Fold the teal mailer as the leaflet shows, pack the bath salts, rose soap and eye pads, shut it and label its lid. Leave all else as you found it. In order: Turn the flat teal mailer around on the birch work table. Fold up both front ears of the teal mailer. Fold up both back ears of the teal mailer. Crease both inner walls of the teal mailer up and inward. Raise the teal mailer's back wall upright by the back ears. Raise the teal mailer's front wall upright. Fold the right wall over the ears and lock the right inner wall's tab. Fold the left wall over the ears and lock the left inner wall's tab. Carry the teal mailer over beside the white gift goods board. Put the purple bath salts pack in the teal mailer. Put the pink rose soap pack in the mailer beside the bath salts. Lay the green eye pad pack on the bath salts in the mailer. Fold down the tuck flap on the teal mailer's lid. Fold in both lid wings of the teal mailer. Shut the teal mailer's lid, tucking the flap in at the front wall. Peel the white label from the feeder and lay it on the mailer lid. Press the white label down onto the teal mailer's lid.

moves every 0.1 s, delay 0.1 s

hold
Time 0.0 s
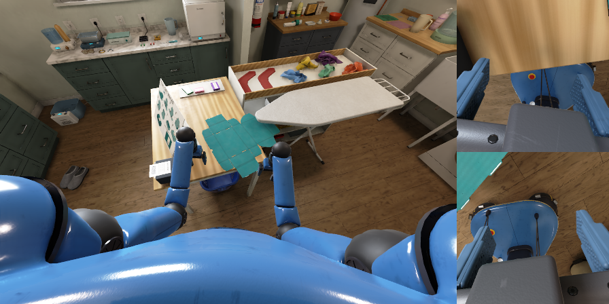C558 R550691333500600500600500493094e550653256 L452686350500600500600500493094e445651273 E504558

R500498500 L500497500
R500493500e500493500 L500493500e500493500
R500489500e500489500 L500490500e500489499
R500492500e500491500 L500493499e500491499
hold
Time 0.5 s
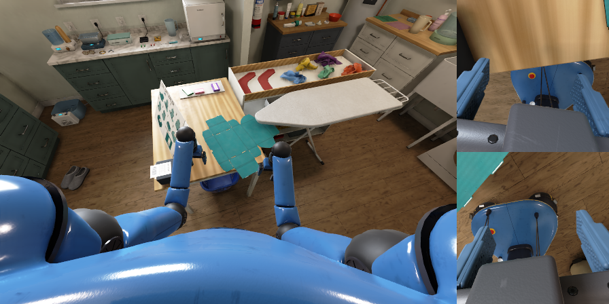C558 R550691333500600500600500493094e550653256 L452686350500600500600500493094e445651273 E504558

L500499500
hold
hold
hold
B501499500
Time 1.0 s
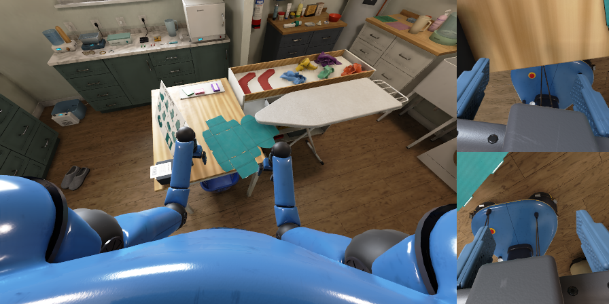C558 R550691333500600500600500493094e550653256 L452686349500600500600500493094e445651273 E504558

B504498499
B509496499
B514493498
B518490497
B521488496
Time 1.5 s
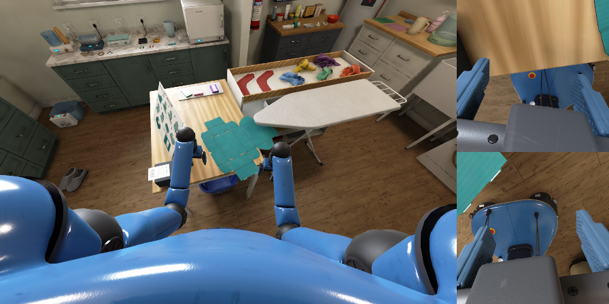C558 R551691333500600500600500493094e551653256 L452686350500600500600500493094e445651274 E504558

B525487496
B528485496
L500500500 B531484495
B533482495
B536481494
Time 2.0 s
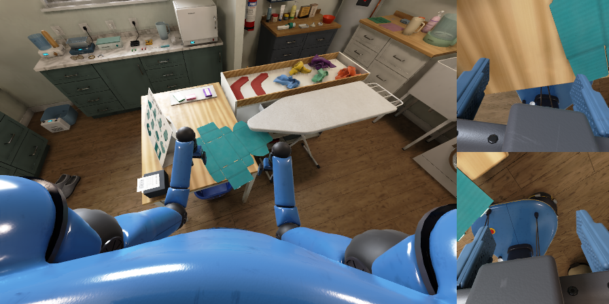C558 R551691333500600500600500493094e550653256 L452686350500600500600500493094e445651274 E504558

B537481494
B537481494
B537480494
B537480494
B536481494
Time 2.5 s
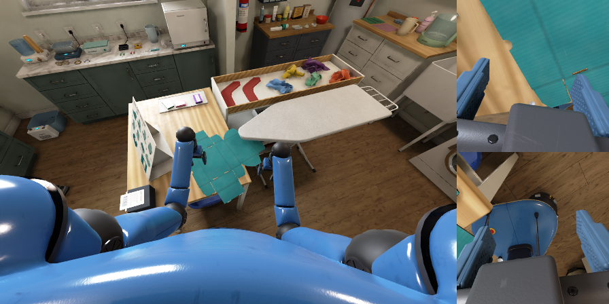C558 R550691333500600500600500493094e550653256 L452686350500600500600500493094e445651273 E504558

B535482495
B533483495
B530484495
B527485495
B524487496
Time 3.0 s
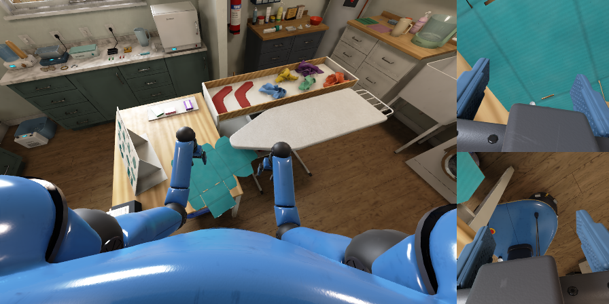C558 R550691333500600500600500493094e550653255 L452686349500600500600500493094e445651273 E504558

B520490497
B515492498
B511494498
B507496499
hold
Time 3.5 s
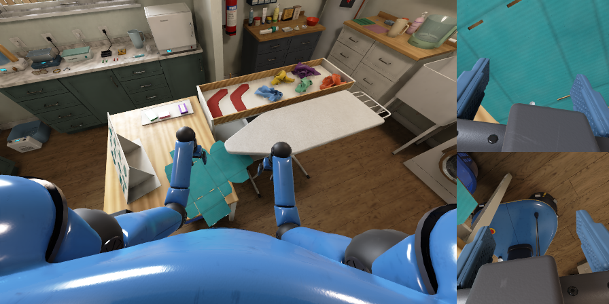C558 R550691333500600500600500493094e550653255 L452686349500600500600500493094e445651273 E504558

hold
hold
E509499
E532496
E562492
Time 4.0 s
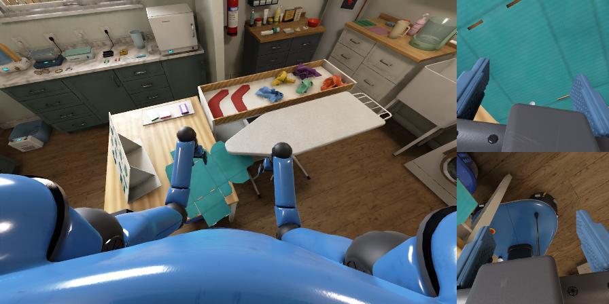C557 R555691331500600500599500489094e551653254 L457686351500600500599500489094e447651276 E506557

E584489
E586489
E565492
hold
hold
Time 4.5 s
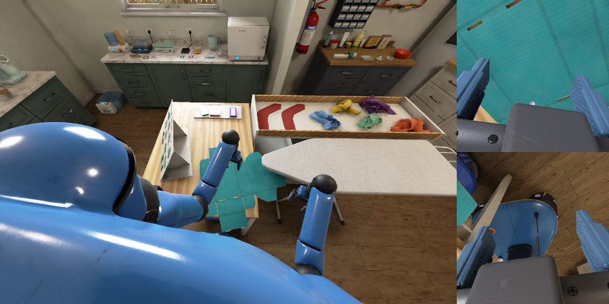C555 R587692301500600500588500453094e555654231 L504687356500600500588500453094e466652290 E528555

hold
hold
hold
hold
R496500500500502500466 L501501501500502500466
R478502503501509500500 L506508505502509499500
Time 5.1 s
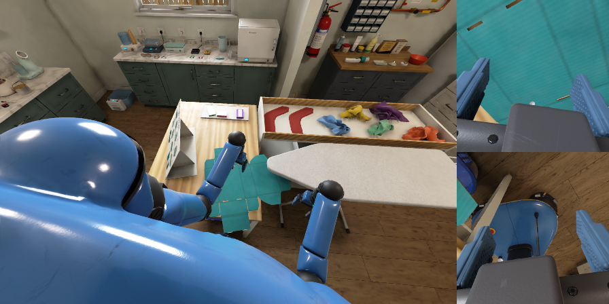C554 R588692299500600500587500450094e555654229 L506687356500600500587500450094e468652290 E529554

R458504505501517501500 L511515509503517498500
R449505506501521501500 L514516513503522497500
R447505507502522501500 L516512518502522497500
R447506506502522502500 L518506523499522499500
R448505507502522502500 L518501528496522501500
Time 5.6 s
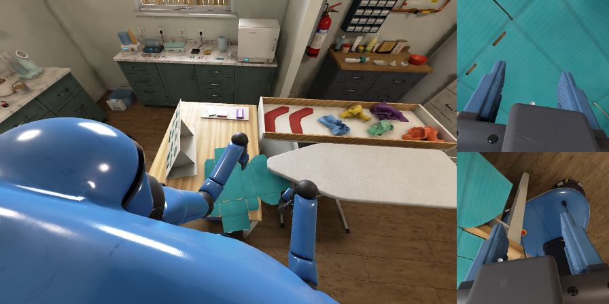C554 R562695303500600503562502422060e550655225 L514694365504600501562499421060e472649296 E529554

R449505507502523502500 L514500532495521502500
R449506507502523502500 L508502533495521502500
R448506506501522502500 L500506534497522500500
R449505506501521502500 L492509534499522499500
R458503505502517501500 L490509528500518499500
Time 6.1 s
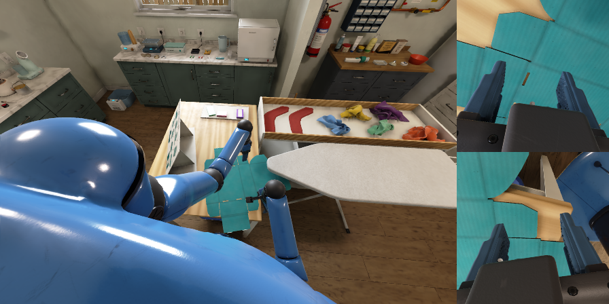C555 R534698306499600505525505403060e546655226 L517697383501600493525493403060e479638316 E529554

R470502504502513501500 L491507520501512499500
R484501502 L495504510501506499500
R495501500500502501500
R500500500
hold
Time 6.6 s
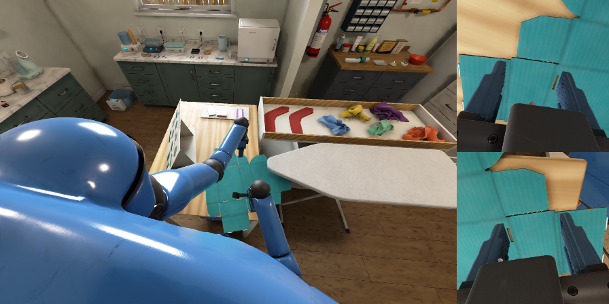C555 R526699308499600507513507401060e545655227 L515699388501600493513493401060e479635320 E529554

hold
hold
hold
R500499501
hold
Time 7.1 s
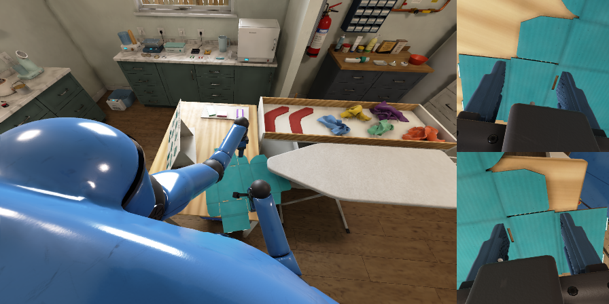C555 R526699308499600507513507401060e545655227 L515699388501600494514493401060e479635320 E529554

hold
hold
R501518501 L501518499
R501536501 L502535499
R501536501 L502535498
R501526502 L502526499
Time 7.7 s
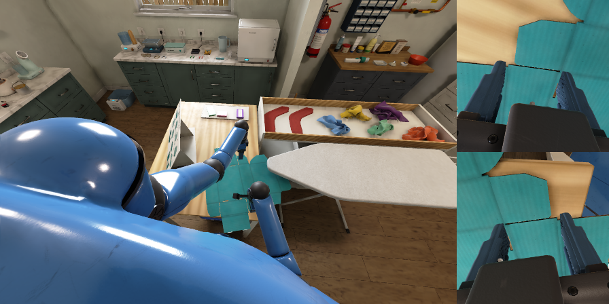C554 R526709309499600507513507401060e546655227 L515709388501600493514493401060e481633322 E529554

R501517501 L501518499
R500511500 L500511498
R499505502 L500505497
R499501504 L500501496
R498501506 L500500495
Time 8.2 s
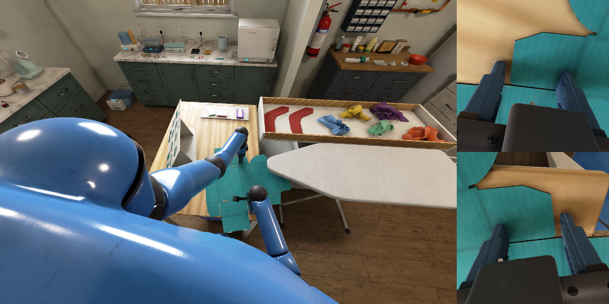C554 R526715310499600506513506401061e545655229 L516716387501600494514494401060e481633323 E529554

R498501508 L501500495
hold
R501501504 L500501499
R507501503502497500500 L498501496499497500500
R516501501502492500500 L497500492499492500500
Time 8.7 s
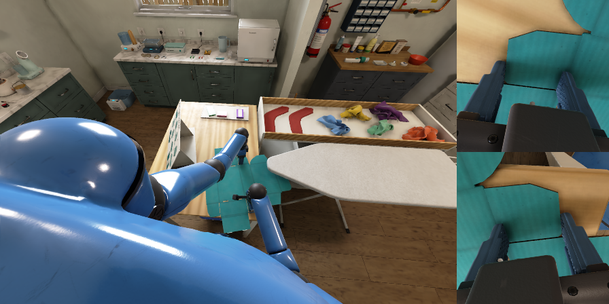C554 R526715311499600505514505401061e545654230 L516715386501600494514494401061e481634320 E529554

R528501500502487500500 L495501487499487500500
R536501500502483500500 L492501482499483500500
R537501503502481500500 L489501480499481500500
R534501505502480500500 L487501480498481500500
R529500509502480499500 L484501480498481500500
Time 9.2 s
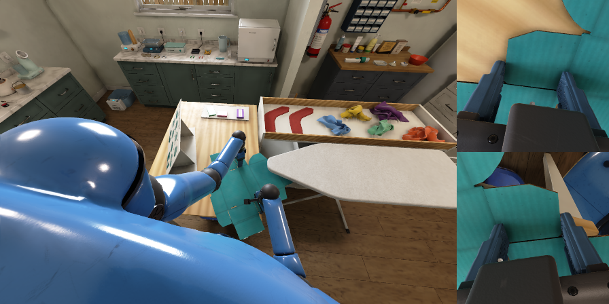C554 R542716310497600505540506409061e548655227 L511715379503600495541494409061e474643310 E529554

R523500512502480500500 L481501480499481500500
R518499515501480500500 L479501479499481500500
R514499516501480500500 L478501479498481499500
R510499519501481500500 L476501478498481499500
R506499521501481500500 L475501478499480500500
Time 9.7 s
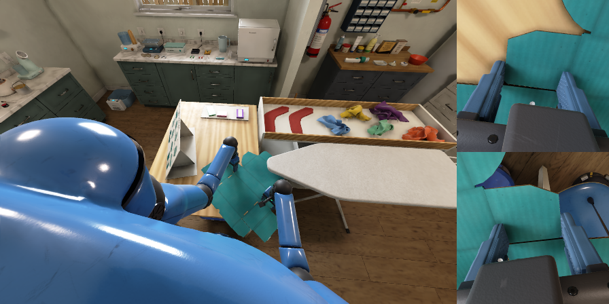C554 R553716316495600504571506430061e550653235 L499715369505600496571494430061e466650296 E529554

R501499522501480500500 L474501478499480500500
R497499524501480500500 L473501478499481499500
R492499525501481500500 L472501477499481499500
R488499526501481501500 L471501477498481500500
R484499527501480501500 L470501477498481500500
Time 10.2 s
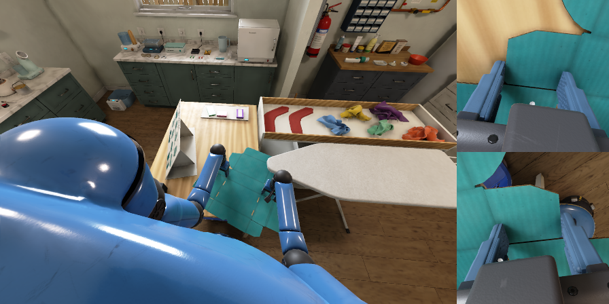C554 R553716327495600502591506459061e550649248 L484715358506600499591494460061e458655281 E529554

R481499527501481501500 L471501477499481499500
R482499522500485501500 L476501481499484499500
R486500517500489501500 L482501486499489499500
R496499509501493501500 L486501493499494499500
R505496502 L487498498
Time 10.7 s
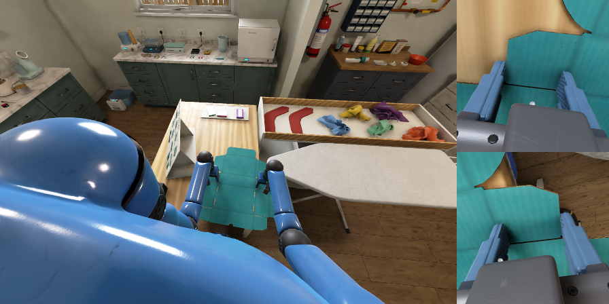C554 R546716339494600501599506486060e549644259 L471715349507600500599493486059e455656270 E529554

R507484499 L490485500
R504470499 L496470500
R502464500 L498464500
R502466500 L498466500
R501479500 L499479500
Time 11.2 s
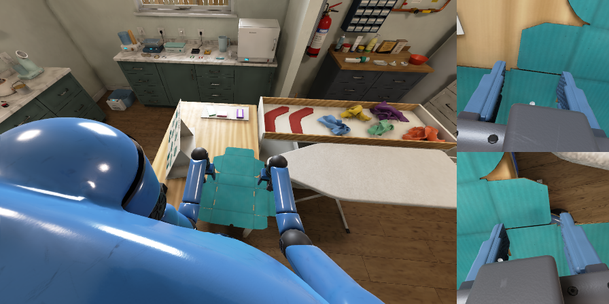C554 R548703339493600502599507487060e550645258 L467703349507600499599492487060e455656271 E529554

R500493500
hold
hold
L500499500
R500495499e500495500 L500495500e500495500
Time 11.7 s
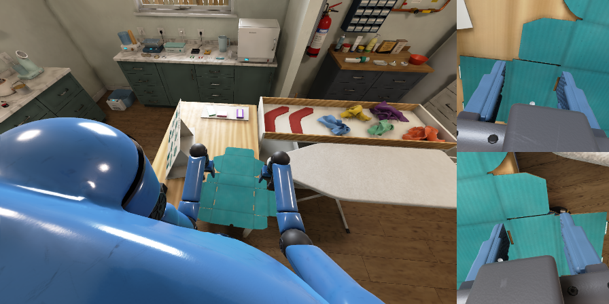C555 R549699338493600501599507487060e550645258 L467700349507600499599493487060e455655271 E529554

R500488500e500488500 L500488500e500488499
R500485500e500484501 L500485500e500485499
R500489500e500488500 L500489500e500488499
hold
hold
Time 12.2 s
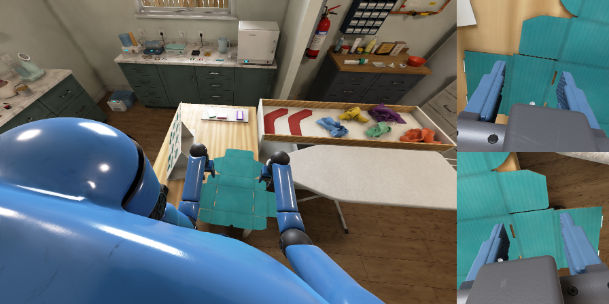C554 R549700339493600501599507487060e550645258 L467700349507600499599493487060e455655272 E529554

hold
L500499500
hold
R503500494500501500500 L504500496501501500500
R513501477500504500500 L516502488501504501500
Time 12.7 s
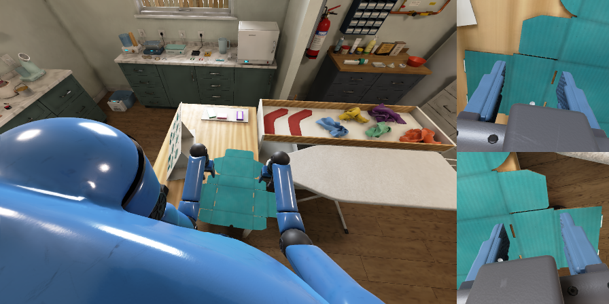C555 R549700338493600501599507487060e550645257 L467700349507600499599493487060e455656271 E529554

R522503461500507500500 L528504479500506501500
R525504454500508500500 L534503476500507500500
R525504455500508500500 L534503476500508500500
R525505455499508500500 L533504476500508500500
R525505456499508499500 L532505477500508499500
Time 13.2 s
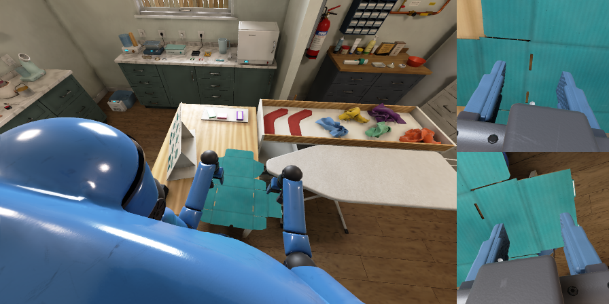C554 R560701317493600502596507474060e552653235 L483702338506600499596494474060e452655264 E529554

R525505457500508499500 L532505477500508499500
R524504456500508500500 L533505477500508499500
R525504456499507500500 L533504476499507500500
R524504459499507500500 L531504478499507500500
R518504467499506500500 L525503483500506499500
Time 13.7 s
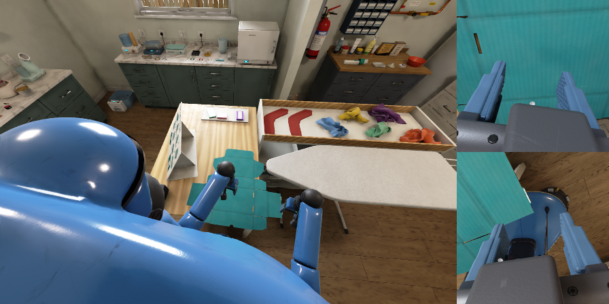C554 R574704293493600503592507460060e549656216 L501704324505600498592494461060e450655262 E529554

R512503478500504499500 L517502489500504499500
R506501490 L507501494
hold
hold
L500500501
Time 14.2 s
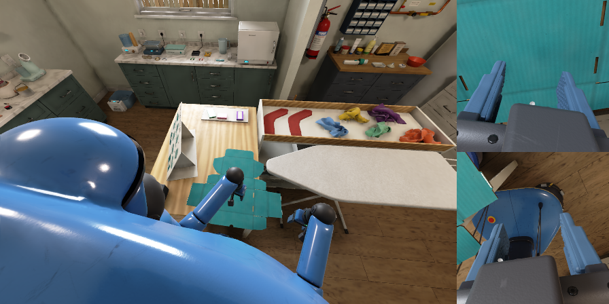C555 R578705285494600503589507456060e547655211 L507705320506600498590494456060e450655263 E529554

B499500502
B494501512
B486503529
B477504545
B470505557
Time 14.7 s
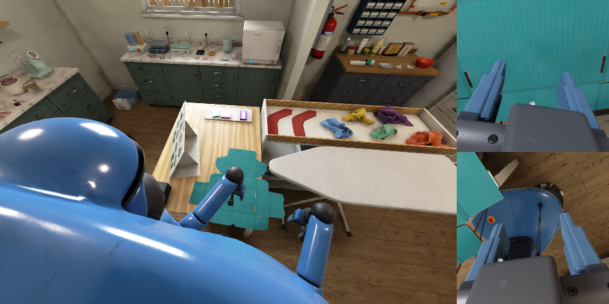C555 R577705284494600503589507456060e544655210 L506705320505600497590494456060e446655260 E529554

B467506562
B467506563
B470505557
B476504546
B485502531
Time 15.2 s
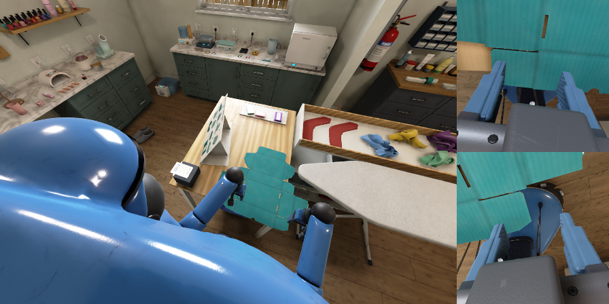C554 R579704285495600503590506456060e547656212 L507705321506600498590493456060e450655262 E529554

B494501514
hold
hold
hold
hold
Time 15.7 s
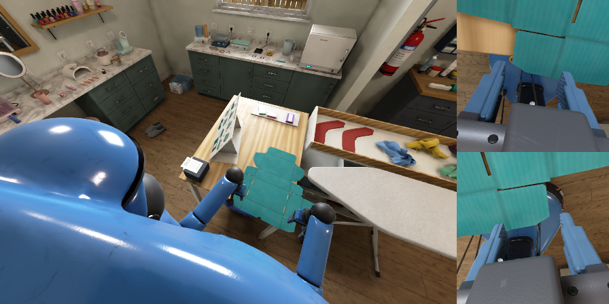C555 R578705284494600503590507456060e546655211 L506705320506600497590494456060e449655262 E529554

hold
hold
hold
hold
hold
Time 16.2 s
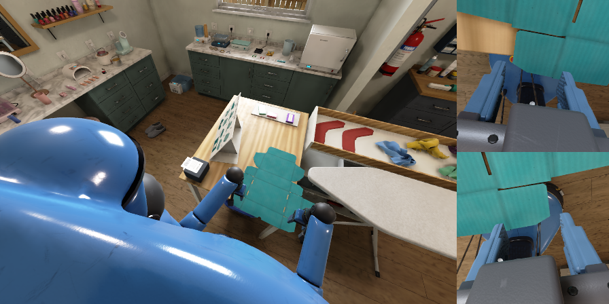C554 R578705285494600503590507456060e547656212 L507705320506600498590493456060e450655263 E529554

E493500
E470501
E439502
E411503
E400503
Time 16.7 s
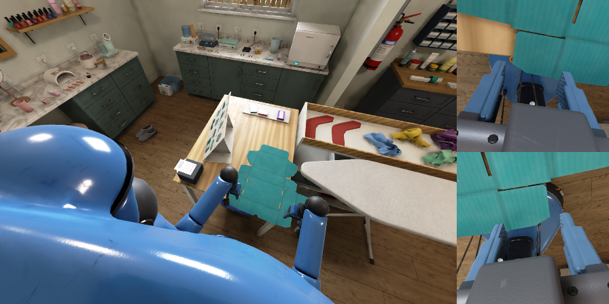C555 R569705297494600502595507470060e549655220 L493705321506600498595493471060e446655256 E520555

E409503
E438502
hold
hold
hold
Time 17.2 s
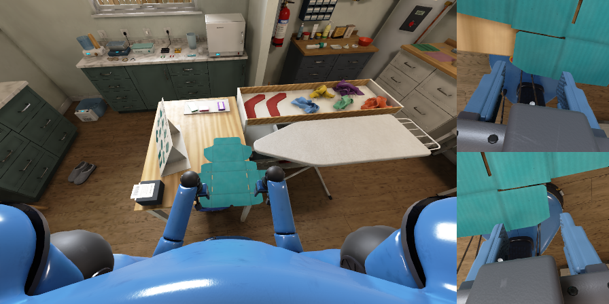C555 R539704320493600500599507507060e549655240 L460705314506600501599494508060e440655235 E498555

hold
hold
hold
R500510500 L499509500
R499520500 L499519500
R499524499 L499523501500501500500
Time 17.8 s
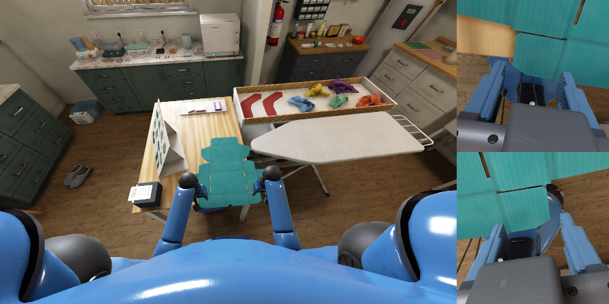C555 R538709320493600500599507508060e549655241 L459709314506600501599494509060e440655235 E498555

R499522500 L499522501
R499517500 L500518501
R499512500 L501514500500500499500
R499510499500501500500 L501512500
R498509499 L501511500
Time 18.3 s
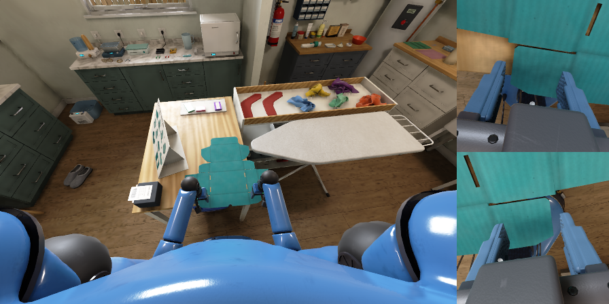C555 R538718320493600500599507508060e549655240 L459719314507600500599493508060e440655235 E498555

R499507500 L501509500
R500504500 L501506500
R500502500 L501505500
hold
hold
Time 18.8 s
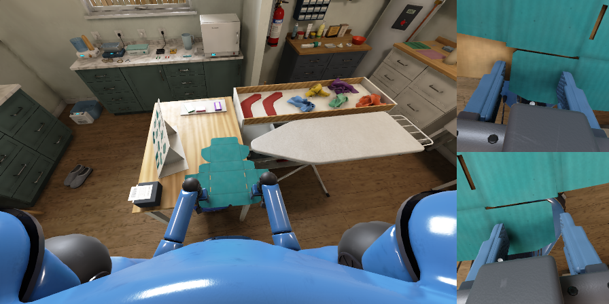C555 R538720320493600500600507507060e549655241 L459721314506600501600494508060e440655236 E498555

hold
R500501501 L500503500
R499502501 L501502500
R497502501 L503502500
R495501500 L505502500
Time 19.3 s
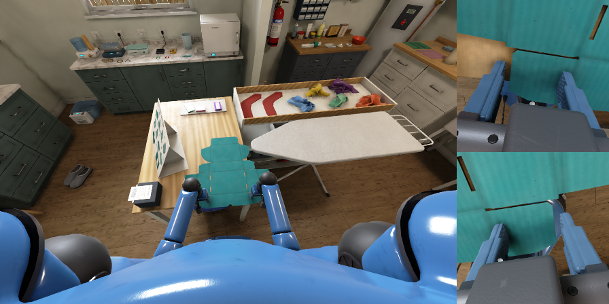C555 R537721320493600500600507507060e549655241 L459721314506600500600494508061e440655236 E498555

R494500499 L508501501
R495500499 L509501501
R497500500
hold
R497498500 L505499500500500499500
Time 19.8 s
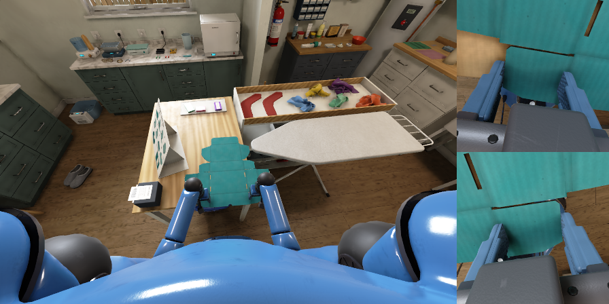C555 R536721320494600500600506507062e549655241 L460721314505600500600495508062e440655236 E498555

R497496500500500500500 L505496500500500500500
R496493500500499499500 L504493501500500500500
R496491500500499498500 L505490501500500500500
R495489500500500498500 L506488501500500501500
R493488499500500498500 L507487501500500502500
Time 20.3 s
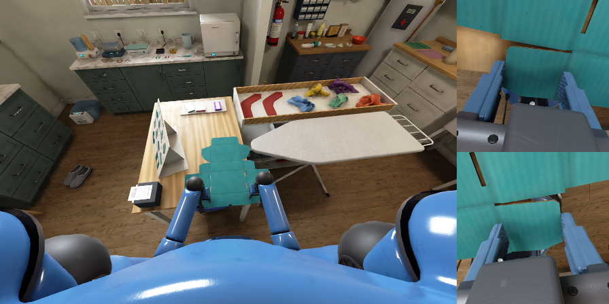C555 R535717320499600500600501507062e550655241 L461717314501600500600499508061e440655237 E498555

R492487499 L508487502
R491488499 L509488501
R492491500 L508490501
R494495500 L507493501
R499495500500500505500 L502495501501500496500
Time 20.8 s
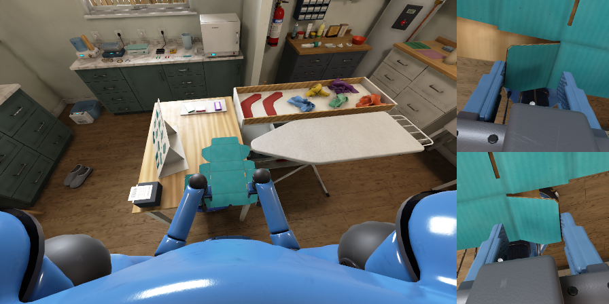C555 R533711320501600500600499507061e550655242 L464711314499600500600501508061e440655239 E498555

R504496501499500508500 L496496500501500492500
R510504501499500510500 L489503499501500490500
R513512501499500511500 L487512499501500489500
R509519500499500512500 L491519499501500487500
R503521501500500512500 L497521499501500488500
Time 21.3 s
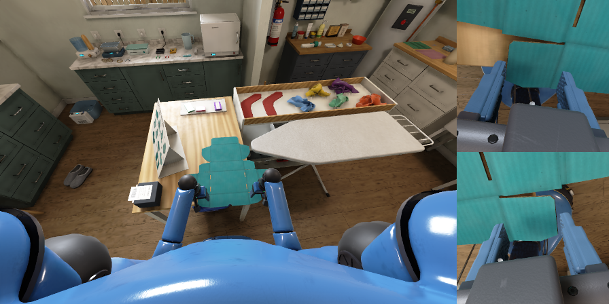C555 R537715320482598498598518507060e549655241 L459715314518598501598482508060e440655234 E498555

R498514500500500508500 L502514500501500492500
R495504499499500504500 L505504501501500496500
R495500499 L505500501
R496498500 L504499500
R496494500500500501500 L504495500500500499500
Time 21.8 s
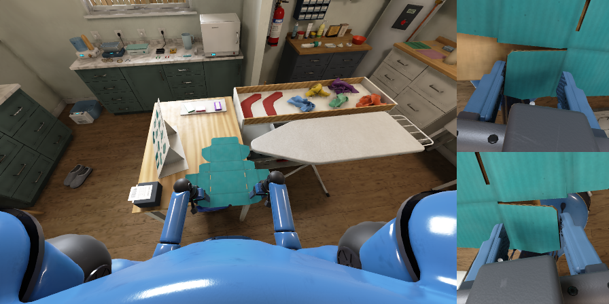C555 R535718320474597498596526507060e549655241 L461718314525597502596474507060e441655233 E498555

R495490500500500503490 L505490500500500497490
R493486499500500504500 L508485501500500495500
R491482499500500506479 L510482501500500494479
R487480498499500508500 L514479502501500492500
R484479498499500509500 L516479501501500491500
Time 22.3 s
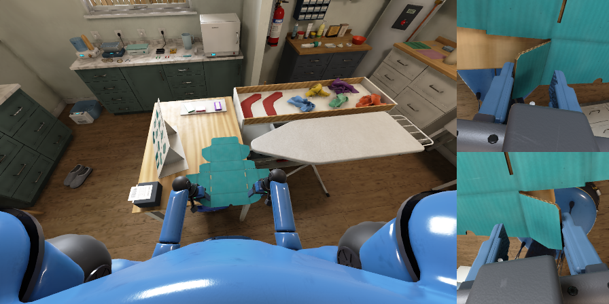C555 R531710319466594497594534507048e549655241 L465710314534594502594466507040e441655233 E498555

R479483498499500509500 L520483501501500492500
R476489498499500508500 L524488502501500492500
R474496498500500506500 L526496503500500494500
R474502498500500504500 L526502503500500496500
R477509498 L524509502
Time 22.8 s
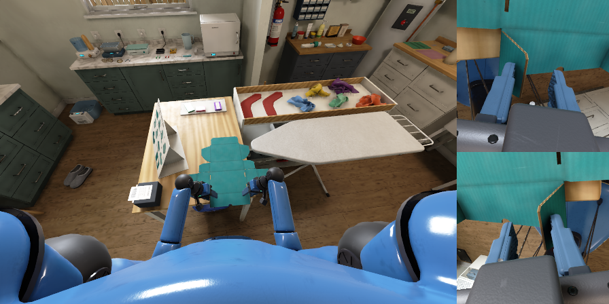C555 R518706319455589497589545507040e549655241 L478706315545589503589455507040e440655235 E498555

R479514498 L520514502
R483519498 L517518501
R487520498 L513520501
R491518499 L509518501
R495513500 L505514500
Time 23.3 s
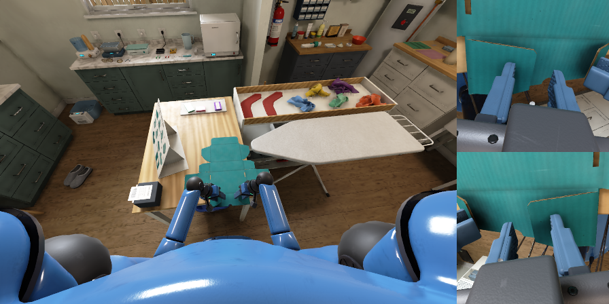C555 R510715318455589497589545507040e549655241 L487715316545589503589455507040e440655237 E498555

R498507500 L502507500
hold
hold
R503494501499500499500 L497494499499500501500
R509483501500500498500 L491483499499500502500
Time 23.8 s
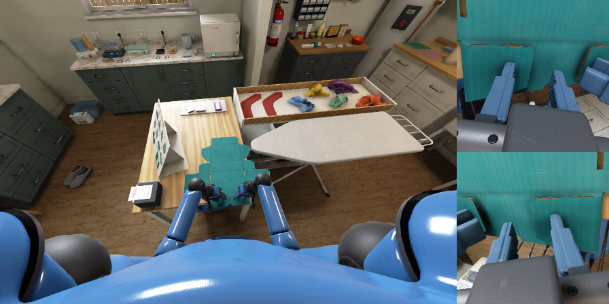C555 R510715318456590496589544506040e549655242 L487715316544590503589456507040e440655237 E498555

R518470503501500495500 L482470500500500505500
R526464505501500492520 L473464501500500508520
R532467512501500489500 L466467506499500511500
R534474522500500488500 L463474515498500512500
R526485535500500490500 L469486530498500510500
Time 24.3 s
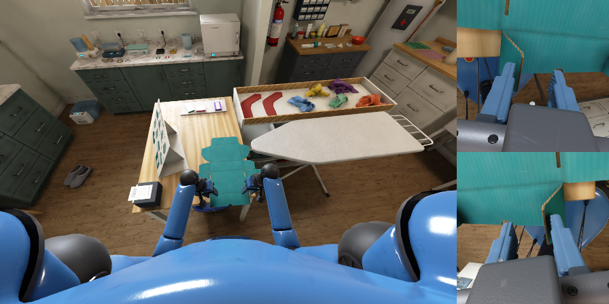C555 R524699324470595498595530507049e549655247 L472699320530595502595470507040e441655241 E498555

R515496546500500492500 L477496543499500508500
R508501551500500494500 L483501549500500507500
R505502551501500494500 L486502549500500506500
R505503549501500494500 L487502548500500505500
R505503548501500495500 L487502547500500505500
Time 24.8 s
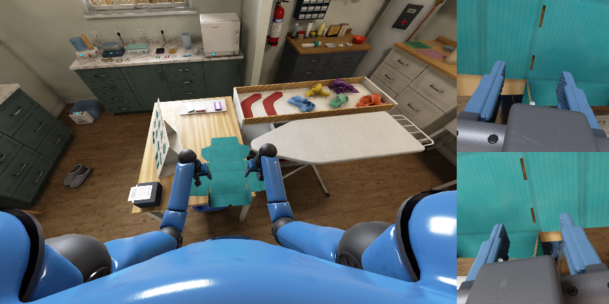C556 R530699349482598498598518507060e547651271 L462699344518598501598482508060e443652264 E498555

R504504548501500495500 L487504547500500505500
R505508548501500495500 L487508546500500505500
R506520540501500495500 L488520538500500505500
R507530529501500495500 L489531527500500505500
R506531516 L491531514500500504500
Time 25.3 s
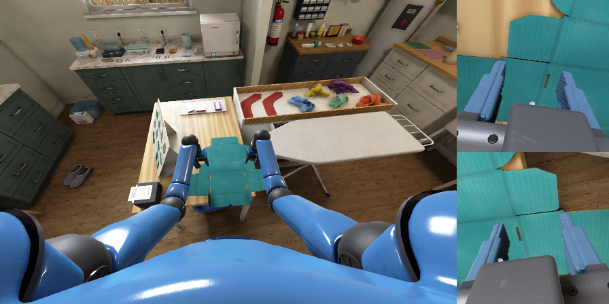C556 R533708372491600498599509507060e545641293 L456708366509600500599491507060e444643286 E498555

R504524506501500498500 L494524505
R503514500 L497514501501500501500
hold
hold
hold
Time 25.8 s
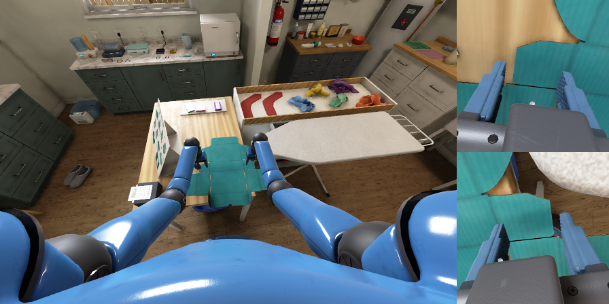C555 R534715374493600499599507507060e545639297 L454715368507600500599493507060e444642289 E498555

hold
hold
R499508500 L501508500
R499515501 L502516501
R499515501 L502515502
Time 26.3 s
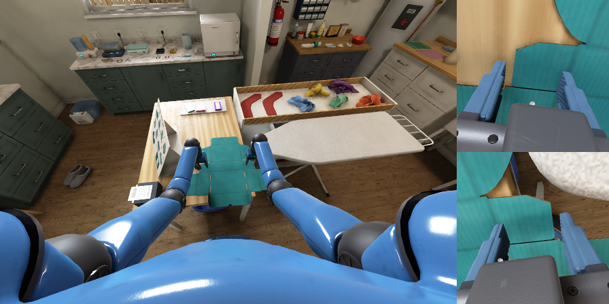C555 R534718374493600499599507507060e544638298 L455718368507600500599493507060e445641291 E498555

R499510501 L502510502
R497505500 L504505500
R495501499 L505502500
R494501499 L507502500
R494501500 L508501500
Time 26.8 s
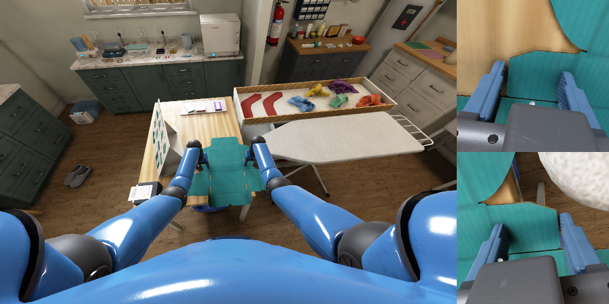C555 R532721374493600499599507507060e544637299 L456721369506600500600494507061e446640293 E498555

L507501500
R497500500
R498499500500500500500 L505499500500500499500
R498496500500500499500 L505497500500501500500
R496493499500500498500 L505493500500501500500
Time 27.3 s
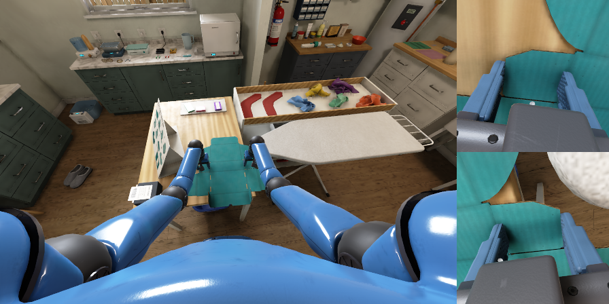C556 R532720374495600499600505507061e543637298 L457720368504600500600496507061e446640292 E498555

R495490499500500498500 L505490500500500501500
R494488499500500498500 L506488500500500502500
R493487499501500498500 L507486500500500502500
R492488499 L508487500
R491489499 L509488501
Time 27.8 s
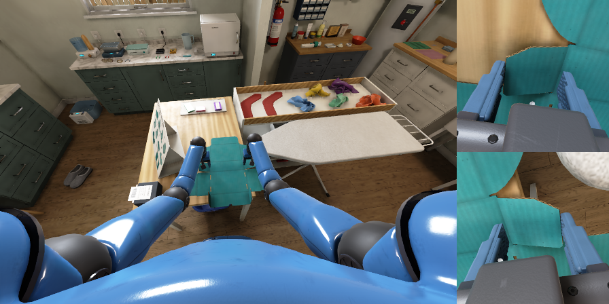C555 R530714374501600500600499507061e541639296 L458714369499600500600501508061e448640291 E498555

R492491499 L509491501
R493494499 L507494500
R498496500499500504500 L501495500500501496500
R504497500499500507500 L495496499501501493500
R511503501499500510500 L490503499501500490500
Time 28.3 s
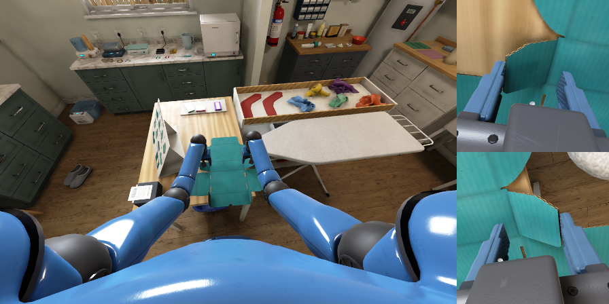C556 R529710374496600500600504507060e542639295 L459710369504600500600496507060e447641290 E498555

R514512501499500512500 L487512498501500488500
R509519501499500513500 L491519499501500488500
R503521500499500512500 L497522499501499488500
R498513500500500508500 L502514501501499491500
R495504500500500504500 L505504501500500496500
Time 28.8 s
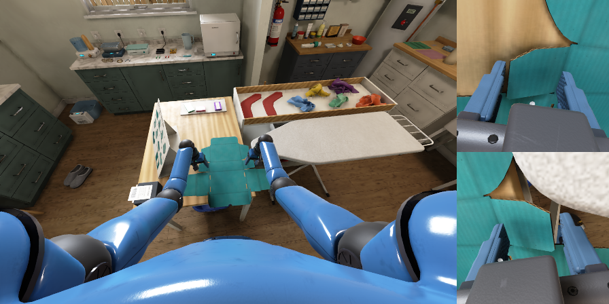C556 R533719374476597498597524507060e548637299 L456719368525597501597475508060e441641290 E498555

R495500499 L506499501
R496498499 L505499500500501499500
R496494499500500501500 L504495501501500498500
R495490499500500503490 L505489501501500498490
R493485499500500504500 L507484500500500496500
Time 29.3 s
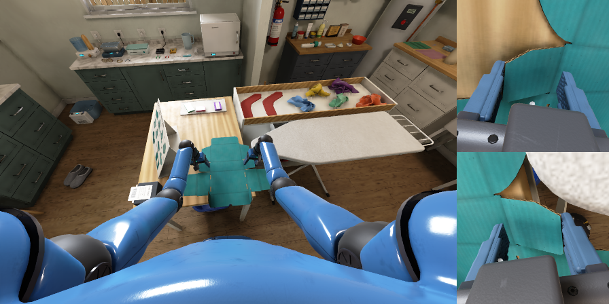C556 R531716374473596498596527507061e548638298 L458716369527596502596473507060e441642289 E498555

R490482499499500506479 L510482500500500494479
R487480499499500508500 L513480500501500492500
R483479499499500509500 L516479501501500491500
R479483498499500508500 L520483502500500492500
R476489497499500508500 L524489502500500492500
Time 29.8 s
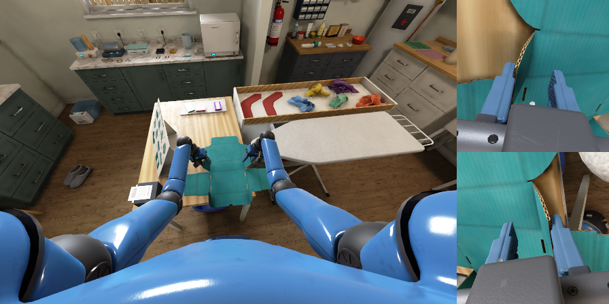C556 R523706373460592497592540507040e548639296 L466706369540592503591460507040e442642288 E498555

R475496497500500506500 L526496501501500494500
R474502498500500504500 L526502501501500497500
R476509498 L524509501
R479513498 L521514502500500499500
R483518498 L517518502
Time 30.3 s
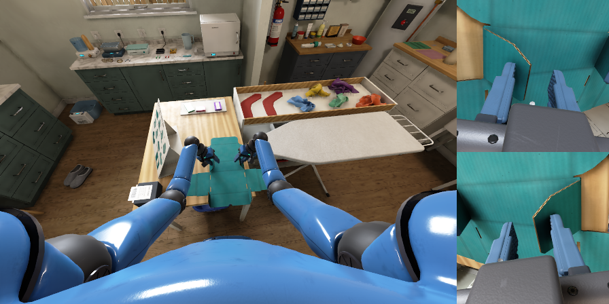C555 R510709372455589497589545506040e544639297 L479709370545589503589455507039e445641290 E498555

R486521499 L513520501
R492518500 L509518500
R496513500 L505513500
R498507499 L502507500
hold
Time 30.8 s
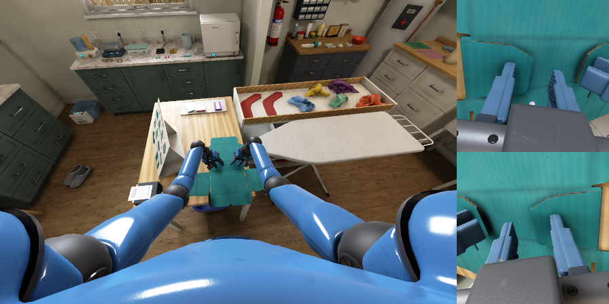C555 R506716373455589497589545506040e542637301 L483716371545589504589455506039e447639294 E498555

hold
R503495500499500499500 L498494500499500501500
R508485500499500498500 L492484499499500502500
R516472500500500496500 L483472498500500504500
R525465498501500493500 L475465495500500507500
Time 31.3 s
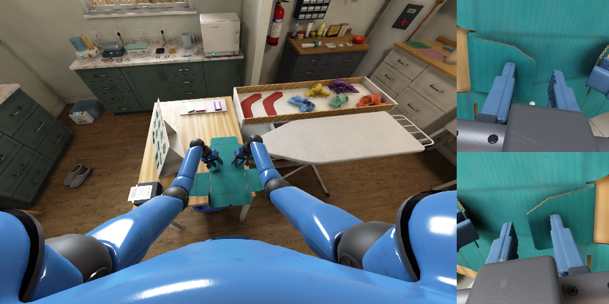C556 R509710372458591497591542506040e543639296 L479709370542591503591458507039e446641289 E498555

R533467496501500490500 L468467490499500510500
R540475493501500488520 L462475486499500512520
R543487488501500489500 L460488481499500511500
R544498482500500491500 L460499475498500509500
R543506477500500493500 L461505471499500507500
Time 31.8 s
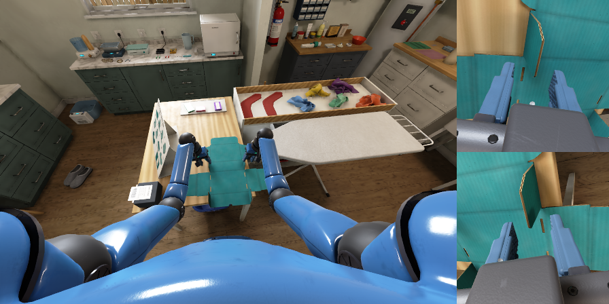C556 R530699367476597499597524507040e547644288 L460699361524597502597476507056e442646280 E498555

R542509475500499493500 L462508469499500507500
R541510475500500493500 L463511468499500507500
R540511475500500494500 L465512469499500506500
R537518476500500494500 L468518471499500506500
R531524479500500493500 L473523474499501507500
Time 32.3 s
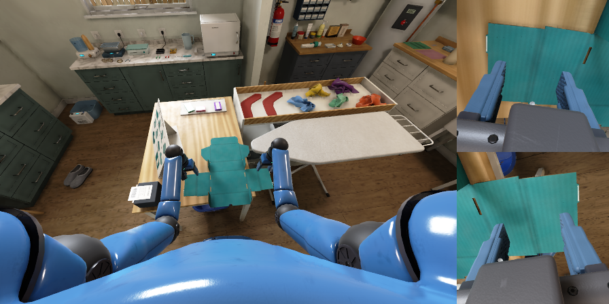C555 R552706353487599499599513507060e552650275 L440706345513599501599487508059e439652265 E498555

R519524485501500494500 L483524482499501505500
R509521492 L492522490500500503500
R503513497500500498500 L497513496
L500504499500500501500
hold
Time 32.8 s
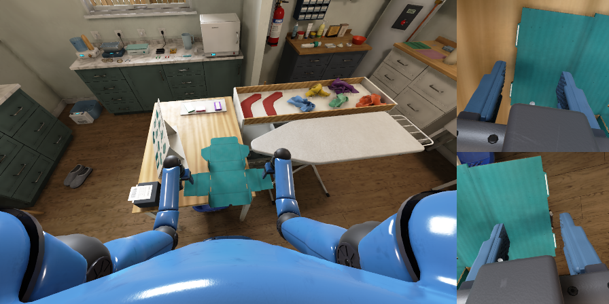C555 R558715349493600499600507507060e552652270 L435715340507600500599493507059e439653260 E498555

L500500500
hold
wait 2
R500500499
hold
hold
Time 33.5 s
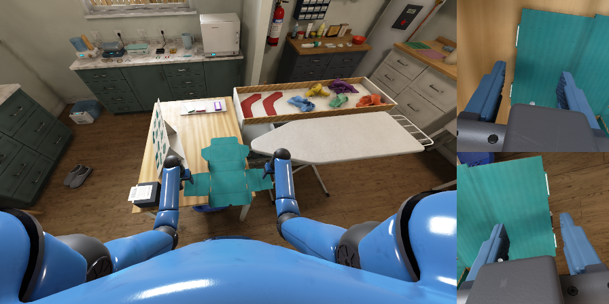C555 R558715349493600499600507507060e552652269 L435715340507600500600493507059e439653260 E498555

hold
R500508501 L501508499500499500500
R500515501500499500500 L501516498
R500515501 L501516498
R499510501 L501511499
R497505500 L503505500
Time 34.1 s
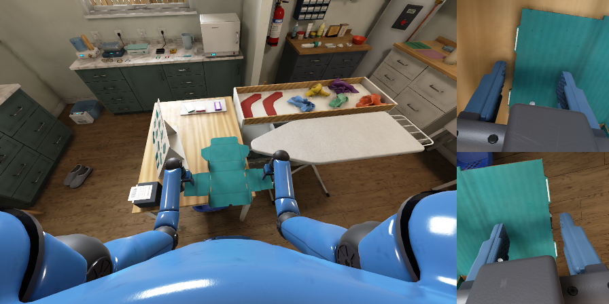C555 R558720349493600499599507508060e552651271 L435720339507600500599493508059e439653260 E498555

R494502499 L506502500
R492500499 L509502500
R492500499 L509501501
L507501501
R498500500
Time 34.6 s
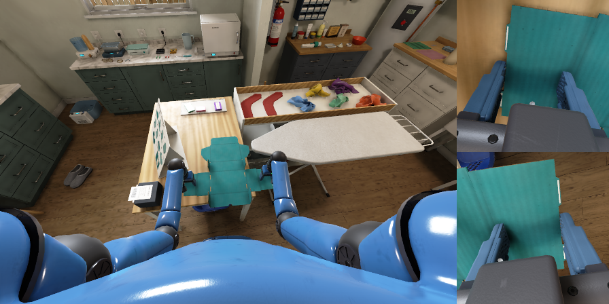C555 R555721349494600500600506508061e551652270 L438721340506600500600494508061e440653260 E498555

R498498500 L505499500500500499500
R498495500500500499500 L505496500500500500500
R497493499 L504493500500500501500
R495490499500499499500 L504490500500500501500
R494487499500499498500 L506487500500500501500
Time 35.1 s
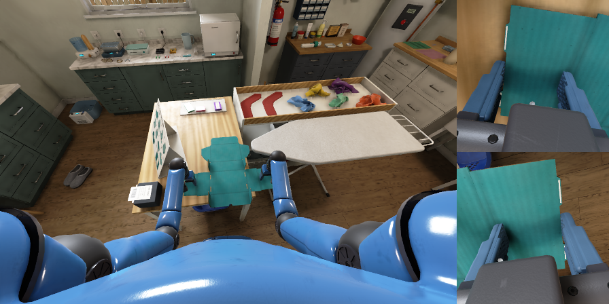C556 R555719349497600500600503508061e551652269 L438719339503600500600497508061e440653260 E498555

R492485499500500498500 L508484501500500501500
R490485499500500499500 L510484501500500501500
R489486499 L511485501
R487487499 L513487501
R486489499 L514488501
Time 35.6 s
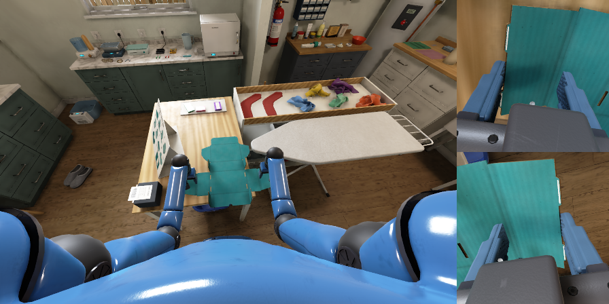C555 R552710349501600500600499508061e549652269 L441710340499600500600501508061e441653260 E498555

R488492499 L512491501
R491494499 L509494501
R497494500499500505500 L503494500500500495500
R504495500499500507500 L497494500501500492500
R511503501500500508500 L490502499501500492500
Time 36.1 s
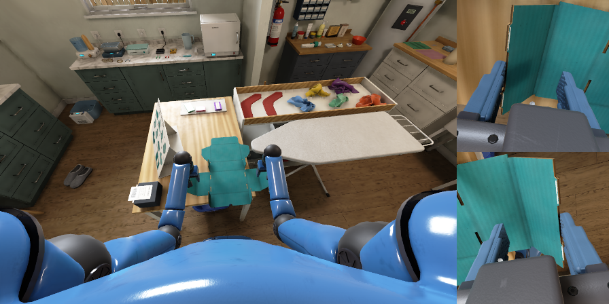C555 R549706348497600499600503508060e549652269 L444706340503600500600497508060e441653260 E498555

R515512501500500508500 L485512499501500493500
R516517501499500507500 L483518498501500493500
R515519502499500506500 L485520498500500494500
R510522501500500508500 L491522499500500492500
R504523500500500510500 L496522500501500490500
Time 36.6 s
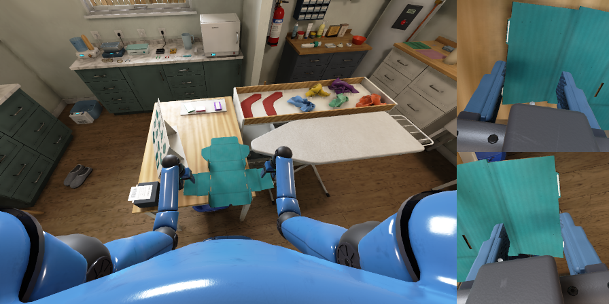C555 R556713349484599498598516508060e553651271 L437714339516599501598484508059e438653260 E498555

R501514500500500507500 L499514500501500493500
R500504500500500502500
hold
hold
R497499499500500501500 L503500500500500499500
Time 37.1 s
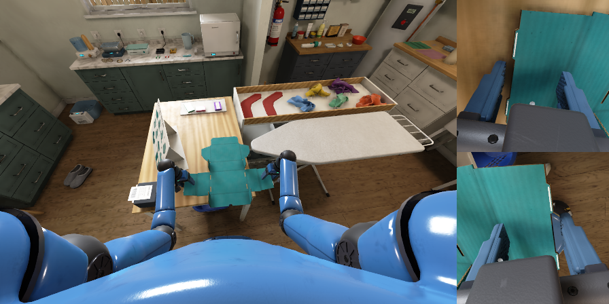C555 R557719349476597498597524508060e555651272 L437719339524597502597476508059e437653260 E498555

R495500498 L505500501
R496500499500500501500 L505500501500500499500
R497498500 L504499500
R496494500500500501500 L504495500501500499500
R495490499499500502500 L505490500501500498500
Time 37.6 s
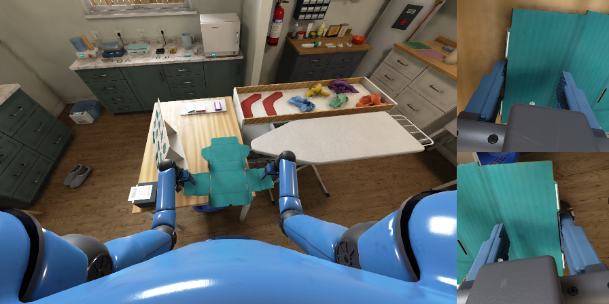C555 R555718349474597498596526508060e554651272 L439718340526597502596474508059e438653260 E498555

R494486499499500503500 L506485500500500496500
R491484499500500505500 L509483500500501495500
R487481499500500506500 L512481501501501494500
R484479498499500507500 L516480501501500493500
R480480498499500508500 L520481501500500493500
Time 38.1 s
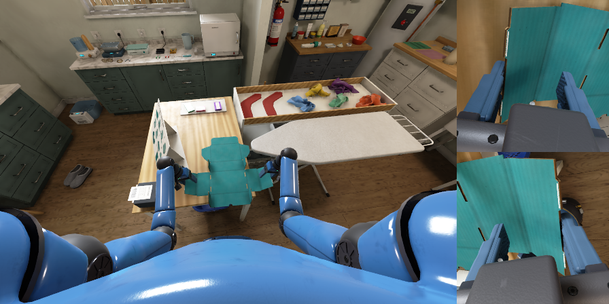C555 R550709348467594498594533507060e554651271 L443709340533594503594467507060e438653260 E498555

R478484498499500507500 L522483502500500493500
R476489498 L524488503
R475494497500500502500 L526493502500500498500
R473500497 L527499502
R474505498 L526505502
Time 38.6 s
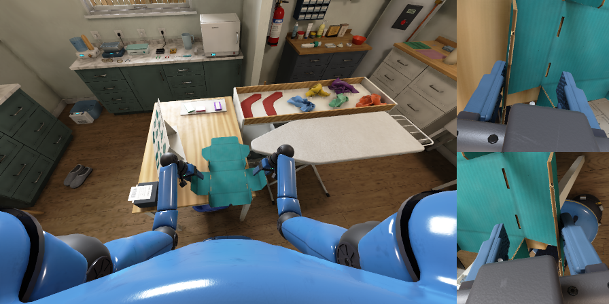C555 R538703347460592497591540507060e551652269 L455702341540592503591460507060e440653260 E498555

R476510498 L524511502
R478514498 L522515502
R481518498 L518518501
R485521498 L515520501
R490518499 L510518501
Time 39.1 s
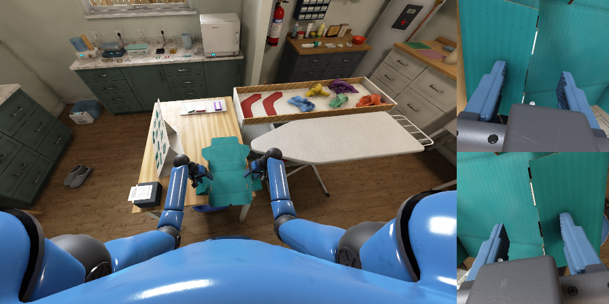C555 R526710346460592497591540507060e549652268 L467710342540592503591460507060e442653260 E498555

R496511499500500500500 L505511501
R507493501500500497500 L493493500500500503500
R518477502500500492511 L482476498499500508510
R527476503501500488500 L473476497499500512500
R529486502502500486520 L471486497499500515520
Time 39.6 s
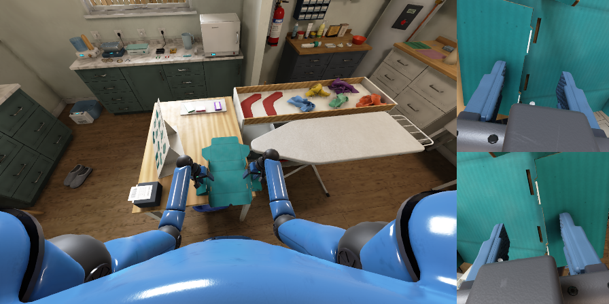C556 R529708347468595497594532507060e549652268 L464708342533594502594467507059e442653260 E498555

R524503501501500485500 L476503498499500516500
R516517501501500485500 L484517499499500515500
R506524501501500488500 L493524499499500511500
R499526500501500492500 L501525500499500507500
R496523500501500496500 L504523501499500504500
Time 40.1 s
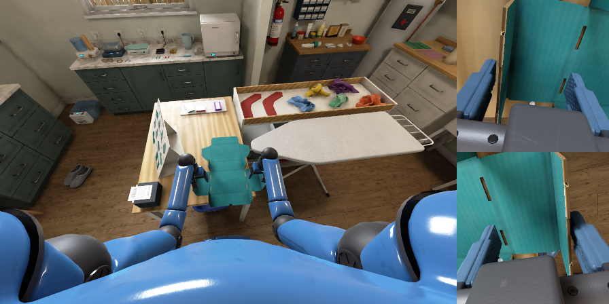C555 R538714347492600499599508508080e547652268 L455714341509600501599491508079e443653261 E498555

R494518499500500498500 L506518501500500503500
R494510499 L506510500
R495503499 L505504500
R495500500 L505500500
R495499500 L505499500
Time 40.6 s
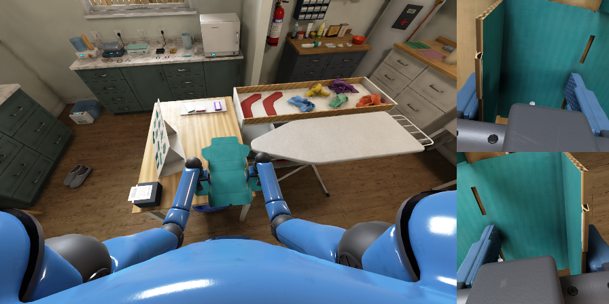C555 R536720347495600499600505508080e546652268 L458720341505600500600495508080e444653262 E498555

R494495500500500500500 L505495500
R494490499500500500500 L506490501500500500500
R494488499500499500500 L507487501
R493487499 L508487501
R491486499500500501500 L509486501
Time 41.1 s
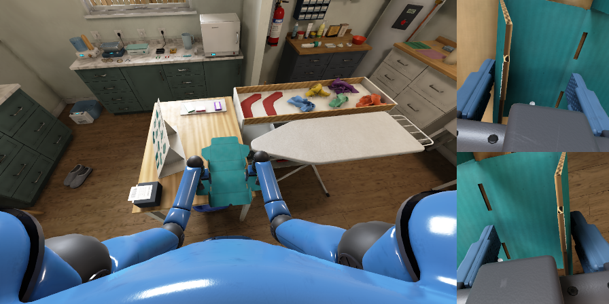C555 R535716347498600499600502508082e546652268 L459716341502600500600498508082e445653263 E498555

R489485499 L511484501
R486484499 L514483501
R483484498 L517483501
R480485498 L520485502
R479488498 L521487502
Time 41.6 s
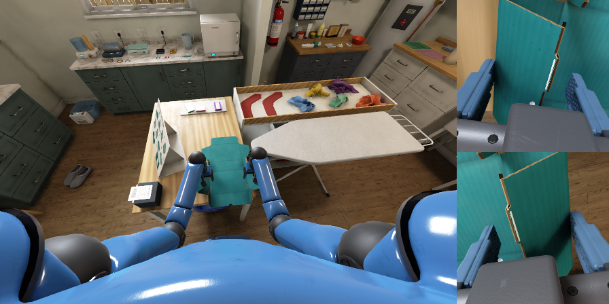C555 R529707347499600500600501507081e544652269 L464707342502600500600498508081e446652264 E498555

R481492498 L519492502
R485497499 L514496501
R491500499 L509500501
hold
hold
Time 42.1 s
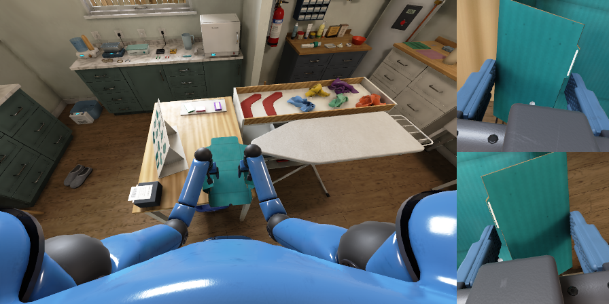C555 R523702347499600500600501507081e543652270 L470703343502600500600498508080e448652266 E498555

hold
R508500501 L492499499
R519495501500500502500 L481494499
R525484498505500502500 L476485499500500500500
R523475491510500501500 L478478498
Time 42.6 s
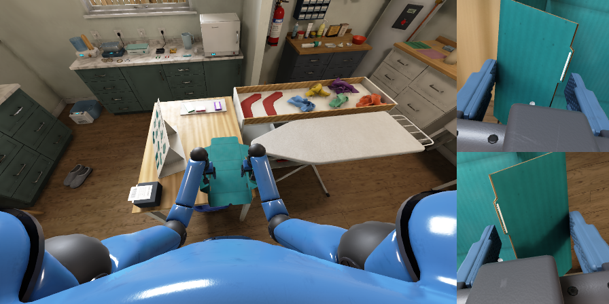C556 R530699345497600503600503508080e545653265 L463699341503600500600497508079e446652263 E498555

R515473484515500499500 L486476498500500502500
R507475481518500499460 L494478502500500502460
R502484479519500500460 L499484509499500501460
R500494478519501502460 L500491515498500500460
R499502477519501502500 L501496520
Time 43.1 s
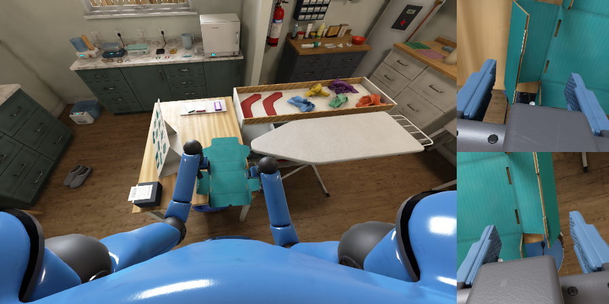C555 R534689336497594534600501507066e550655240 L460690345501600499600499508073e446651270 E498555

R497506476519500502470 L502499524499500499463
R497508475519500503500 L503500524499500499500
R497508474519501503500 L503501524499500499500
R497507474519501503500 L503501524499500498500
R497506475519500503500 L503501524499500498500
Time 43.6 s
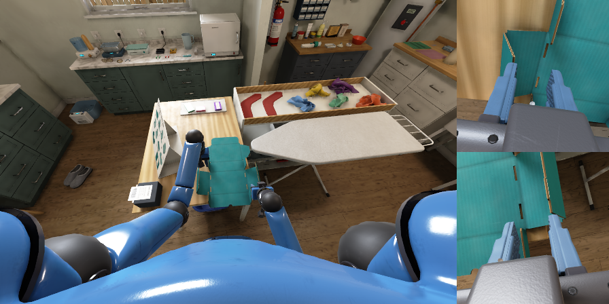C555 R532693322494576565600502507036e561647208 L461690358503600496600497508036e447645283 E498555

R497506477517500503500 L503501522499500499500
R497506480515500503500 L502501520499500499500
R497506482513500502500 L502501518499500499500
R497507483512500502500 L502503516
R497509484512500502500 L502506514499500499500
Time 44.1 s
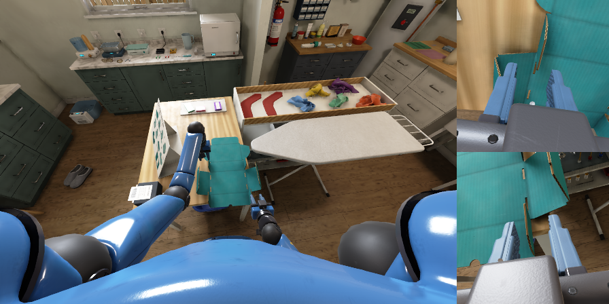C555 R531697311491555583600504508036e581638202 L463691369505600494600495508036e448639294 E498555

R497511489510500502500 L503511511
R496515496 L505518506
R496515500502501501500 L504518502
L502509500
hold
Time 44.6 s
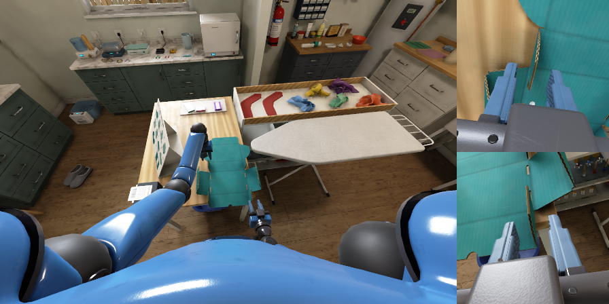C556 R529703308491547588600505508036e590638212 L464698372506600493600495508036e449636297 E498555

R500500499
hold
hold
hold
R498504509500500500494 L501510500500500500494
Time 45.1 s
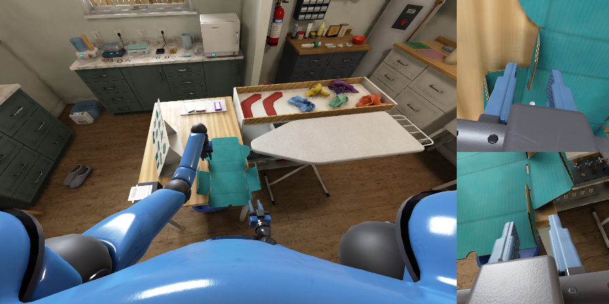C555 R529703308491547588600505508036e590639212 L464698372506600493600495508036e449636297 E498555

R496509517 L502519499500501500500
R496511519 L503522498
R496510518500501500500 L503520499
R498506511 L502513499
R500502504
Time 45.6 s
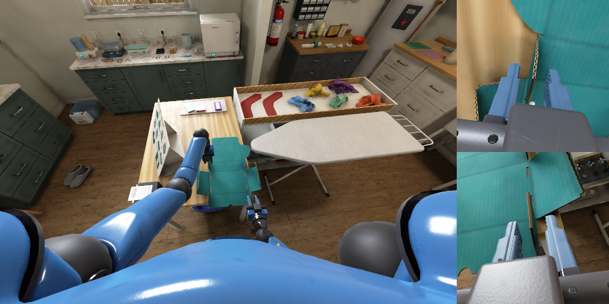C555 R528708316492547588600505507030e578643210 L466708371506600493600495507030e450635298 E498555

hold
R500499499500500500470 L500499500500500500470
hold
L500500500
hold
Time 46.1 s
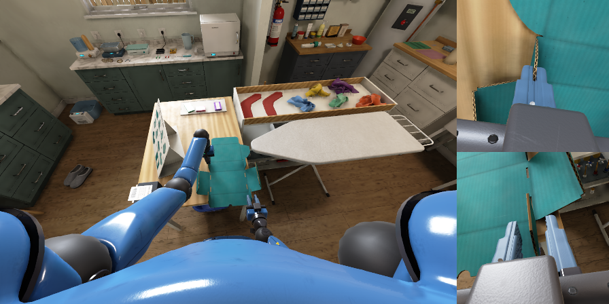C555 R527708317492547588600506507020e577643210 L466708372506600493600495507002e450635298 E498555

hold
R500500500
hold
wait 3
R501500500499500499500 L500500500501500500500
R501499503493500499500 L500499498504500500500
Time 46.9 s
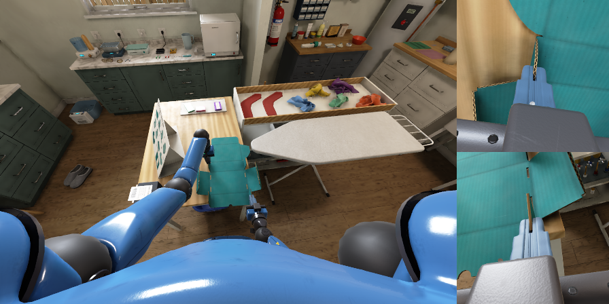C555 R527708317491547588600506507002e577643210 L466708371506600493600495507001e450636298 E498555

R500497506487501499500 L500498497507500501500
R500496507485501498500 L500497496509500501500
R500496509484501498500 L500497496510500501500
R500496510483501499500 L500497496510501501500
R500496511482501499500 L501497495511501501500
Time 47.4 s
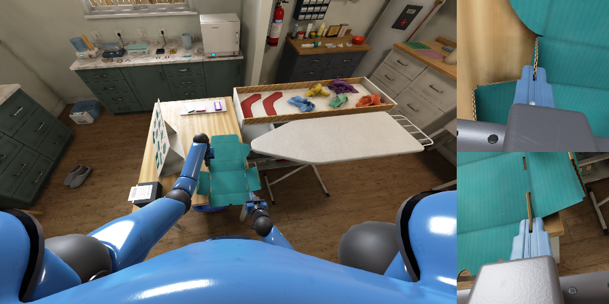C555 R527706320493568573600505506002e567646210 L466707370505600508600495507001e449644285 E498555

R500497511482500499500 L501498495511500501500
R499498511482500499500 L500498495510500501500
R499499511482501498500 L500498495510501501500
R499499511482501498500 L501499495510501500500
R499500511482501498500 L501499495510501500500
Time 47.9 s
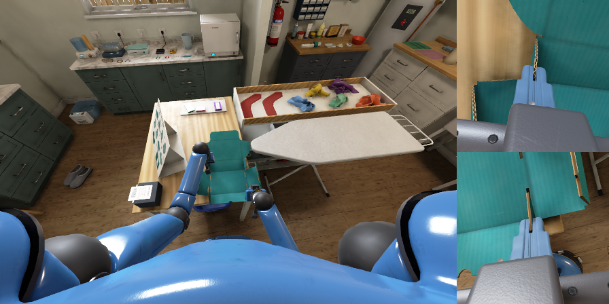C555 R527704325494588546600504505002e556653225 L466705367503596527600495506001e447650272 E498555

R499501511482501499500 L501499494511501501500
R500502511483501499500 L501499494511501501500
R500503511483501498500 L501500494510501501500
R499504510482501498500 L501500495510501501500
R500505510482501498500 L501500495510501501500
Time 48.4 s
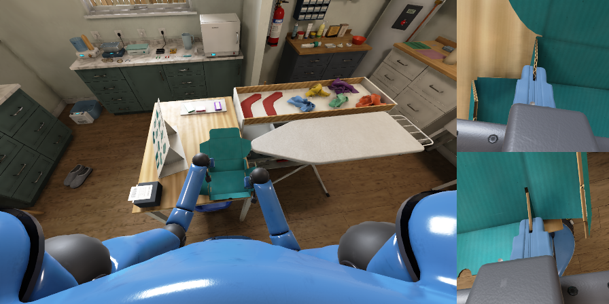C555 R526704331496599514600503503002e548655249 L466704364502589545600496505001e445654258 E498555

R500506510483501498500 L501501494510501501500
R500506510483500498500 L501501494511501501500
R500507510483500498500 L501501494510500501500
R500507509483501498526 L501502494510500501500
R500506507488501499500 L501502496507501500500
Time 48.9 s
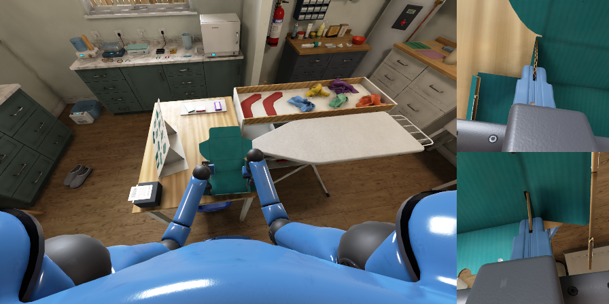C555 R526706336499598480600502502002e543651272 L467704360500579562600496504001e443655247 E498555

R500504503495500499500 L500502499503501500500
hold
hold
hold
hold
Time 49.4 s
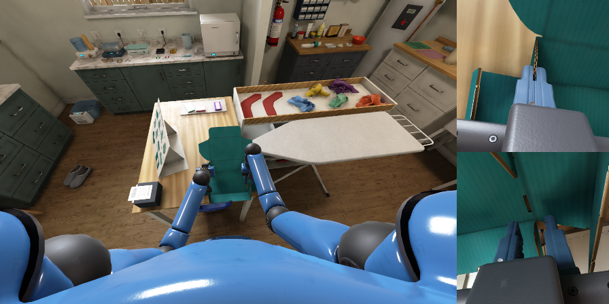C555 R526708337500596472600501502028e542650275 L467704359501576565600496503001e442655245 E498555

hold
hold
R499498509500499501500
R498497523499498501500
R498496533499497501500
R498496535499497501500
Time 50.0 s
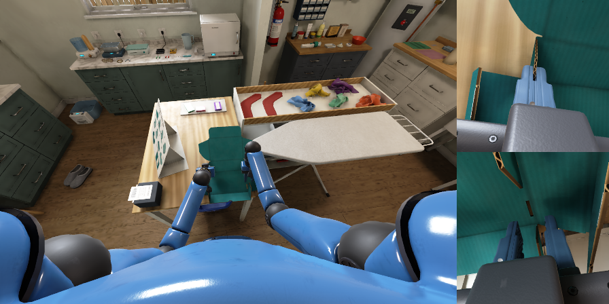C555 R525707344499596472600502504028e541646284 L467704359501576566600496503001e442655245 E498555

R497495534500497501500
R497495533500497501500
R498496529500497501500
R498497522
R499498513500499500500
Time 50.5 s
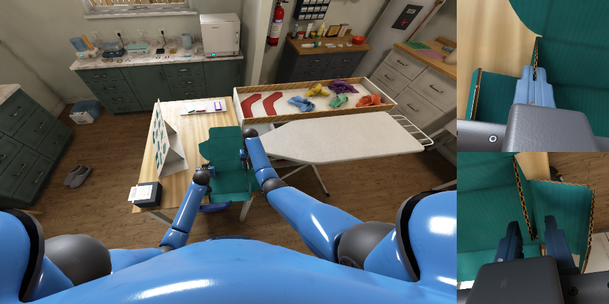C555 R524705361499596470599504510028e539635301 L467704359501576565600496503001e442655245 E498555

R500499505
hold
R500500500501500500472
hold
hold
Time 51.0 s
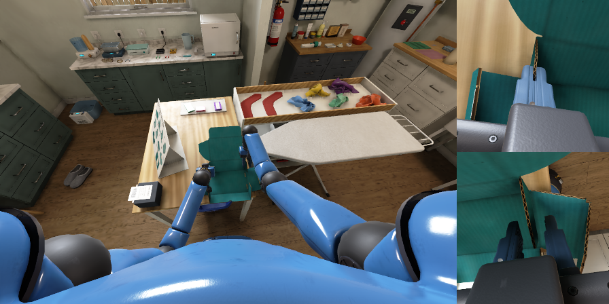C555 R524704363500596471599504510026e538634303 L467704359501576565600496503001e442655245 E498555

hold
hold
L500501500
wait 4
L500501500500500500524
hold
hold
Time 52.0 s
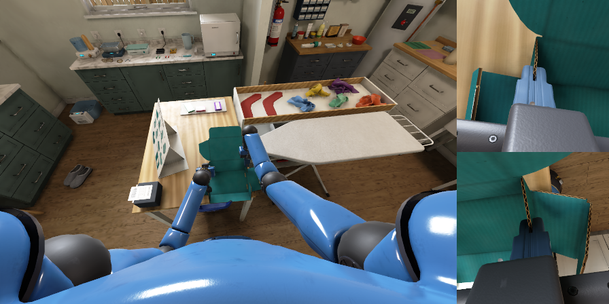C555 R524704363499596471599504511002e539634303 L467704359501576565600496503001e442655245 E498555

hold
R500500500500500500500
R500500500
L500500500
hold
R500500499502500500500 L500497498499500501500
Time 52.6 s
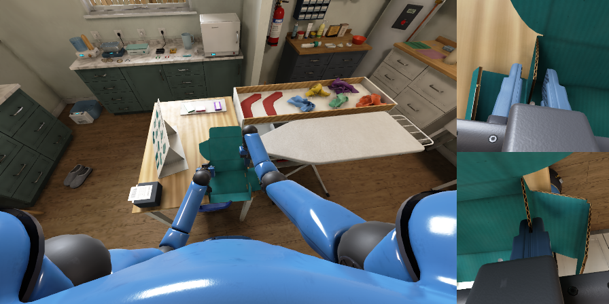C555 R524704363499595470599504511002e538633303 L467704359501576565600496503025e442655245 E498555

R500502496509500500500 L501486491495498502500
R500503492516500501500 L503476482491497502474
R501503489518500502500 L504476474489498501500
R502504488518500502500 L503482468489499501500
R501505489518500501500 L502489465489499500500
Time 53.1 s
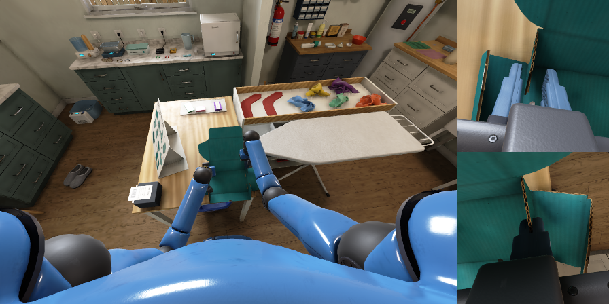C555 R524705360498600491599503511002e541646284 L468695350497584555600499506025e442655243 E498555

R500505490519500501500 L502493463490499500500
R500506491518500501500 L502497462491500499500
R501507491518500501500 L501499461491500499500
R501507491518500501500 L501501461491500500500
R501507492517500501500 L502503464493500500500
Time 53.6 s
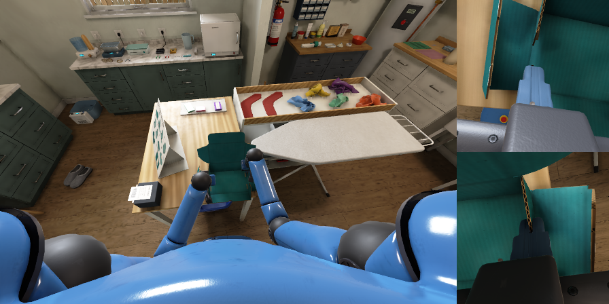C555 R525707355496597526599501512002e546654259 L469692330497592540600500507000e438655234 E498555

R501506494514499501500 L502509477495500499500
R500504496510499501500 L501512490
R500502498505500500500 L500508498
hold
hold
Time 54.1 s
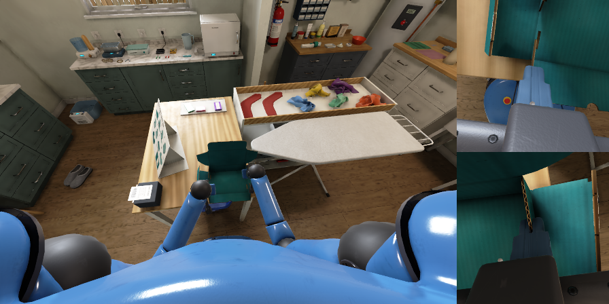C555 R525709352495590543599500512002e548655249 L469696321498594534600500507000e435654230 E498555

hold
L500503502
L499506505
L499506508499501500500
L499504511497501500500
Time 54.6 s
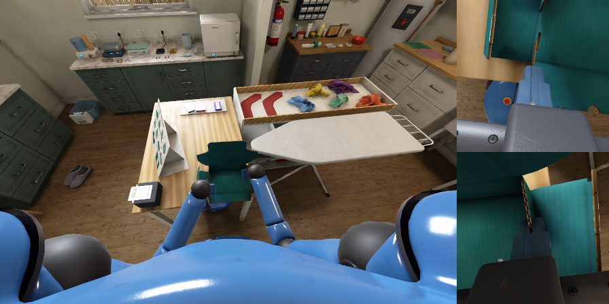C555 R525709352495590543599500512002e548655249 L469698323498594534600500507000e437655232 E498555

L499503514495500500500
L500505516493500499500
L500506515490500499500
L500508514489500500500
L500509514489500500500
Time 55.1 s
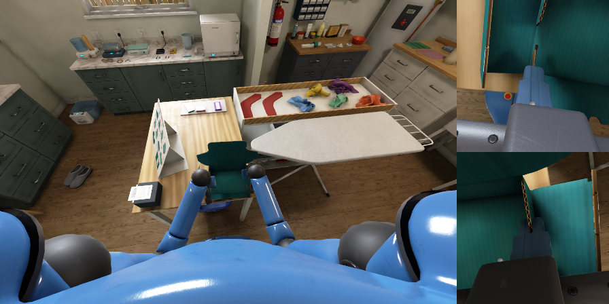C555 R525709352495590543599500512002e548655250 L469699331499598522600500506000e442655246 E498555

L499510514489500499500
L499510513490500499500
L499510513491500500500
L499511512493500500500
L499511512495500499500
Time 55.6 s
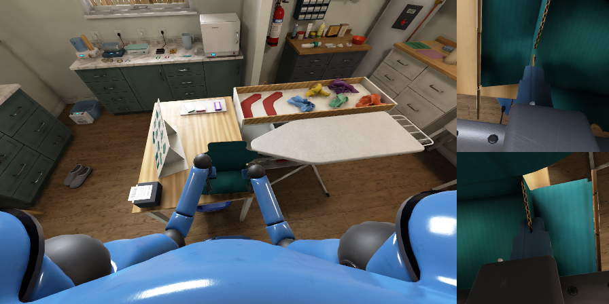C555 R525709352495590543599500512002e548655249 L469703339500600504600500506000e447653261 E498555

L499511509
L500510506499500500500
L500510502
R500501501501500500520 L500512501
hold
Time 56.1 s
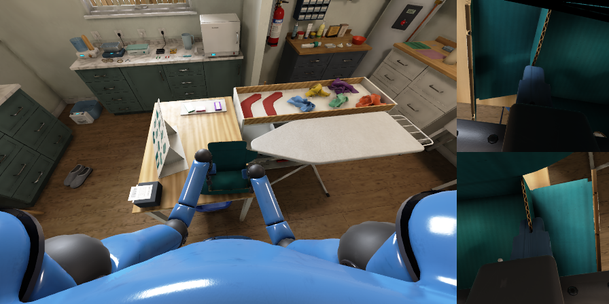C555 R525709353495590543599500512002e548655250 L468706343500600500600500506000e447652266 E498555

hold
hold
L499512500
hold
hold
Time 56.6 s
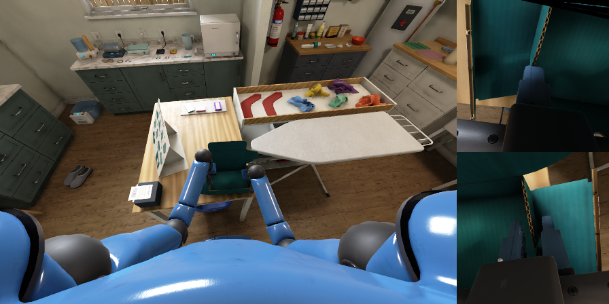C555 R525709353495590544599500512022e548655250 L468706343500600501600500506000e447652267 E498555

hold
R500497501498500500500
R500479495494502499500
R502461490490504499534
R506458491488504503500
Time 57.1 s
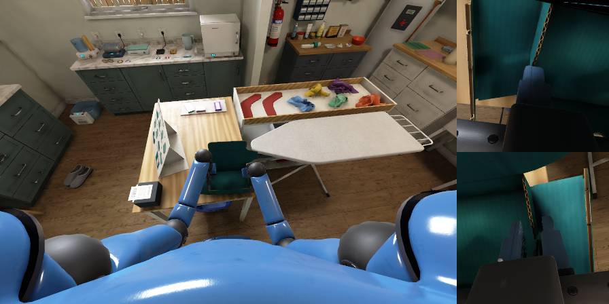C555 R525700350496593537600500509022e547655252 L468706343500600501600500506000e447652267 E498555

R511465495487502507500
R515475500487500511500
R518483504487499514500
R522490506489499516500
R525496507490498516500
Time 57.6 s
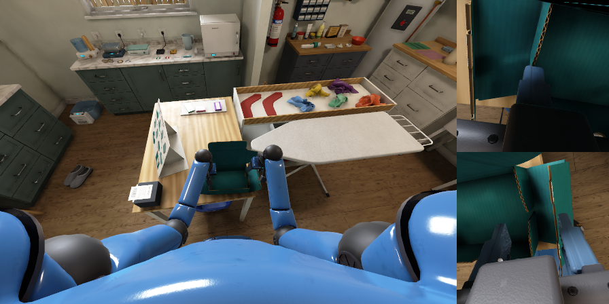C555 R534687348475596516597524506056e549654263 L468706343500600501600500506000e447652266 E498555

R528503507492498517500
R530508507493498517500
R528513506493498517500
R524516506493498518500
R516522505495498518500
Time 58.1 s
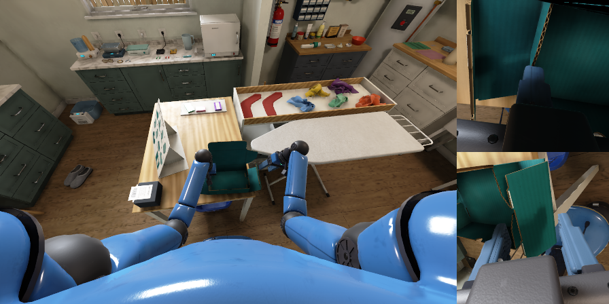C555 R549692351444583502583556505056e558650274 L468706343500600501600500506000e447652266 E498555

R507527504496497518500
R500531503496498517500
R497532504496498516500
R493530502497499512500
R491525501499500508500
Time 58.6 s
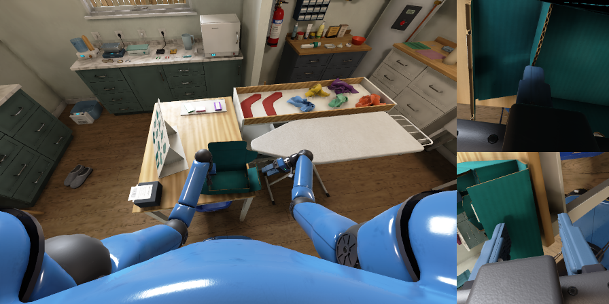C555 R550707352421561495561579504056e566644286 L468706343500600501600500506000e447652266 E498555

R494516501
hold
R499501502499500500500
hold
hold
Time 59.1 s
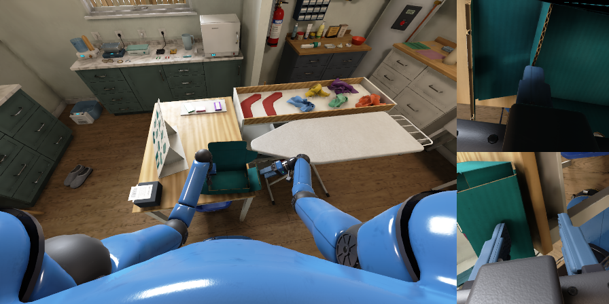C555 R548710351419558495558581504056e567643288 L468706343500600501600500506000e447652266 E498555

hold
hold
R500502502
R499503503
R499503504
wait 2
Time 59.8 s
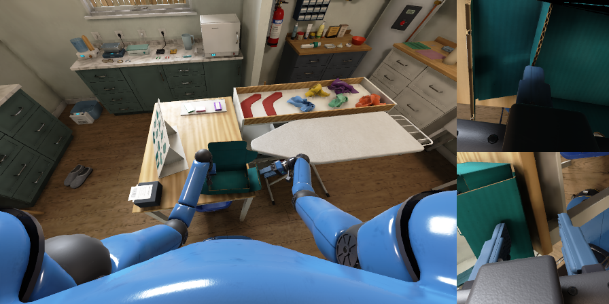C555 R548711352419559495558581504056e567642289 L468706343500600501600500506000e447652266 E498555

R489501500
R477501499
R474497499
R475491499500501499500
R478487500500500497500
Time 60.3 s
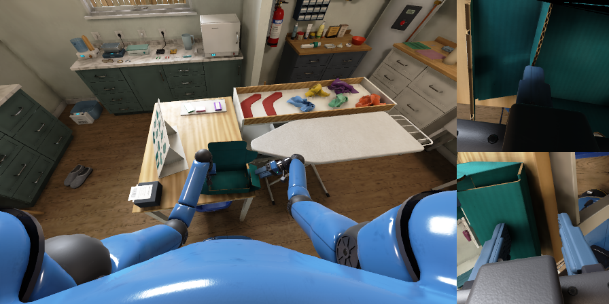C555 R538709351420559496559581503056e561647283 L468706343500600501600500506000e447652266 E498555

R480486501500500494500
R480488501500500489500
R478492500501500485500
R477495501501500484500
R477497501501500484500
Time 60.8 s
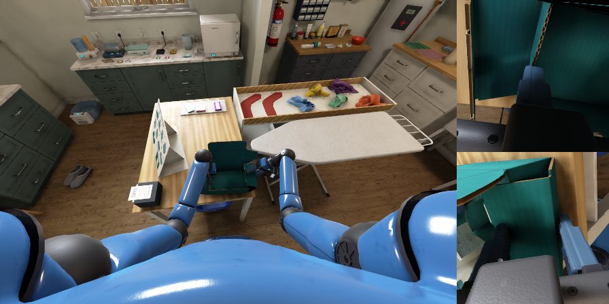C555 R527703350435576496576565504056e553651274 L468706343500600501600500506000e447652267 E498555

R480500501501500484500 L500508500
R483503501501500484497 L500505500499501500500
R489505501504501485500 L500504500
R495506501507502487500
R498506500508503487500
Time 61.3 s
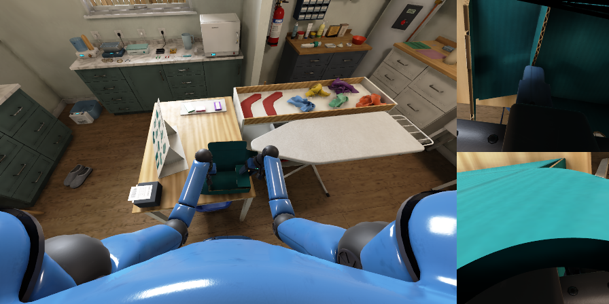C555 R520703349460592503592540506053e548652268 L469705342500600500600500506000e448652265 E498555

R499507500509503487497
R499507501510503488500
R500508501510502488500
R501508501511502488500
R502508501511502489494
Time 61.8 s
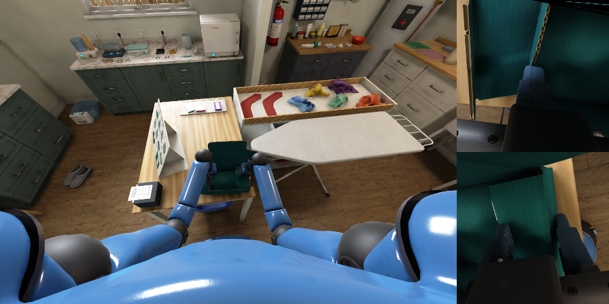C555 R520707349484596522599515506050e546654258 L469705343500600500600500506000e447652266 E498555

R502509500512502490500
R503510500514501491493
R504511501514500492500
R504512501514500493500 L500505499
R504511501515500493500
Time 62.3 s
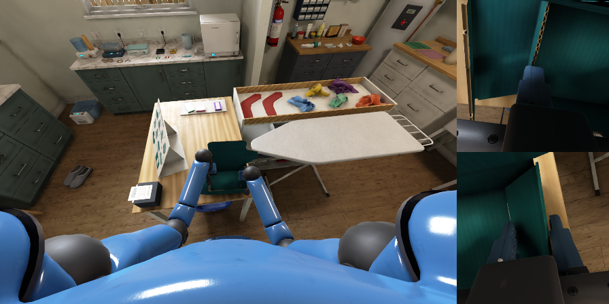C555 R522712350500589546600497506038e548655247 L469705343500600501600500506000e447652266 E498555

R505511500514499493488
R505508500508499496500
R504507499502500498490
R505506500500500499482
R505505500499500499490
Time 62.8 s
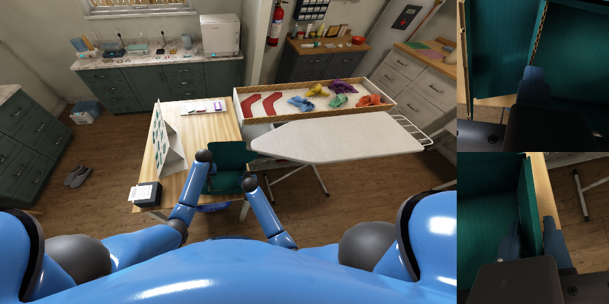C555 R524714350503581558599492506019e550655242 L469705343500600500600500506000e447652266 E498555

R505504500499501498491
R505504500499501497492
R505505501499500497492
R504506501499500497492
R503507501499501497492
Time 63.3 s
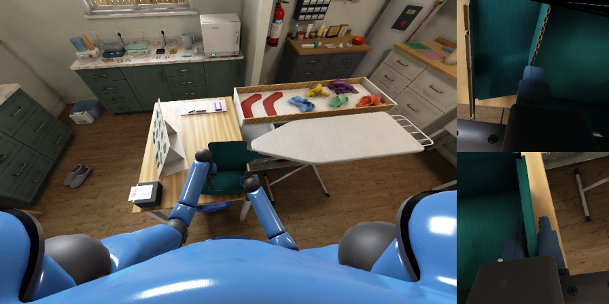C555 R525714350503581558599492506015e551655242 L469706343500600501600500506000e448652266 E498555

R503508500499501497493
R503509500499500497493
hold
hold
hold
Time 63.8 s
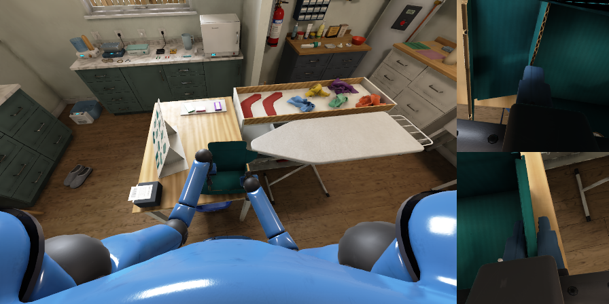C555 R525714350503581558599492506014e550655242 L469706343500600501600500506000e448652266 E498555

hold
hold
R504510500499500497506
R504513500
R504516500
R503517500499501497506
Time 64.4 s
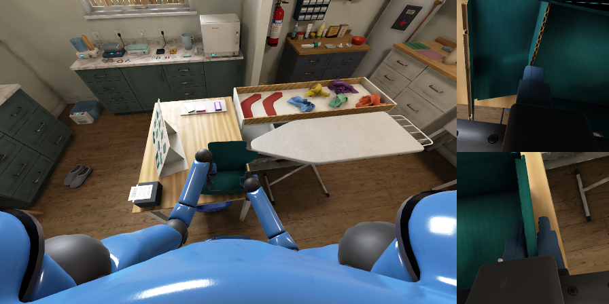C555 R525715350503581559599491506016e550655242 L469706343500600501600500506000e448652266 E498555

R503517500
R503517500
R503518500
R503518500
R503518501
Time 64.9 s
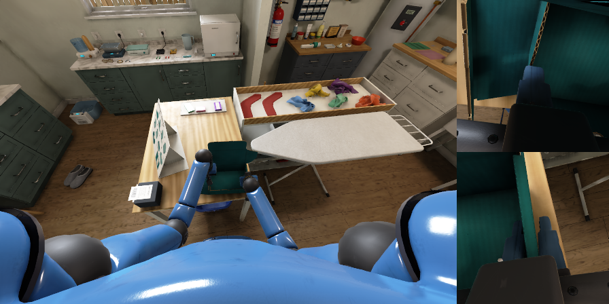C555 R525716351504581558599491506016e550655243 L469706343500600501600500506000e448652267 E498555

R503517501500500498506
hold
hold
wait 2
R503510501500500498490 L500498499
R503505501 L499489500498500500540
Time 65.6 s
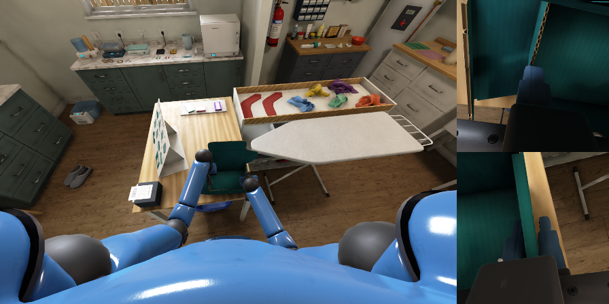C555 R525716350504582557599491506016e550655243 L469705343500600501600500506000e448652266 E498555

R503504501 L495472503499500499540
L490460503500500496540
L485464502501500490540
L481476502501500485540
L477487501501500482533
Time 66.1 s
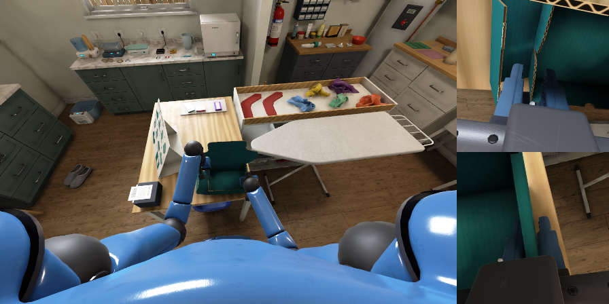C555 R525716350503582557600493505015e550655242 L462689343514599501599486506037e444652267 E498555

L473493501501500481500
L470501501501500481500
L469507500501500481500
L471512500501500481500
L474515501501500481500
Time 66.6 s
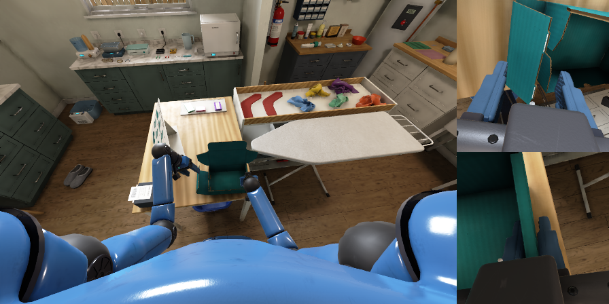C555 R525716349503582557600493505015e550655242 L447690344549587503587451505056e436652265 E498555

L483522501501500482500
L492527502501500482500
L499530502501500482500
L503531502501500483500
L507529501501500487500
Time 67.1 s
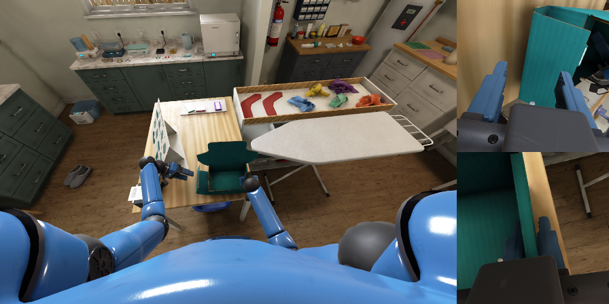C555 R525716349503582557600493505015e550655242 L442704344576565504565424504056e429650270 E498555

R503503501 L508524501501499492500
L506514500
L502504500500500500500
L501501500
hold
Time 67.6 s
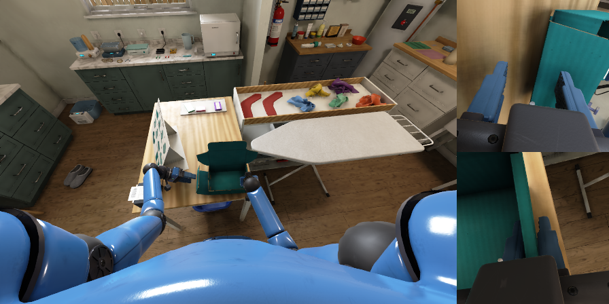C555 R525716349503582557600493505015e550655242 L445711344581559505559419503056e427649273 E498555

hold
L511501501
L523500502
L527496502
L525490502
L522486501500500503500
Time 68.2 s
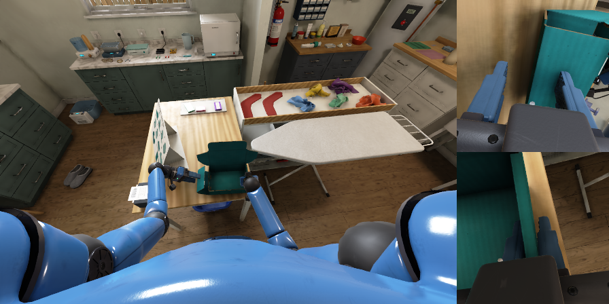C555 R525716349503582557600493505015e550655242 L454709345581559504559419503056e432650270 E498555

L520485502499500506500
L520487502499500511500
L521490502499500515500
L522493502499500516500
L523496502499500516500
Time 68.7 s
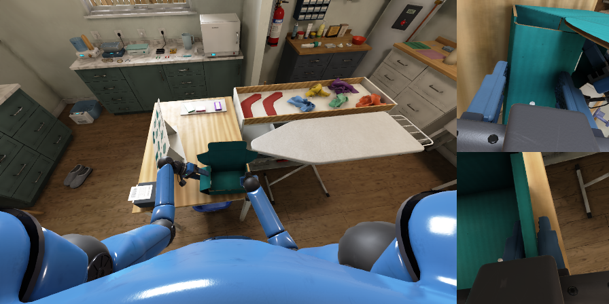C555 R525716349503582557600493505015e550655242 L465703346568574504574432504056e438652265 E498555

L521499502499500516500
L517502502500500516497
L510504501502498515500
L504505501505497514500
L502506500506497514500
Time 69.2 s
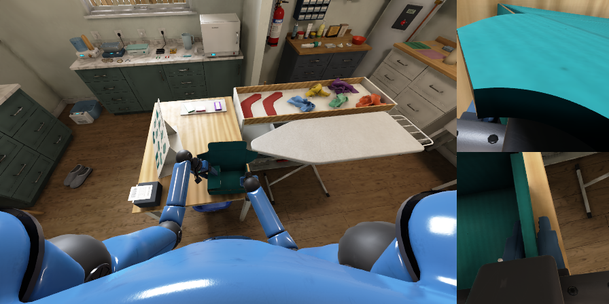C555 R525716349503582556600493505015e550655242 L473703346542591506590458505053e443653262 E498555

L501506500507497514496
L501507500508497514500
L501508500509498513500
L500509500509498512500
L499509500510498512494
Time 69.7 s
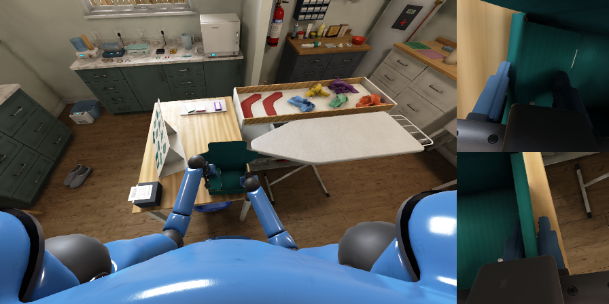C555 R525716349503583556600493505015e550655242 L473706346516596522598482505049e445654255 E498555

R502503501502499496500 L498509501511499511500
R502503501 L498510500512499510493
L496511500513499510500
L497513499513500509500
L496513499513501509500
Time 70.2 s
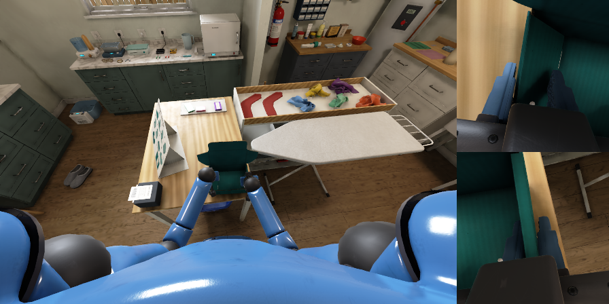C555 R525716349502583556600493506015e550655242 L472710346496590544600502506038e443655246 E498555

L495511500513501508490
L495508500508500505500
L496506499502500501490
L496506499500500501490
L495505499499499501490
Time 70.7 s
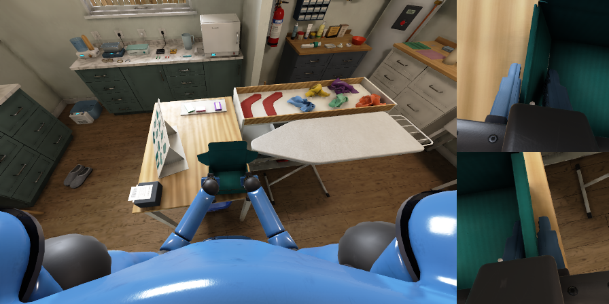C555 R525717350502583556600493506015e550655242 L469713346490581557599509505025e441655241 E498555

L495505499499499501490
L495505499499499502490
L496505499499499503490
L496506499499499503491
L497507499499499503492
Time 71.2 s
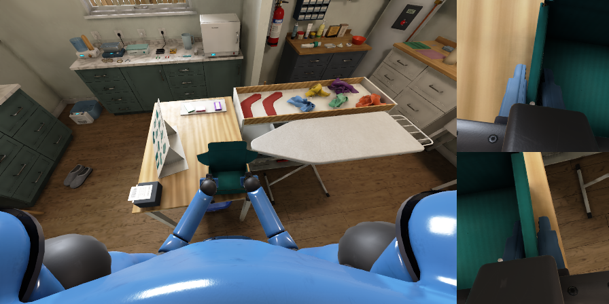C555 R525716349502583556600493506015e550655242 L468714346491581558600508505016e440655241 E498555

L497508499499499503492
L497508499499499503492
hold
hold
L498509499499499504506
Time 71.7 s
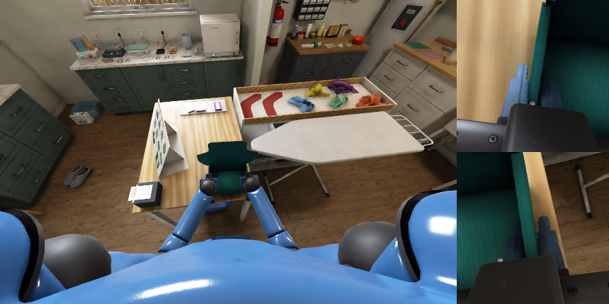C555 R525717350502583556600493506015e550655242 L468714346491581558600507505014e440655241 E498555

L498511499
L498514499
L498517499
L498518499499499503506
L498517499
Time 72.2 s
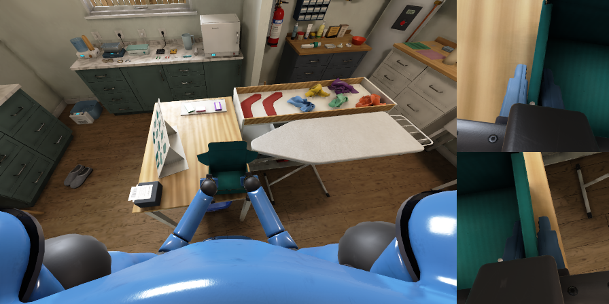C555 R525717350502583556600493506015e550655243 L468715347490581558599509505016e441655242 E498555

L498517500499500502506
L498517500
L498517500
hold
hold
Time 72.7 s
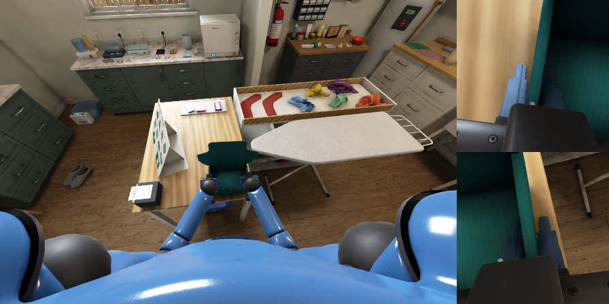C555 R525717350502583556600493506015e550655243 L468716347490582556599509505016e441655243 E498555

hold
hold
L498516501
L498517501
L498518501
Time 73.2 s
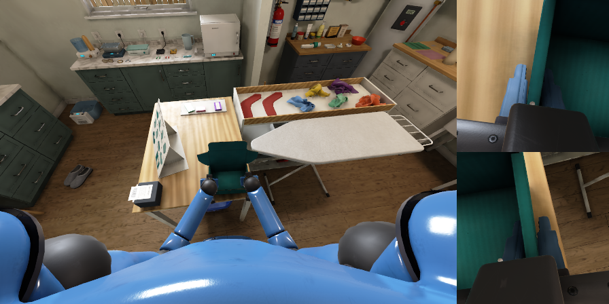C555 R525717350502583556600493506015e550655243 L468717347490582556599509505016e441655243 E498555

L498519501
hold
hold
R501502503 L498509501
R501499503 L498500501502500502500
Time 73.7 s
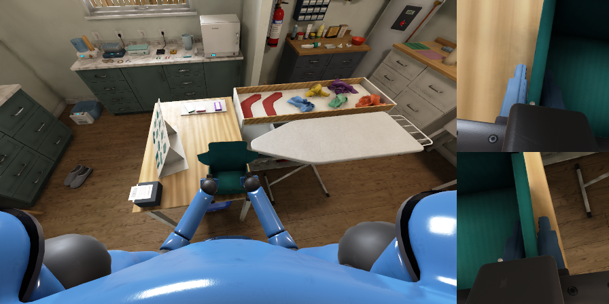C555 R525716350503583556600493506015e550655243 L468717346490583555599509505016e441655243 E498555

R501492503 L498492501
R502483502 L499482501
R502473499 L499471500
R502466498 L499463499
R502464499 L499461499
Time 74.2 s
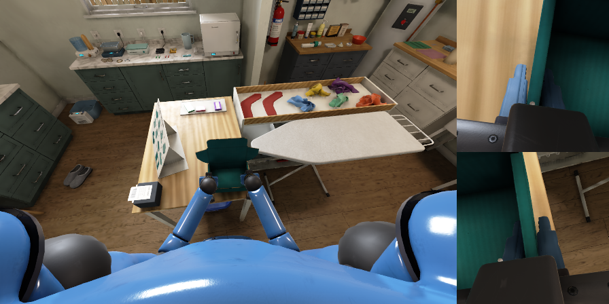C555 R525705350502581559600493506015e551655240 L468706346490582556599509506016e440655240 E498555

R502464500 L499461500
R502464501 L499460501
R503465501 L499462501
R503471500 L500469500
R503480499 L499477500
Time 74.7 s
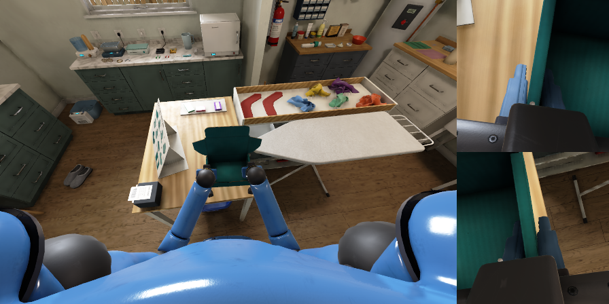C556 R525685349502581559600493506015e550655241 L468686345489582556599509506016e441655242 E498555

R502490500 L499488500
L499496500
hold
hold
B500501499
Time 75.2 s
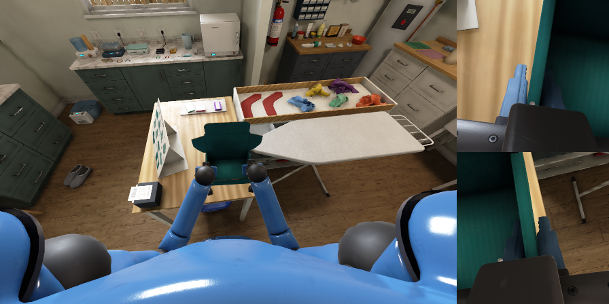C556 R525682349502581559600493506015e550655242 L468683345489582556599509506016e441655242 E498555

R503502499 B498503498
B497505495
B495508492
B494511490
B492515488
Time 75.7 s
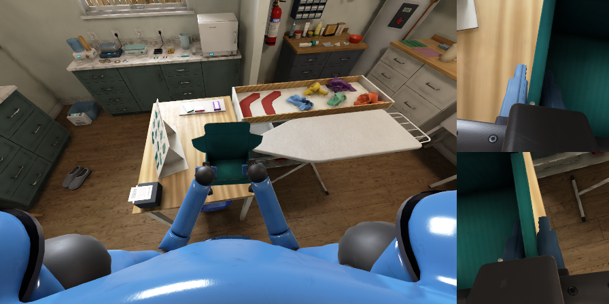C556 R525682349502581559600494506015e549655242 L468683345489582556599509506016e441655242 E498555

B491517485
B489520482
B488522480
B487525477
B486527475
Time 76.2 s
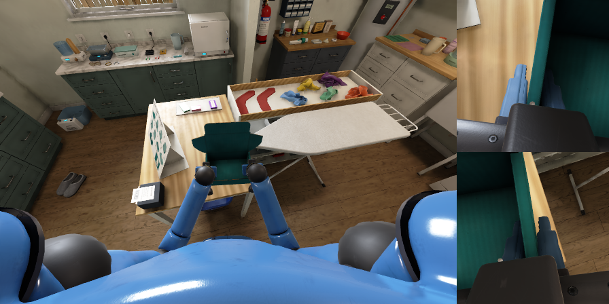C555 R525682349502581559600493506015e550655242 L468683345489582556599509506016e441655242 E498555

B484530473
B483532471
B482534469
B481536468
B480538466
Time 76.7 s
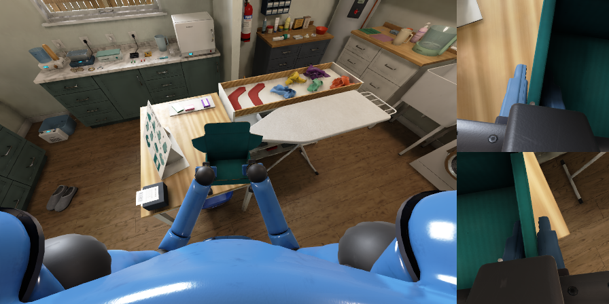C555 R525682349502581559600493506015e550655242 L468683345489582556599509506016e441655242 E498555

B479540464
B479542462
B478543461
B477544460
B476546459
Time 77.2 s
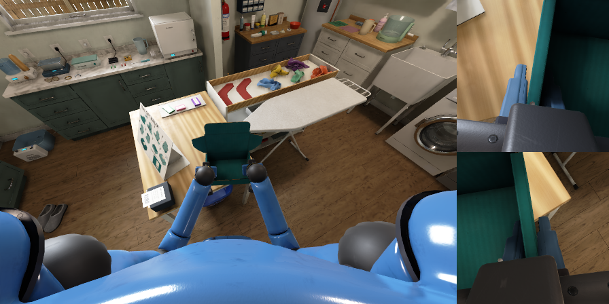C555 R525682349502581559600493506015e550655242 L468683345489582556599509506016e441655242 E498555

B476547458
B476548457
B476548457
B475549456
B475549456
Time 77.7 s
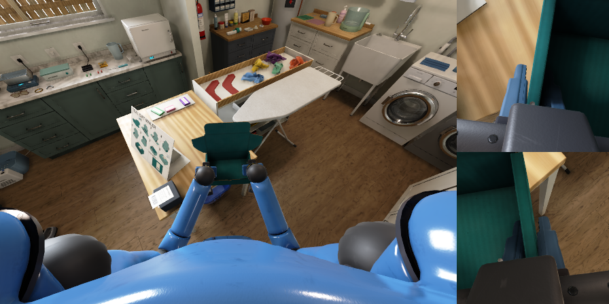C555 R525682349502581559600493506015e550655242 L468683346489582556599509506016e441655243 E498555

B475549456
B475549456
B475549456
B475549456
B475549456
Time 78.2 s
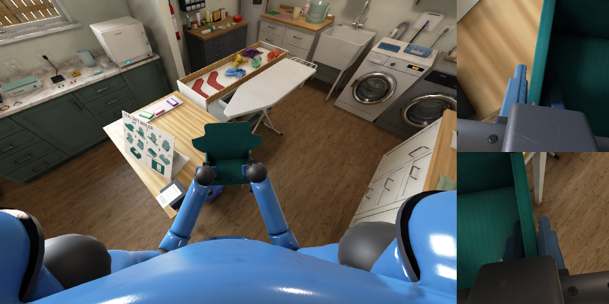C555 R525682349502581559600493506015e550655242 L468683346489582556599509506016e441655243 E498555

B476548457
B476547458
B477545459
B477544460
B478543461
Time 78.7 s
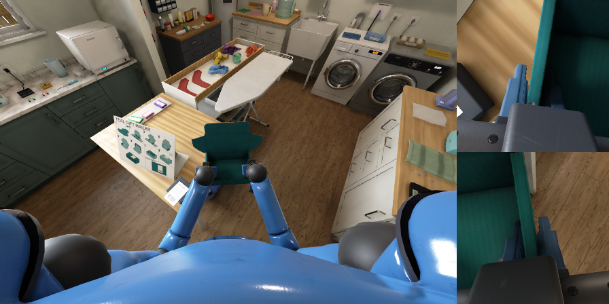C555 R525682349502581559600493506015e550655242 L468683346489582556599509506016e442655243 E498555

B478542462
B479540464
B480538466
B481536468
B482534469
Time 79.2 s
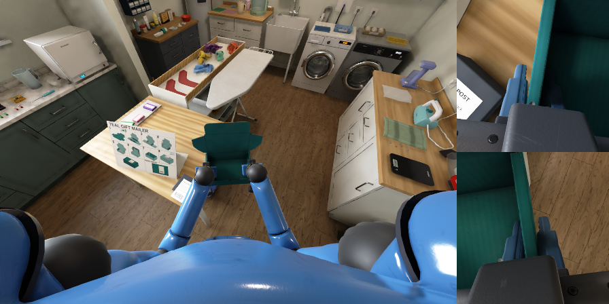C555 R525682350502581559600493506015e550655242 L468683346489582556599509506016e442655243 E498555

B483532471
B485529473
B486527476
B487525478
B488522480
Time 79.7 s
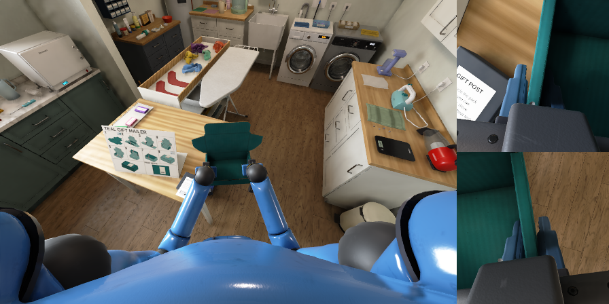C555 R525682349502581559600493506015e550655242 L468683346489582556599509506016e442655243 E498555

B489519482
B491516485
B492514487
B494511490
B495508492
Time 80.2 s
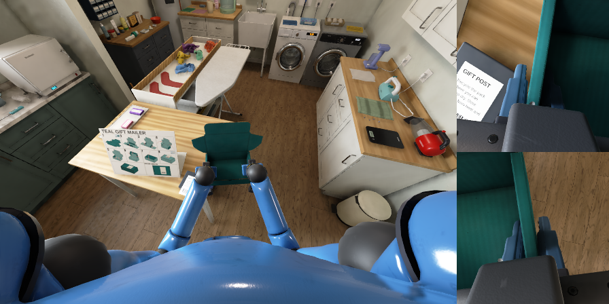C555 R525682349502581559600493506015e550655242 L468683346489582556599509506016e442655243 E498555

B497505495
B499503498
hold
B499502499
B498505497
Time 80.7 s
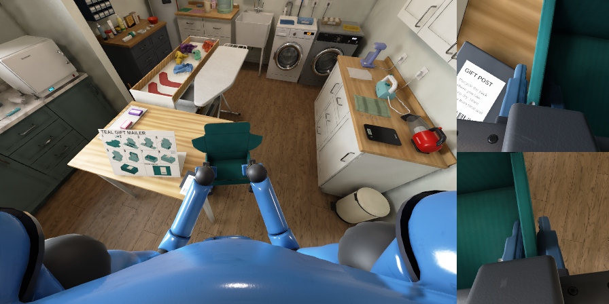C556 R525682349502581559600493506015e550655242 L468683345489582556599509506016e441655242 E498555

B497507496
B497509496
B496511495
B495513493
B494515492
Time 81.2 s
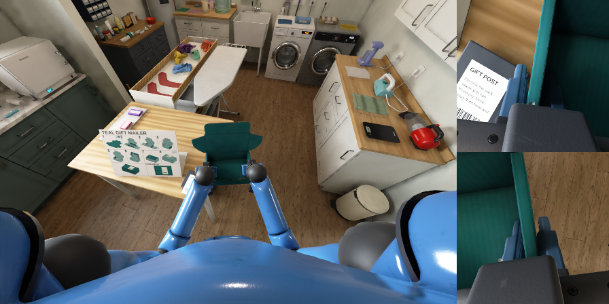C555 R525682349502581559600493506015e550655242 L468683345489582556599509506016e441655242 E498555

B493517492
B493518491
B492520489
B491522488
B490525487
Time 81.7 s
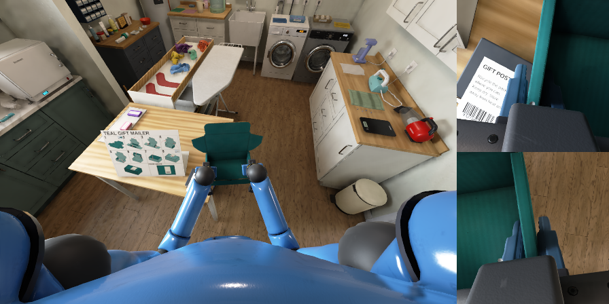C556 R525682349502581559600493506015e550655242 L468683345489582556599509506016e441655242 E498555

B490527487
B490528486
B489529485
B488531483
B487534483
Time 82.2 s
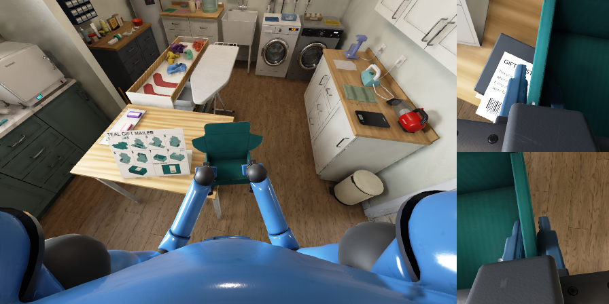C556 R525682349502581559600493506015e550655242 L468683345489582556599509506016e441655242 E498555

B487535482
B486536481
B486538480
B485540480
B485541479
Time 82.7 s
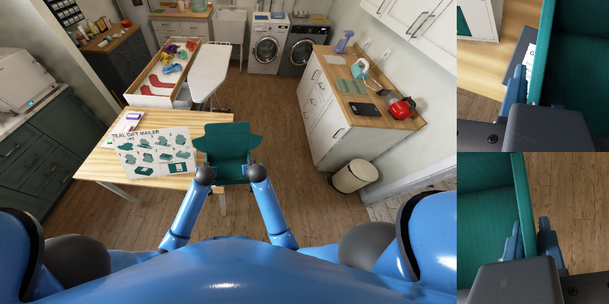C555 R525682349502581559600493506015e550655242 L468683345489582556599509506016e441655242 E498555

B484542479
B484543478
B483544477
B483546476
B483547476
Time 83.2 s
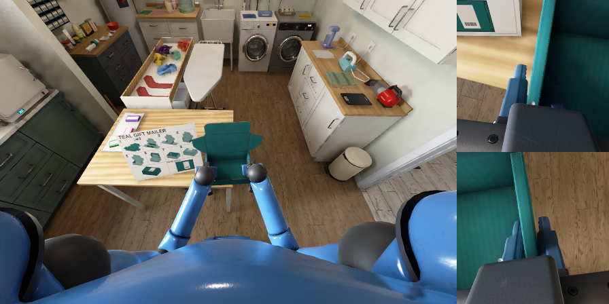C555 R525682349502581559600493506015e550655242 L468683345489582556599509506016e441655242 E498555

B483548476
B482549475
B481550474
B481550474
B481551474
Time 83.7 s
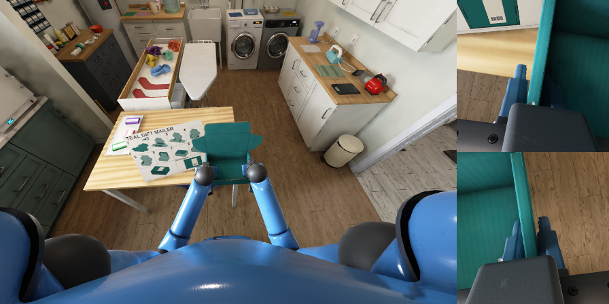C555 R525682349502581559600493506015e550655242 L468683345489582556599509506016e441655242 E498555

B481552474
B481552473
B481552473
B481553473
B480554473
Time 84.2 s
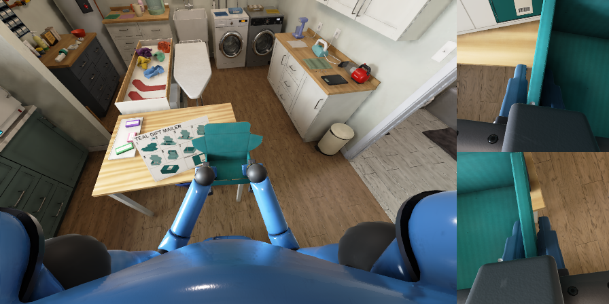C555 R525682349502581559600493506015e550655242 L468683345489582556599509506016e441655242 E498555

B480554472
B480553472
B480553473
B480554473
B481554473
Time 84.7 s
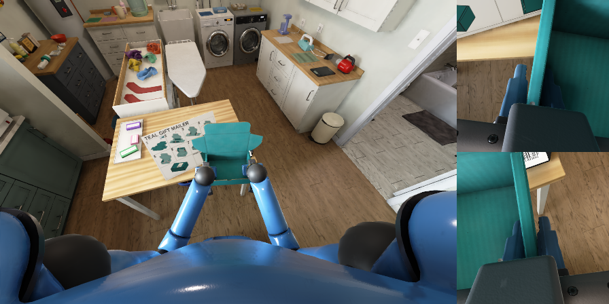C555 R525682349502581559600493506015e550655242 L468683346489582556599509506016e441655243 E498555

B481553472
B481553473
B480553473
B480552473
B481551473
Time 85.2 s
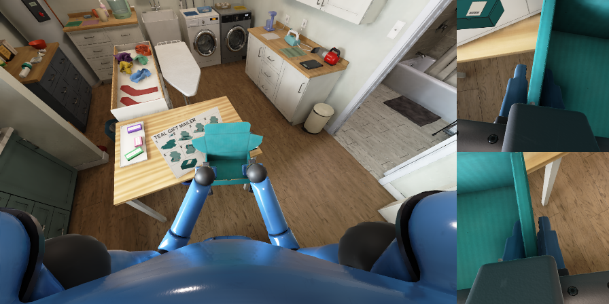C555 R525682349502581559600493506015e550655242 L468683345489582556599509506016e441655242 E498555

B482551474
B481551474
B481550475
B482549475
B483548475
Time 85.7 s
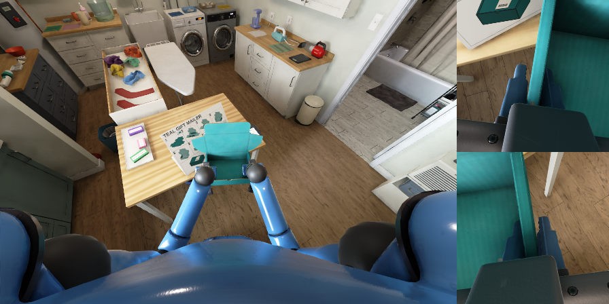C555 R525682349502581559600493506015e550655242 L468683346490582556599509506016e442655243 E498555

B483546476
B483545477
B483545477
B484544478
B484542478
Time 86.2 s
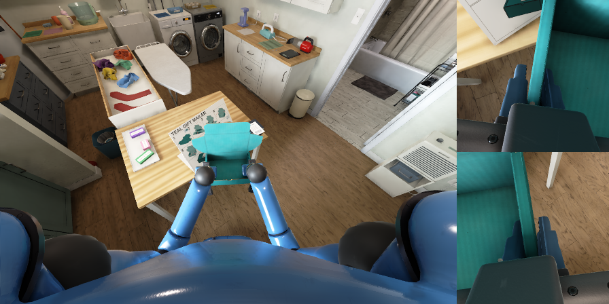C555 R525682349502581559600493506015e550655242 L468683345489582556599509506016e441655242 E498555

B484540479
B485539480
B486538481
B487537481
B487535482
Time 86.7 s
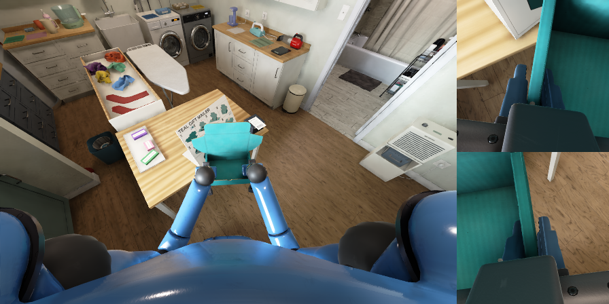C555 R525682349502581559600493506015e550655242 L468683346489582556599509506016e441655243 E498555

B487533483
B488532484
B489530484
B489528485
B490526486
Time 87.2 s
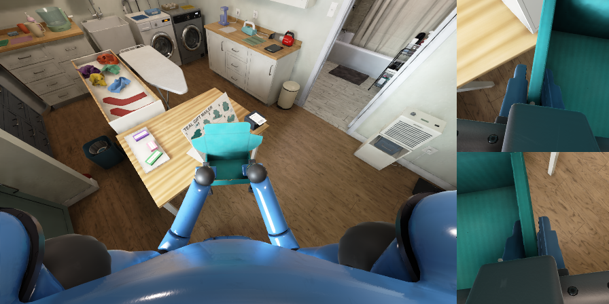C555 R525682349502581559600493506015e550655242 L468683346490582556599509506016e442655243 E498555

B491525488
B491523489
B491520489
B493518490
B494517491
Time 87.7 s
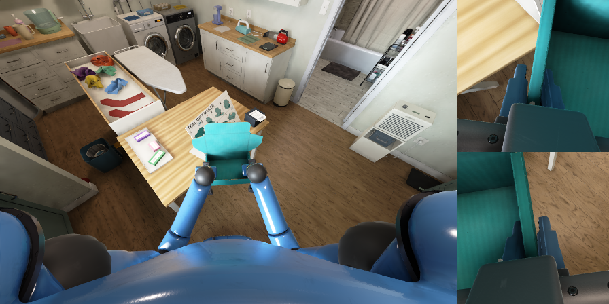C555 R525682349502581559600493506015e550655242 L468683346490582556599509506016e442655243 E498555

B494515493
B495513493
B496511494
B497509495
B497506497
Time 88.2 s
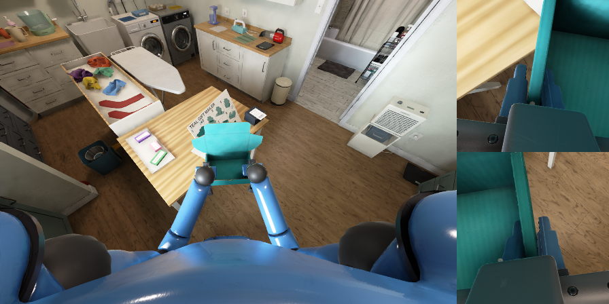C555 R525682349502581559600493506015e550655242 L468683346490582556599509506016e442655242 E498555

B498504498
hold
B500502499
B500504498
B499508495
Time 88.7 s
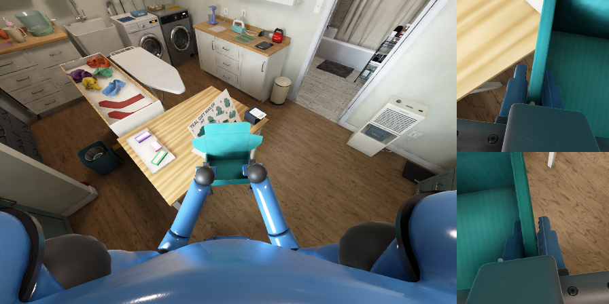C555 R525682349502581559600493506015e549655242 L467683345489582556599509506016e441655242 E498555

B498512492
B498517490
B498521487
B498525484
B498528482
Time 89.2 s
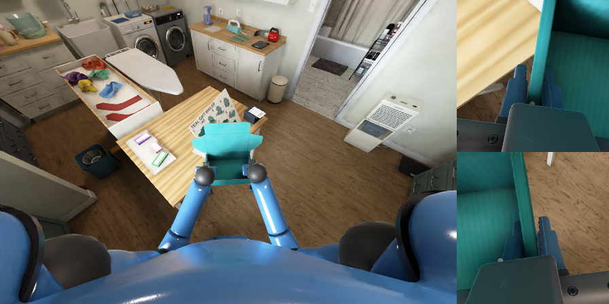C555 R525682349502581559600493506015e550655242 L468683346489582556599509506016e441655243 E498555

B498532480
B497535477
B497539474
B497542473
B497545471
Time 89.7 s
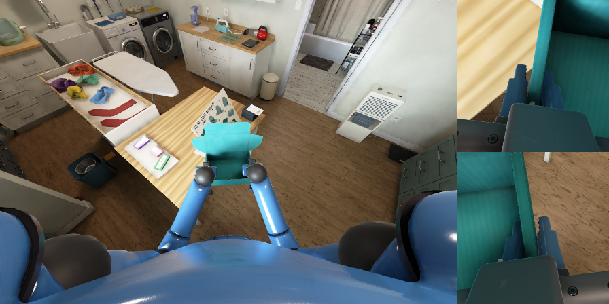C555 R525682349502581559600493506015e549655242 L468683346489582556599509506016e441655243 E498555

B496548469
B496551468
B496552467
B497554465
B497556464
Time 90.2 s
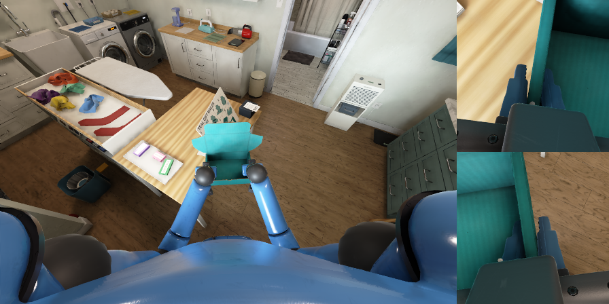C555 R525682350502581559600493506015e550655242 L468683346489582556599509506016e441655243 E498555

B496558463
B496558462
B496559462
B496559462
B496560461
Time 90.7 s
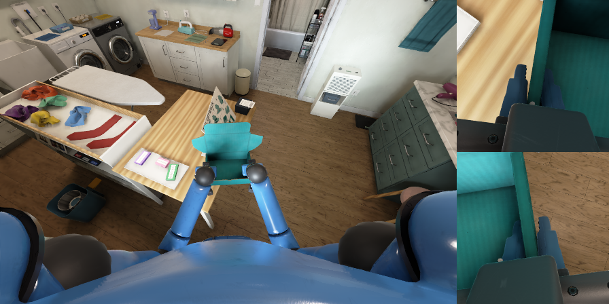C555 R525682349502581559600493506015e550655242 L468683346489582556599509506016e441655243 E498555

B497560461
B496559462
B496558463
B496557463
B497556464
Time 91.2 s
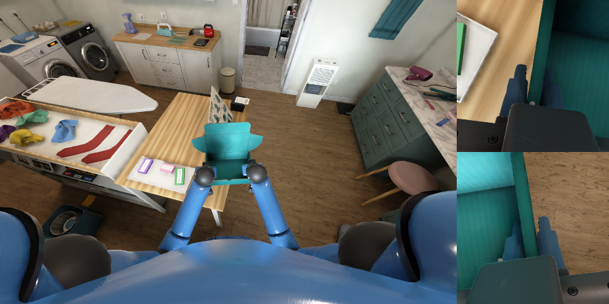C555 R525682349502581559600493506015e550655242 L468683346490582556599509506016e442655243 E498555

B496554465
B496552466
B496550468
B497548470
B497545471
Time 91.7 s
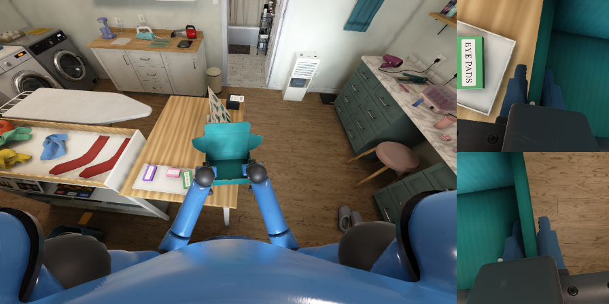C555 R525682349502581559600493506015e550655242 L468683346490582556599509506016e442655243 E498555

B497541473
B497538475
B497535478
B497531480
B498527482
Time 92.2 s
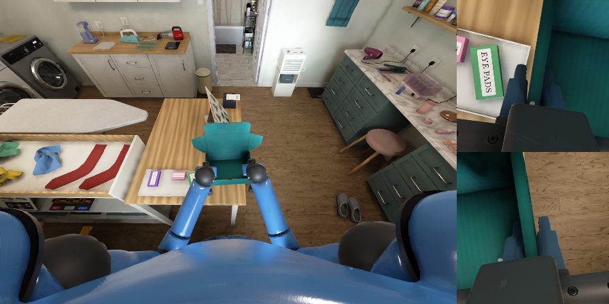C555 R525682349502581559600493506015e550655242 L468683345490582556599509506016e442655242 E498555

B498524484
B498520487
B498516490
B499512493
B499507495
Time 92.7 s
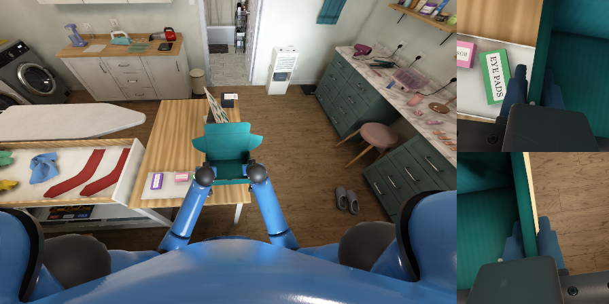C555 R525682349502581559600493506015e550655242 L468683346490582556599509506016e442655242 E498555

hold
hold
hold
hold
hold
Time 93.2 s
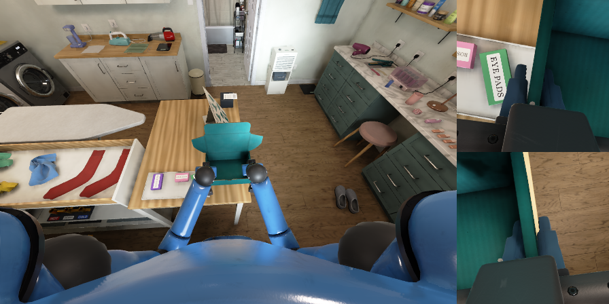C555 R525683349502581558600493506015e549655242 L468683345489582556599509506016e441655242 E498555

hold
R503508501 L499506501
R506516503 L501514504
R508524505 L503523506
R509530507499500496500 L504528508
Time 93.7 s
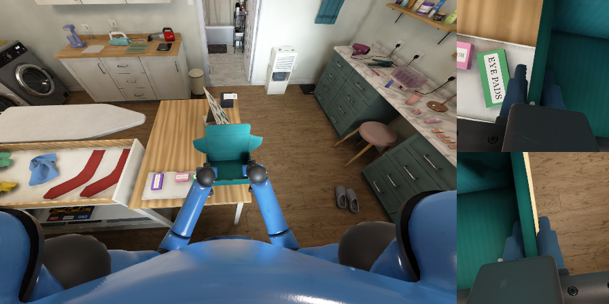C555 R526688351502581558600493506015e550655242 L469688347490582556599509505016e442655243 E498555

R510533507 L503531508
R510533507 L503532508
R510533506 L502532508
R510531506499501496500 L502530508501501502500
R509526505 L501525507
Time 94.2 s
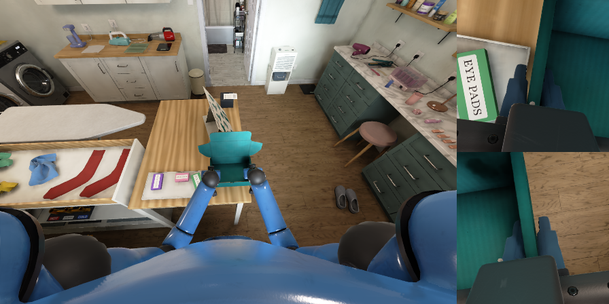C555 R529705355503581559600493505015e549655243 L472705352490582557600509504016e443655246 E498555

R508520504 L499519505
R507516501 L498515502
R506514499 L497513500
R505513499 L496513499
R505513499 L495512499
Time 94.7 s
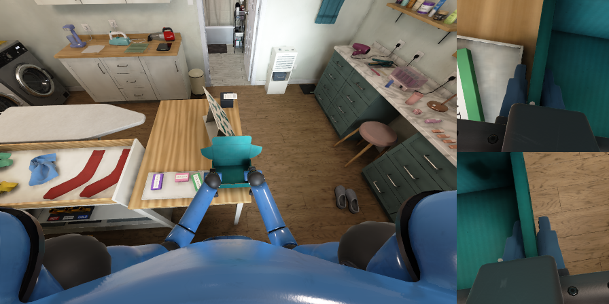C555 R530713356503581559600493504015e549655245 L473714353491582557600509504016e444655248 E498555

R505511499 L495510499
R505509499498499496527 L496509500500499502525
hold
R506504499499500496500
R504504499 L496504500501500502500
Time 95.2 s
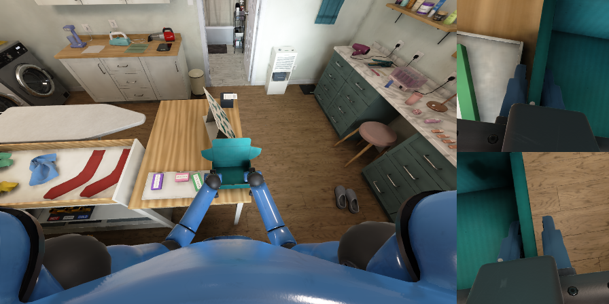C555 R531716356505581558600491504037e549655246 L472716354490582556599509504020e444655249 E498555

hold
hold
R501501499 L498502498
R501489492499499503500 L500490493501500496500
R501475485499500505500 L502476486501500493500
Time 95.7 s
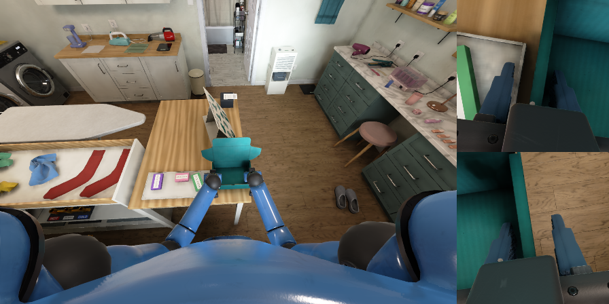C556 R531714354504582557600491505042e549655244 L472714352491582557600508505041e444655247 E498555

R500467482500500505500 L503468482501500494500
R499467479 L503468479501500496500
R500468479500500501500 L502470478
R500471481 L501473481
R500483489 L501484489
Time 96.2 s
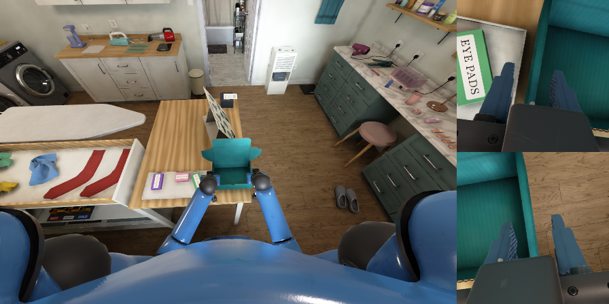C555 R531697344501582557600496504042e552654234 L473697342496582558600501505041e439655237 E498555

L501495497
L500500501
hold
L500500500
hold
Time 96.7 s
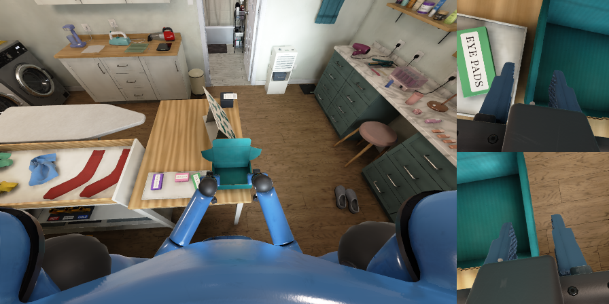C556 R531696343501582557600496504042e552654232 L473696340496582557600501505041e438655236 E498555

R500499499
R501498498
L501500500
hold
hold
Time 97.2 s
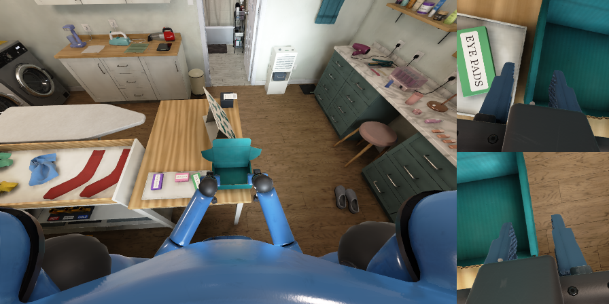C555 R532695342501582557600496504042e552654232 L473696340496582558600502505041e438655236 E498555

L478501500496500500540
L456502501491500499540
L447502501489499499540
L448502501489499499540
L449502501489499499540
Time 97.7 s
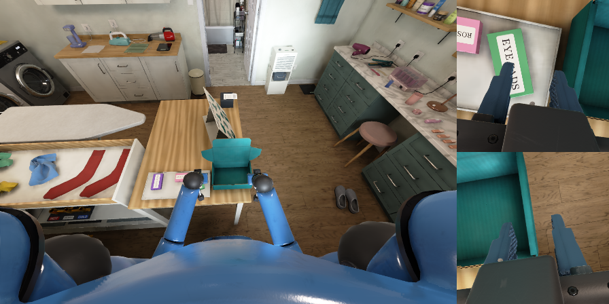C555 R532695342501582557600496504042e552654232 L453697341497589545600501505058e440655237 E498555

L449502502489499500500
R500500500 L448502502490499500500
L448502501490499500500
L448502500489499500500
L448502501489499500500
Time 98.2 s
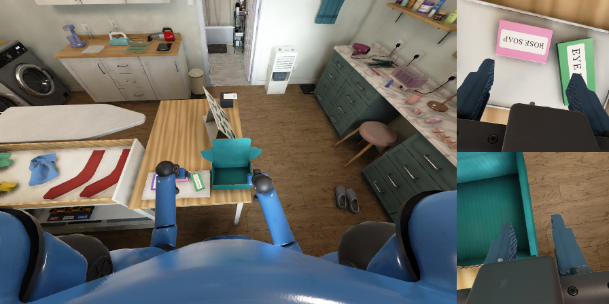C555 R532695342501582557600496504042e552654232 L424698342498596526600500506083e440655249 E498555

L448502501489499500500
L449502501489499500500
L449501501489499500500
L451501501489499500500
L460500501491499500500
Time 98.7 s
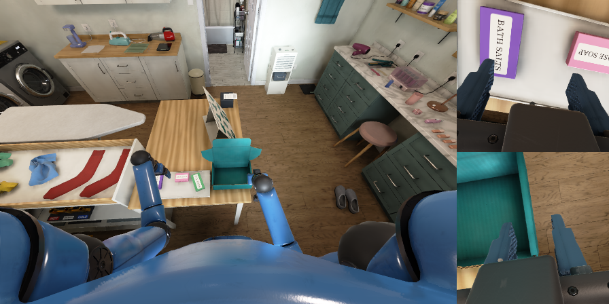C555 R532695342501582557600496504042e552654232 L396699343499600506600501508083e430651267 E498555

L471500500494499500500
L485500500
L496499500499500501500
hold
hold
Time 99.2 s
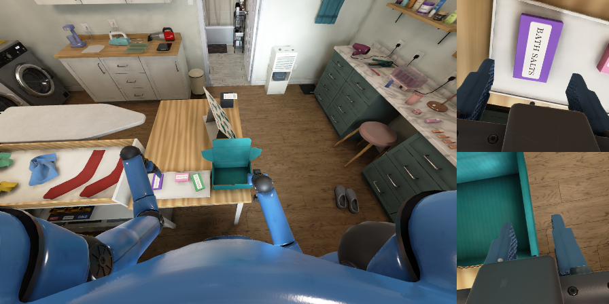C555 R532695342501582557600496504042e552654232 L389699343499600500600501508083e425649272 E498555

hold
hold
L500501500
hold
L500500500
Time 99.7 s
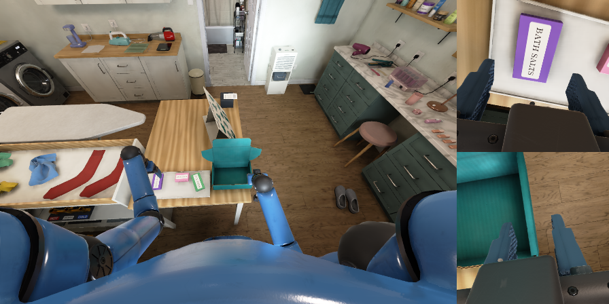C555 R532695342501582557600496504042e552654232 L389700343499600500600501508083e426649272 E498555

hold
hold
L500514500
L500529500
L500534500
L500532500
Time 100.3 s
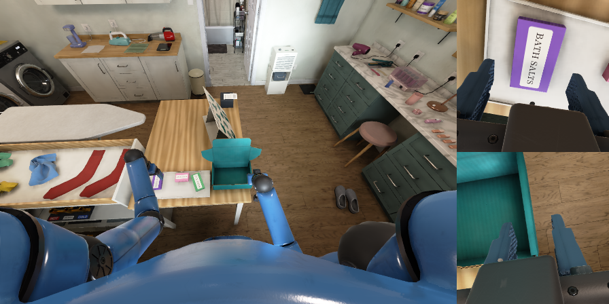C555 R532695342501582557600496504042e552654232 L389710343499600500600501508083e426649272 E498555

L500526500
L500518500
L500509500
hold
hold
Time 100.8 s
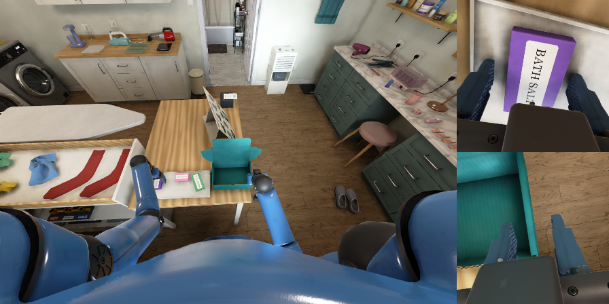C555 R532695342501582557600496504042e552654232 L389718343499600500600501508083e425648273 E498555

L500499500500500500471
hold
hold
hold
hold
hold
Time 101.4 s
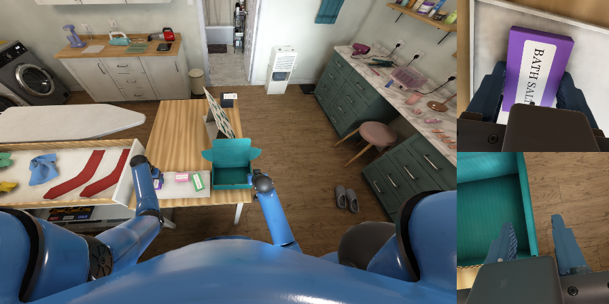C555 R532695342501582557600496504042e552654232 L389718343499600500600501508057e425648273 E498555

L500499500
L500493500
L500485500
L501477500
L501471500
L501468499
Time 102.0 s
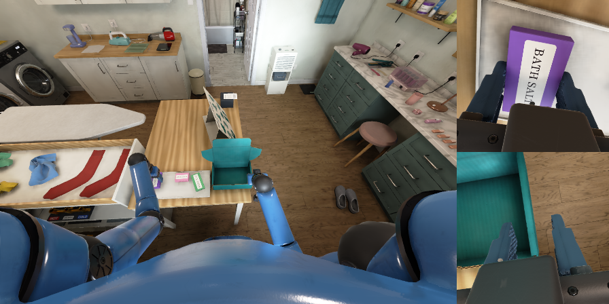C555 R532695342501582557600496504042e552654232 L389711343498600500600501508057e426649272 E498555

L504470499
L521480501
L539492503
L548497504500501500500
L550497503
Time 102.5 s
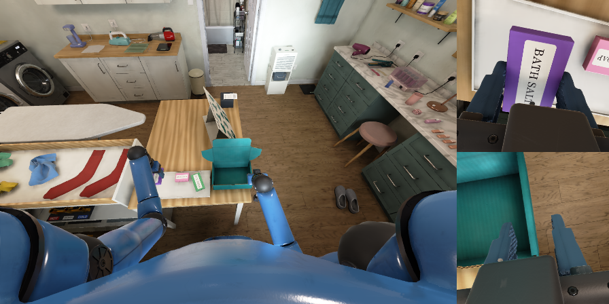C555 R532695342501582557600496504042e553654232 L401700344498600500600502508057e431650269 E498555

L550497503
L549498503
L548498503500501499500
L548498503
L549497504
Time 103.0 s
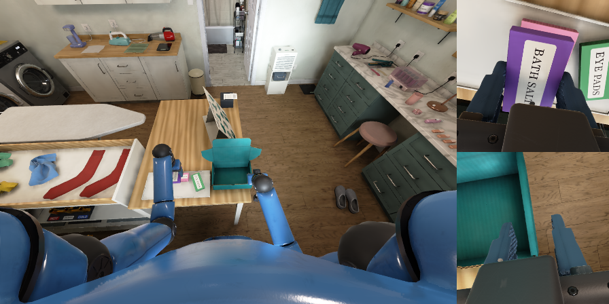C555 R532695342501582557600496504042e552654232 L427699345498600500600502507057e439652267 E498555

L549497504500501500500
L549497504
L549498503
L549498503500501499500
L549497503
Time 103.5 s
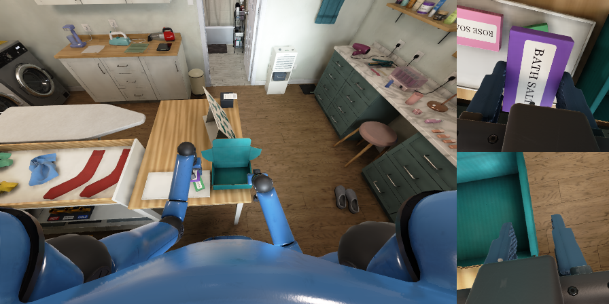C555 R532695342501582557600496504042e552654232 L454698347498600500600502506057e445651269 E498555

L549496503
L548497503
L548497504500501499500
L547497503
L539497503
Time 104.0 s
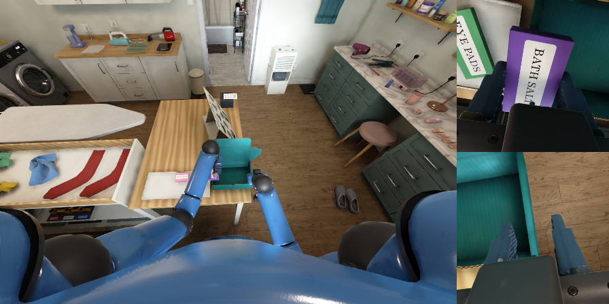C555 R532695342501582557600496504042e552654232 L481696349498600500600502504057e455648275 E498555

L527498502
L513499500
L504499500
hold
hold
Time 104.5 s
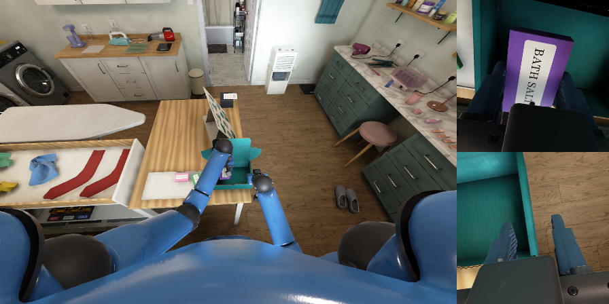C555 R532695342501582557600496504042e552654232 L491696349499600500600501504057e458646277 E498555

hold
hold
L499513500
L499527500
L499532499
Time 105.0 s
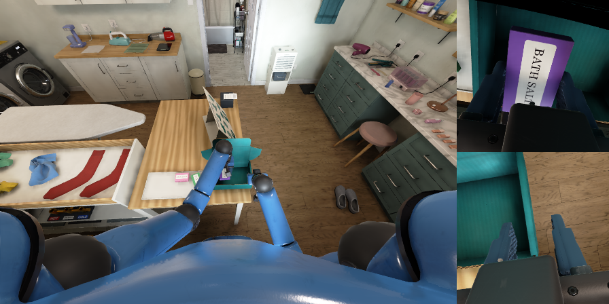C555 R532695342501582557600496504042e552654232 L491702349499600500600501504057e458646277 E498555

L499531500
L499529500
L500526500
L500519500
L500512500
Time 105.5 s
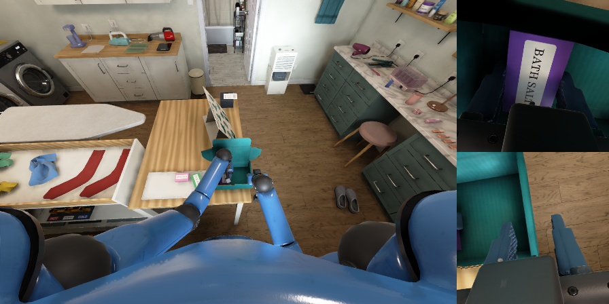C555 R532695342501582557600496504042e552654232 L491717349499600500600501504057e458646278 E498555

L500508500
L500505499500501500515
L500502500
hold
hold
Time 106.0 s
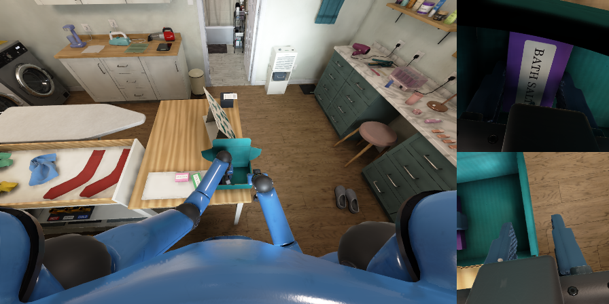C555 R532695342501582557600496504042e552654232 L491720349499600500600501503071e458646278 E498555

L500500500
hold
L500498499
L500490499
L500480500
L500468500
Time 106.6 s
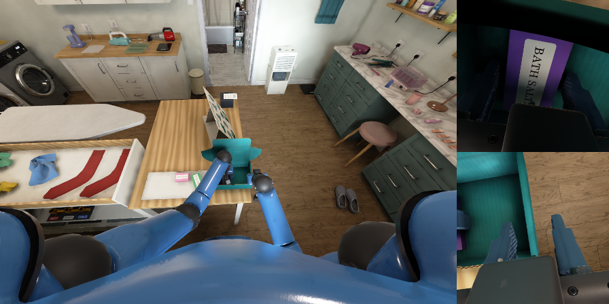C555 R532695342501582557600496504042e552654232 L491717349499600500600501503072e458646277 E498555

L501459499
L501455499
R501500500 L498457499500501501506
R505499500 L486471497501511501500
R510499500 L472487495502522501500
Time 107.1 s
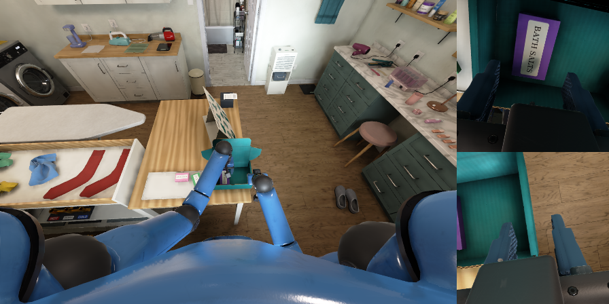C555 R532695342501582557600496505042e552654232 L490695349499600501600501501072e456647276 E498555

R512499500 L465496493502527501500
R511499500 L464498492502527501500
R511499500 L463500491501527501500
R512500500 L462503490499527501500
R513500501 L461507488497527501500
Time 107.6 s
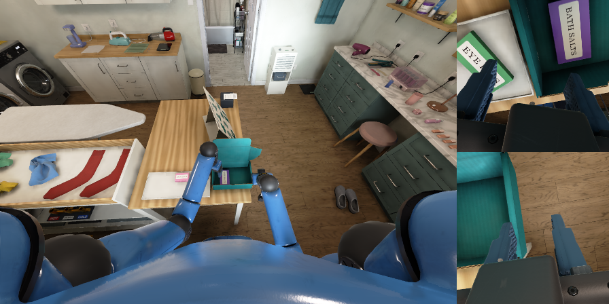C555 R538695342500582557600496505042e551654231 L471693345499600505588503453078e448652266 E498555

R513499501 L460510488496527501500
R512499500 L459511490496527501500
R512499500 L458510494496527501500
R512499501 L458508502498527501500
R512499501 L457505509500528501500
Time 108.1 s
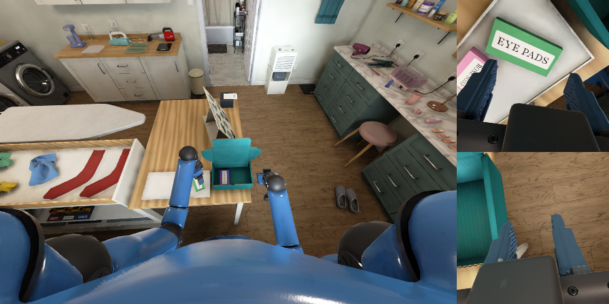C555 R545695343500582557600496505042e550654230 L448699340499600499553499415078e442653263 E498555

R512499500 L457503515501528501500
R512499500 L458501518501526500500
R509500500 L466500516500521500500
R506500501 L476500512501516501500
L488500506501509501500
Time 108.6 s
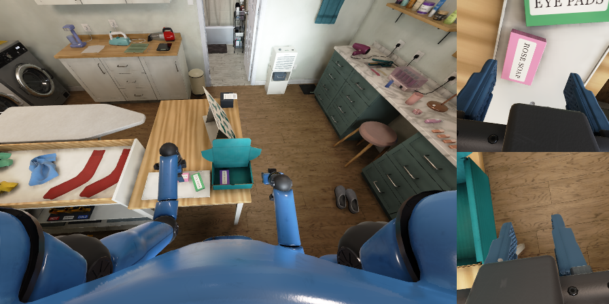C556 R551695343500582557600496505042e548654230 L427700348499600500510500401078e437651270 E498555

L497499502
hold
hold
hold
hold
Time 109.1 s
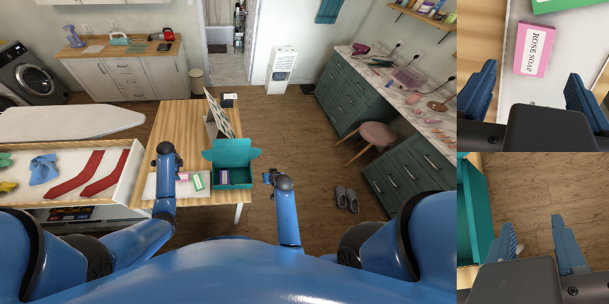C555 R551695343501582557600496504042e548654230 L425700350499600501505501400078e437650271 E498555

L500514500
L499527500
L499533500
L500531500
L500525500
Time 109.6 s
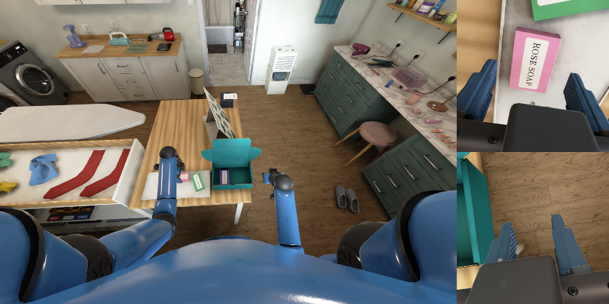C555 R551695343501582557600496504042e548654230 L425713350499600500505500400078e437650270 E498555

L500517500500500500471
L500508500
L500502500
hold
hold
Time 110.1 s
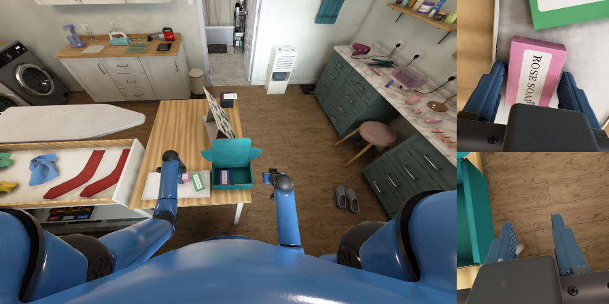C555 R551695343501582557600496504042e548654230 L425718350499600500505500400051e437650271 E498555

hold
L500499500
L500493500500500500497
L500485500
L500477499
L501471499
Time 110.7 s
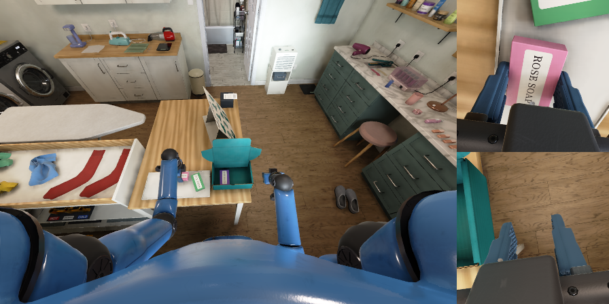C556 R551695343501582557600496504042e548654230 L425712350499600500505500400051e437651270 E498555

L501468500
L504469500500499500500
L520477498503490499500
L539486497506481498500
R501500499 L547490496508477498500
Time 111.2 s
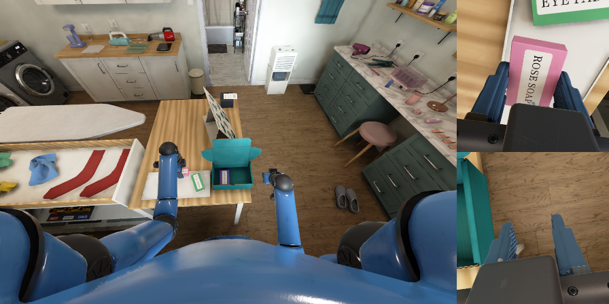C556 R552695343501582557600496504042e549654230 L434698349499600505520505402051e440652267 E498555

L548490496508477498500
L548490496508477498500
R500499500 L547490497507476498500
L545492496503475497500
L544493496500474495500
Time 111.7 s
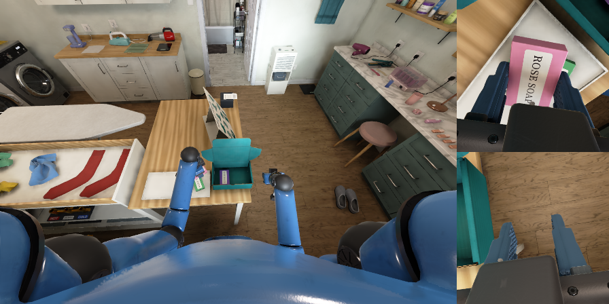C555 R552694343501582557600496504042e548654230 L460693347497599517561515422051e445653261 E498555

L545494497499473495500
L545495498498473495500
L545497499498474496500
L546500502497476497500
L547503505496477497500
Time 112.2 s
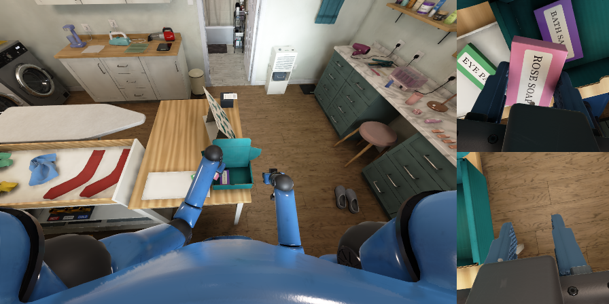C555 R552694343501582557600496504042e548654230 L485692346497599512591508460051e453651268 E498555

L547505507495477497500
L547506508495478497500
L546506508495479498500
L538504506496483498500
L526502504497487498500
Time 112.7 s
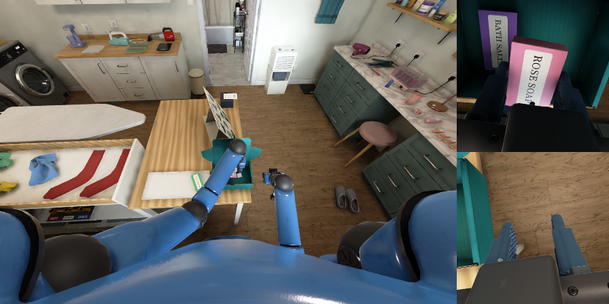C556 R551695343501582557600496504042e548654230 L509695349497600502600503498051e467642281 E498555

L513501502
L504500500500498499500
hold
hold
L499513501
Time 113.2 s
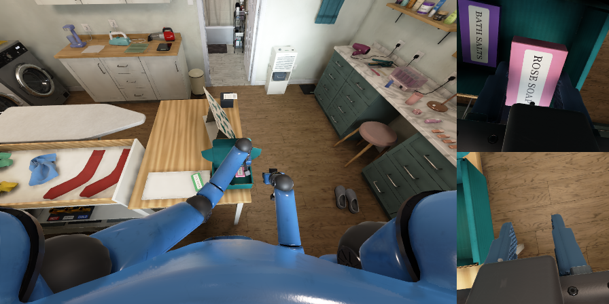C555 R552694343501582557600496504042e548654230 L513695350499600501600501504051e469640283 E498555

L499527501
L499532500
L499531501
L499529501
L499526500
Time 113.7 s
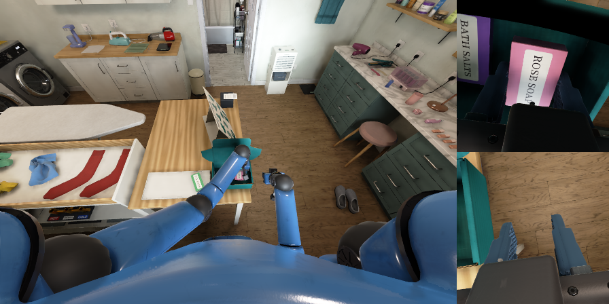C555 R552695343501582557600496504042e548654230 L512712350499600500600501504051e469640284 E498555

L500519500
L500512500
L500507500
L500505500500500500514
L500503500
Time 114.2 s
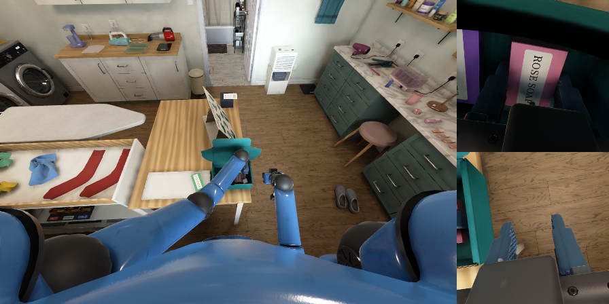C555 R552695343501582557600496504042e548654230 L512719350499600500600501504051e470638286 E498555

hold
hold
hold
hold
L500498500
L500489500
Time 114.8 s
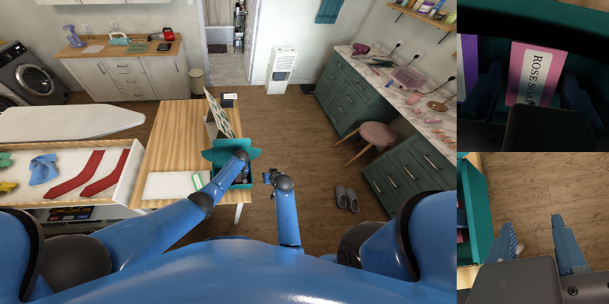C555 R552695343501582557600496504042e548654230 L512719350499600500600501504065e470638286 E498555

L500479500
L500468499
L500460499
L501455499
L497458499500500500516
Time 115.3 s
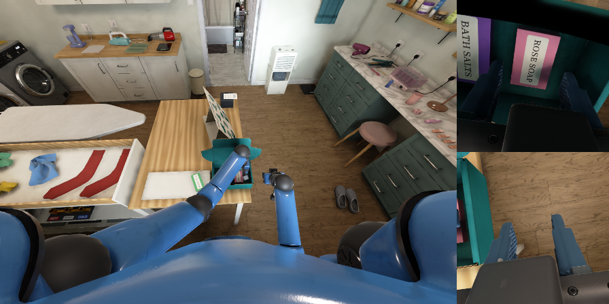C555 R552694343501582557600496504042e548654230 L512703350499600501600501504065e469640283 E498555

L478476499502498500500
L457496498504495500500
L447505497505494500500
L446505497504494500500
L447505495502493501500
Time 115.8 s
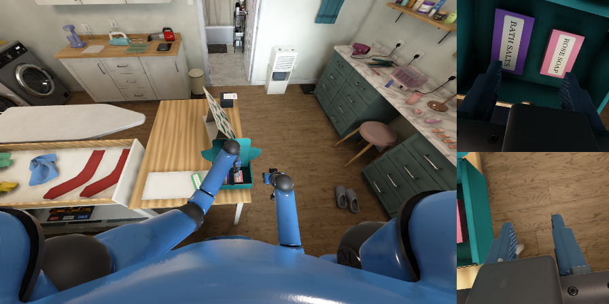C555 R552695343501582557600496505042e548654230 L494696349499600507599500511081e457648274 E498555

L448504492499492501500
L450503486489490500500
L450502481482488500500
L450503487491488500500
L450506494502489501500
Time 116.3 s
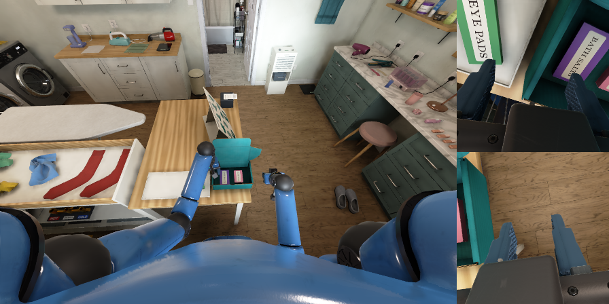C555 R551695343501582557600496505042e548654230 L466697343499600492596503529081e447651270 E498555

L459506497506491501500
L471504499506494501500
L485502500504497501500
hold
hold
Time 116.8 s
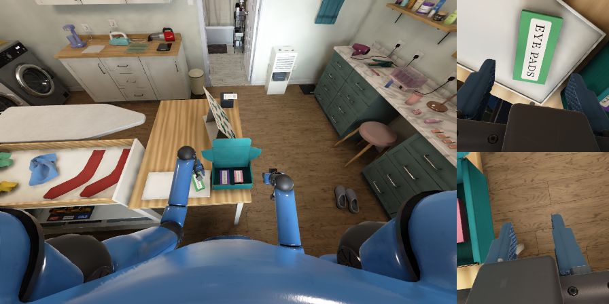C555 R552694343501582557600496504042e548654230 L450700343499600501592501540081e443653264 E498555

hold
L500515501
L500529500
L500534500
L501532500
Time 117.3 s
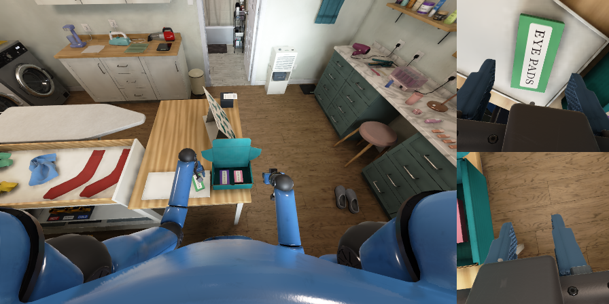C555 R552694343501582557600496504042e548654230 L450708343499600500592501540081e443653263 E498555

L501526500
L501518500500501500471
L500509501
L500502500
hold
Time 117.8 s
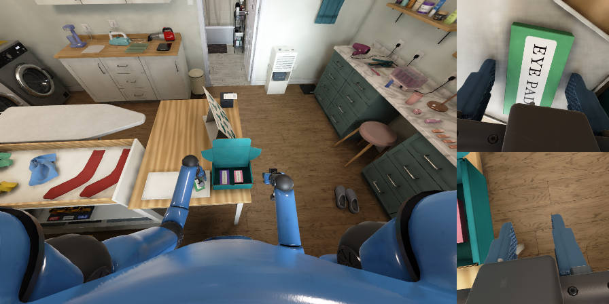C555 R552695343501582557600496504042e548654230 L450719343498600500592501539075e443653263 E498555

hold
hold
L500498500
L500493500
L500486500
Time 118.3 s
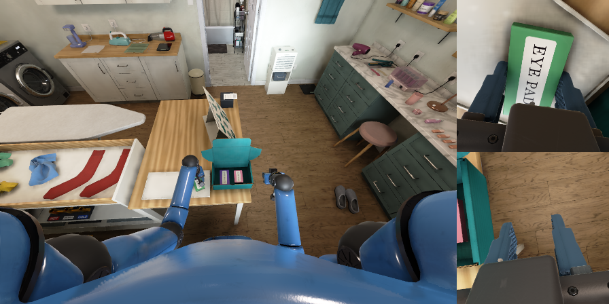C555 R552695343501582557600496504042e548654230 L450718343499600500592501539055e443653263 E498555

L500477500
L501471500
L501468500
L503469499501500500500
L518472498508504501500
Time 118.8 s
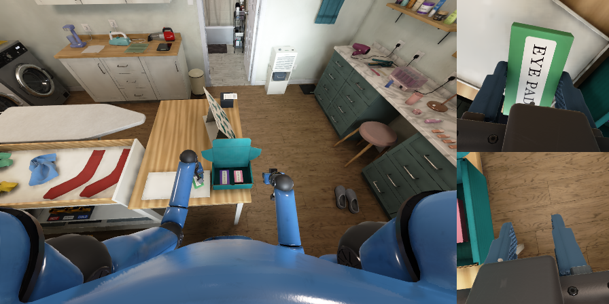C555 R552694343501582557600496504042e548654230 L450704343499600501592501539055e443653263 E498555

L534476497514508502500
L543480496514509502500
L546485495510509501500
L547492495500510500500
L547497498491511500500
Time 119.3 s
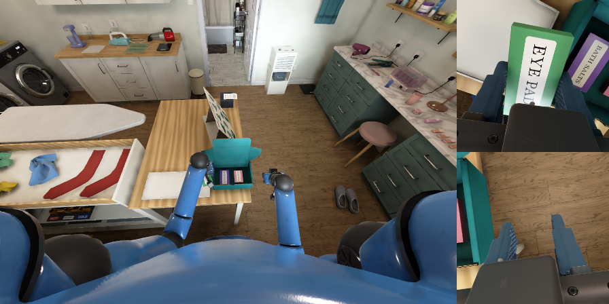C555 R552694343501582557600496504042e548654230 L470693341498598520597497525055e447654257 E498555

L543499509487512501500
L537498520488512501500
L527496523491509500500
L517496519494507500500
L508497510
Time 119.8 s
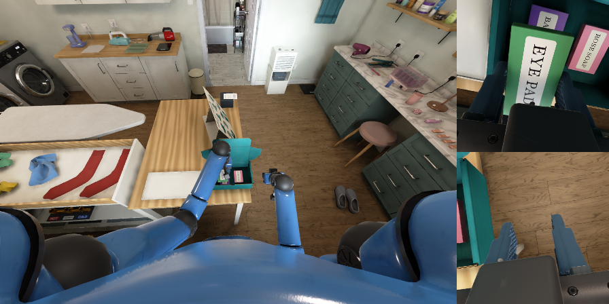C556 R551695343501582557600496504042e548654229 L490692347498600501600502506055e458646277 E498555

L502498502500501499500
hold
L499500500
L499503501
L500515501
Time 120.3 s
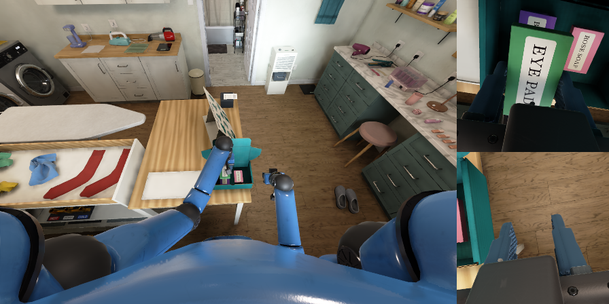C555 R552694343501582557600496504042e548654230 L491691349499600501600501504055e458646278 E498555

L500527500
L499532499
L499532500
L499531500
L500529500
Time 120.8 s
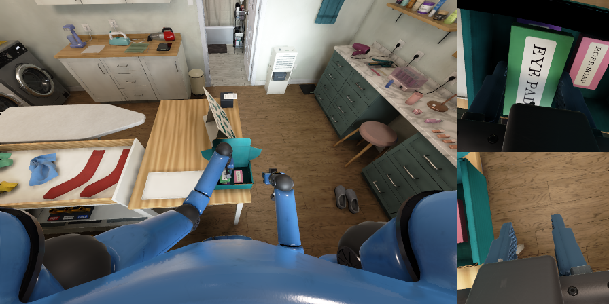C555 R552694343501582557600496504042e548654230 L491707350499600500600501504055e458646277 E498555

L500522500
L500513500
L500508500
L500505500500500500515
L500502499
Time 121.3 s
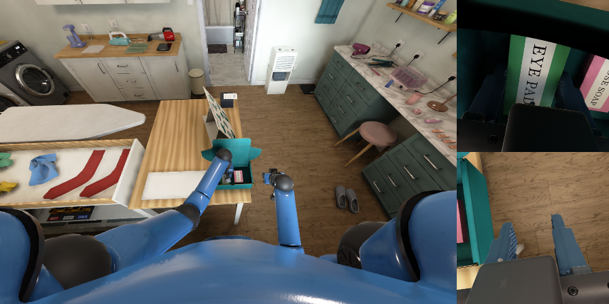C555 R552695343501582557600496504042e548654230 L491716350499600500600501504055e458646278 E498555

hold
L500501500
L500498501
L500490500
L500480499
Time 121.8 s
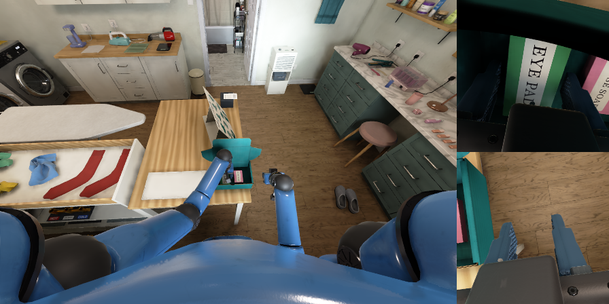C556 R552695343501582557600496504042e548654230 L491716349499600500600501504070e458646277 E498555

L500468499
L500458500
L501454500
R500499501500499500503 L500457500500499499474
R498495507500491501500 L496469501504492492500
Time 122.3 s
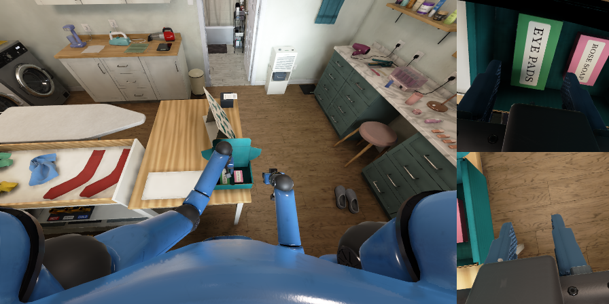C555 R552694343500582557600496505042e548654230 L491695349499600501600501504070e458646277 E498555

R497491513501483503500 L490481502508484484500
R497488516502479504500 L487486502509481481500
R496487516502478504500 L488484503509481480500
R496488516501478503500 L492478502505481480500
R497488515501479503500 L496471500499482480500
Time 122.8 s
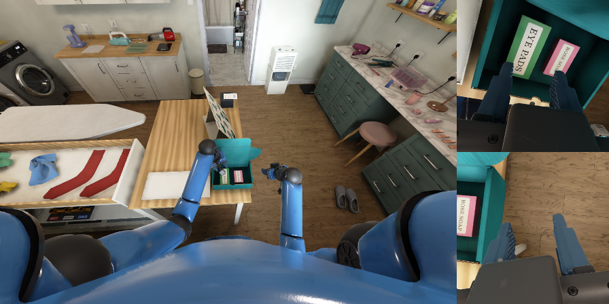C555 R550689350477580555593501538045e549655243 L486684351527595518590469531044e448652266 E498555

R498489515501479504500 L500463498492484480500
R498489515501479504500 L503456497486486480500
R497488515502479503500 L505452497484487480500
R497488514502479503500 L504452498483487480500
R497488513501479504500 L499461503482487481500
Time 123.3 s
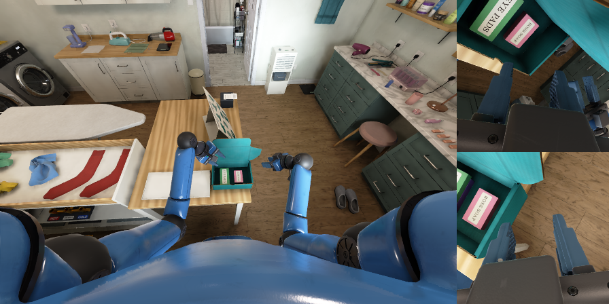C556 R548683358452577543570505571045e554654260 L487661349556582512560450563044e444650273 E498555

R498488513501479504500 L494471509482487482500
R498488513501478503500 L489483515481486484500
R498488514501478503500 L485493519479486485500
R499488514502479503500 L482499522478486486500
R499488513502479503500 L480502524478486486500
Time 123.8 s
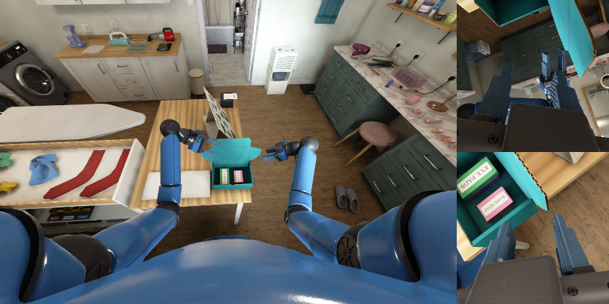C555 R547676366434572520535506593045e561647281 L481650356577564502526466590044e439645283 E498555

R499488512501479504500 L479503525479486486500
R499488512501480504500 L479503524479486487500
R500490509501484502500 L483503520483489490500
R500492506501488501500 L488502515488492493500
R500496503501494501500 L494500507494495496500
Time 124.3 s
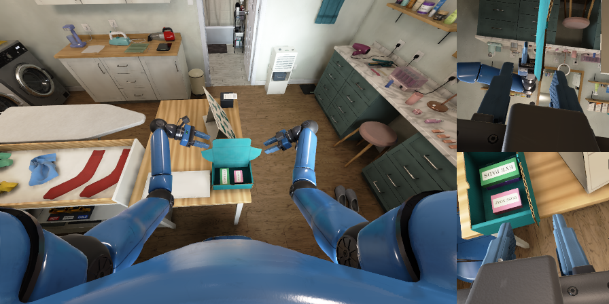C556 R547671372426568497500505600045e566635298 L471652369589545501499500600044e432640291 E498555

L498500501
R501499499500500500500
hold
R500500500
hold
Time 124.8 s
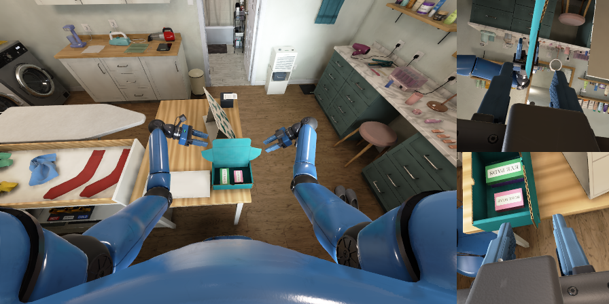C555 R547670373426567494496504600045e566635300 L470652370590543502496503600044e432640291 E498555

R499501500
R500501500
R500500500
hold
hold
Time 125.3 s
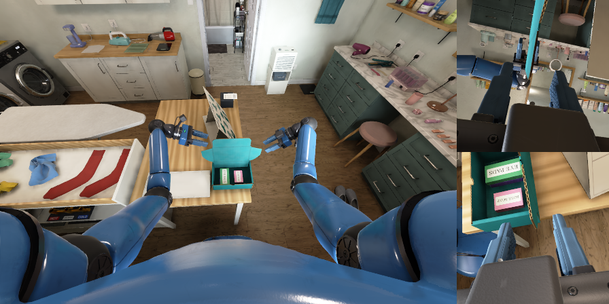C555 R547670373426567494496504600045e566635300 L470652370590543502496503600044e432640291 E498555

R493508499500500500489 L511504500500500500490
R485517497 L522510501
R483520496 L526512501
R484517497500500500460 L524511500
R490510498 L515506499500500500466
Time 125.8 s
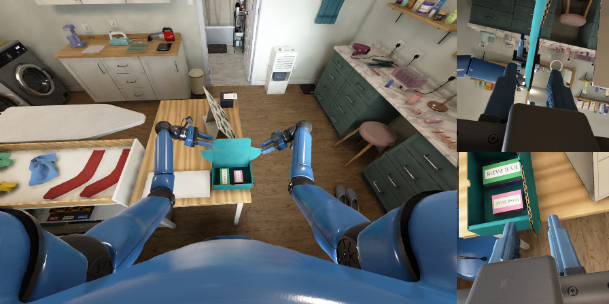C556 R541677372426567494496505600027e563637298 L479656370590543502496503600034e436641290 E498555

L505502500
R500500500
hold
hold
R500500499 L500500499501500500500
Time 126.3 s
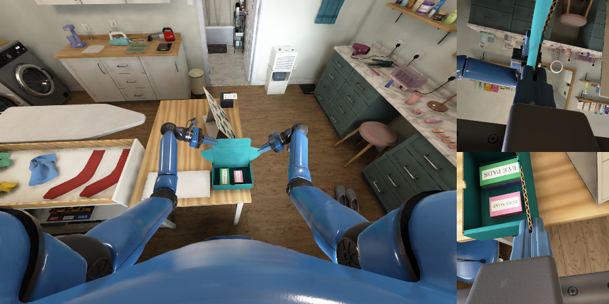C555 R540679372426567495496504600002e563637297 L482657370590543502496503600002e436641290 E498555

L500500497506500501500
L500500496512500501500
L500501494519500501500
L500501492525500502500
L500502491527500502500
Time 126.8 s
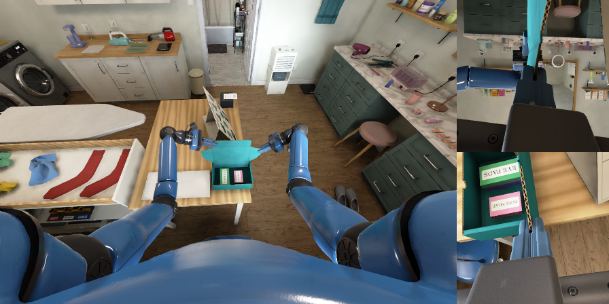C555 R540679371426567495496504600002e563637297 L482658368590542514496476597002e437646281 E498555

L500503491528501502500
L500505492529501502500
L501505493529501501500
L501506493528501501500
L500507493527501501500
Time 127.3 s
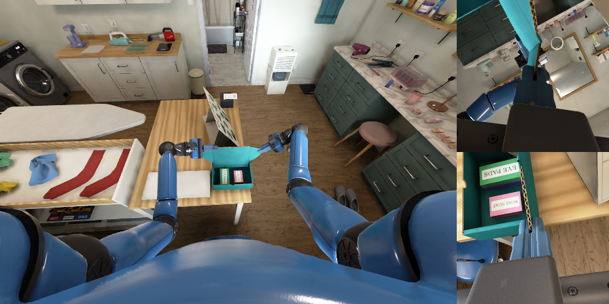C555 R540679371426567495496504600002e563637297 L482660364589531533498430572002e438652265 E498555

L500508494527501502500
L500508495528501502500
L500509496528501502500
L500509496527501502500
L500510497527501502500
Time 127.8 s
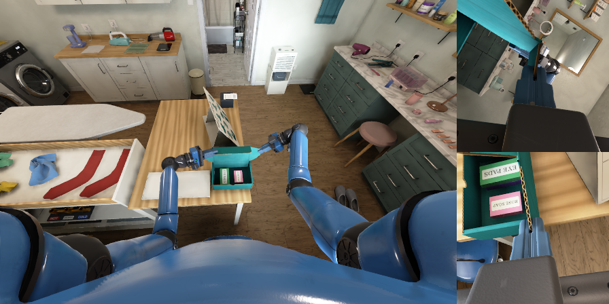C555 R540679371426567495496504600002e563637297 L482664361589512545500404527002e439654256 E498555

L500510498527501502500
L500510499527501502500
L500510500527501502500
L500510501527501503500
L500510502527501503500
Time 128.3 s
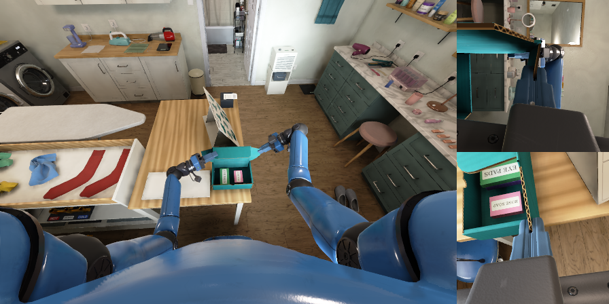C555 R540679371426567495496504600002e563637297 L482669361589490545501403475002e439654258 E498555

L500510503526502503500
L500509504525502503500
L500508503521501503500
L500506502515501502500
L500504501508501502500
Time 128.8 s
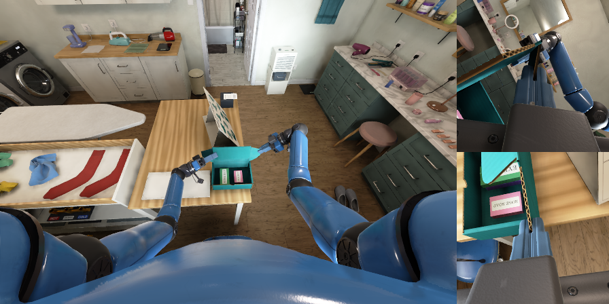C555 R540679371426567495496504600002e563637297 L482672363589473537503422437002e438650271 E498555

hold
hold
L500501499498501502534
L500501498496501502500
L500501498495501501500
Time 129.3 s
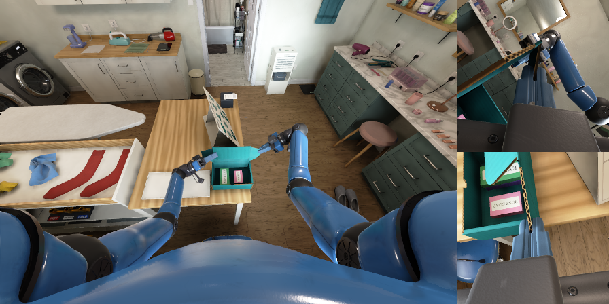C555 R540679371426567495496504600002e563637297 L482672363589474537503422437002e438650271 E498555

L498501497494501501540
L488502492492501501538
L477502488491501501500
L474501488494503505500
L477498493500506509500
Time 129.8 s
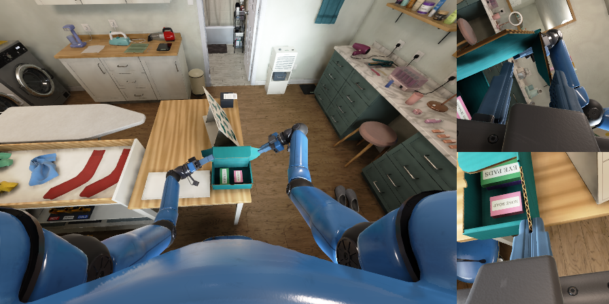C555 R540679372426567495497504600002e563637297 L474673359591482538505415448043e436652264 E498555

L482496499508509514500
L486495503514511519500
L488495504517512521500
L487495504517513521500
L486494505517513521500
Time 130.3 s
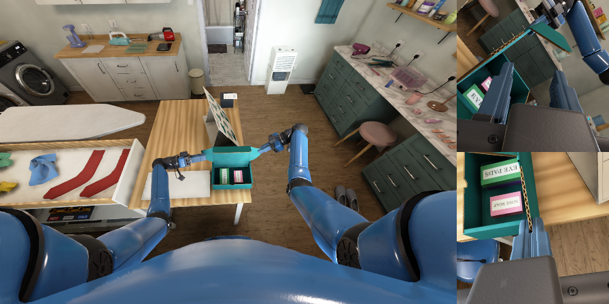C556 R540679371426567494496504600002e563637297 L465671359598507518518435426043e431649274 E498555

L486494506517513520500
L486495506517513520500
L485495506517513521500
L485495506517512521500
L485496506517512521500
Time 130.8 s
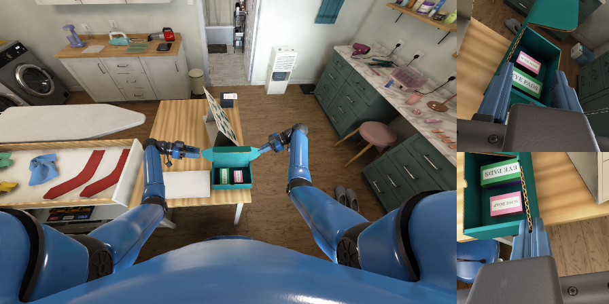C556 R540679371426567494496504600002e563637297 L457668363591542503516470406043e428643285 E498555

L486497507517513521500
L490499508516512519490
L503509510511508513500
L517518512505504506500
L523520509502501502500
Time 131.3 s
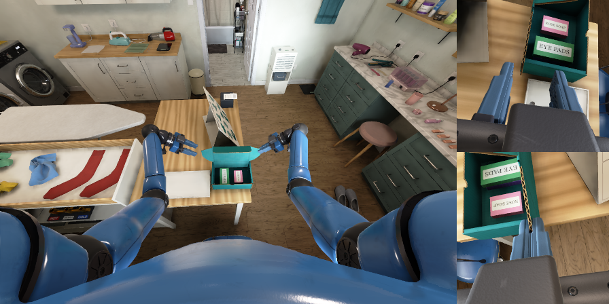C555 R540679371426567495497504600002e563637297 L457671368576565500503496400038e430640290 E498555

L522519504
L517515501
L512510500500500500466
L506505500
hold
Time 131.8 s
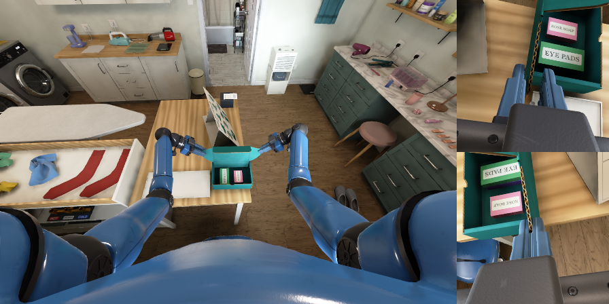C555 R540679371426567494496504600002e563637297 L465678369576565501503497400005e433641290 E498555

hold
R500500500499501500500 L500500500500499500500
R500500498499506499500 L501499498500494500500
R499500495500512499500 L501499495501488500500
R499500492500519499500 L502500492501481501500
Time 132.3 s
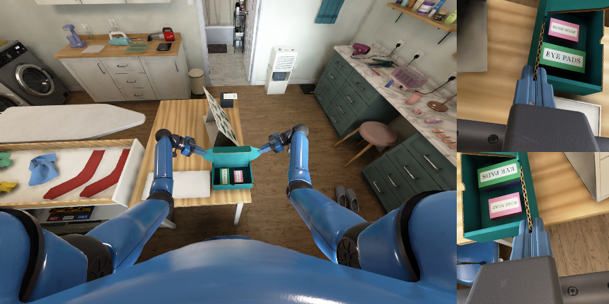C556 R540679370426567501505504600002e562641292 L465678368575566507513496401002e434644284 E498555

R498500489500525499500 L503500490501475501500
R497500488501527498500 L505500489501473501500
R496500489501528498500 L506500489500473501500
R495500491500527498500 L507500491500473501500
R494500492500527498500 L507500492500473501500
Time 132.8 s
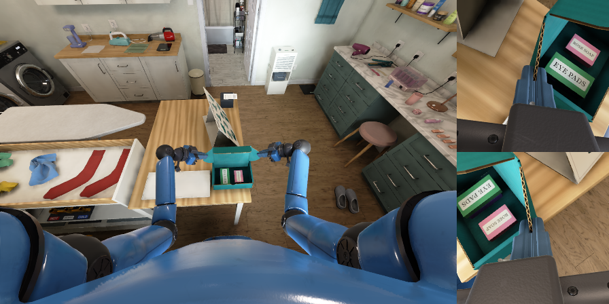C555 R538678365437568537552502585002e555652267 L467678363561567542559498419002e439653260 E498555

R492500493501527498500 L508500493500473501500
R492501493501527498500 L509501493500473501500
R492501493501527498500 L509501494500473502500
R491501494501527498500 L510501495500474502500
R491501496501527498500 L510501496500474501500
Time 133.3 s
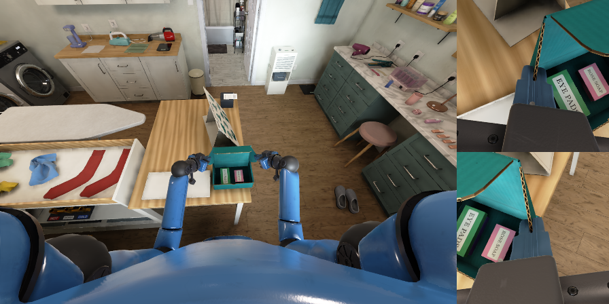C555 R534678361466569564588500547002e549655246 L471678360531567568591500459002e441655243 E498555

R491501497501526497500 L511501497499474501500
R491501498501526497500 L511501499499474501500
R491501499501525498500 L511501500499475501500
R493501500501521498500 L509501500499480501500
R495501501501515498500 L506501501499486501500
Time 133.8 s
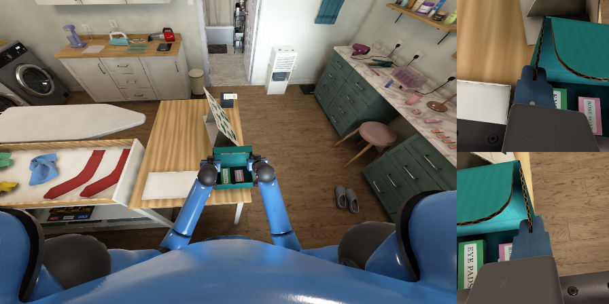C555 R529678360500568573600498502002e550655241 L477678358495566575600501506002e443655245 E498555

R497501501500508498500 L503500501499492501500
hold
hold
hold
R502505494506500498508 L500504493505500501508
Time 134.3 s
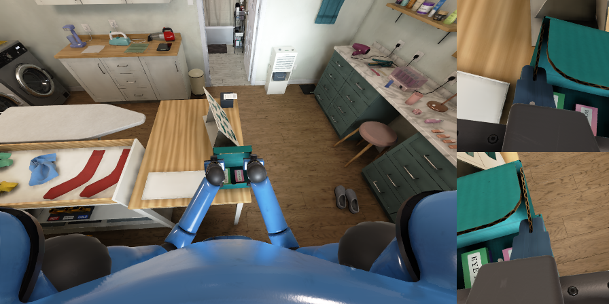C555 R528678360505568573600498495002e550655243 L477678358490566574599501512002e444655247 E498555

R502508488511500497500 L500508487510500502500
R502510484512500497500 L500510483511500503500
R502511484510500498508 L500512484509500502500
R501512486510499499508 L500514486508500502500
R501513488510499498500 L500515488510500502508
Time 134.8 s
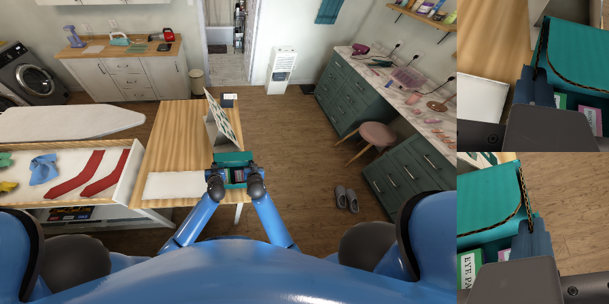C555 R529683353506550587600497494004e556653229 L478682351489549587599500512003e437655236 E498555

R501514488510499498508 L499516489510500503500
R501514489510498499500 L499517489510501502500
R501515490510497499508 L499518490510503502508
R501515492511497499500 L499518492510503502500
R501514493511497499500 L499518493509502502500
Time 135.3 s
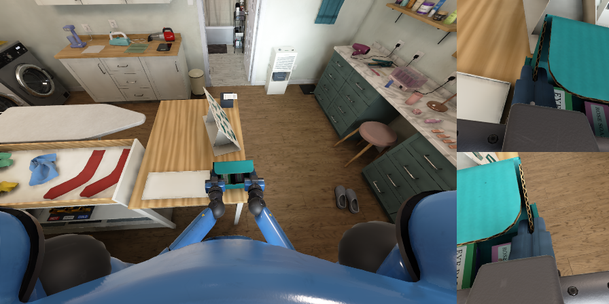C555 R529691347504531595600496498005e560651221 L477690345491529595600501509003e431654231 E498555

R501514494510498500500 L499517494509502501500
R501512495508499500500 L499515495508501501500
R500509497506499500500 L499513497506500501500
R499505499504499500500 L500508499
L500504500500500500500
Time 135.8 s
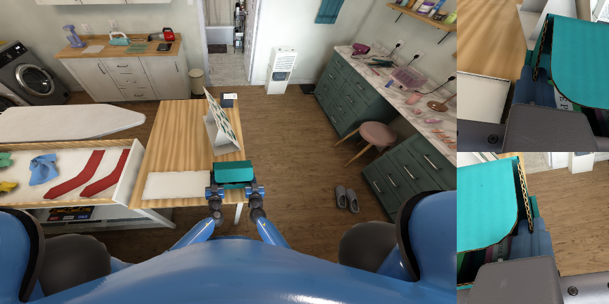C555 R530697344500518598600497500004e560651221 L477696343492516598600501507003e431654232 E498555

R500499500
hold
L500500500500500500500
hold
hold
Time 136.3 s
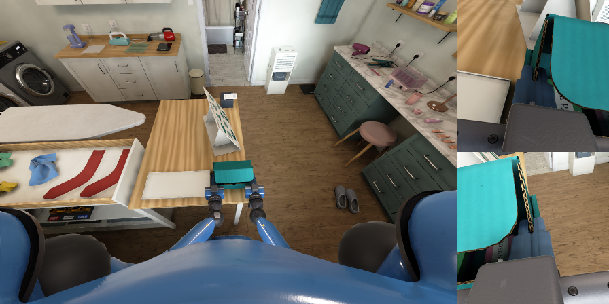C555 R530697344500518598600497500004e560651221 L477696343493516598600501507003e431654231 E498555

hold
hold
hold
L500500500
hold
hold
R500499500500500499490 L500500500500500500517
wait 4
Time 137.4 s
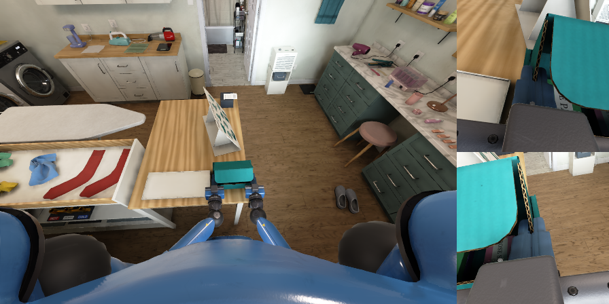C555 R529696344499518598600497501003e560651221 L477696343493516598600500507003e431654231 E498555

hold
hold
R500500501501501499500
L500498493499500501500
L500494474498501502500
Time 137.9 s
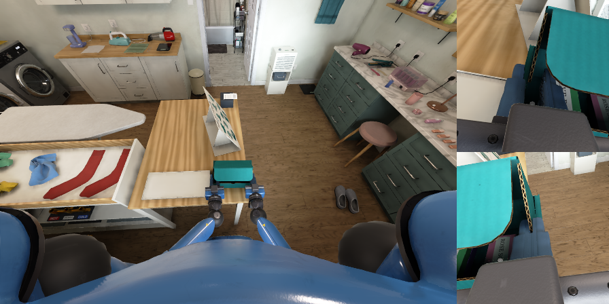C555 R529697344500518598600497501002e560651221 L477696341493516598600501507020e430654231 E498555

L496489465496504504500
L487484476492509509500
L482479488489513513500
L485479494489513512500
L492481497491511511500
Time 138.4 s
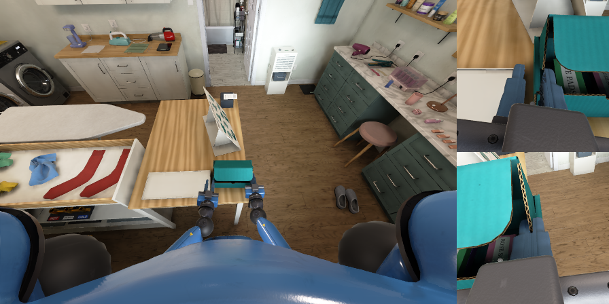C555 R530697344500518598600497501002e560651221 L471687330505531595598517489020e419648215 E498555

L495483499492510511500
L498484500491510511540
L504482502490511511540
L509482503489512512540
L514484504488514513540
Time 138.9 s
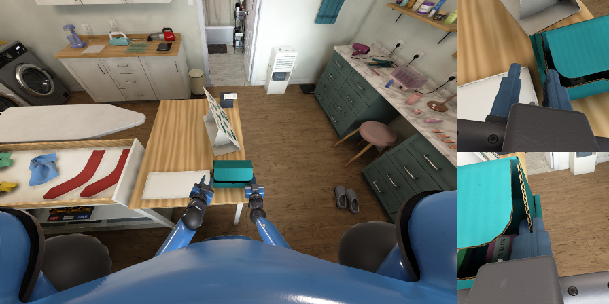C555 R530697344500518598600497501002e560651221 L472677331515550586588533465042e424648211 E498555

L519486506486516515536
L522489507485518517500
L522494508484518518500
L520497508484518518500
L518499508484518517500
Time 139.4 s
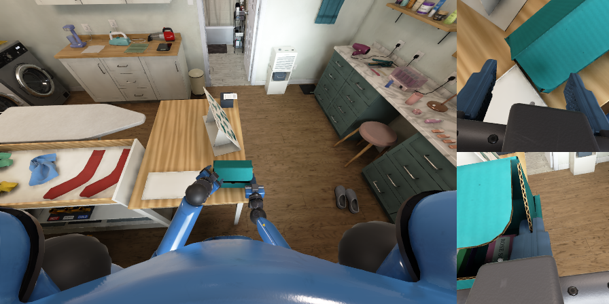C555 R529697344500518598600497501002e560651221 L483672334519576562558542431078e436655232 E498555

L517501508484518517500
L518503508484517518500
L518505508484517518500
L517509508484517517500
L515509506486515515500
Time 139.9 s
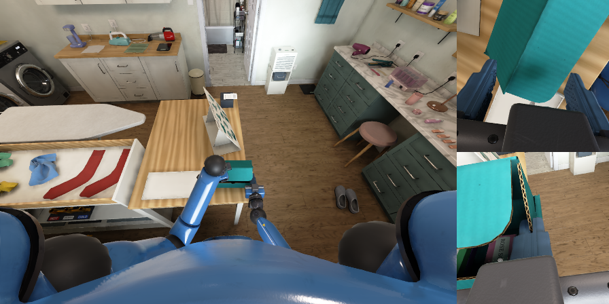C555 R529697344500518598600497501002e560651221 L492674339506595532518530406078e451653258 E498555

L511507504489512512500
L507504502493507507500
hold
hold
L499500500500500500500
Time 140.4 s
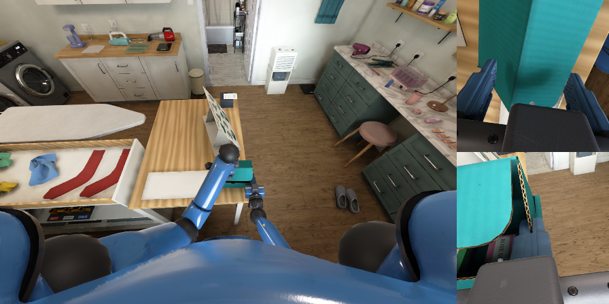C555 R530697344500518598600497501002e560651221 L496677340498598521504521402078e457650266 E498555

hold
hold
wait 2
R500498500
hold
hold
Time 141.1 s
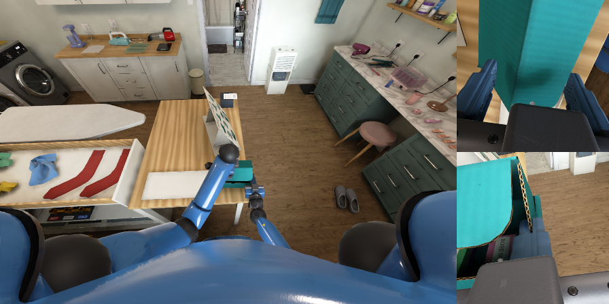C555 R530696344500518598600496501002e560651221 L496677340498598521503521402078e457650266 E498555

hold
L500506502498502500480
L500512503496503500500
L500514504495503500500
R500499500501501500518 L501513504496503500500
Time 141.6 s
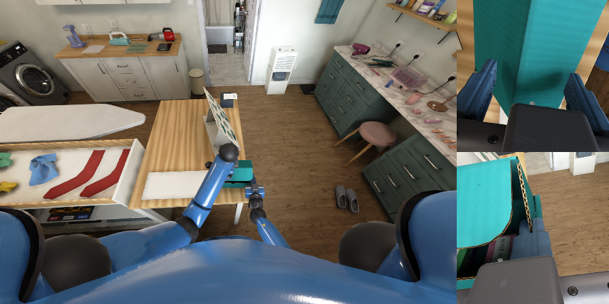C555 R530696344500518598600497501002e560651221 L496681341498599516500516401078e457650268 E498555

L501508503498502500500
R500499500501500499500
hold
hold
hold
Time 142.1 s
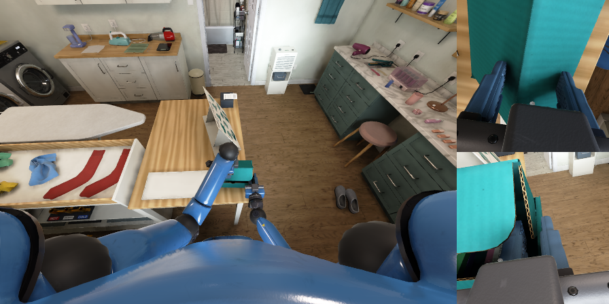C555 R530696344500518598600496500020e560651221 L496683342499599514498514401059e458650269 E498555

R500499497
R501496483
R502493467499500500500
R503491461494501500500
R506490464488503500500
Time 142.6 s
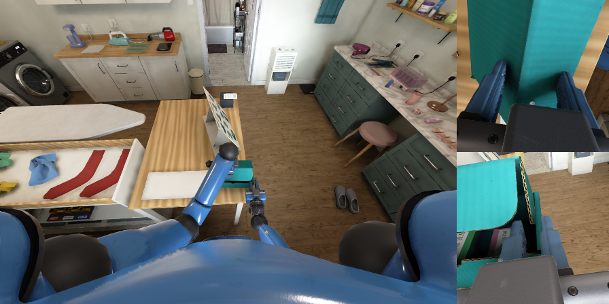C555 R530694332501521598600496500020e569647214 L496683342499599514498514401059e457650269 E498555

R513490475485502500500
R518490487484501500500
R520488494485501500500
R519488496486501500500 L499501500500500500496
R512491497491500500500 L499504501504500500500
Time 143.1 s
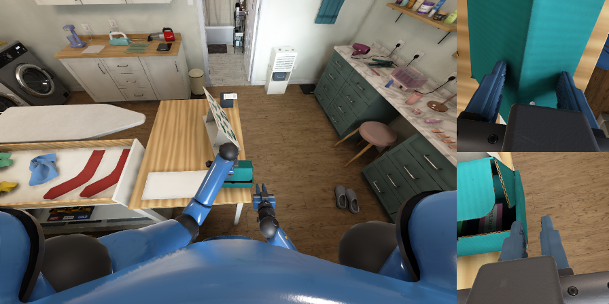C555 R540688324504548588600496498020e567642201 L496683342499599514498514401059e457650269 E498555

L499508503511500500490
L500510504514500500500
L500510505515501500492
L500510506515501500500
L500510506515500500497
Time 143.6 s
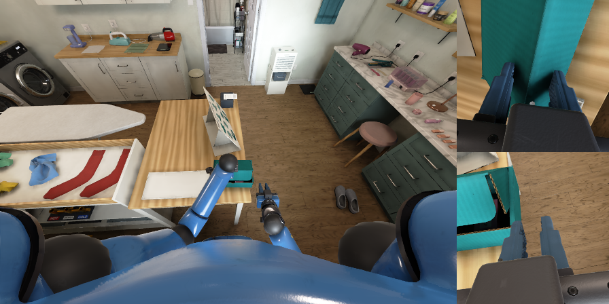C555 R540687324503550586600496498020e565641200 L496687344499593537498537407041e452653259 E498555

L500508506513500500500
L499505505510500500500
L500503503506500500500
hold
hold
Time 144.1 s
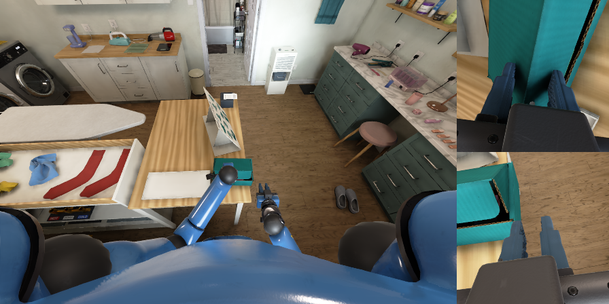C555 R540687324503550586600496498020e566641200 L496690346500586551498551414039e449654253 E498555

L500504505505501500500
L500508508509501500500
L499510506510500500500
L499511502509500500500
L499510498508501500500
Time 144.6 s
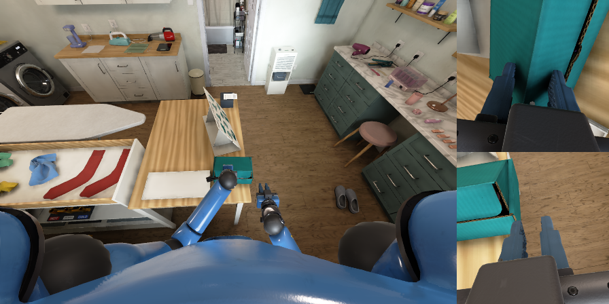C555 R540687324503550586600496498020e565642200 L496694348500579562498562421040e446655249 E498555

L500509494505501500518
L500506493496500500500
L500504492488499501500
L500502492484499501500
L500502493483500500509
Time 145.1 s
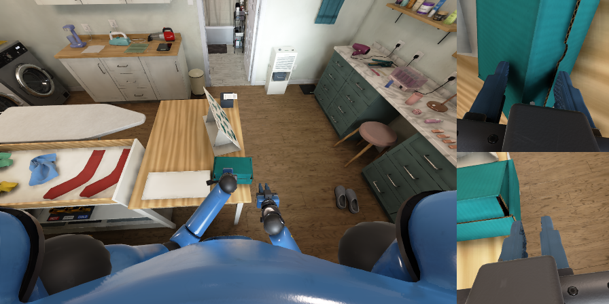C555 R540687324504550586600496498020e566641200 L496697344500585553498553415058e447655250 E498555

L500504494484500500500
L500507494485500500500
L499510494485500500500
L499511495485500500500
L499511497488500501500
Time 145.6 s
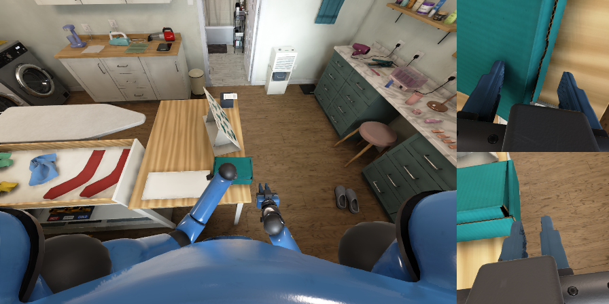C555 R540687324504550586600496498020e566641200 L495700341500596527497527404062e452653258 E498555

L500512498492500501500
L500510499495500500500
L500506499496500500500
L500497499
L500487500
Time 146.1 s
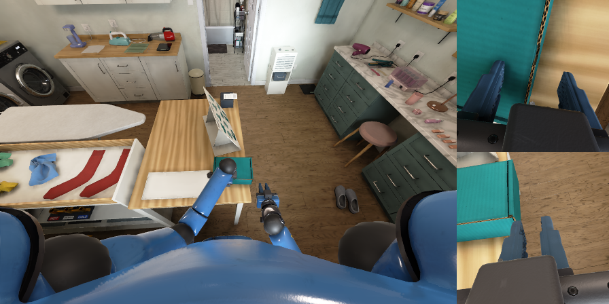C555 R540687324504550586600496498020e566641200 L495704340499598518497518402062e454652262 E498555

L500476500
L500471500
L501480500
hold
L500499501
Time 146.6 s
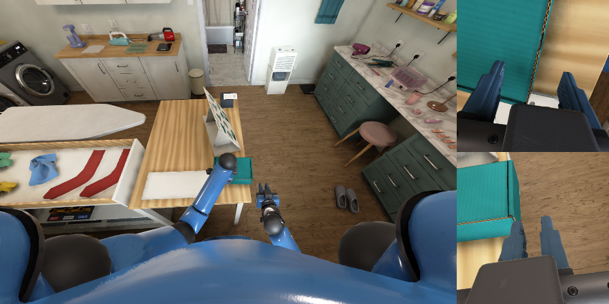C555 R540687324504550586600496498020e566641200 L496694340499598518497518402062e454652263 E498555

hold
hold
hold
B500498500
B501494501
B502487502
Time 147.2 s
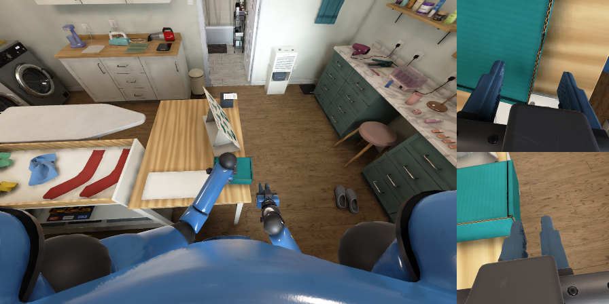C555 R541687324504550586600496498020e566641200 L496694340499598518497518402062e455652263 E498555

B503480504
B504473505
L503500500 B505467506
B506461506
B507456507
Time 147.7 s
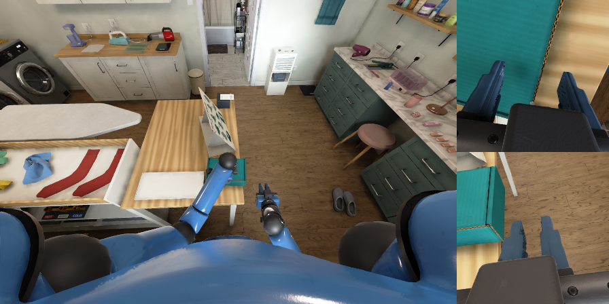C555 R541687324504550586600496498020e566642200 L496694340499598518497518402062e455652263 E498555

B507452508
B508448510
B509444510
B509442510
B509440510
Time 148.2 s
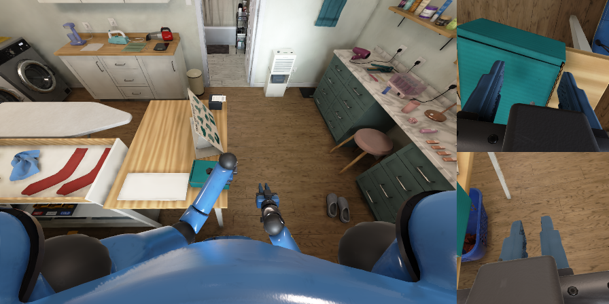C555 R540687324504550586600496498020e566641200 L496694340499598518497518402062e455652263 E498555

B509439511
B509439511
B509440510
B509441510
B509443510
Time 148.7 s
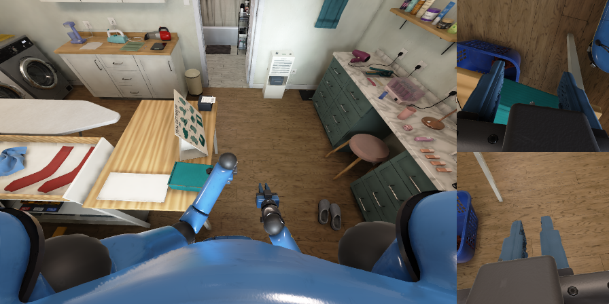C555 R540687324503550586600496498020e565641200 L495694340499598518497518402062e454652263 E498555

B509446510
B508449509
B507453508
B506458507
B506464506
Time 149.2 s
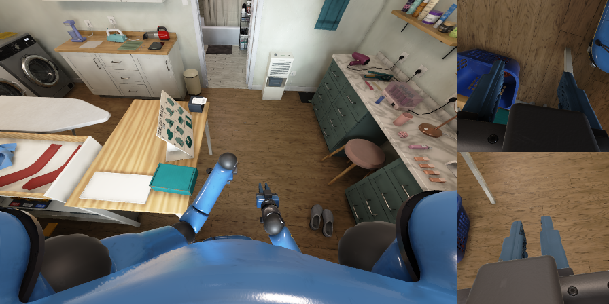C556 R540687324503550586600496498020e565641199 L495694340499598518497518402062e454652263 E498555

B505470505
B503476504
B502482504
B502489502
hold
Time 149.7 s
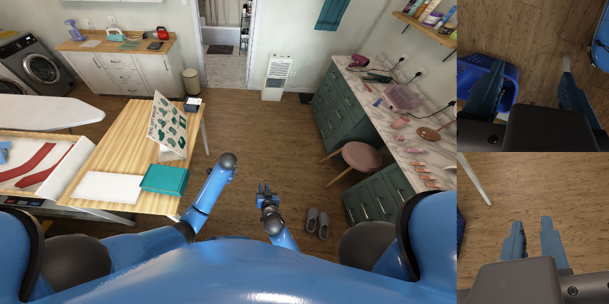C555 R540687324503550586600496498020e565641200 L495694340499598518497518402062e454652263 E498555

B501500499
B504500499
B508500498
B511499497
B514499496
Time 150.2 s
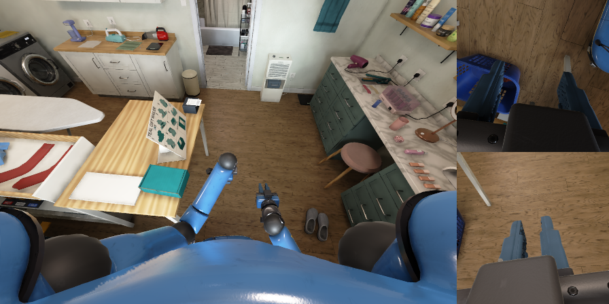C555 R541687324504550586600496498020e566642200 L496694340499598518497518402062e455652264 E498555

B518499495
B521500494
B523500494
B525499493
B528499492
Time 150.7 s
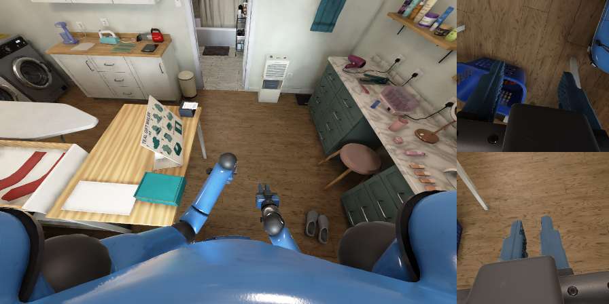C555 R541687324504550586600496498020e566641200 L496694340499598518497518402062e455652263 E498555

B530499491
B532499491
B535499490
B537499489
B538499489
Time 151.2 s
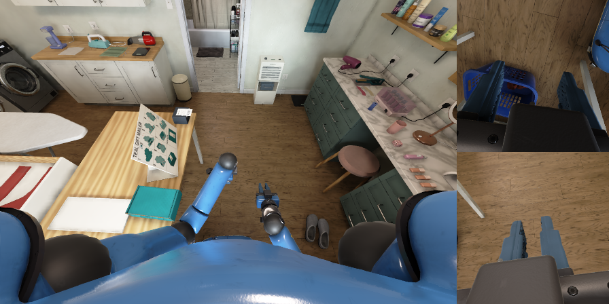C555 R540687324503550586600496498020e565641200 L495694340499598518497518402062e454652264 E498555

B539499489
B541499488
B543499488
B543499488
B544499487
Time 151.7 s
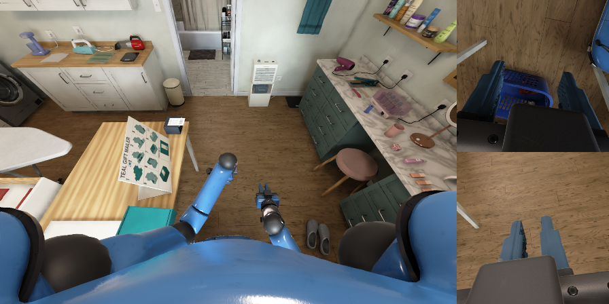C555 R540687324503550586600496498020e565641200 L495694340499598518497518402062e454652263 E498555

B544499487
B544499487
B544499488
B544499488
B544499488
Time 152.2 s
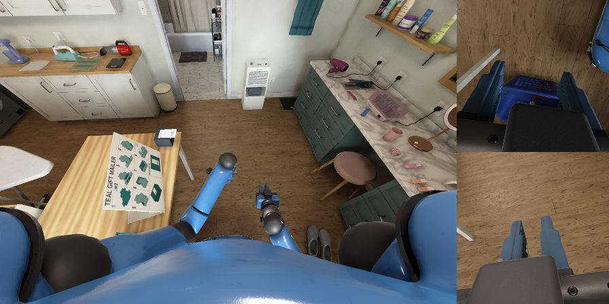C555 R540687324504550586600496498020e566641200 L495694340499598518497518402062e454652263 E498555

B543498487
B541498488
B540499488
B539500489
B538499489
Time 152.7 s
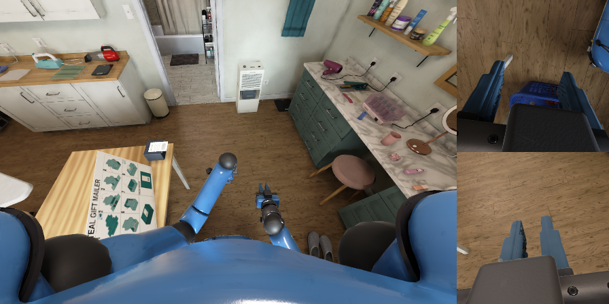C556 R540687324503550586600496498020e565641200 L495694340499598518497518402062e454652263 E498555

B536499490
B533499490
B531499491
B529499492
B527500493
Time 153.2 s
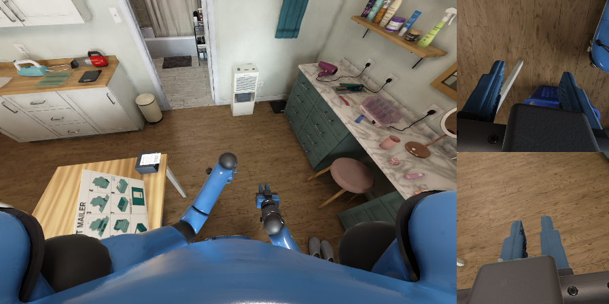C556 R540687324503551586600496498020e565641199 L495694340499598517497517402062e454652263 E498555

B524500493
B521500494
B518499495
B515499495
B512500496
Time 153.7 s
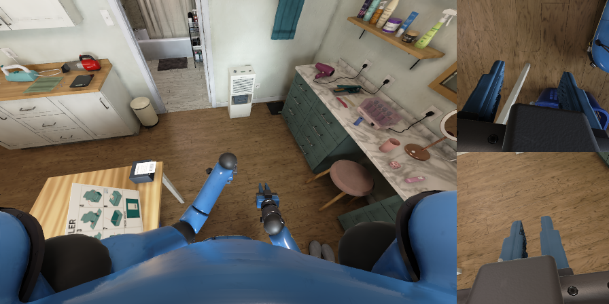C556 R540687324504551586600496498020e566641199 L496694340499598517497517402062e455652263 E498555

B509500497
B506500498
hold
hold
hold
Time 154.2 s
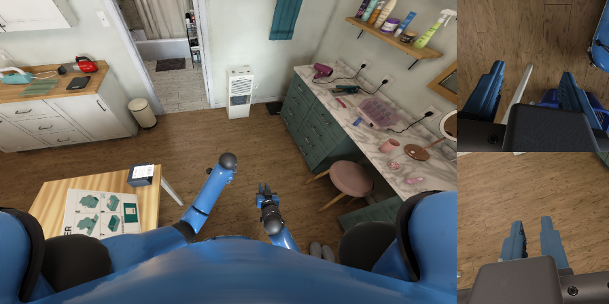C556 R540687324504551586600496498020e566641199 L496694340499598517497517402062e455652263 E498555

hold
hold
hold
hold
E512496
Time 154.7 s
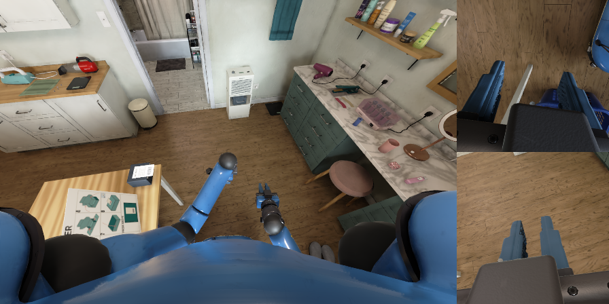C556 R540687324504550586600496498020e565641200 L495694340499598518497518402062e454652263 E498555

E538489
E572480
E602472
E618467
E617468
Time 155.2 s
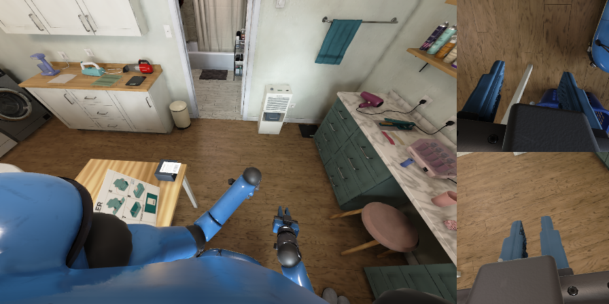C549 R572689299536550579592496461020e549644174 L537696330506598517460518410062e470654275 E520549

E597473
E564483
hold
hold
hold
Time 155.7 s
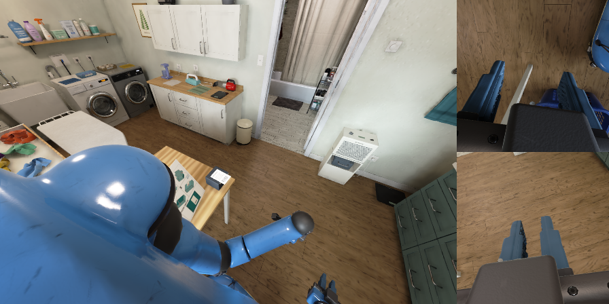C544 R591691267561550561573496431020e526646158 L569698309511598514432518429062e487656280 E540544

hold
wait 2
L486499519506489501478
L472498539512479501500
L466498546513475501500
L466498546513474501500
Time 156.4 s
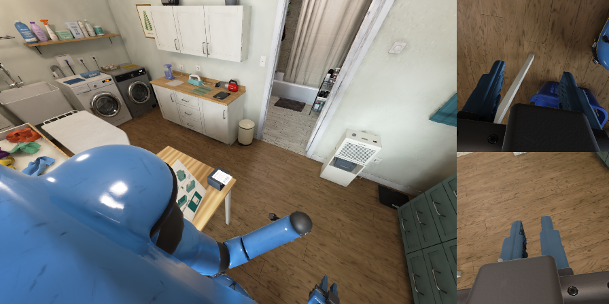C544 R591691267561550561572496431020e526646158 L561697320506596526446525419062e483657280 E540544

L466498546514474502500
L466498545515474502500
L465497544515474502500
L465497544514474502500
L465497544514475502500
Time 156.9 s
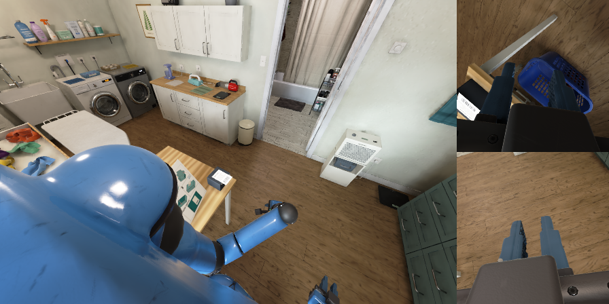C544 R591691267561550561572496431020e526646158 L543696344485586548488547412040e481657282 E540544

L465497544514475502500
L465497543514474501500
L465496543514474501500
L465496542514474502500
L465496542514474502500
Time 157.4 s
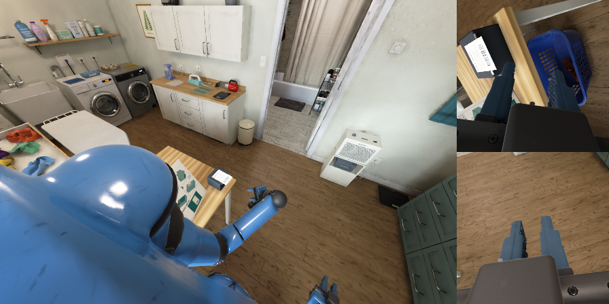C544 R591691267561550561572496431020e526646158 L525695368458572555525567431040e485655290 E540544

L465497541514475502500
L466497539514476502500
L472497532512480501500
L480497523508485501500
L489498512504492500500
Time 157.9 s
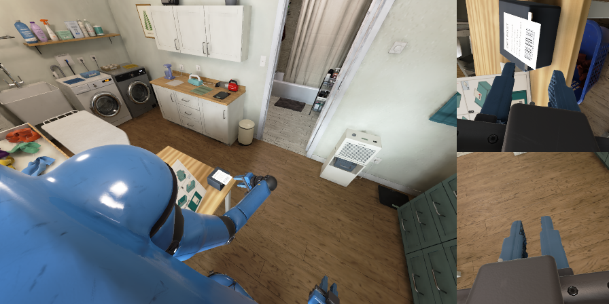C544 R591691267561550561572496431020e526646158 L508693388434559547546581464040e492649304 E540544

hold
hold
hold
L494520504
L488537509500501500500
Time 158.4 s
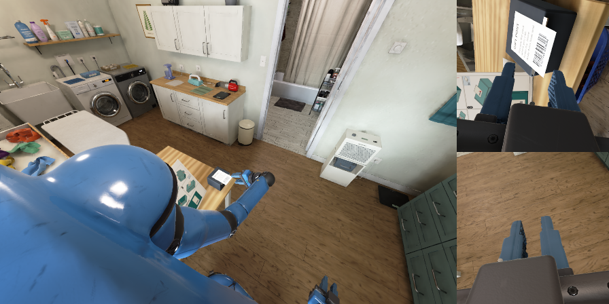C544 R591691267561550561572496431020e526646158 L506694390432558546548582468040e492648306 E540544

L483532512
L482518512
L484508510
L488502507
L494500503
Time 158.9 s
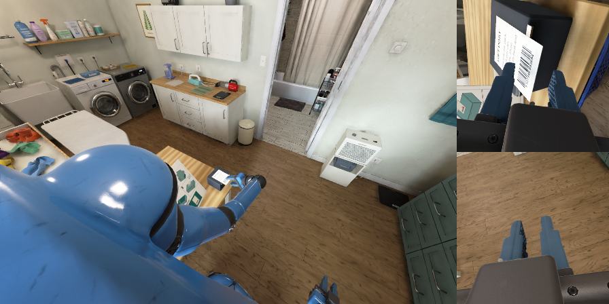C544 R591691267561550561572496431020e526646158 L497706396432558546548582467040e490647309 E540544

hold
hold
L500500500500500500460
hold
hold
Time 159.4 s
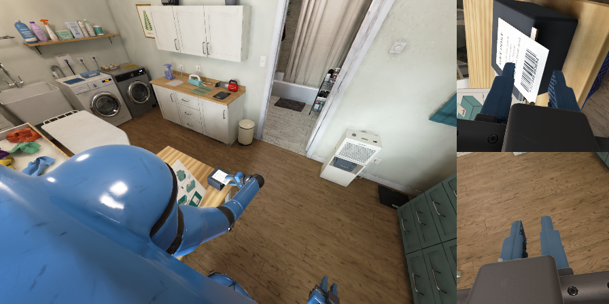C544 R591691267561550561572496431020e526646158 L496706396433558546548582467040e490648309 E540544

hold
hold
hold
hold
hold
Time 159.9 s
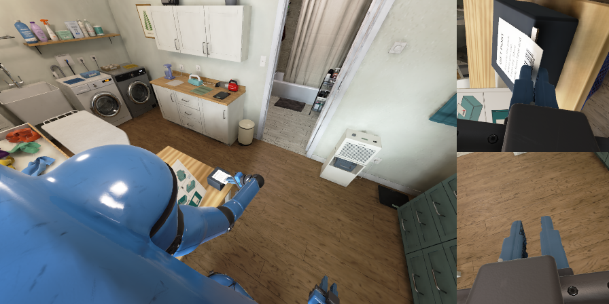C544 R591691267561550561572496431020e526646158 L496705397432557546547582468004e490647309 E540544

L501505499
L504504497499500499500
L508502495
L514499491
L519495487
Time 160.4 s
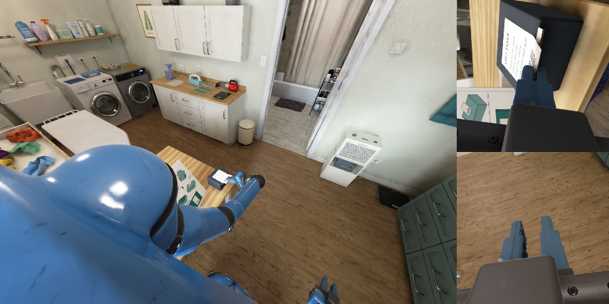C544 R592691267561550561572496431020e527646158 L498704396431555547546583469001e492647308 E540544

L520494486
L517492489
L515488491
L513482491
L510473493
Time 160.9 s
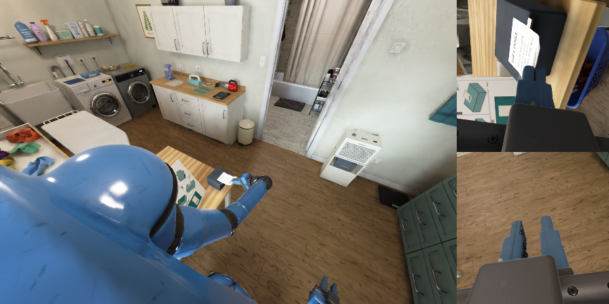C544 R591691267561550561572496431020e526646158 L507699389432557546547582468000e493648305 E540544

L506466496
L504462497
L503465498
L501479499
hold
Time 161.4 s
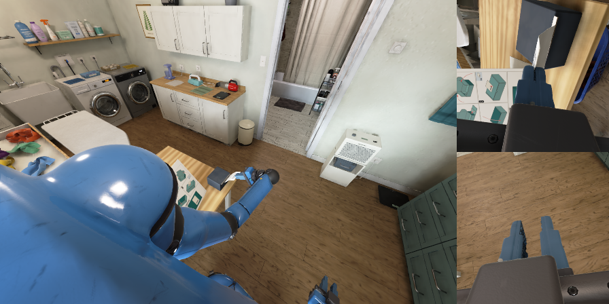C544 R591691267561550561572496431020e526646158 L510681388433558546547582467000e493649304 E540544

hold
hold
hold
hold
R496501505496497502507 L508499493500513500500
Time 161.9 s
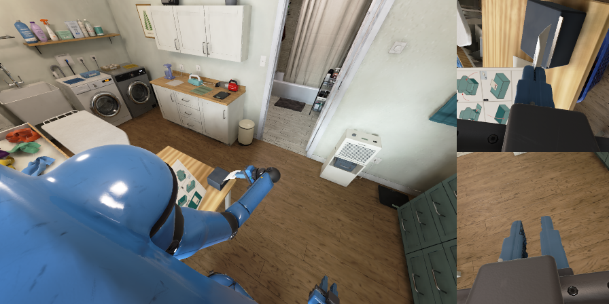C544 R591691267561550561572496431020e526646158 L510681387432557546547582468000e493649304 E540544

R491502510492495504500 L516500485500525500500
R489502512491493504500 L518500481500530500500
R489502512490493504500 L519500481500530500500
R490503512490493504500 L520500481500530500500
R490503513490493504500 L521500481500530500500
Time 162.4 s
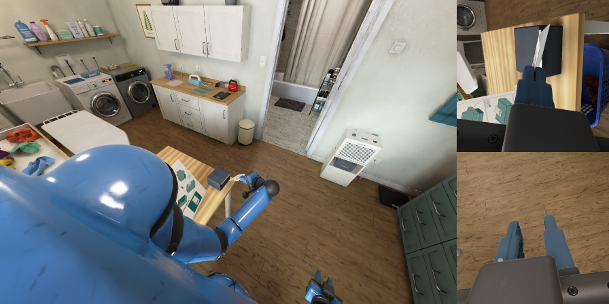C544 R587692272551563558580491440027e530650164 L518681379461558572527582449000e478657286 E540544

R489503513491493505500 L520501480500530500500
R489502512491493505500 L520501479500530500500
R489502511490493504500 L521500478501530500500
R490502511490494504500 L521500477501530500500
R490502511491494505500 L520500477500530500500
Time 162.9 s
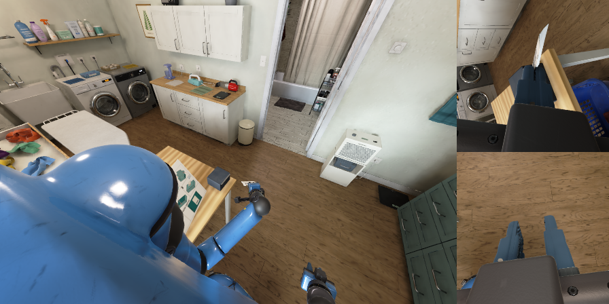C544 R581694279538577552588488453027e535654174 L530681367506557582495582443000e461659272 E540544

R490502511491493505500 L520500477499530499500
R490502511490493504500 L520501476500530499500
R490502511490493504500 L521501475500530500500
R490502511490494504500 L520501474500530500500
R490502511490494504500 L519501474500530500500
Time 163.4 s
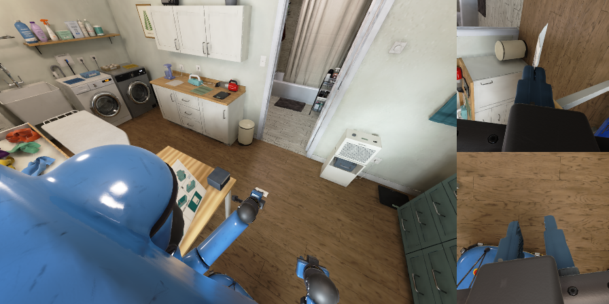C544 R576695285525588541594489467027e540658187 L541681354549557565465582454000e451658263 E540544

R490502511491493505500 L519501474500530500500
R490502511491493505500 L519501473500530500500
R490502511490494504500 L518501472499531500500
R490501510490494504500 L518500471499531500500
R490501510491493505500 L517500471500531500500
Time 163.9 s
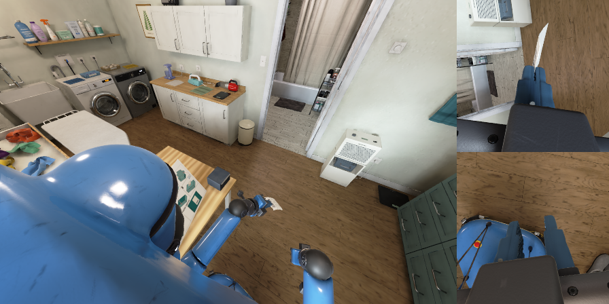C544 R570696291513596526598492480027e544659202 L551681339577557529447582480000e454658263 E540544

R490501510491493505500 L515501472500530500500
R493501508492495503500 L512501477500524501500
R495501506494496502500 L508500484500517501500
R497500503 L504500491499510500500
hold
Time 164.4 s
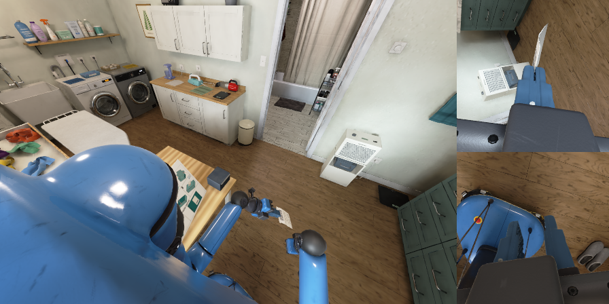C544 R566697295505599513600496491027e546659212 L557681326582557494443582504000e459659269 E540544

L500500499
hold
hold
R500500500
R500501500
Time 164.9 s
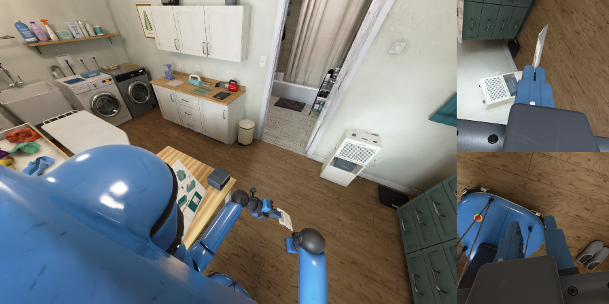C544 R566697295505599513600496491027e546659212 L557681326582557493443582505000e459659269 E540544

hold
hold
R500500499
hold
hold
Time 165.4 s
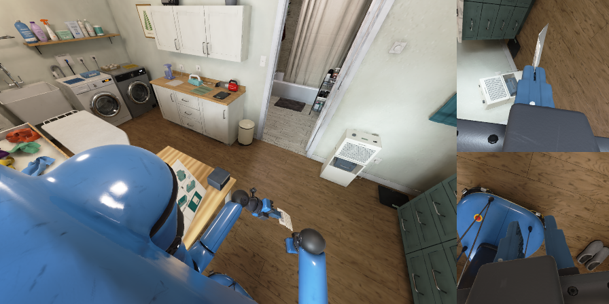C544 R566697295505599513600496491027e546659212 L557681326582557493443582505000e459659269 E540544

B498500503
B491500510
B481499521
B471499532
B462498543
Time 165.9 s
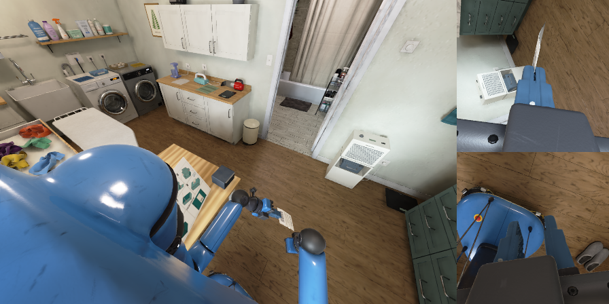C544 R565697294504599513600497491027e545659210 L556682326581557493443582504000e458659268 E540544

B454497552
B447496559
B442496566
B438495571
B435494575
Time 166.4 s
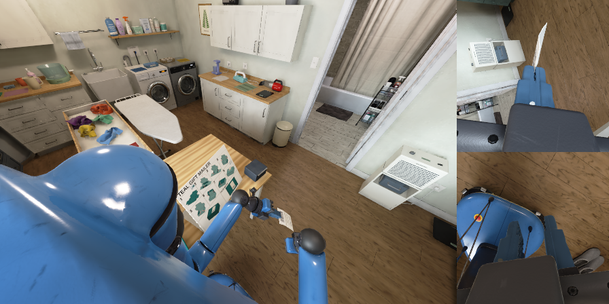C544 R566697295505599513600496491027e546659211 L557681326582557493443582504000e459659268 E540544

B433494577
B433494577
B434494575
B437494573
B441495568
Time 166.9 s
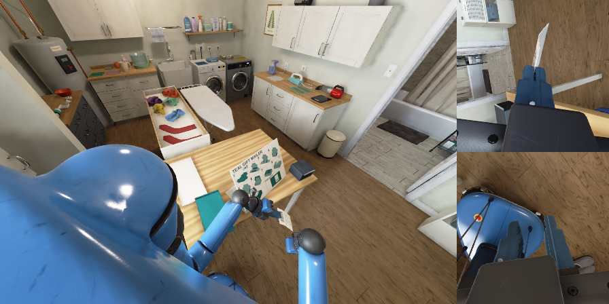C544 R566697295505599513600496491027e547659212 L557681326582557493443582505000e460659269 E540544

B446496562
B452497555
B460497546
B469498536
B478499526
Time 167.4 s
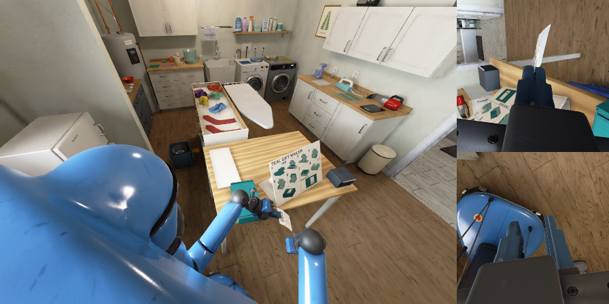C544 R567697296505599514600496491027e547659212 L558681327582557493443582505000e461659270 E540544

B488500515
B498502507
B508509512
B518519526
B525529539
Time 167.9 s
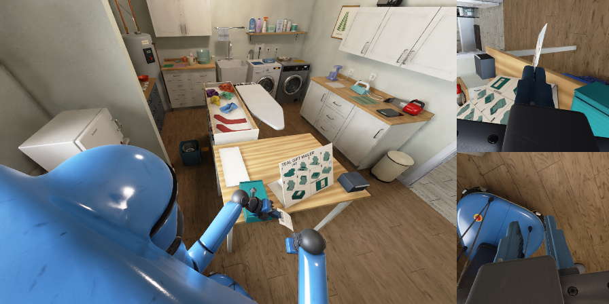C543 R565697296505599514600497491027e545659214 L557681327582557493443582505000e458659272 E540544

R497501506499500500500 B528534546
B527533545
B523527538
B515517525
hold
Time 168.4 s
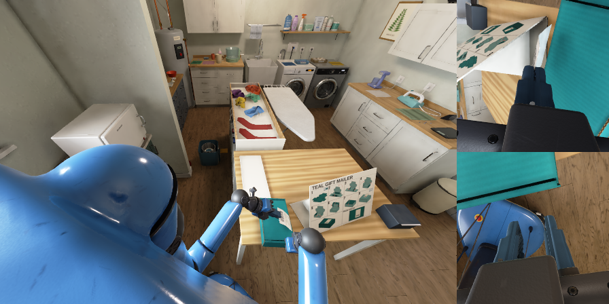C544 R566697294505599512600496491027e547659209 L557682325582557492443582504000e460659266 E540544

R502498492
hold
hold
hold
hold
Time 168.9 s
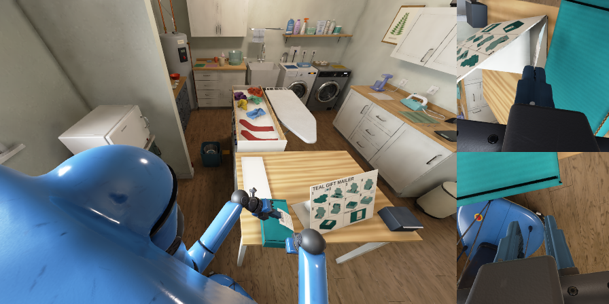C544 R566697296505599514600497491027e546659213 L557681327582557493443582505000e459659270 E540544

hold
hold
hold
hold
E497500
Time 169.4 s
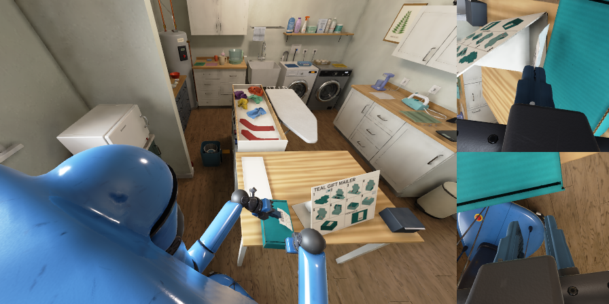C544 R566697295505599513600497491027e546659212 L557681326582557493443582505000e459659270 E540544

E478506
E448516
E417526
E399531
E401531
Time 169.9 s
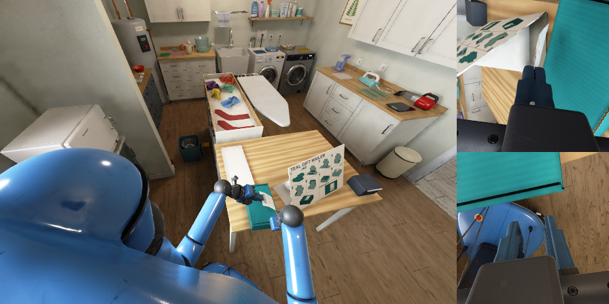C549 R543695314501599514598497520027e549657228 L526679341580557517444582488000e449657258 E523549

E424524
hold
hold
hold
hold
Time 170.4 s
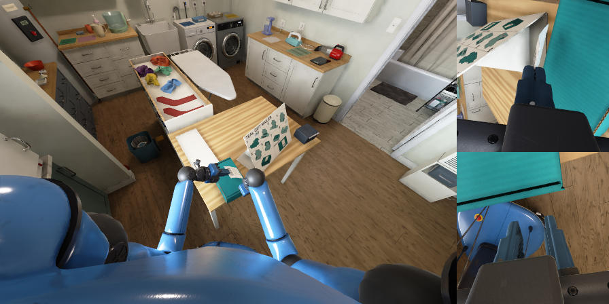C554 R520694324497599514589497545027e547655243 L496678346573557537449582474000e443656245 E508554

hold
hold
hold
R494500511500499500500 L498510500500499500500
R488501521500498500500 L497519500500498501500
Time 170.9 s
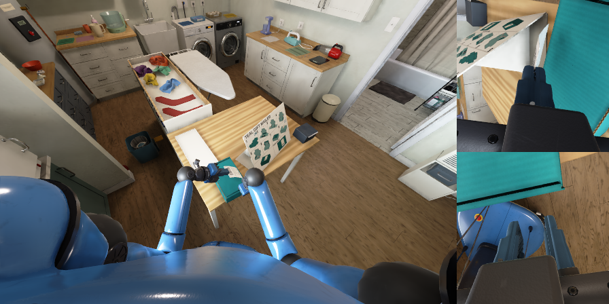C554 R519694326497599514589497546027e547655245 L495679346573557538449582473000e443656245 E508554

R485502526 L495521499
R486502526 L493519497
R486502525 L491517495
R486502524 L491516495
R487503524 L492517495
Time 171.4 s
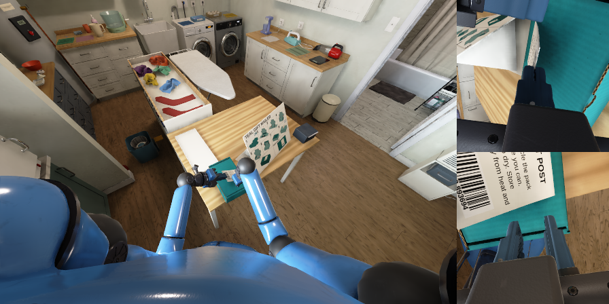C554 R511695340497599513588497547027e541652259 L492690344572558539449582473000e443655242 E508554

R487504524 L493517496
R487507524 L494518497
R488509522 L496518498
R493511513 L498512499
R497512504
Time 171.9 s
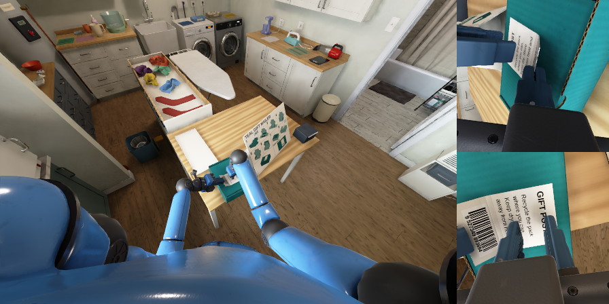C554 R505700351497599513588497547027e537648269 L489699343572558539449582473000e444655241 E508554

R500511500
R500508499 L500500499500500500510
hold
hold
hold
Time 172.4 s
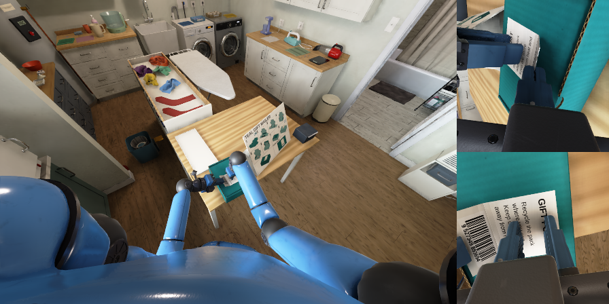C554 R505702352496599514588497547027e536648270 L489699343572557539449582473010e443655241 E508554

hold
hold
L499499500
L493498497
L486496493
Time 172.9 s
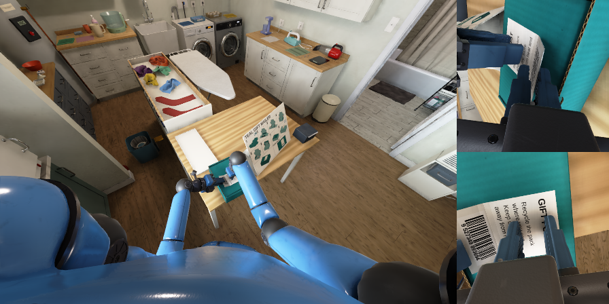C554 R505702352496599514588497547027e536648270 L488698342572557539449582473010e444655240 E508554

L484495491
R500502499 L483493491500500500540
R499497498 L476484492500500500540
R497493497 L470474495500500500540
R493493496 L469473511500500500540
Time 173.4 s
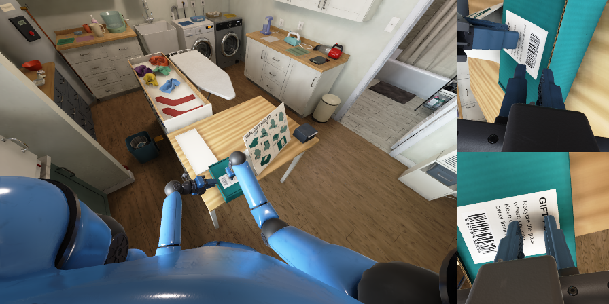C554 R504701351497599514588497547027e536648269 L475691338572557539449582473031e446655236 E508554

R490497494 L472478528500500500539
R492503496 L474482538
R496508499 L475484541
R499508500 L475484541
R500505500 L476484538
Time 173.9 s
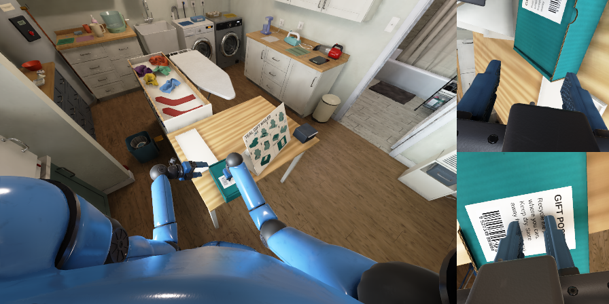C554 R501703349497599514588497547027e536648268 L461681357572557539450582473070e442656258 E508554

R500503499 L481486530
R499502499500500500486 L486490522
R493497496 L492495512
R486492491
R481492489 L500500500
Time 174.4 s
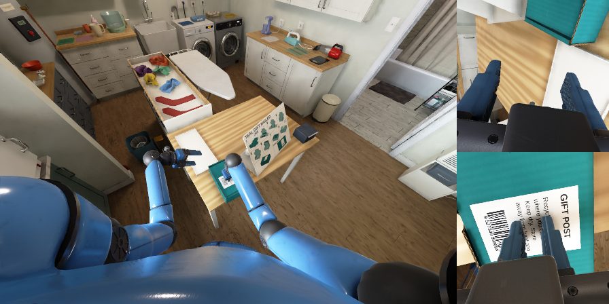C554 R498701347497599513588497547013e535648267 L455676367572557539449582473070e438654269 E508554

R479498488
R485504491
R493508496
R498508499
R499504500
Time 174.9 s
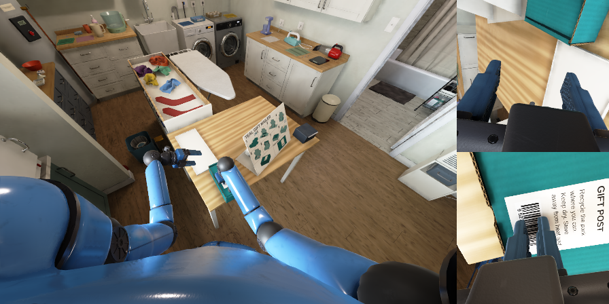C554 R491703344497599514588496547013e533648267 L455676367572557539449582473070e438654269 E508554

R499495500
R501486498501500500540
R508477492501500500540
R516475483500500500540
R521477478500500500540
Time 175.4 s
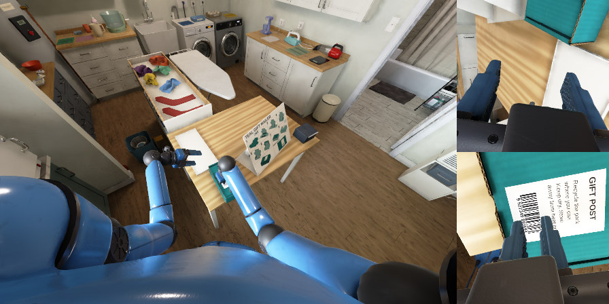C554 R495695340497599514588496547034e535650263 L455677367572557539449582473070e438654269 E508554

R524481474500500500536
R525482473
R524483475
R520486480
R514490485
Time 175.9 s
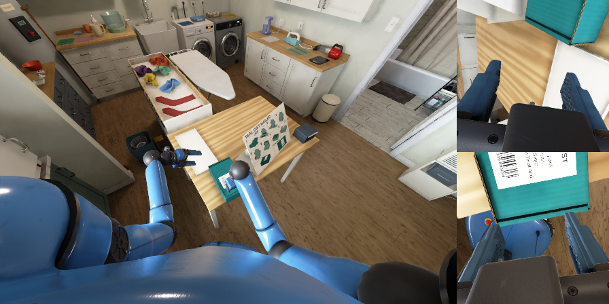C554 R507685327496599515588496547070e542654251 L455676367572557539449582473070e438654269 E508554

R507495492
hold
hold
hold
hold
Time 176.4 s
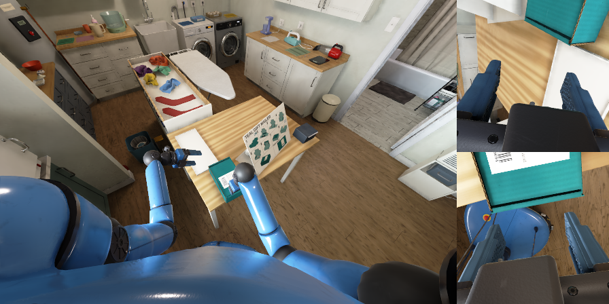C554 R509684325497599514588496547070e543654249 L455676367572557539449582473070e438654269 E508554

hold
R500499500
L500499500
hold
hold
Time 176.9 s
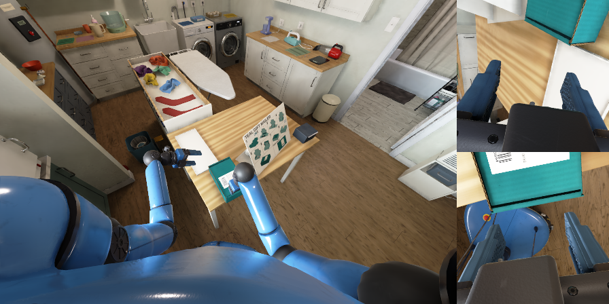C554 R509684325497599514588496547070e543654250 L455676367572557539449582473070e438654269 E508554

hold
R500500500
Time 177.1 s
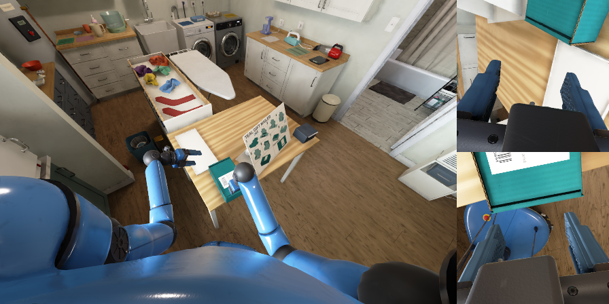C554 R509684325497599514588496547070e543654250 L455676367572557539449582473070e438654269 E508554

done
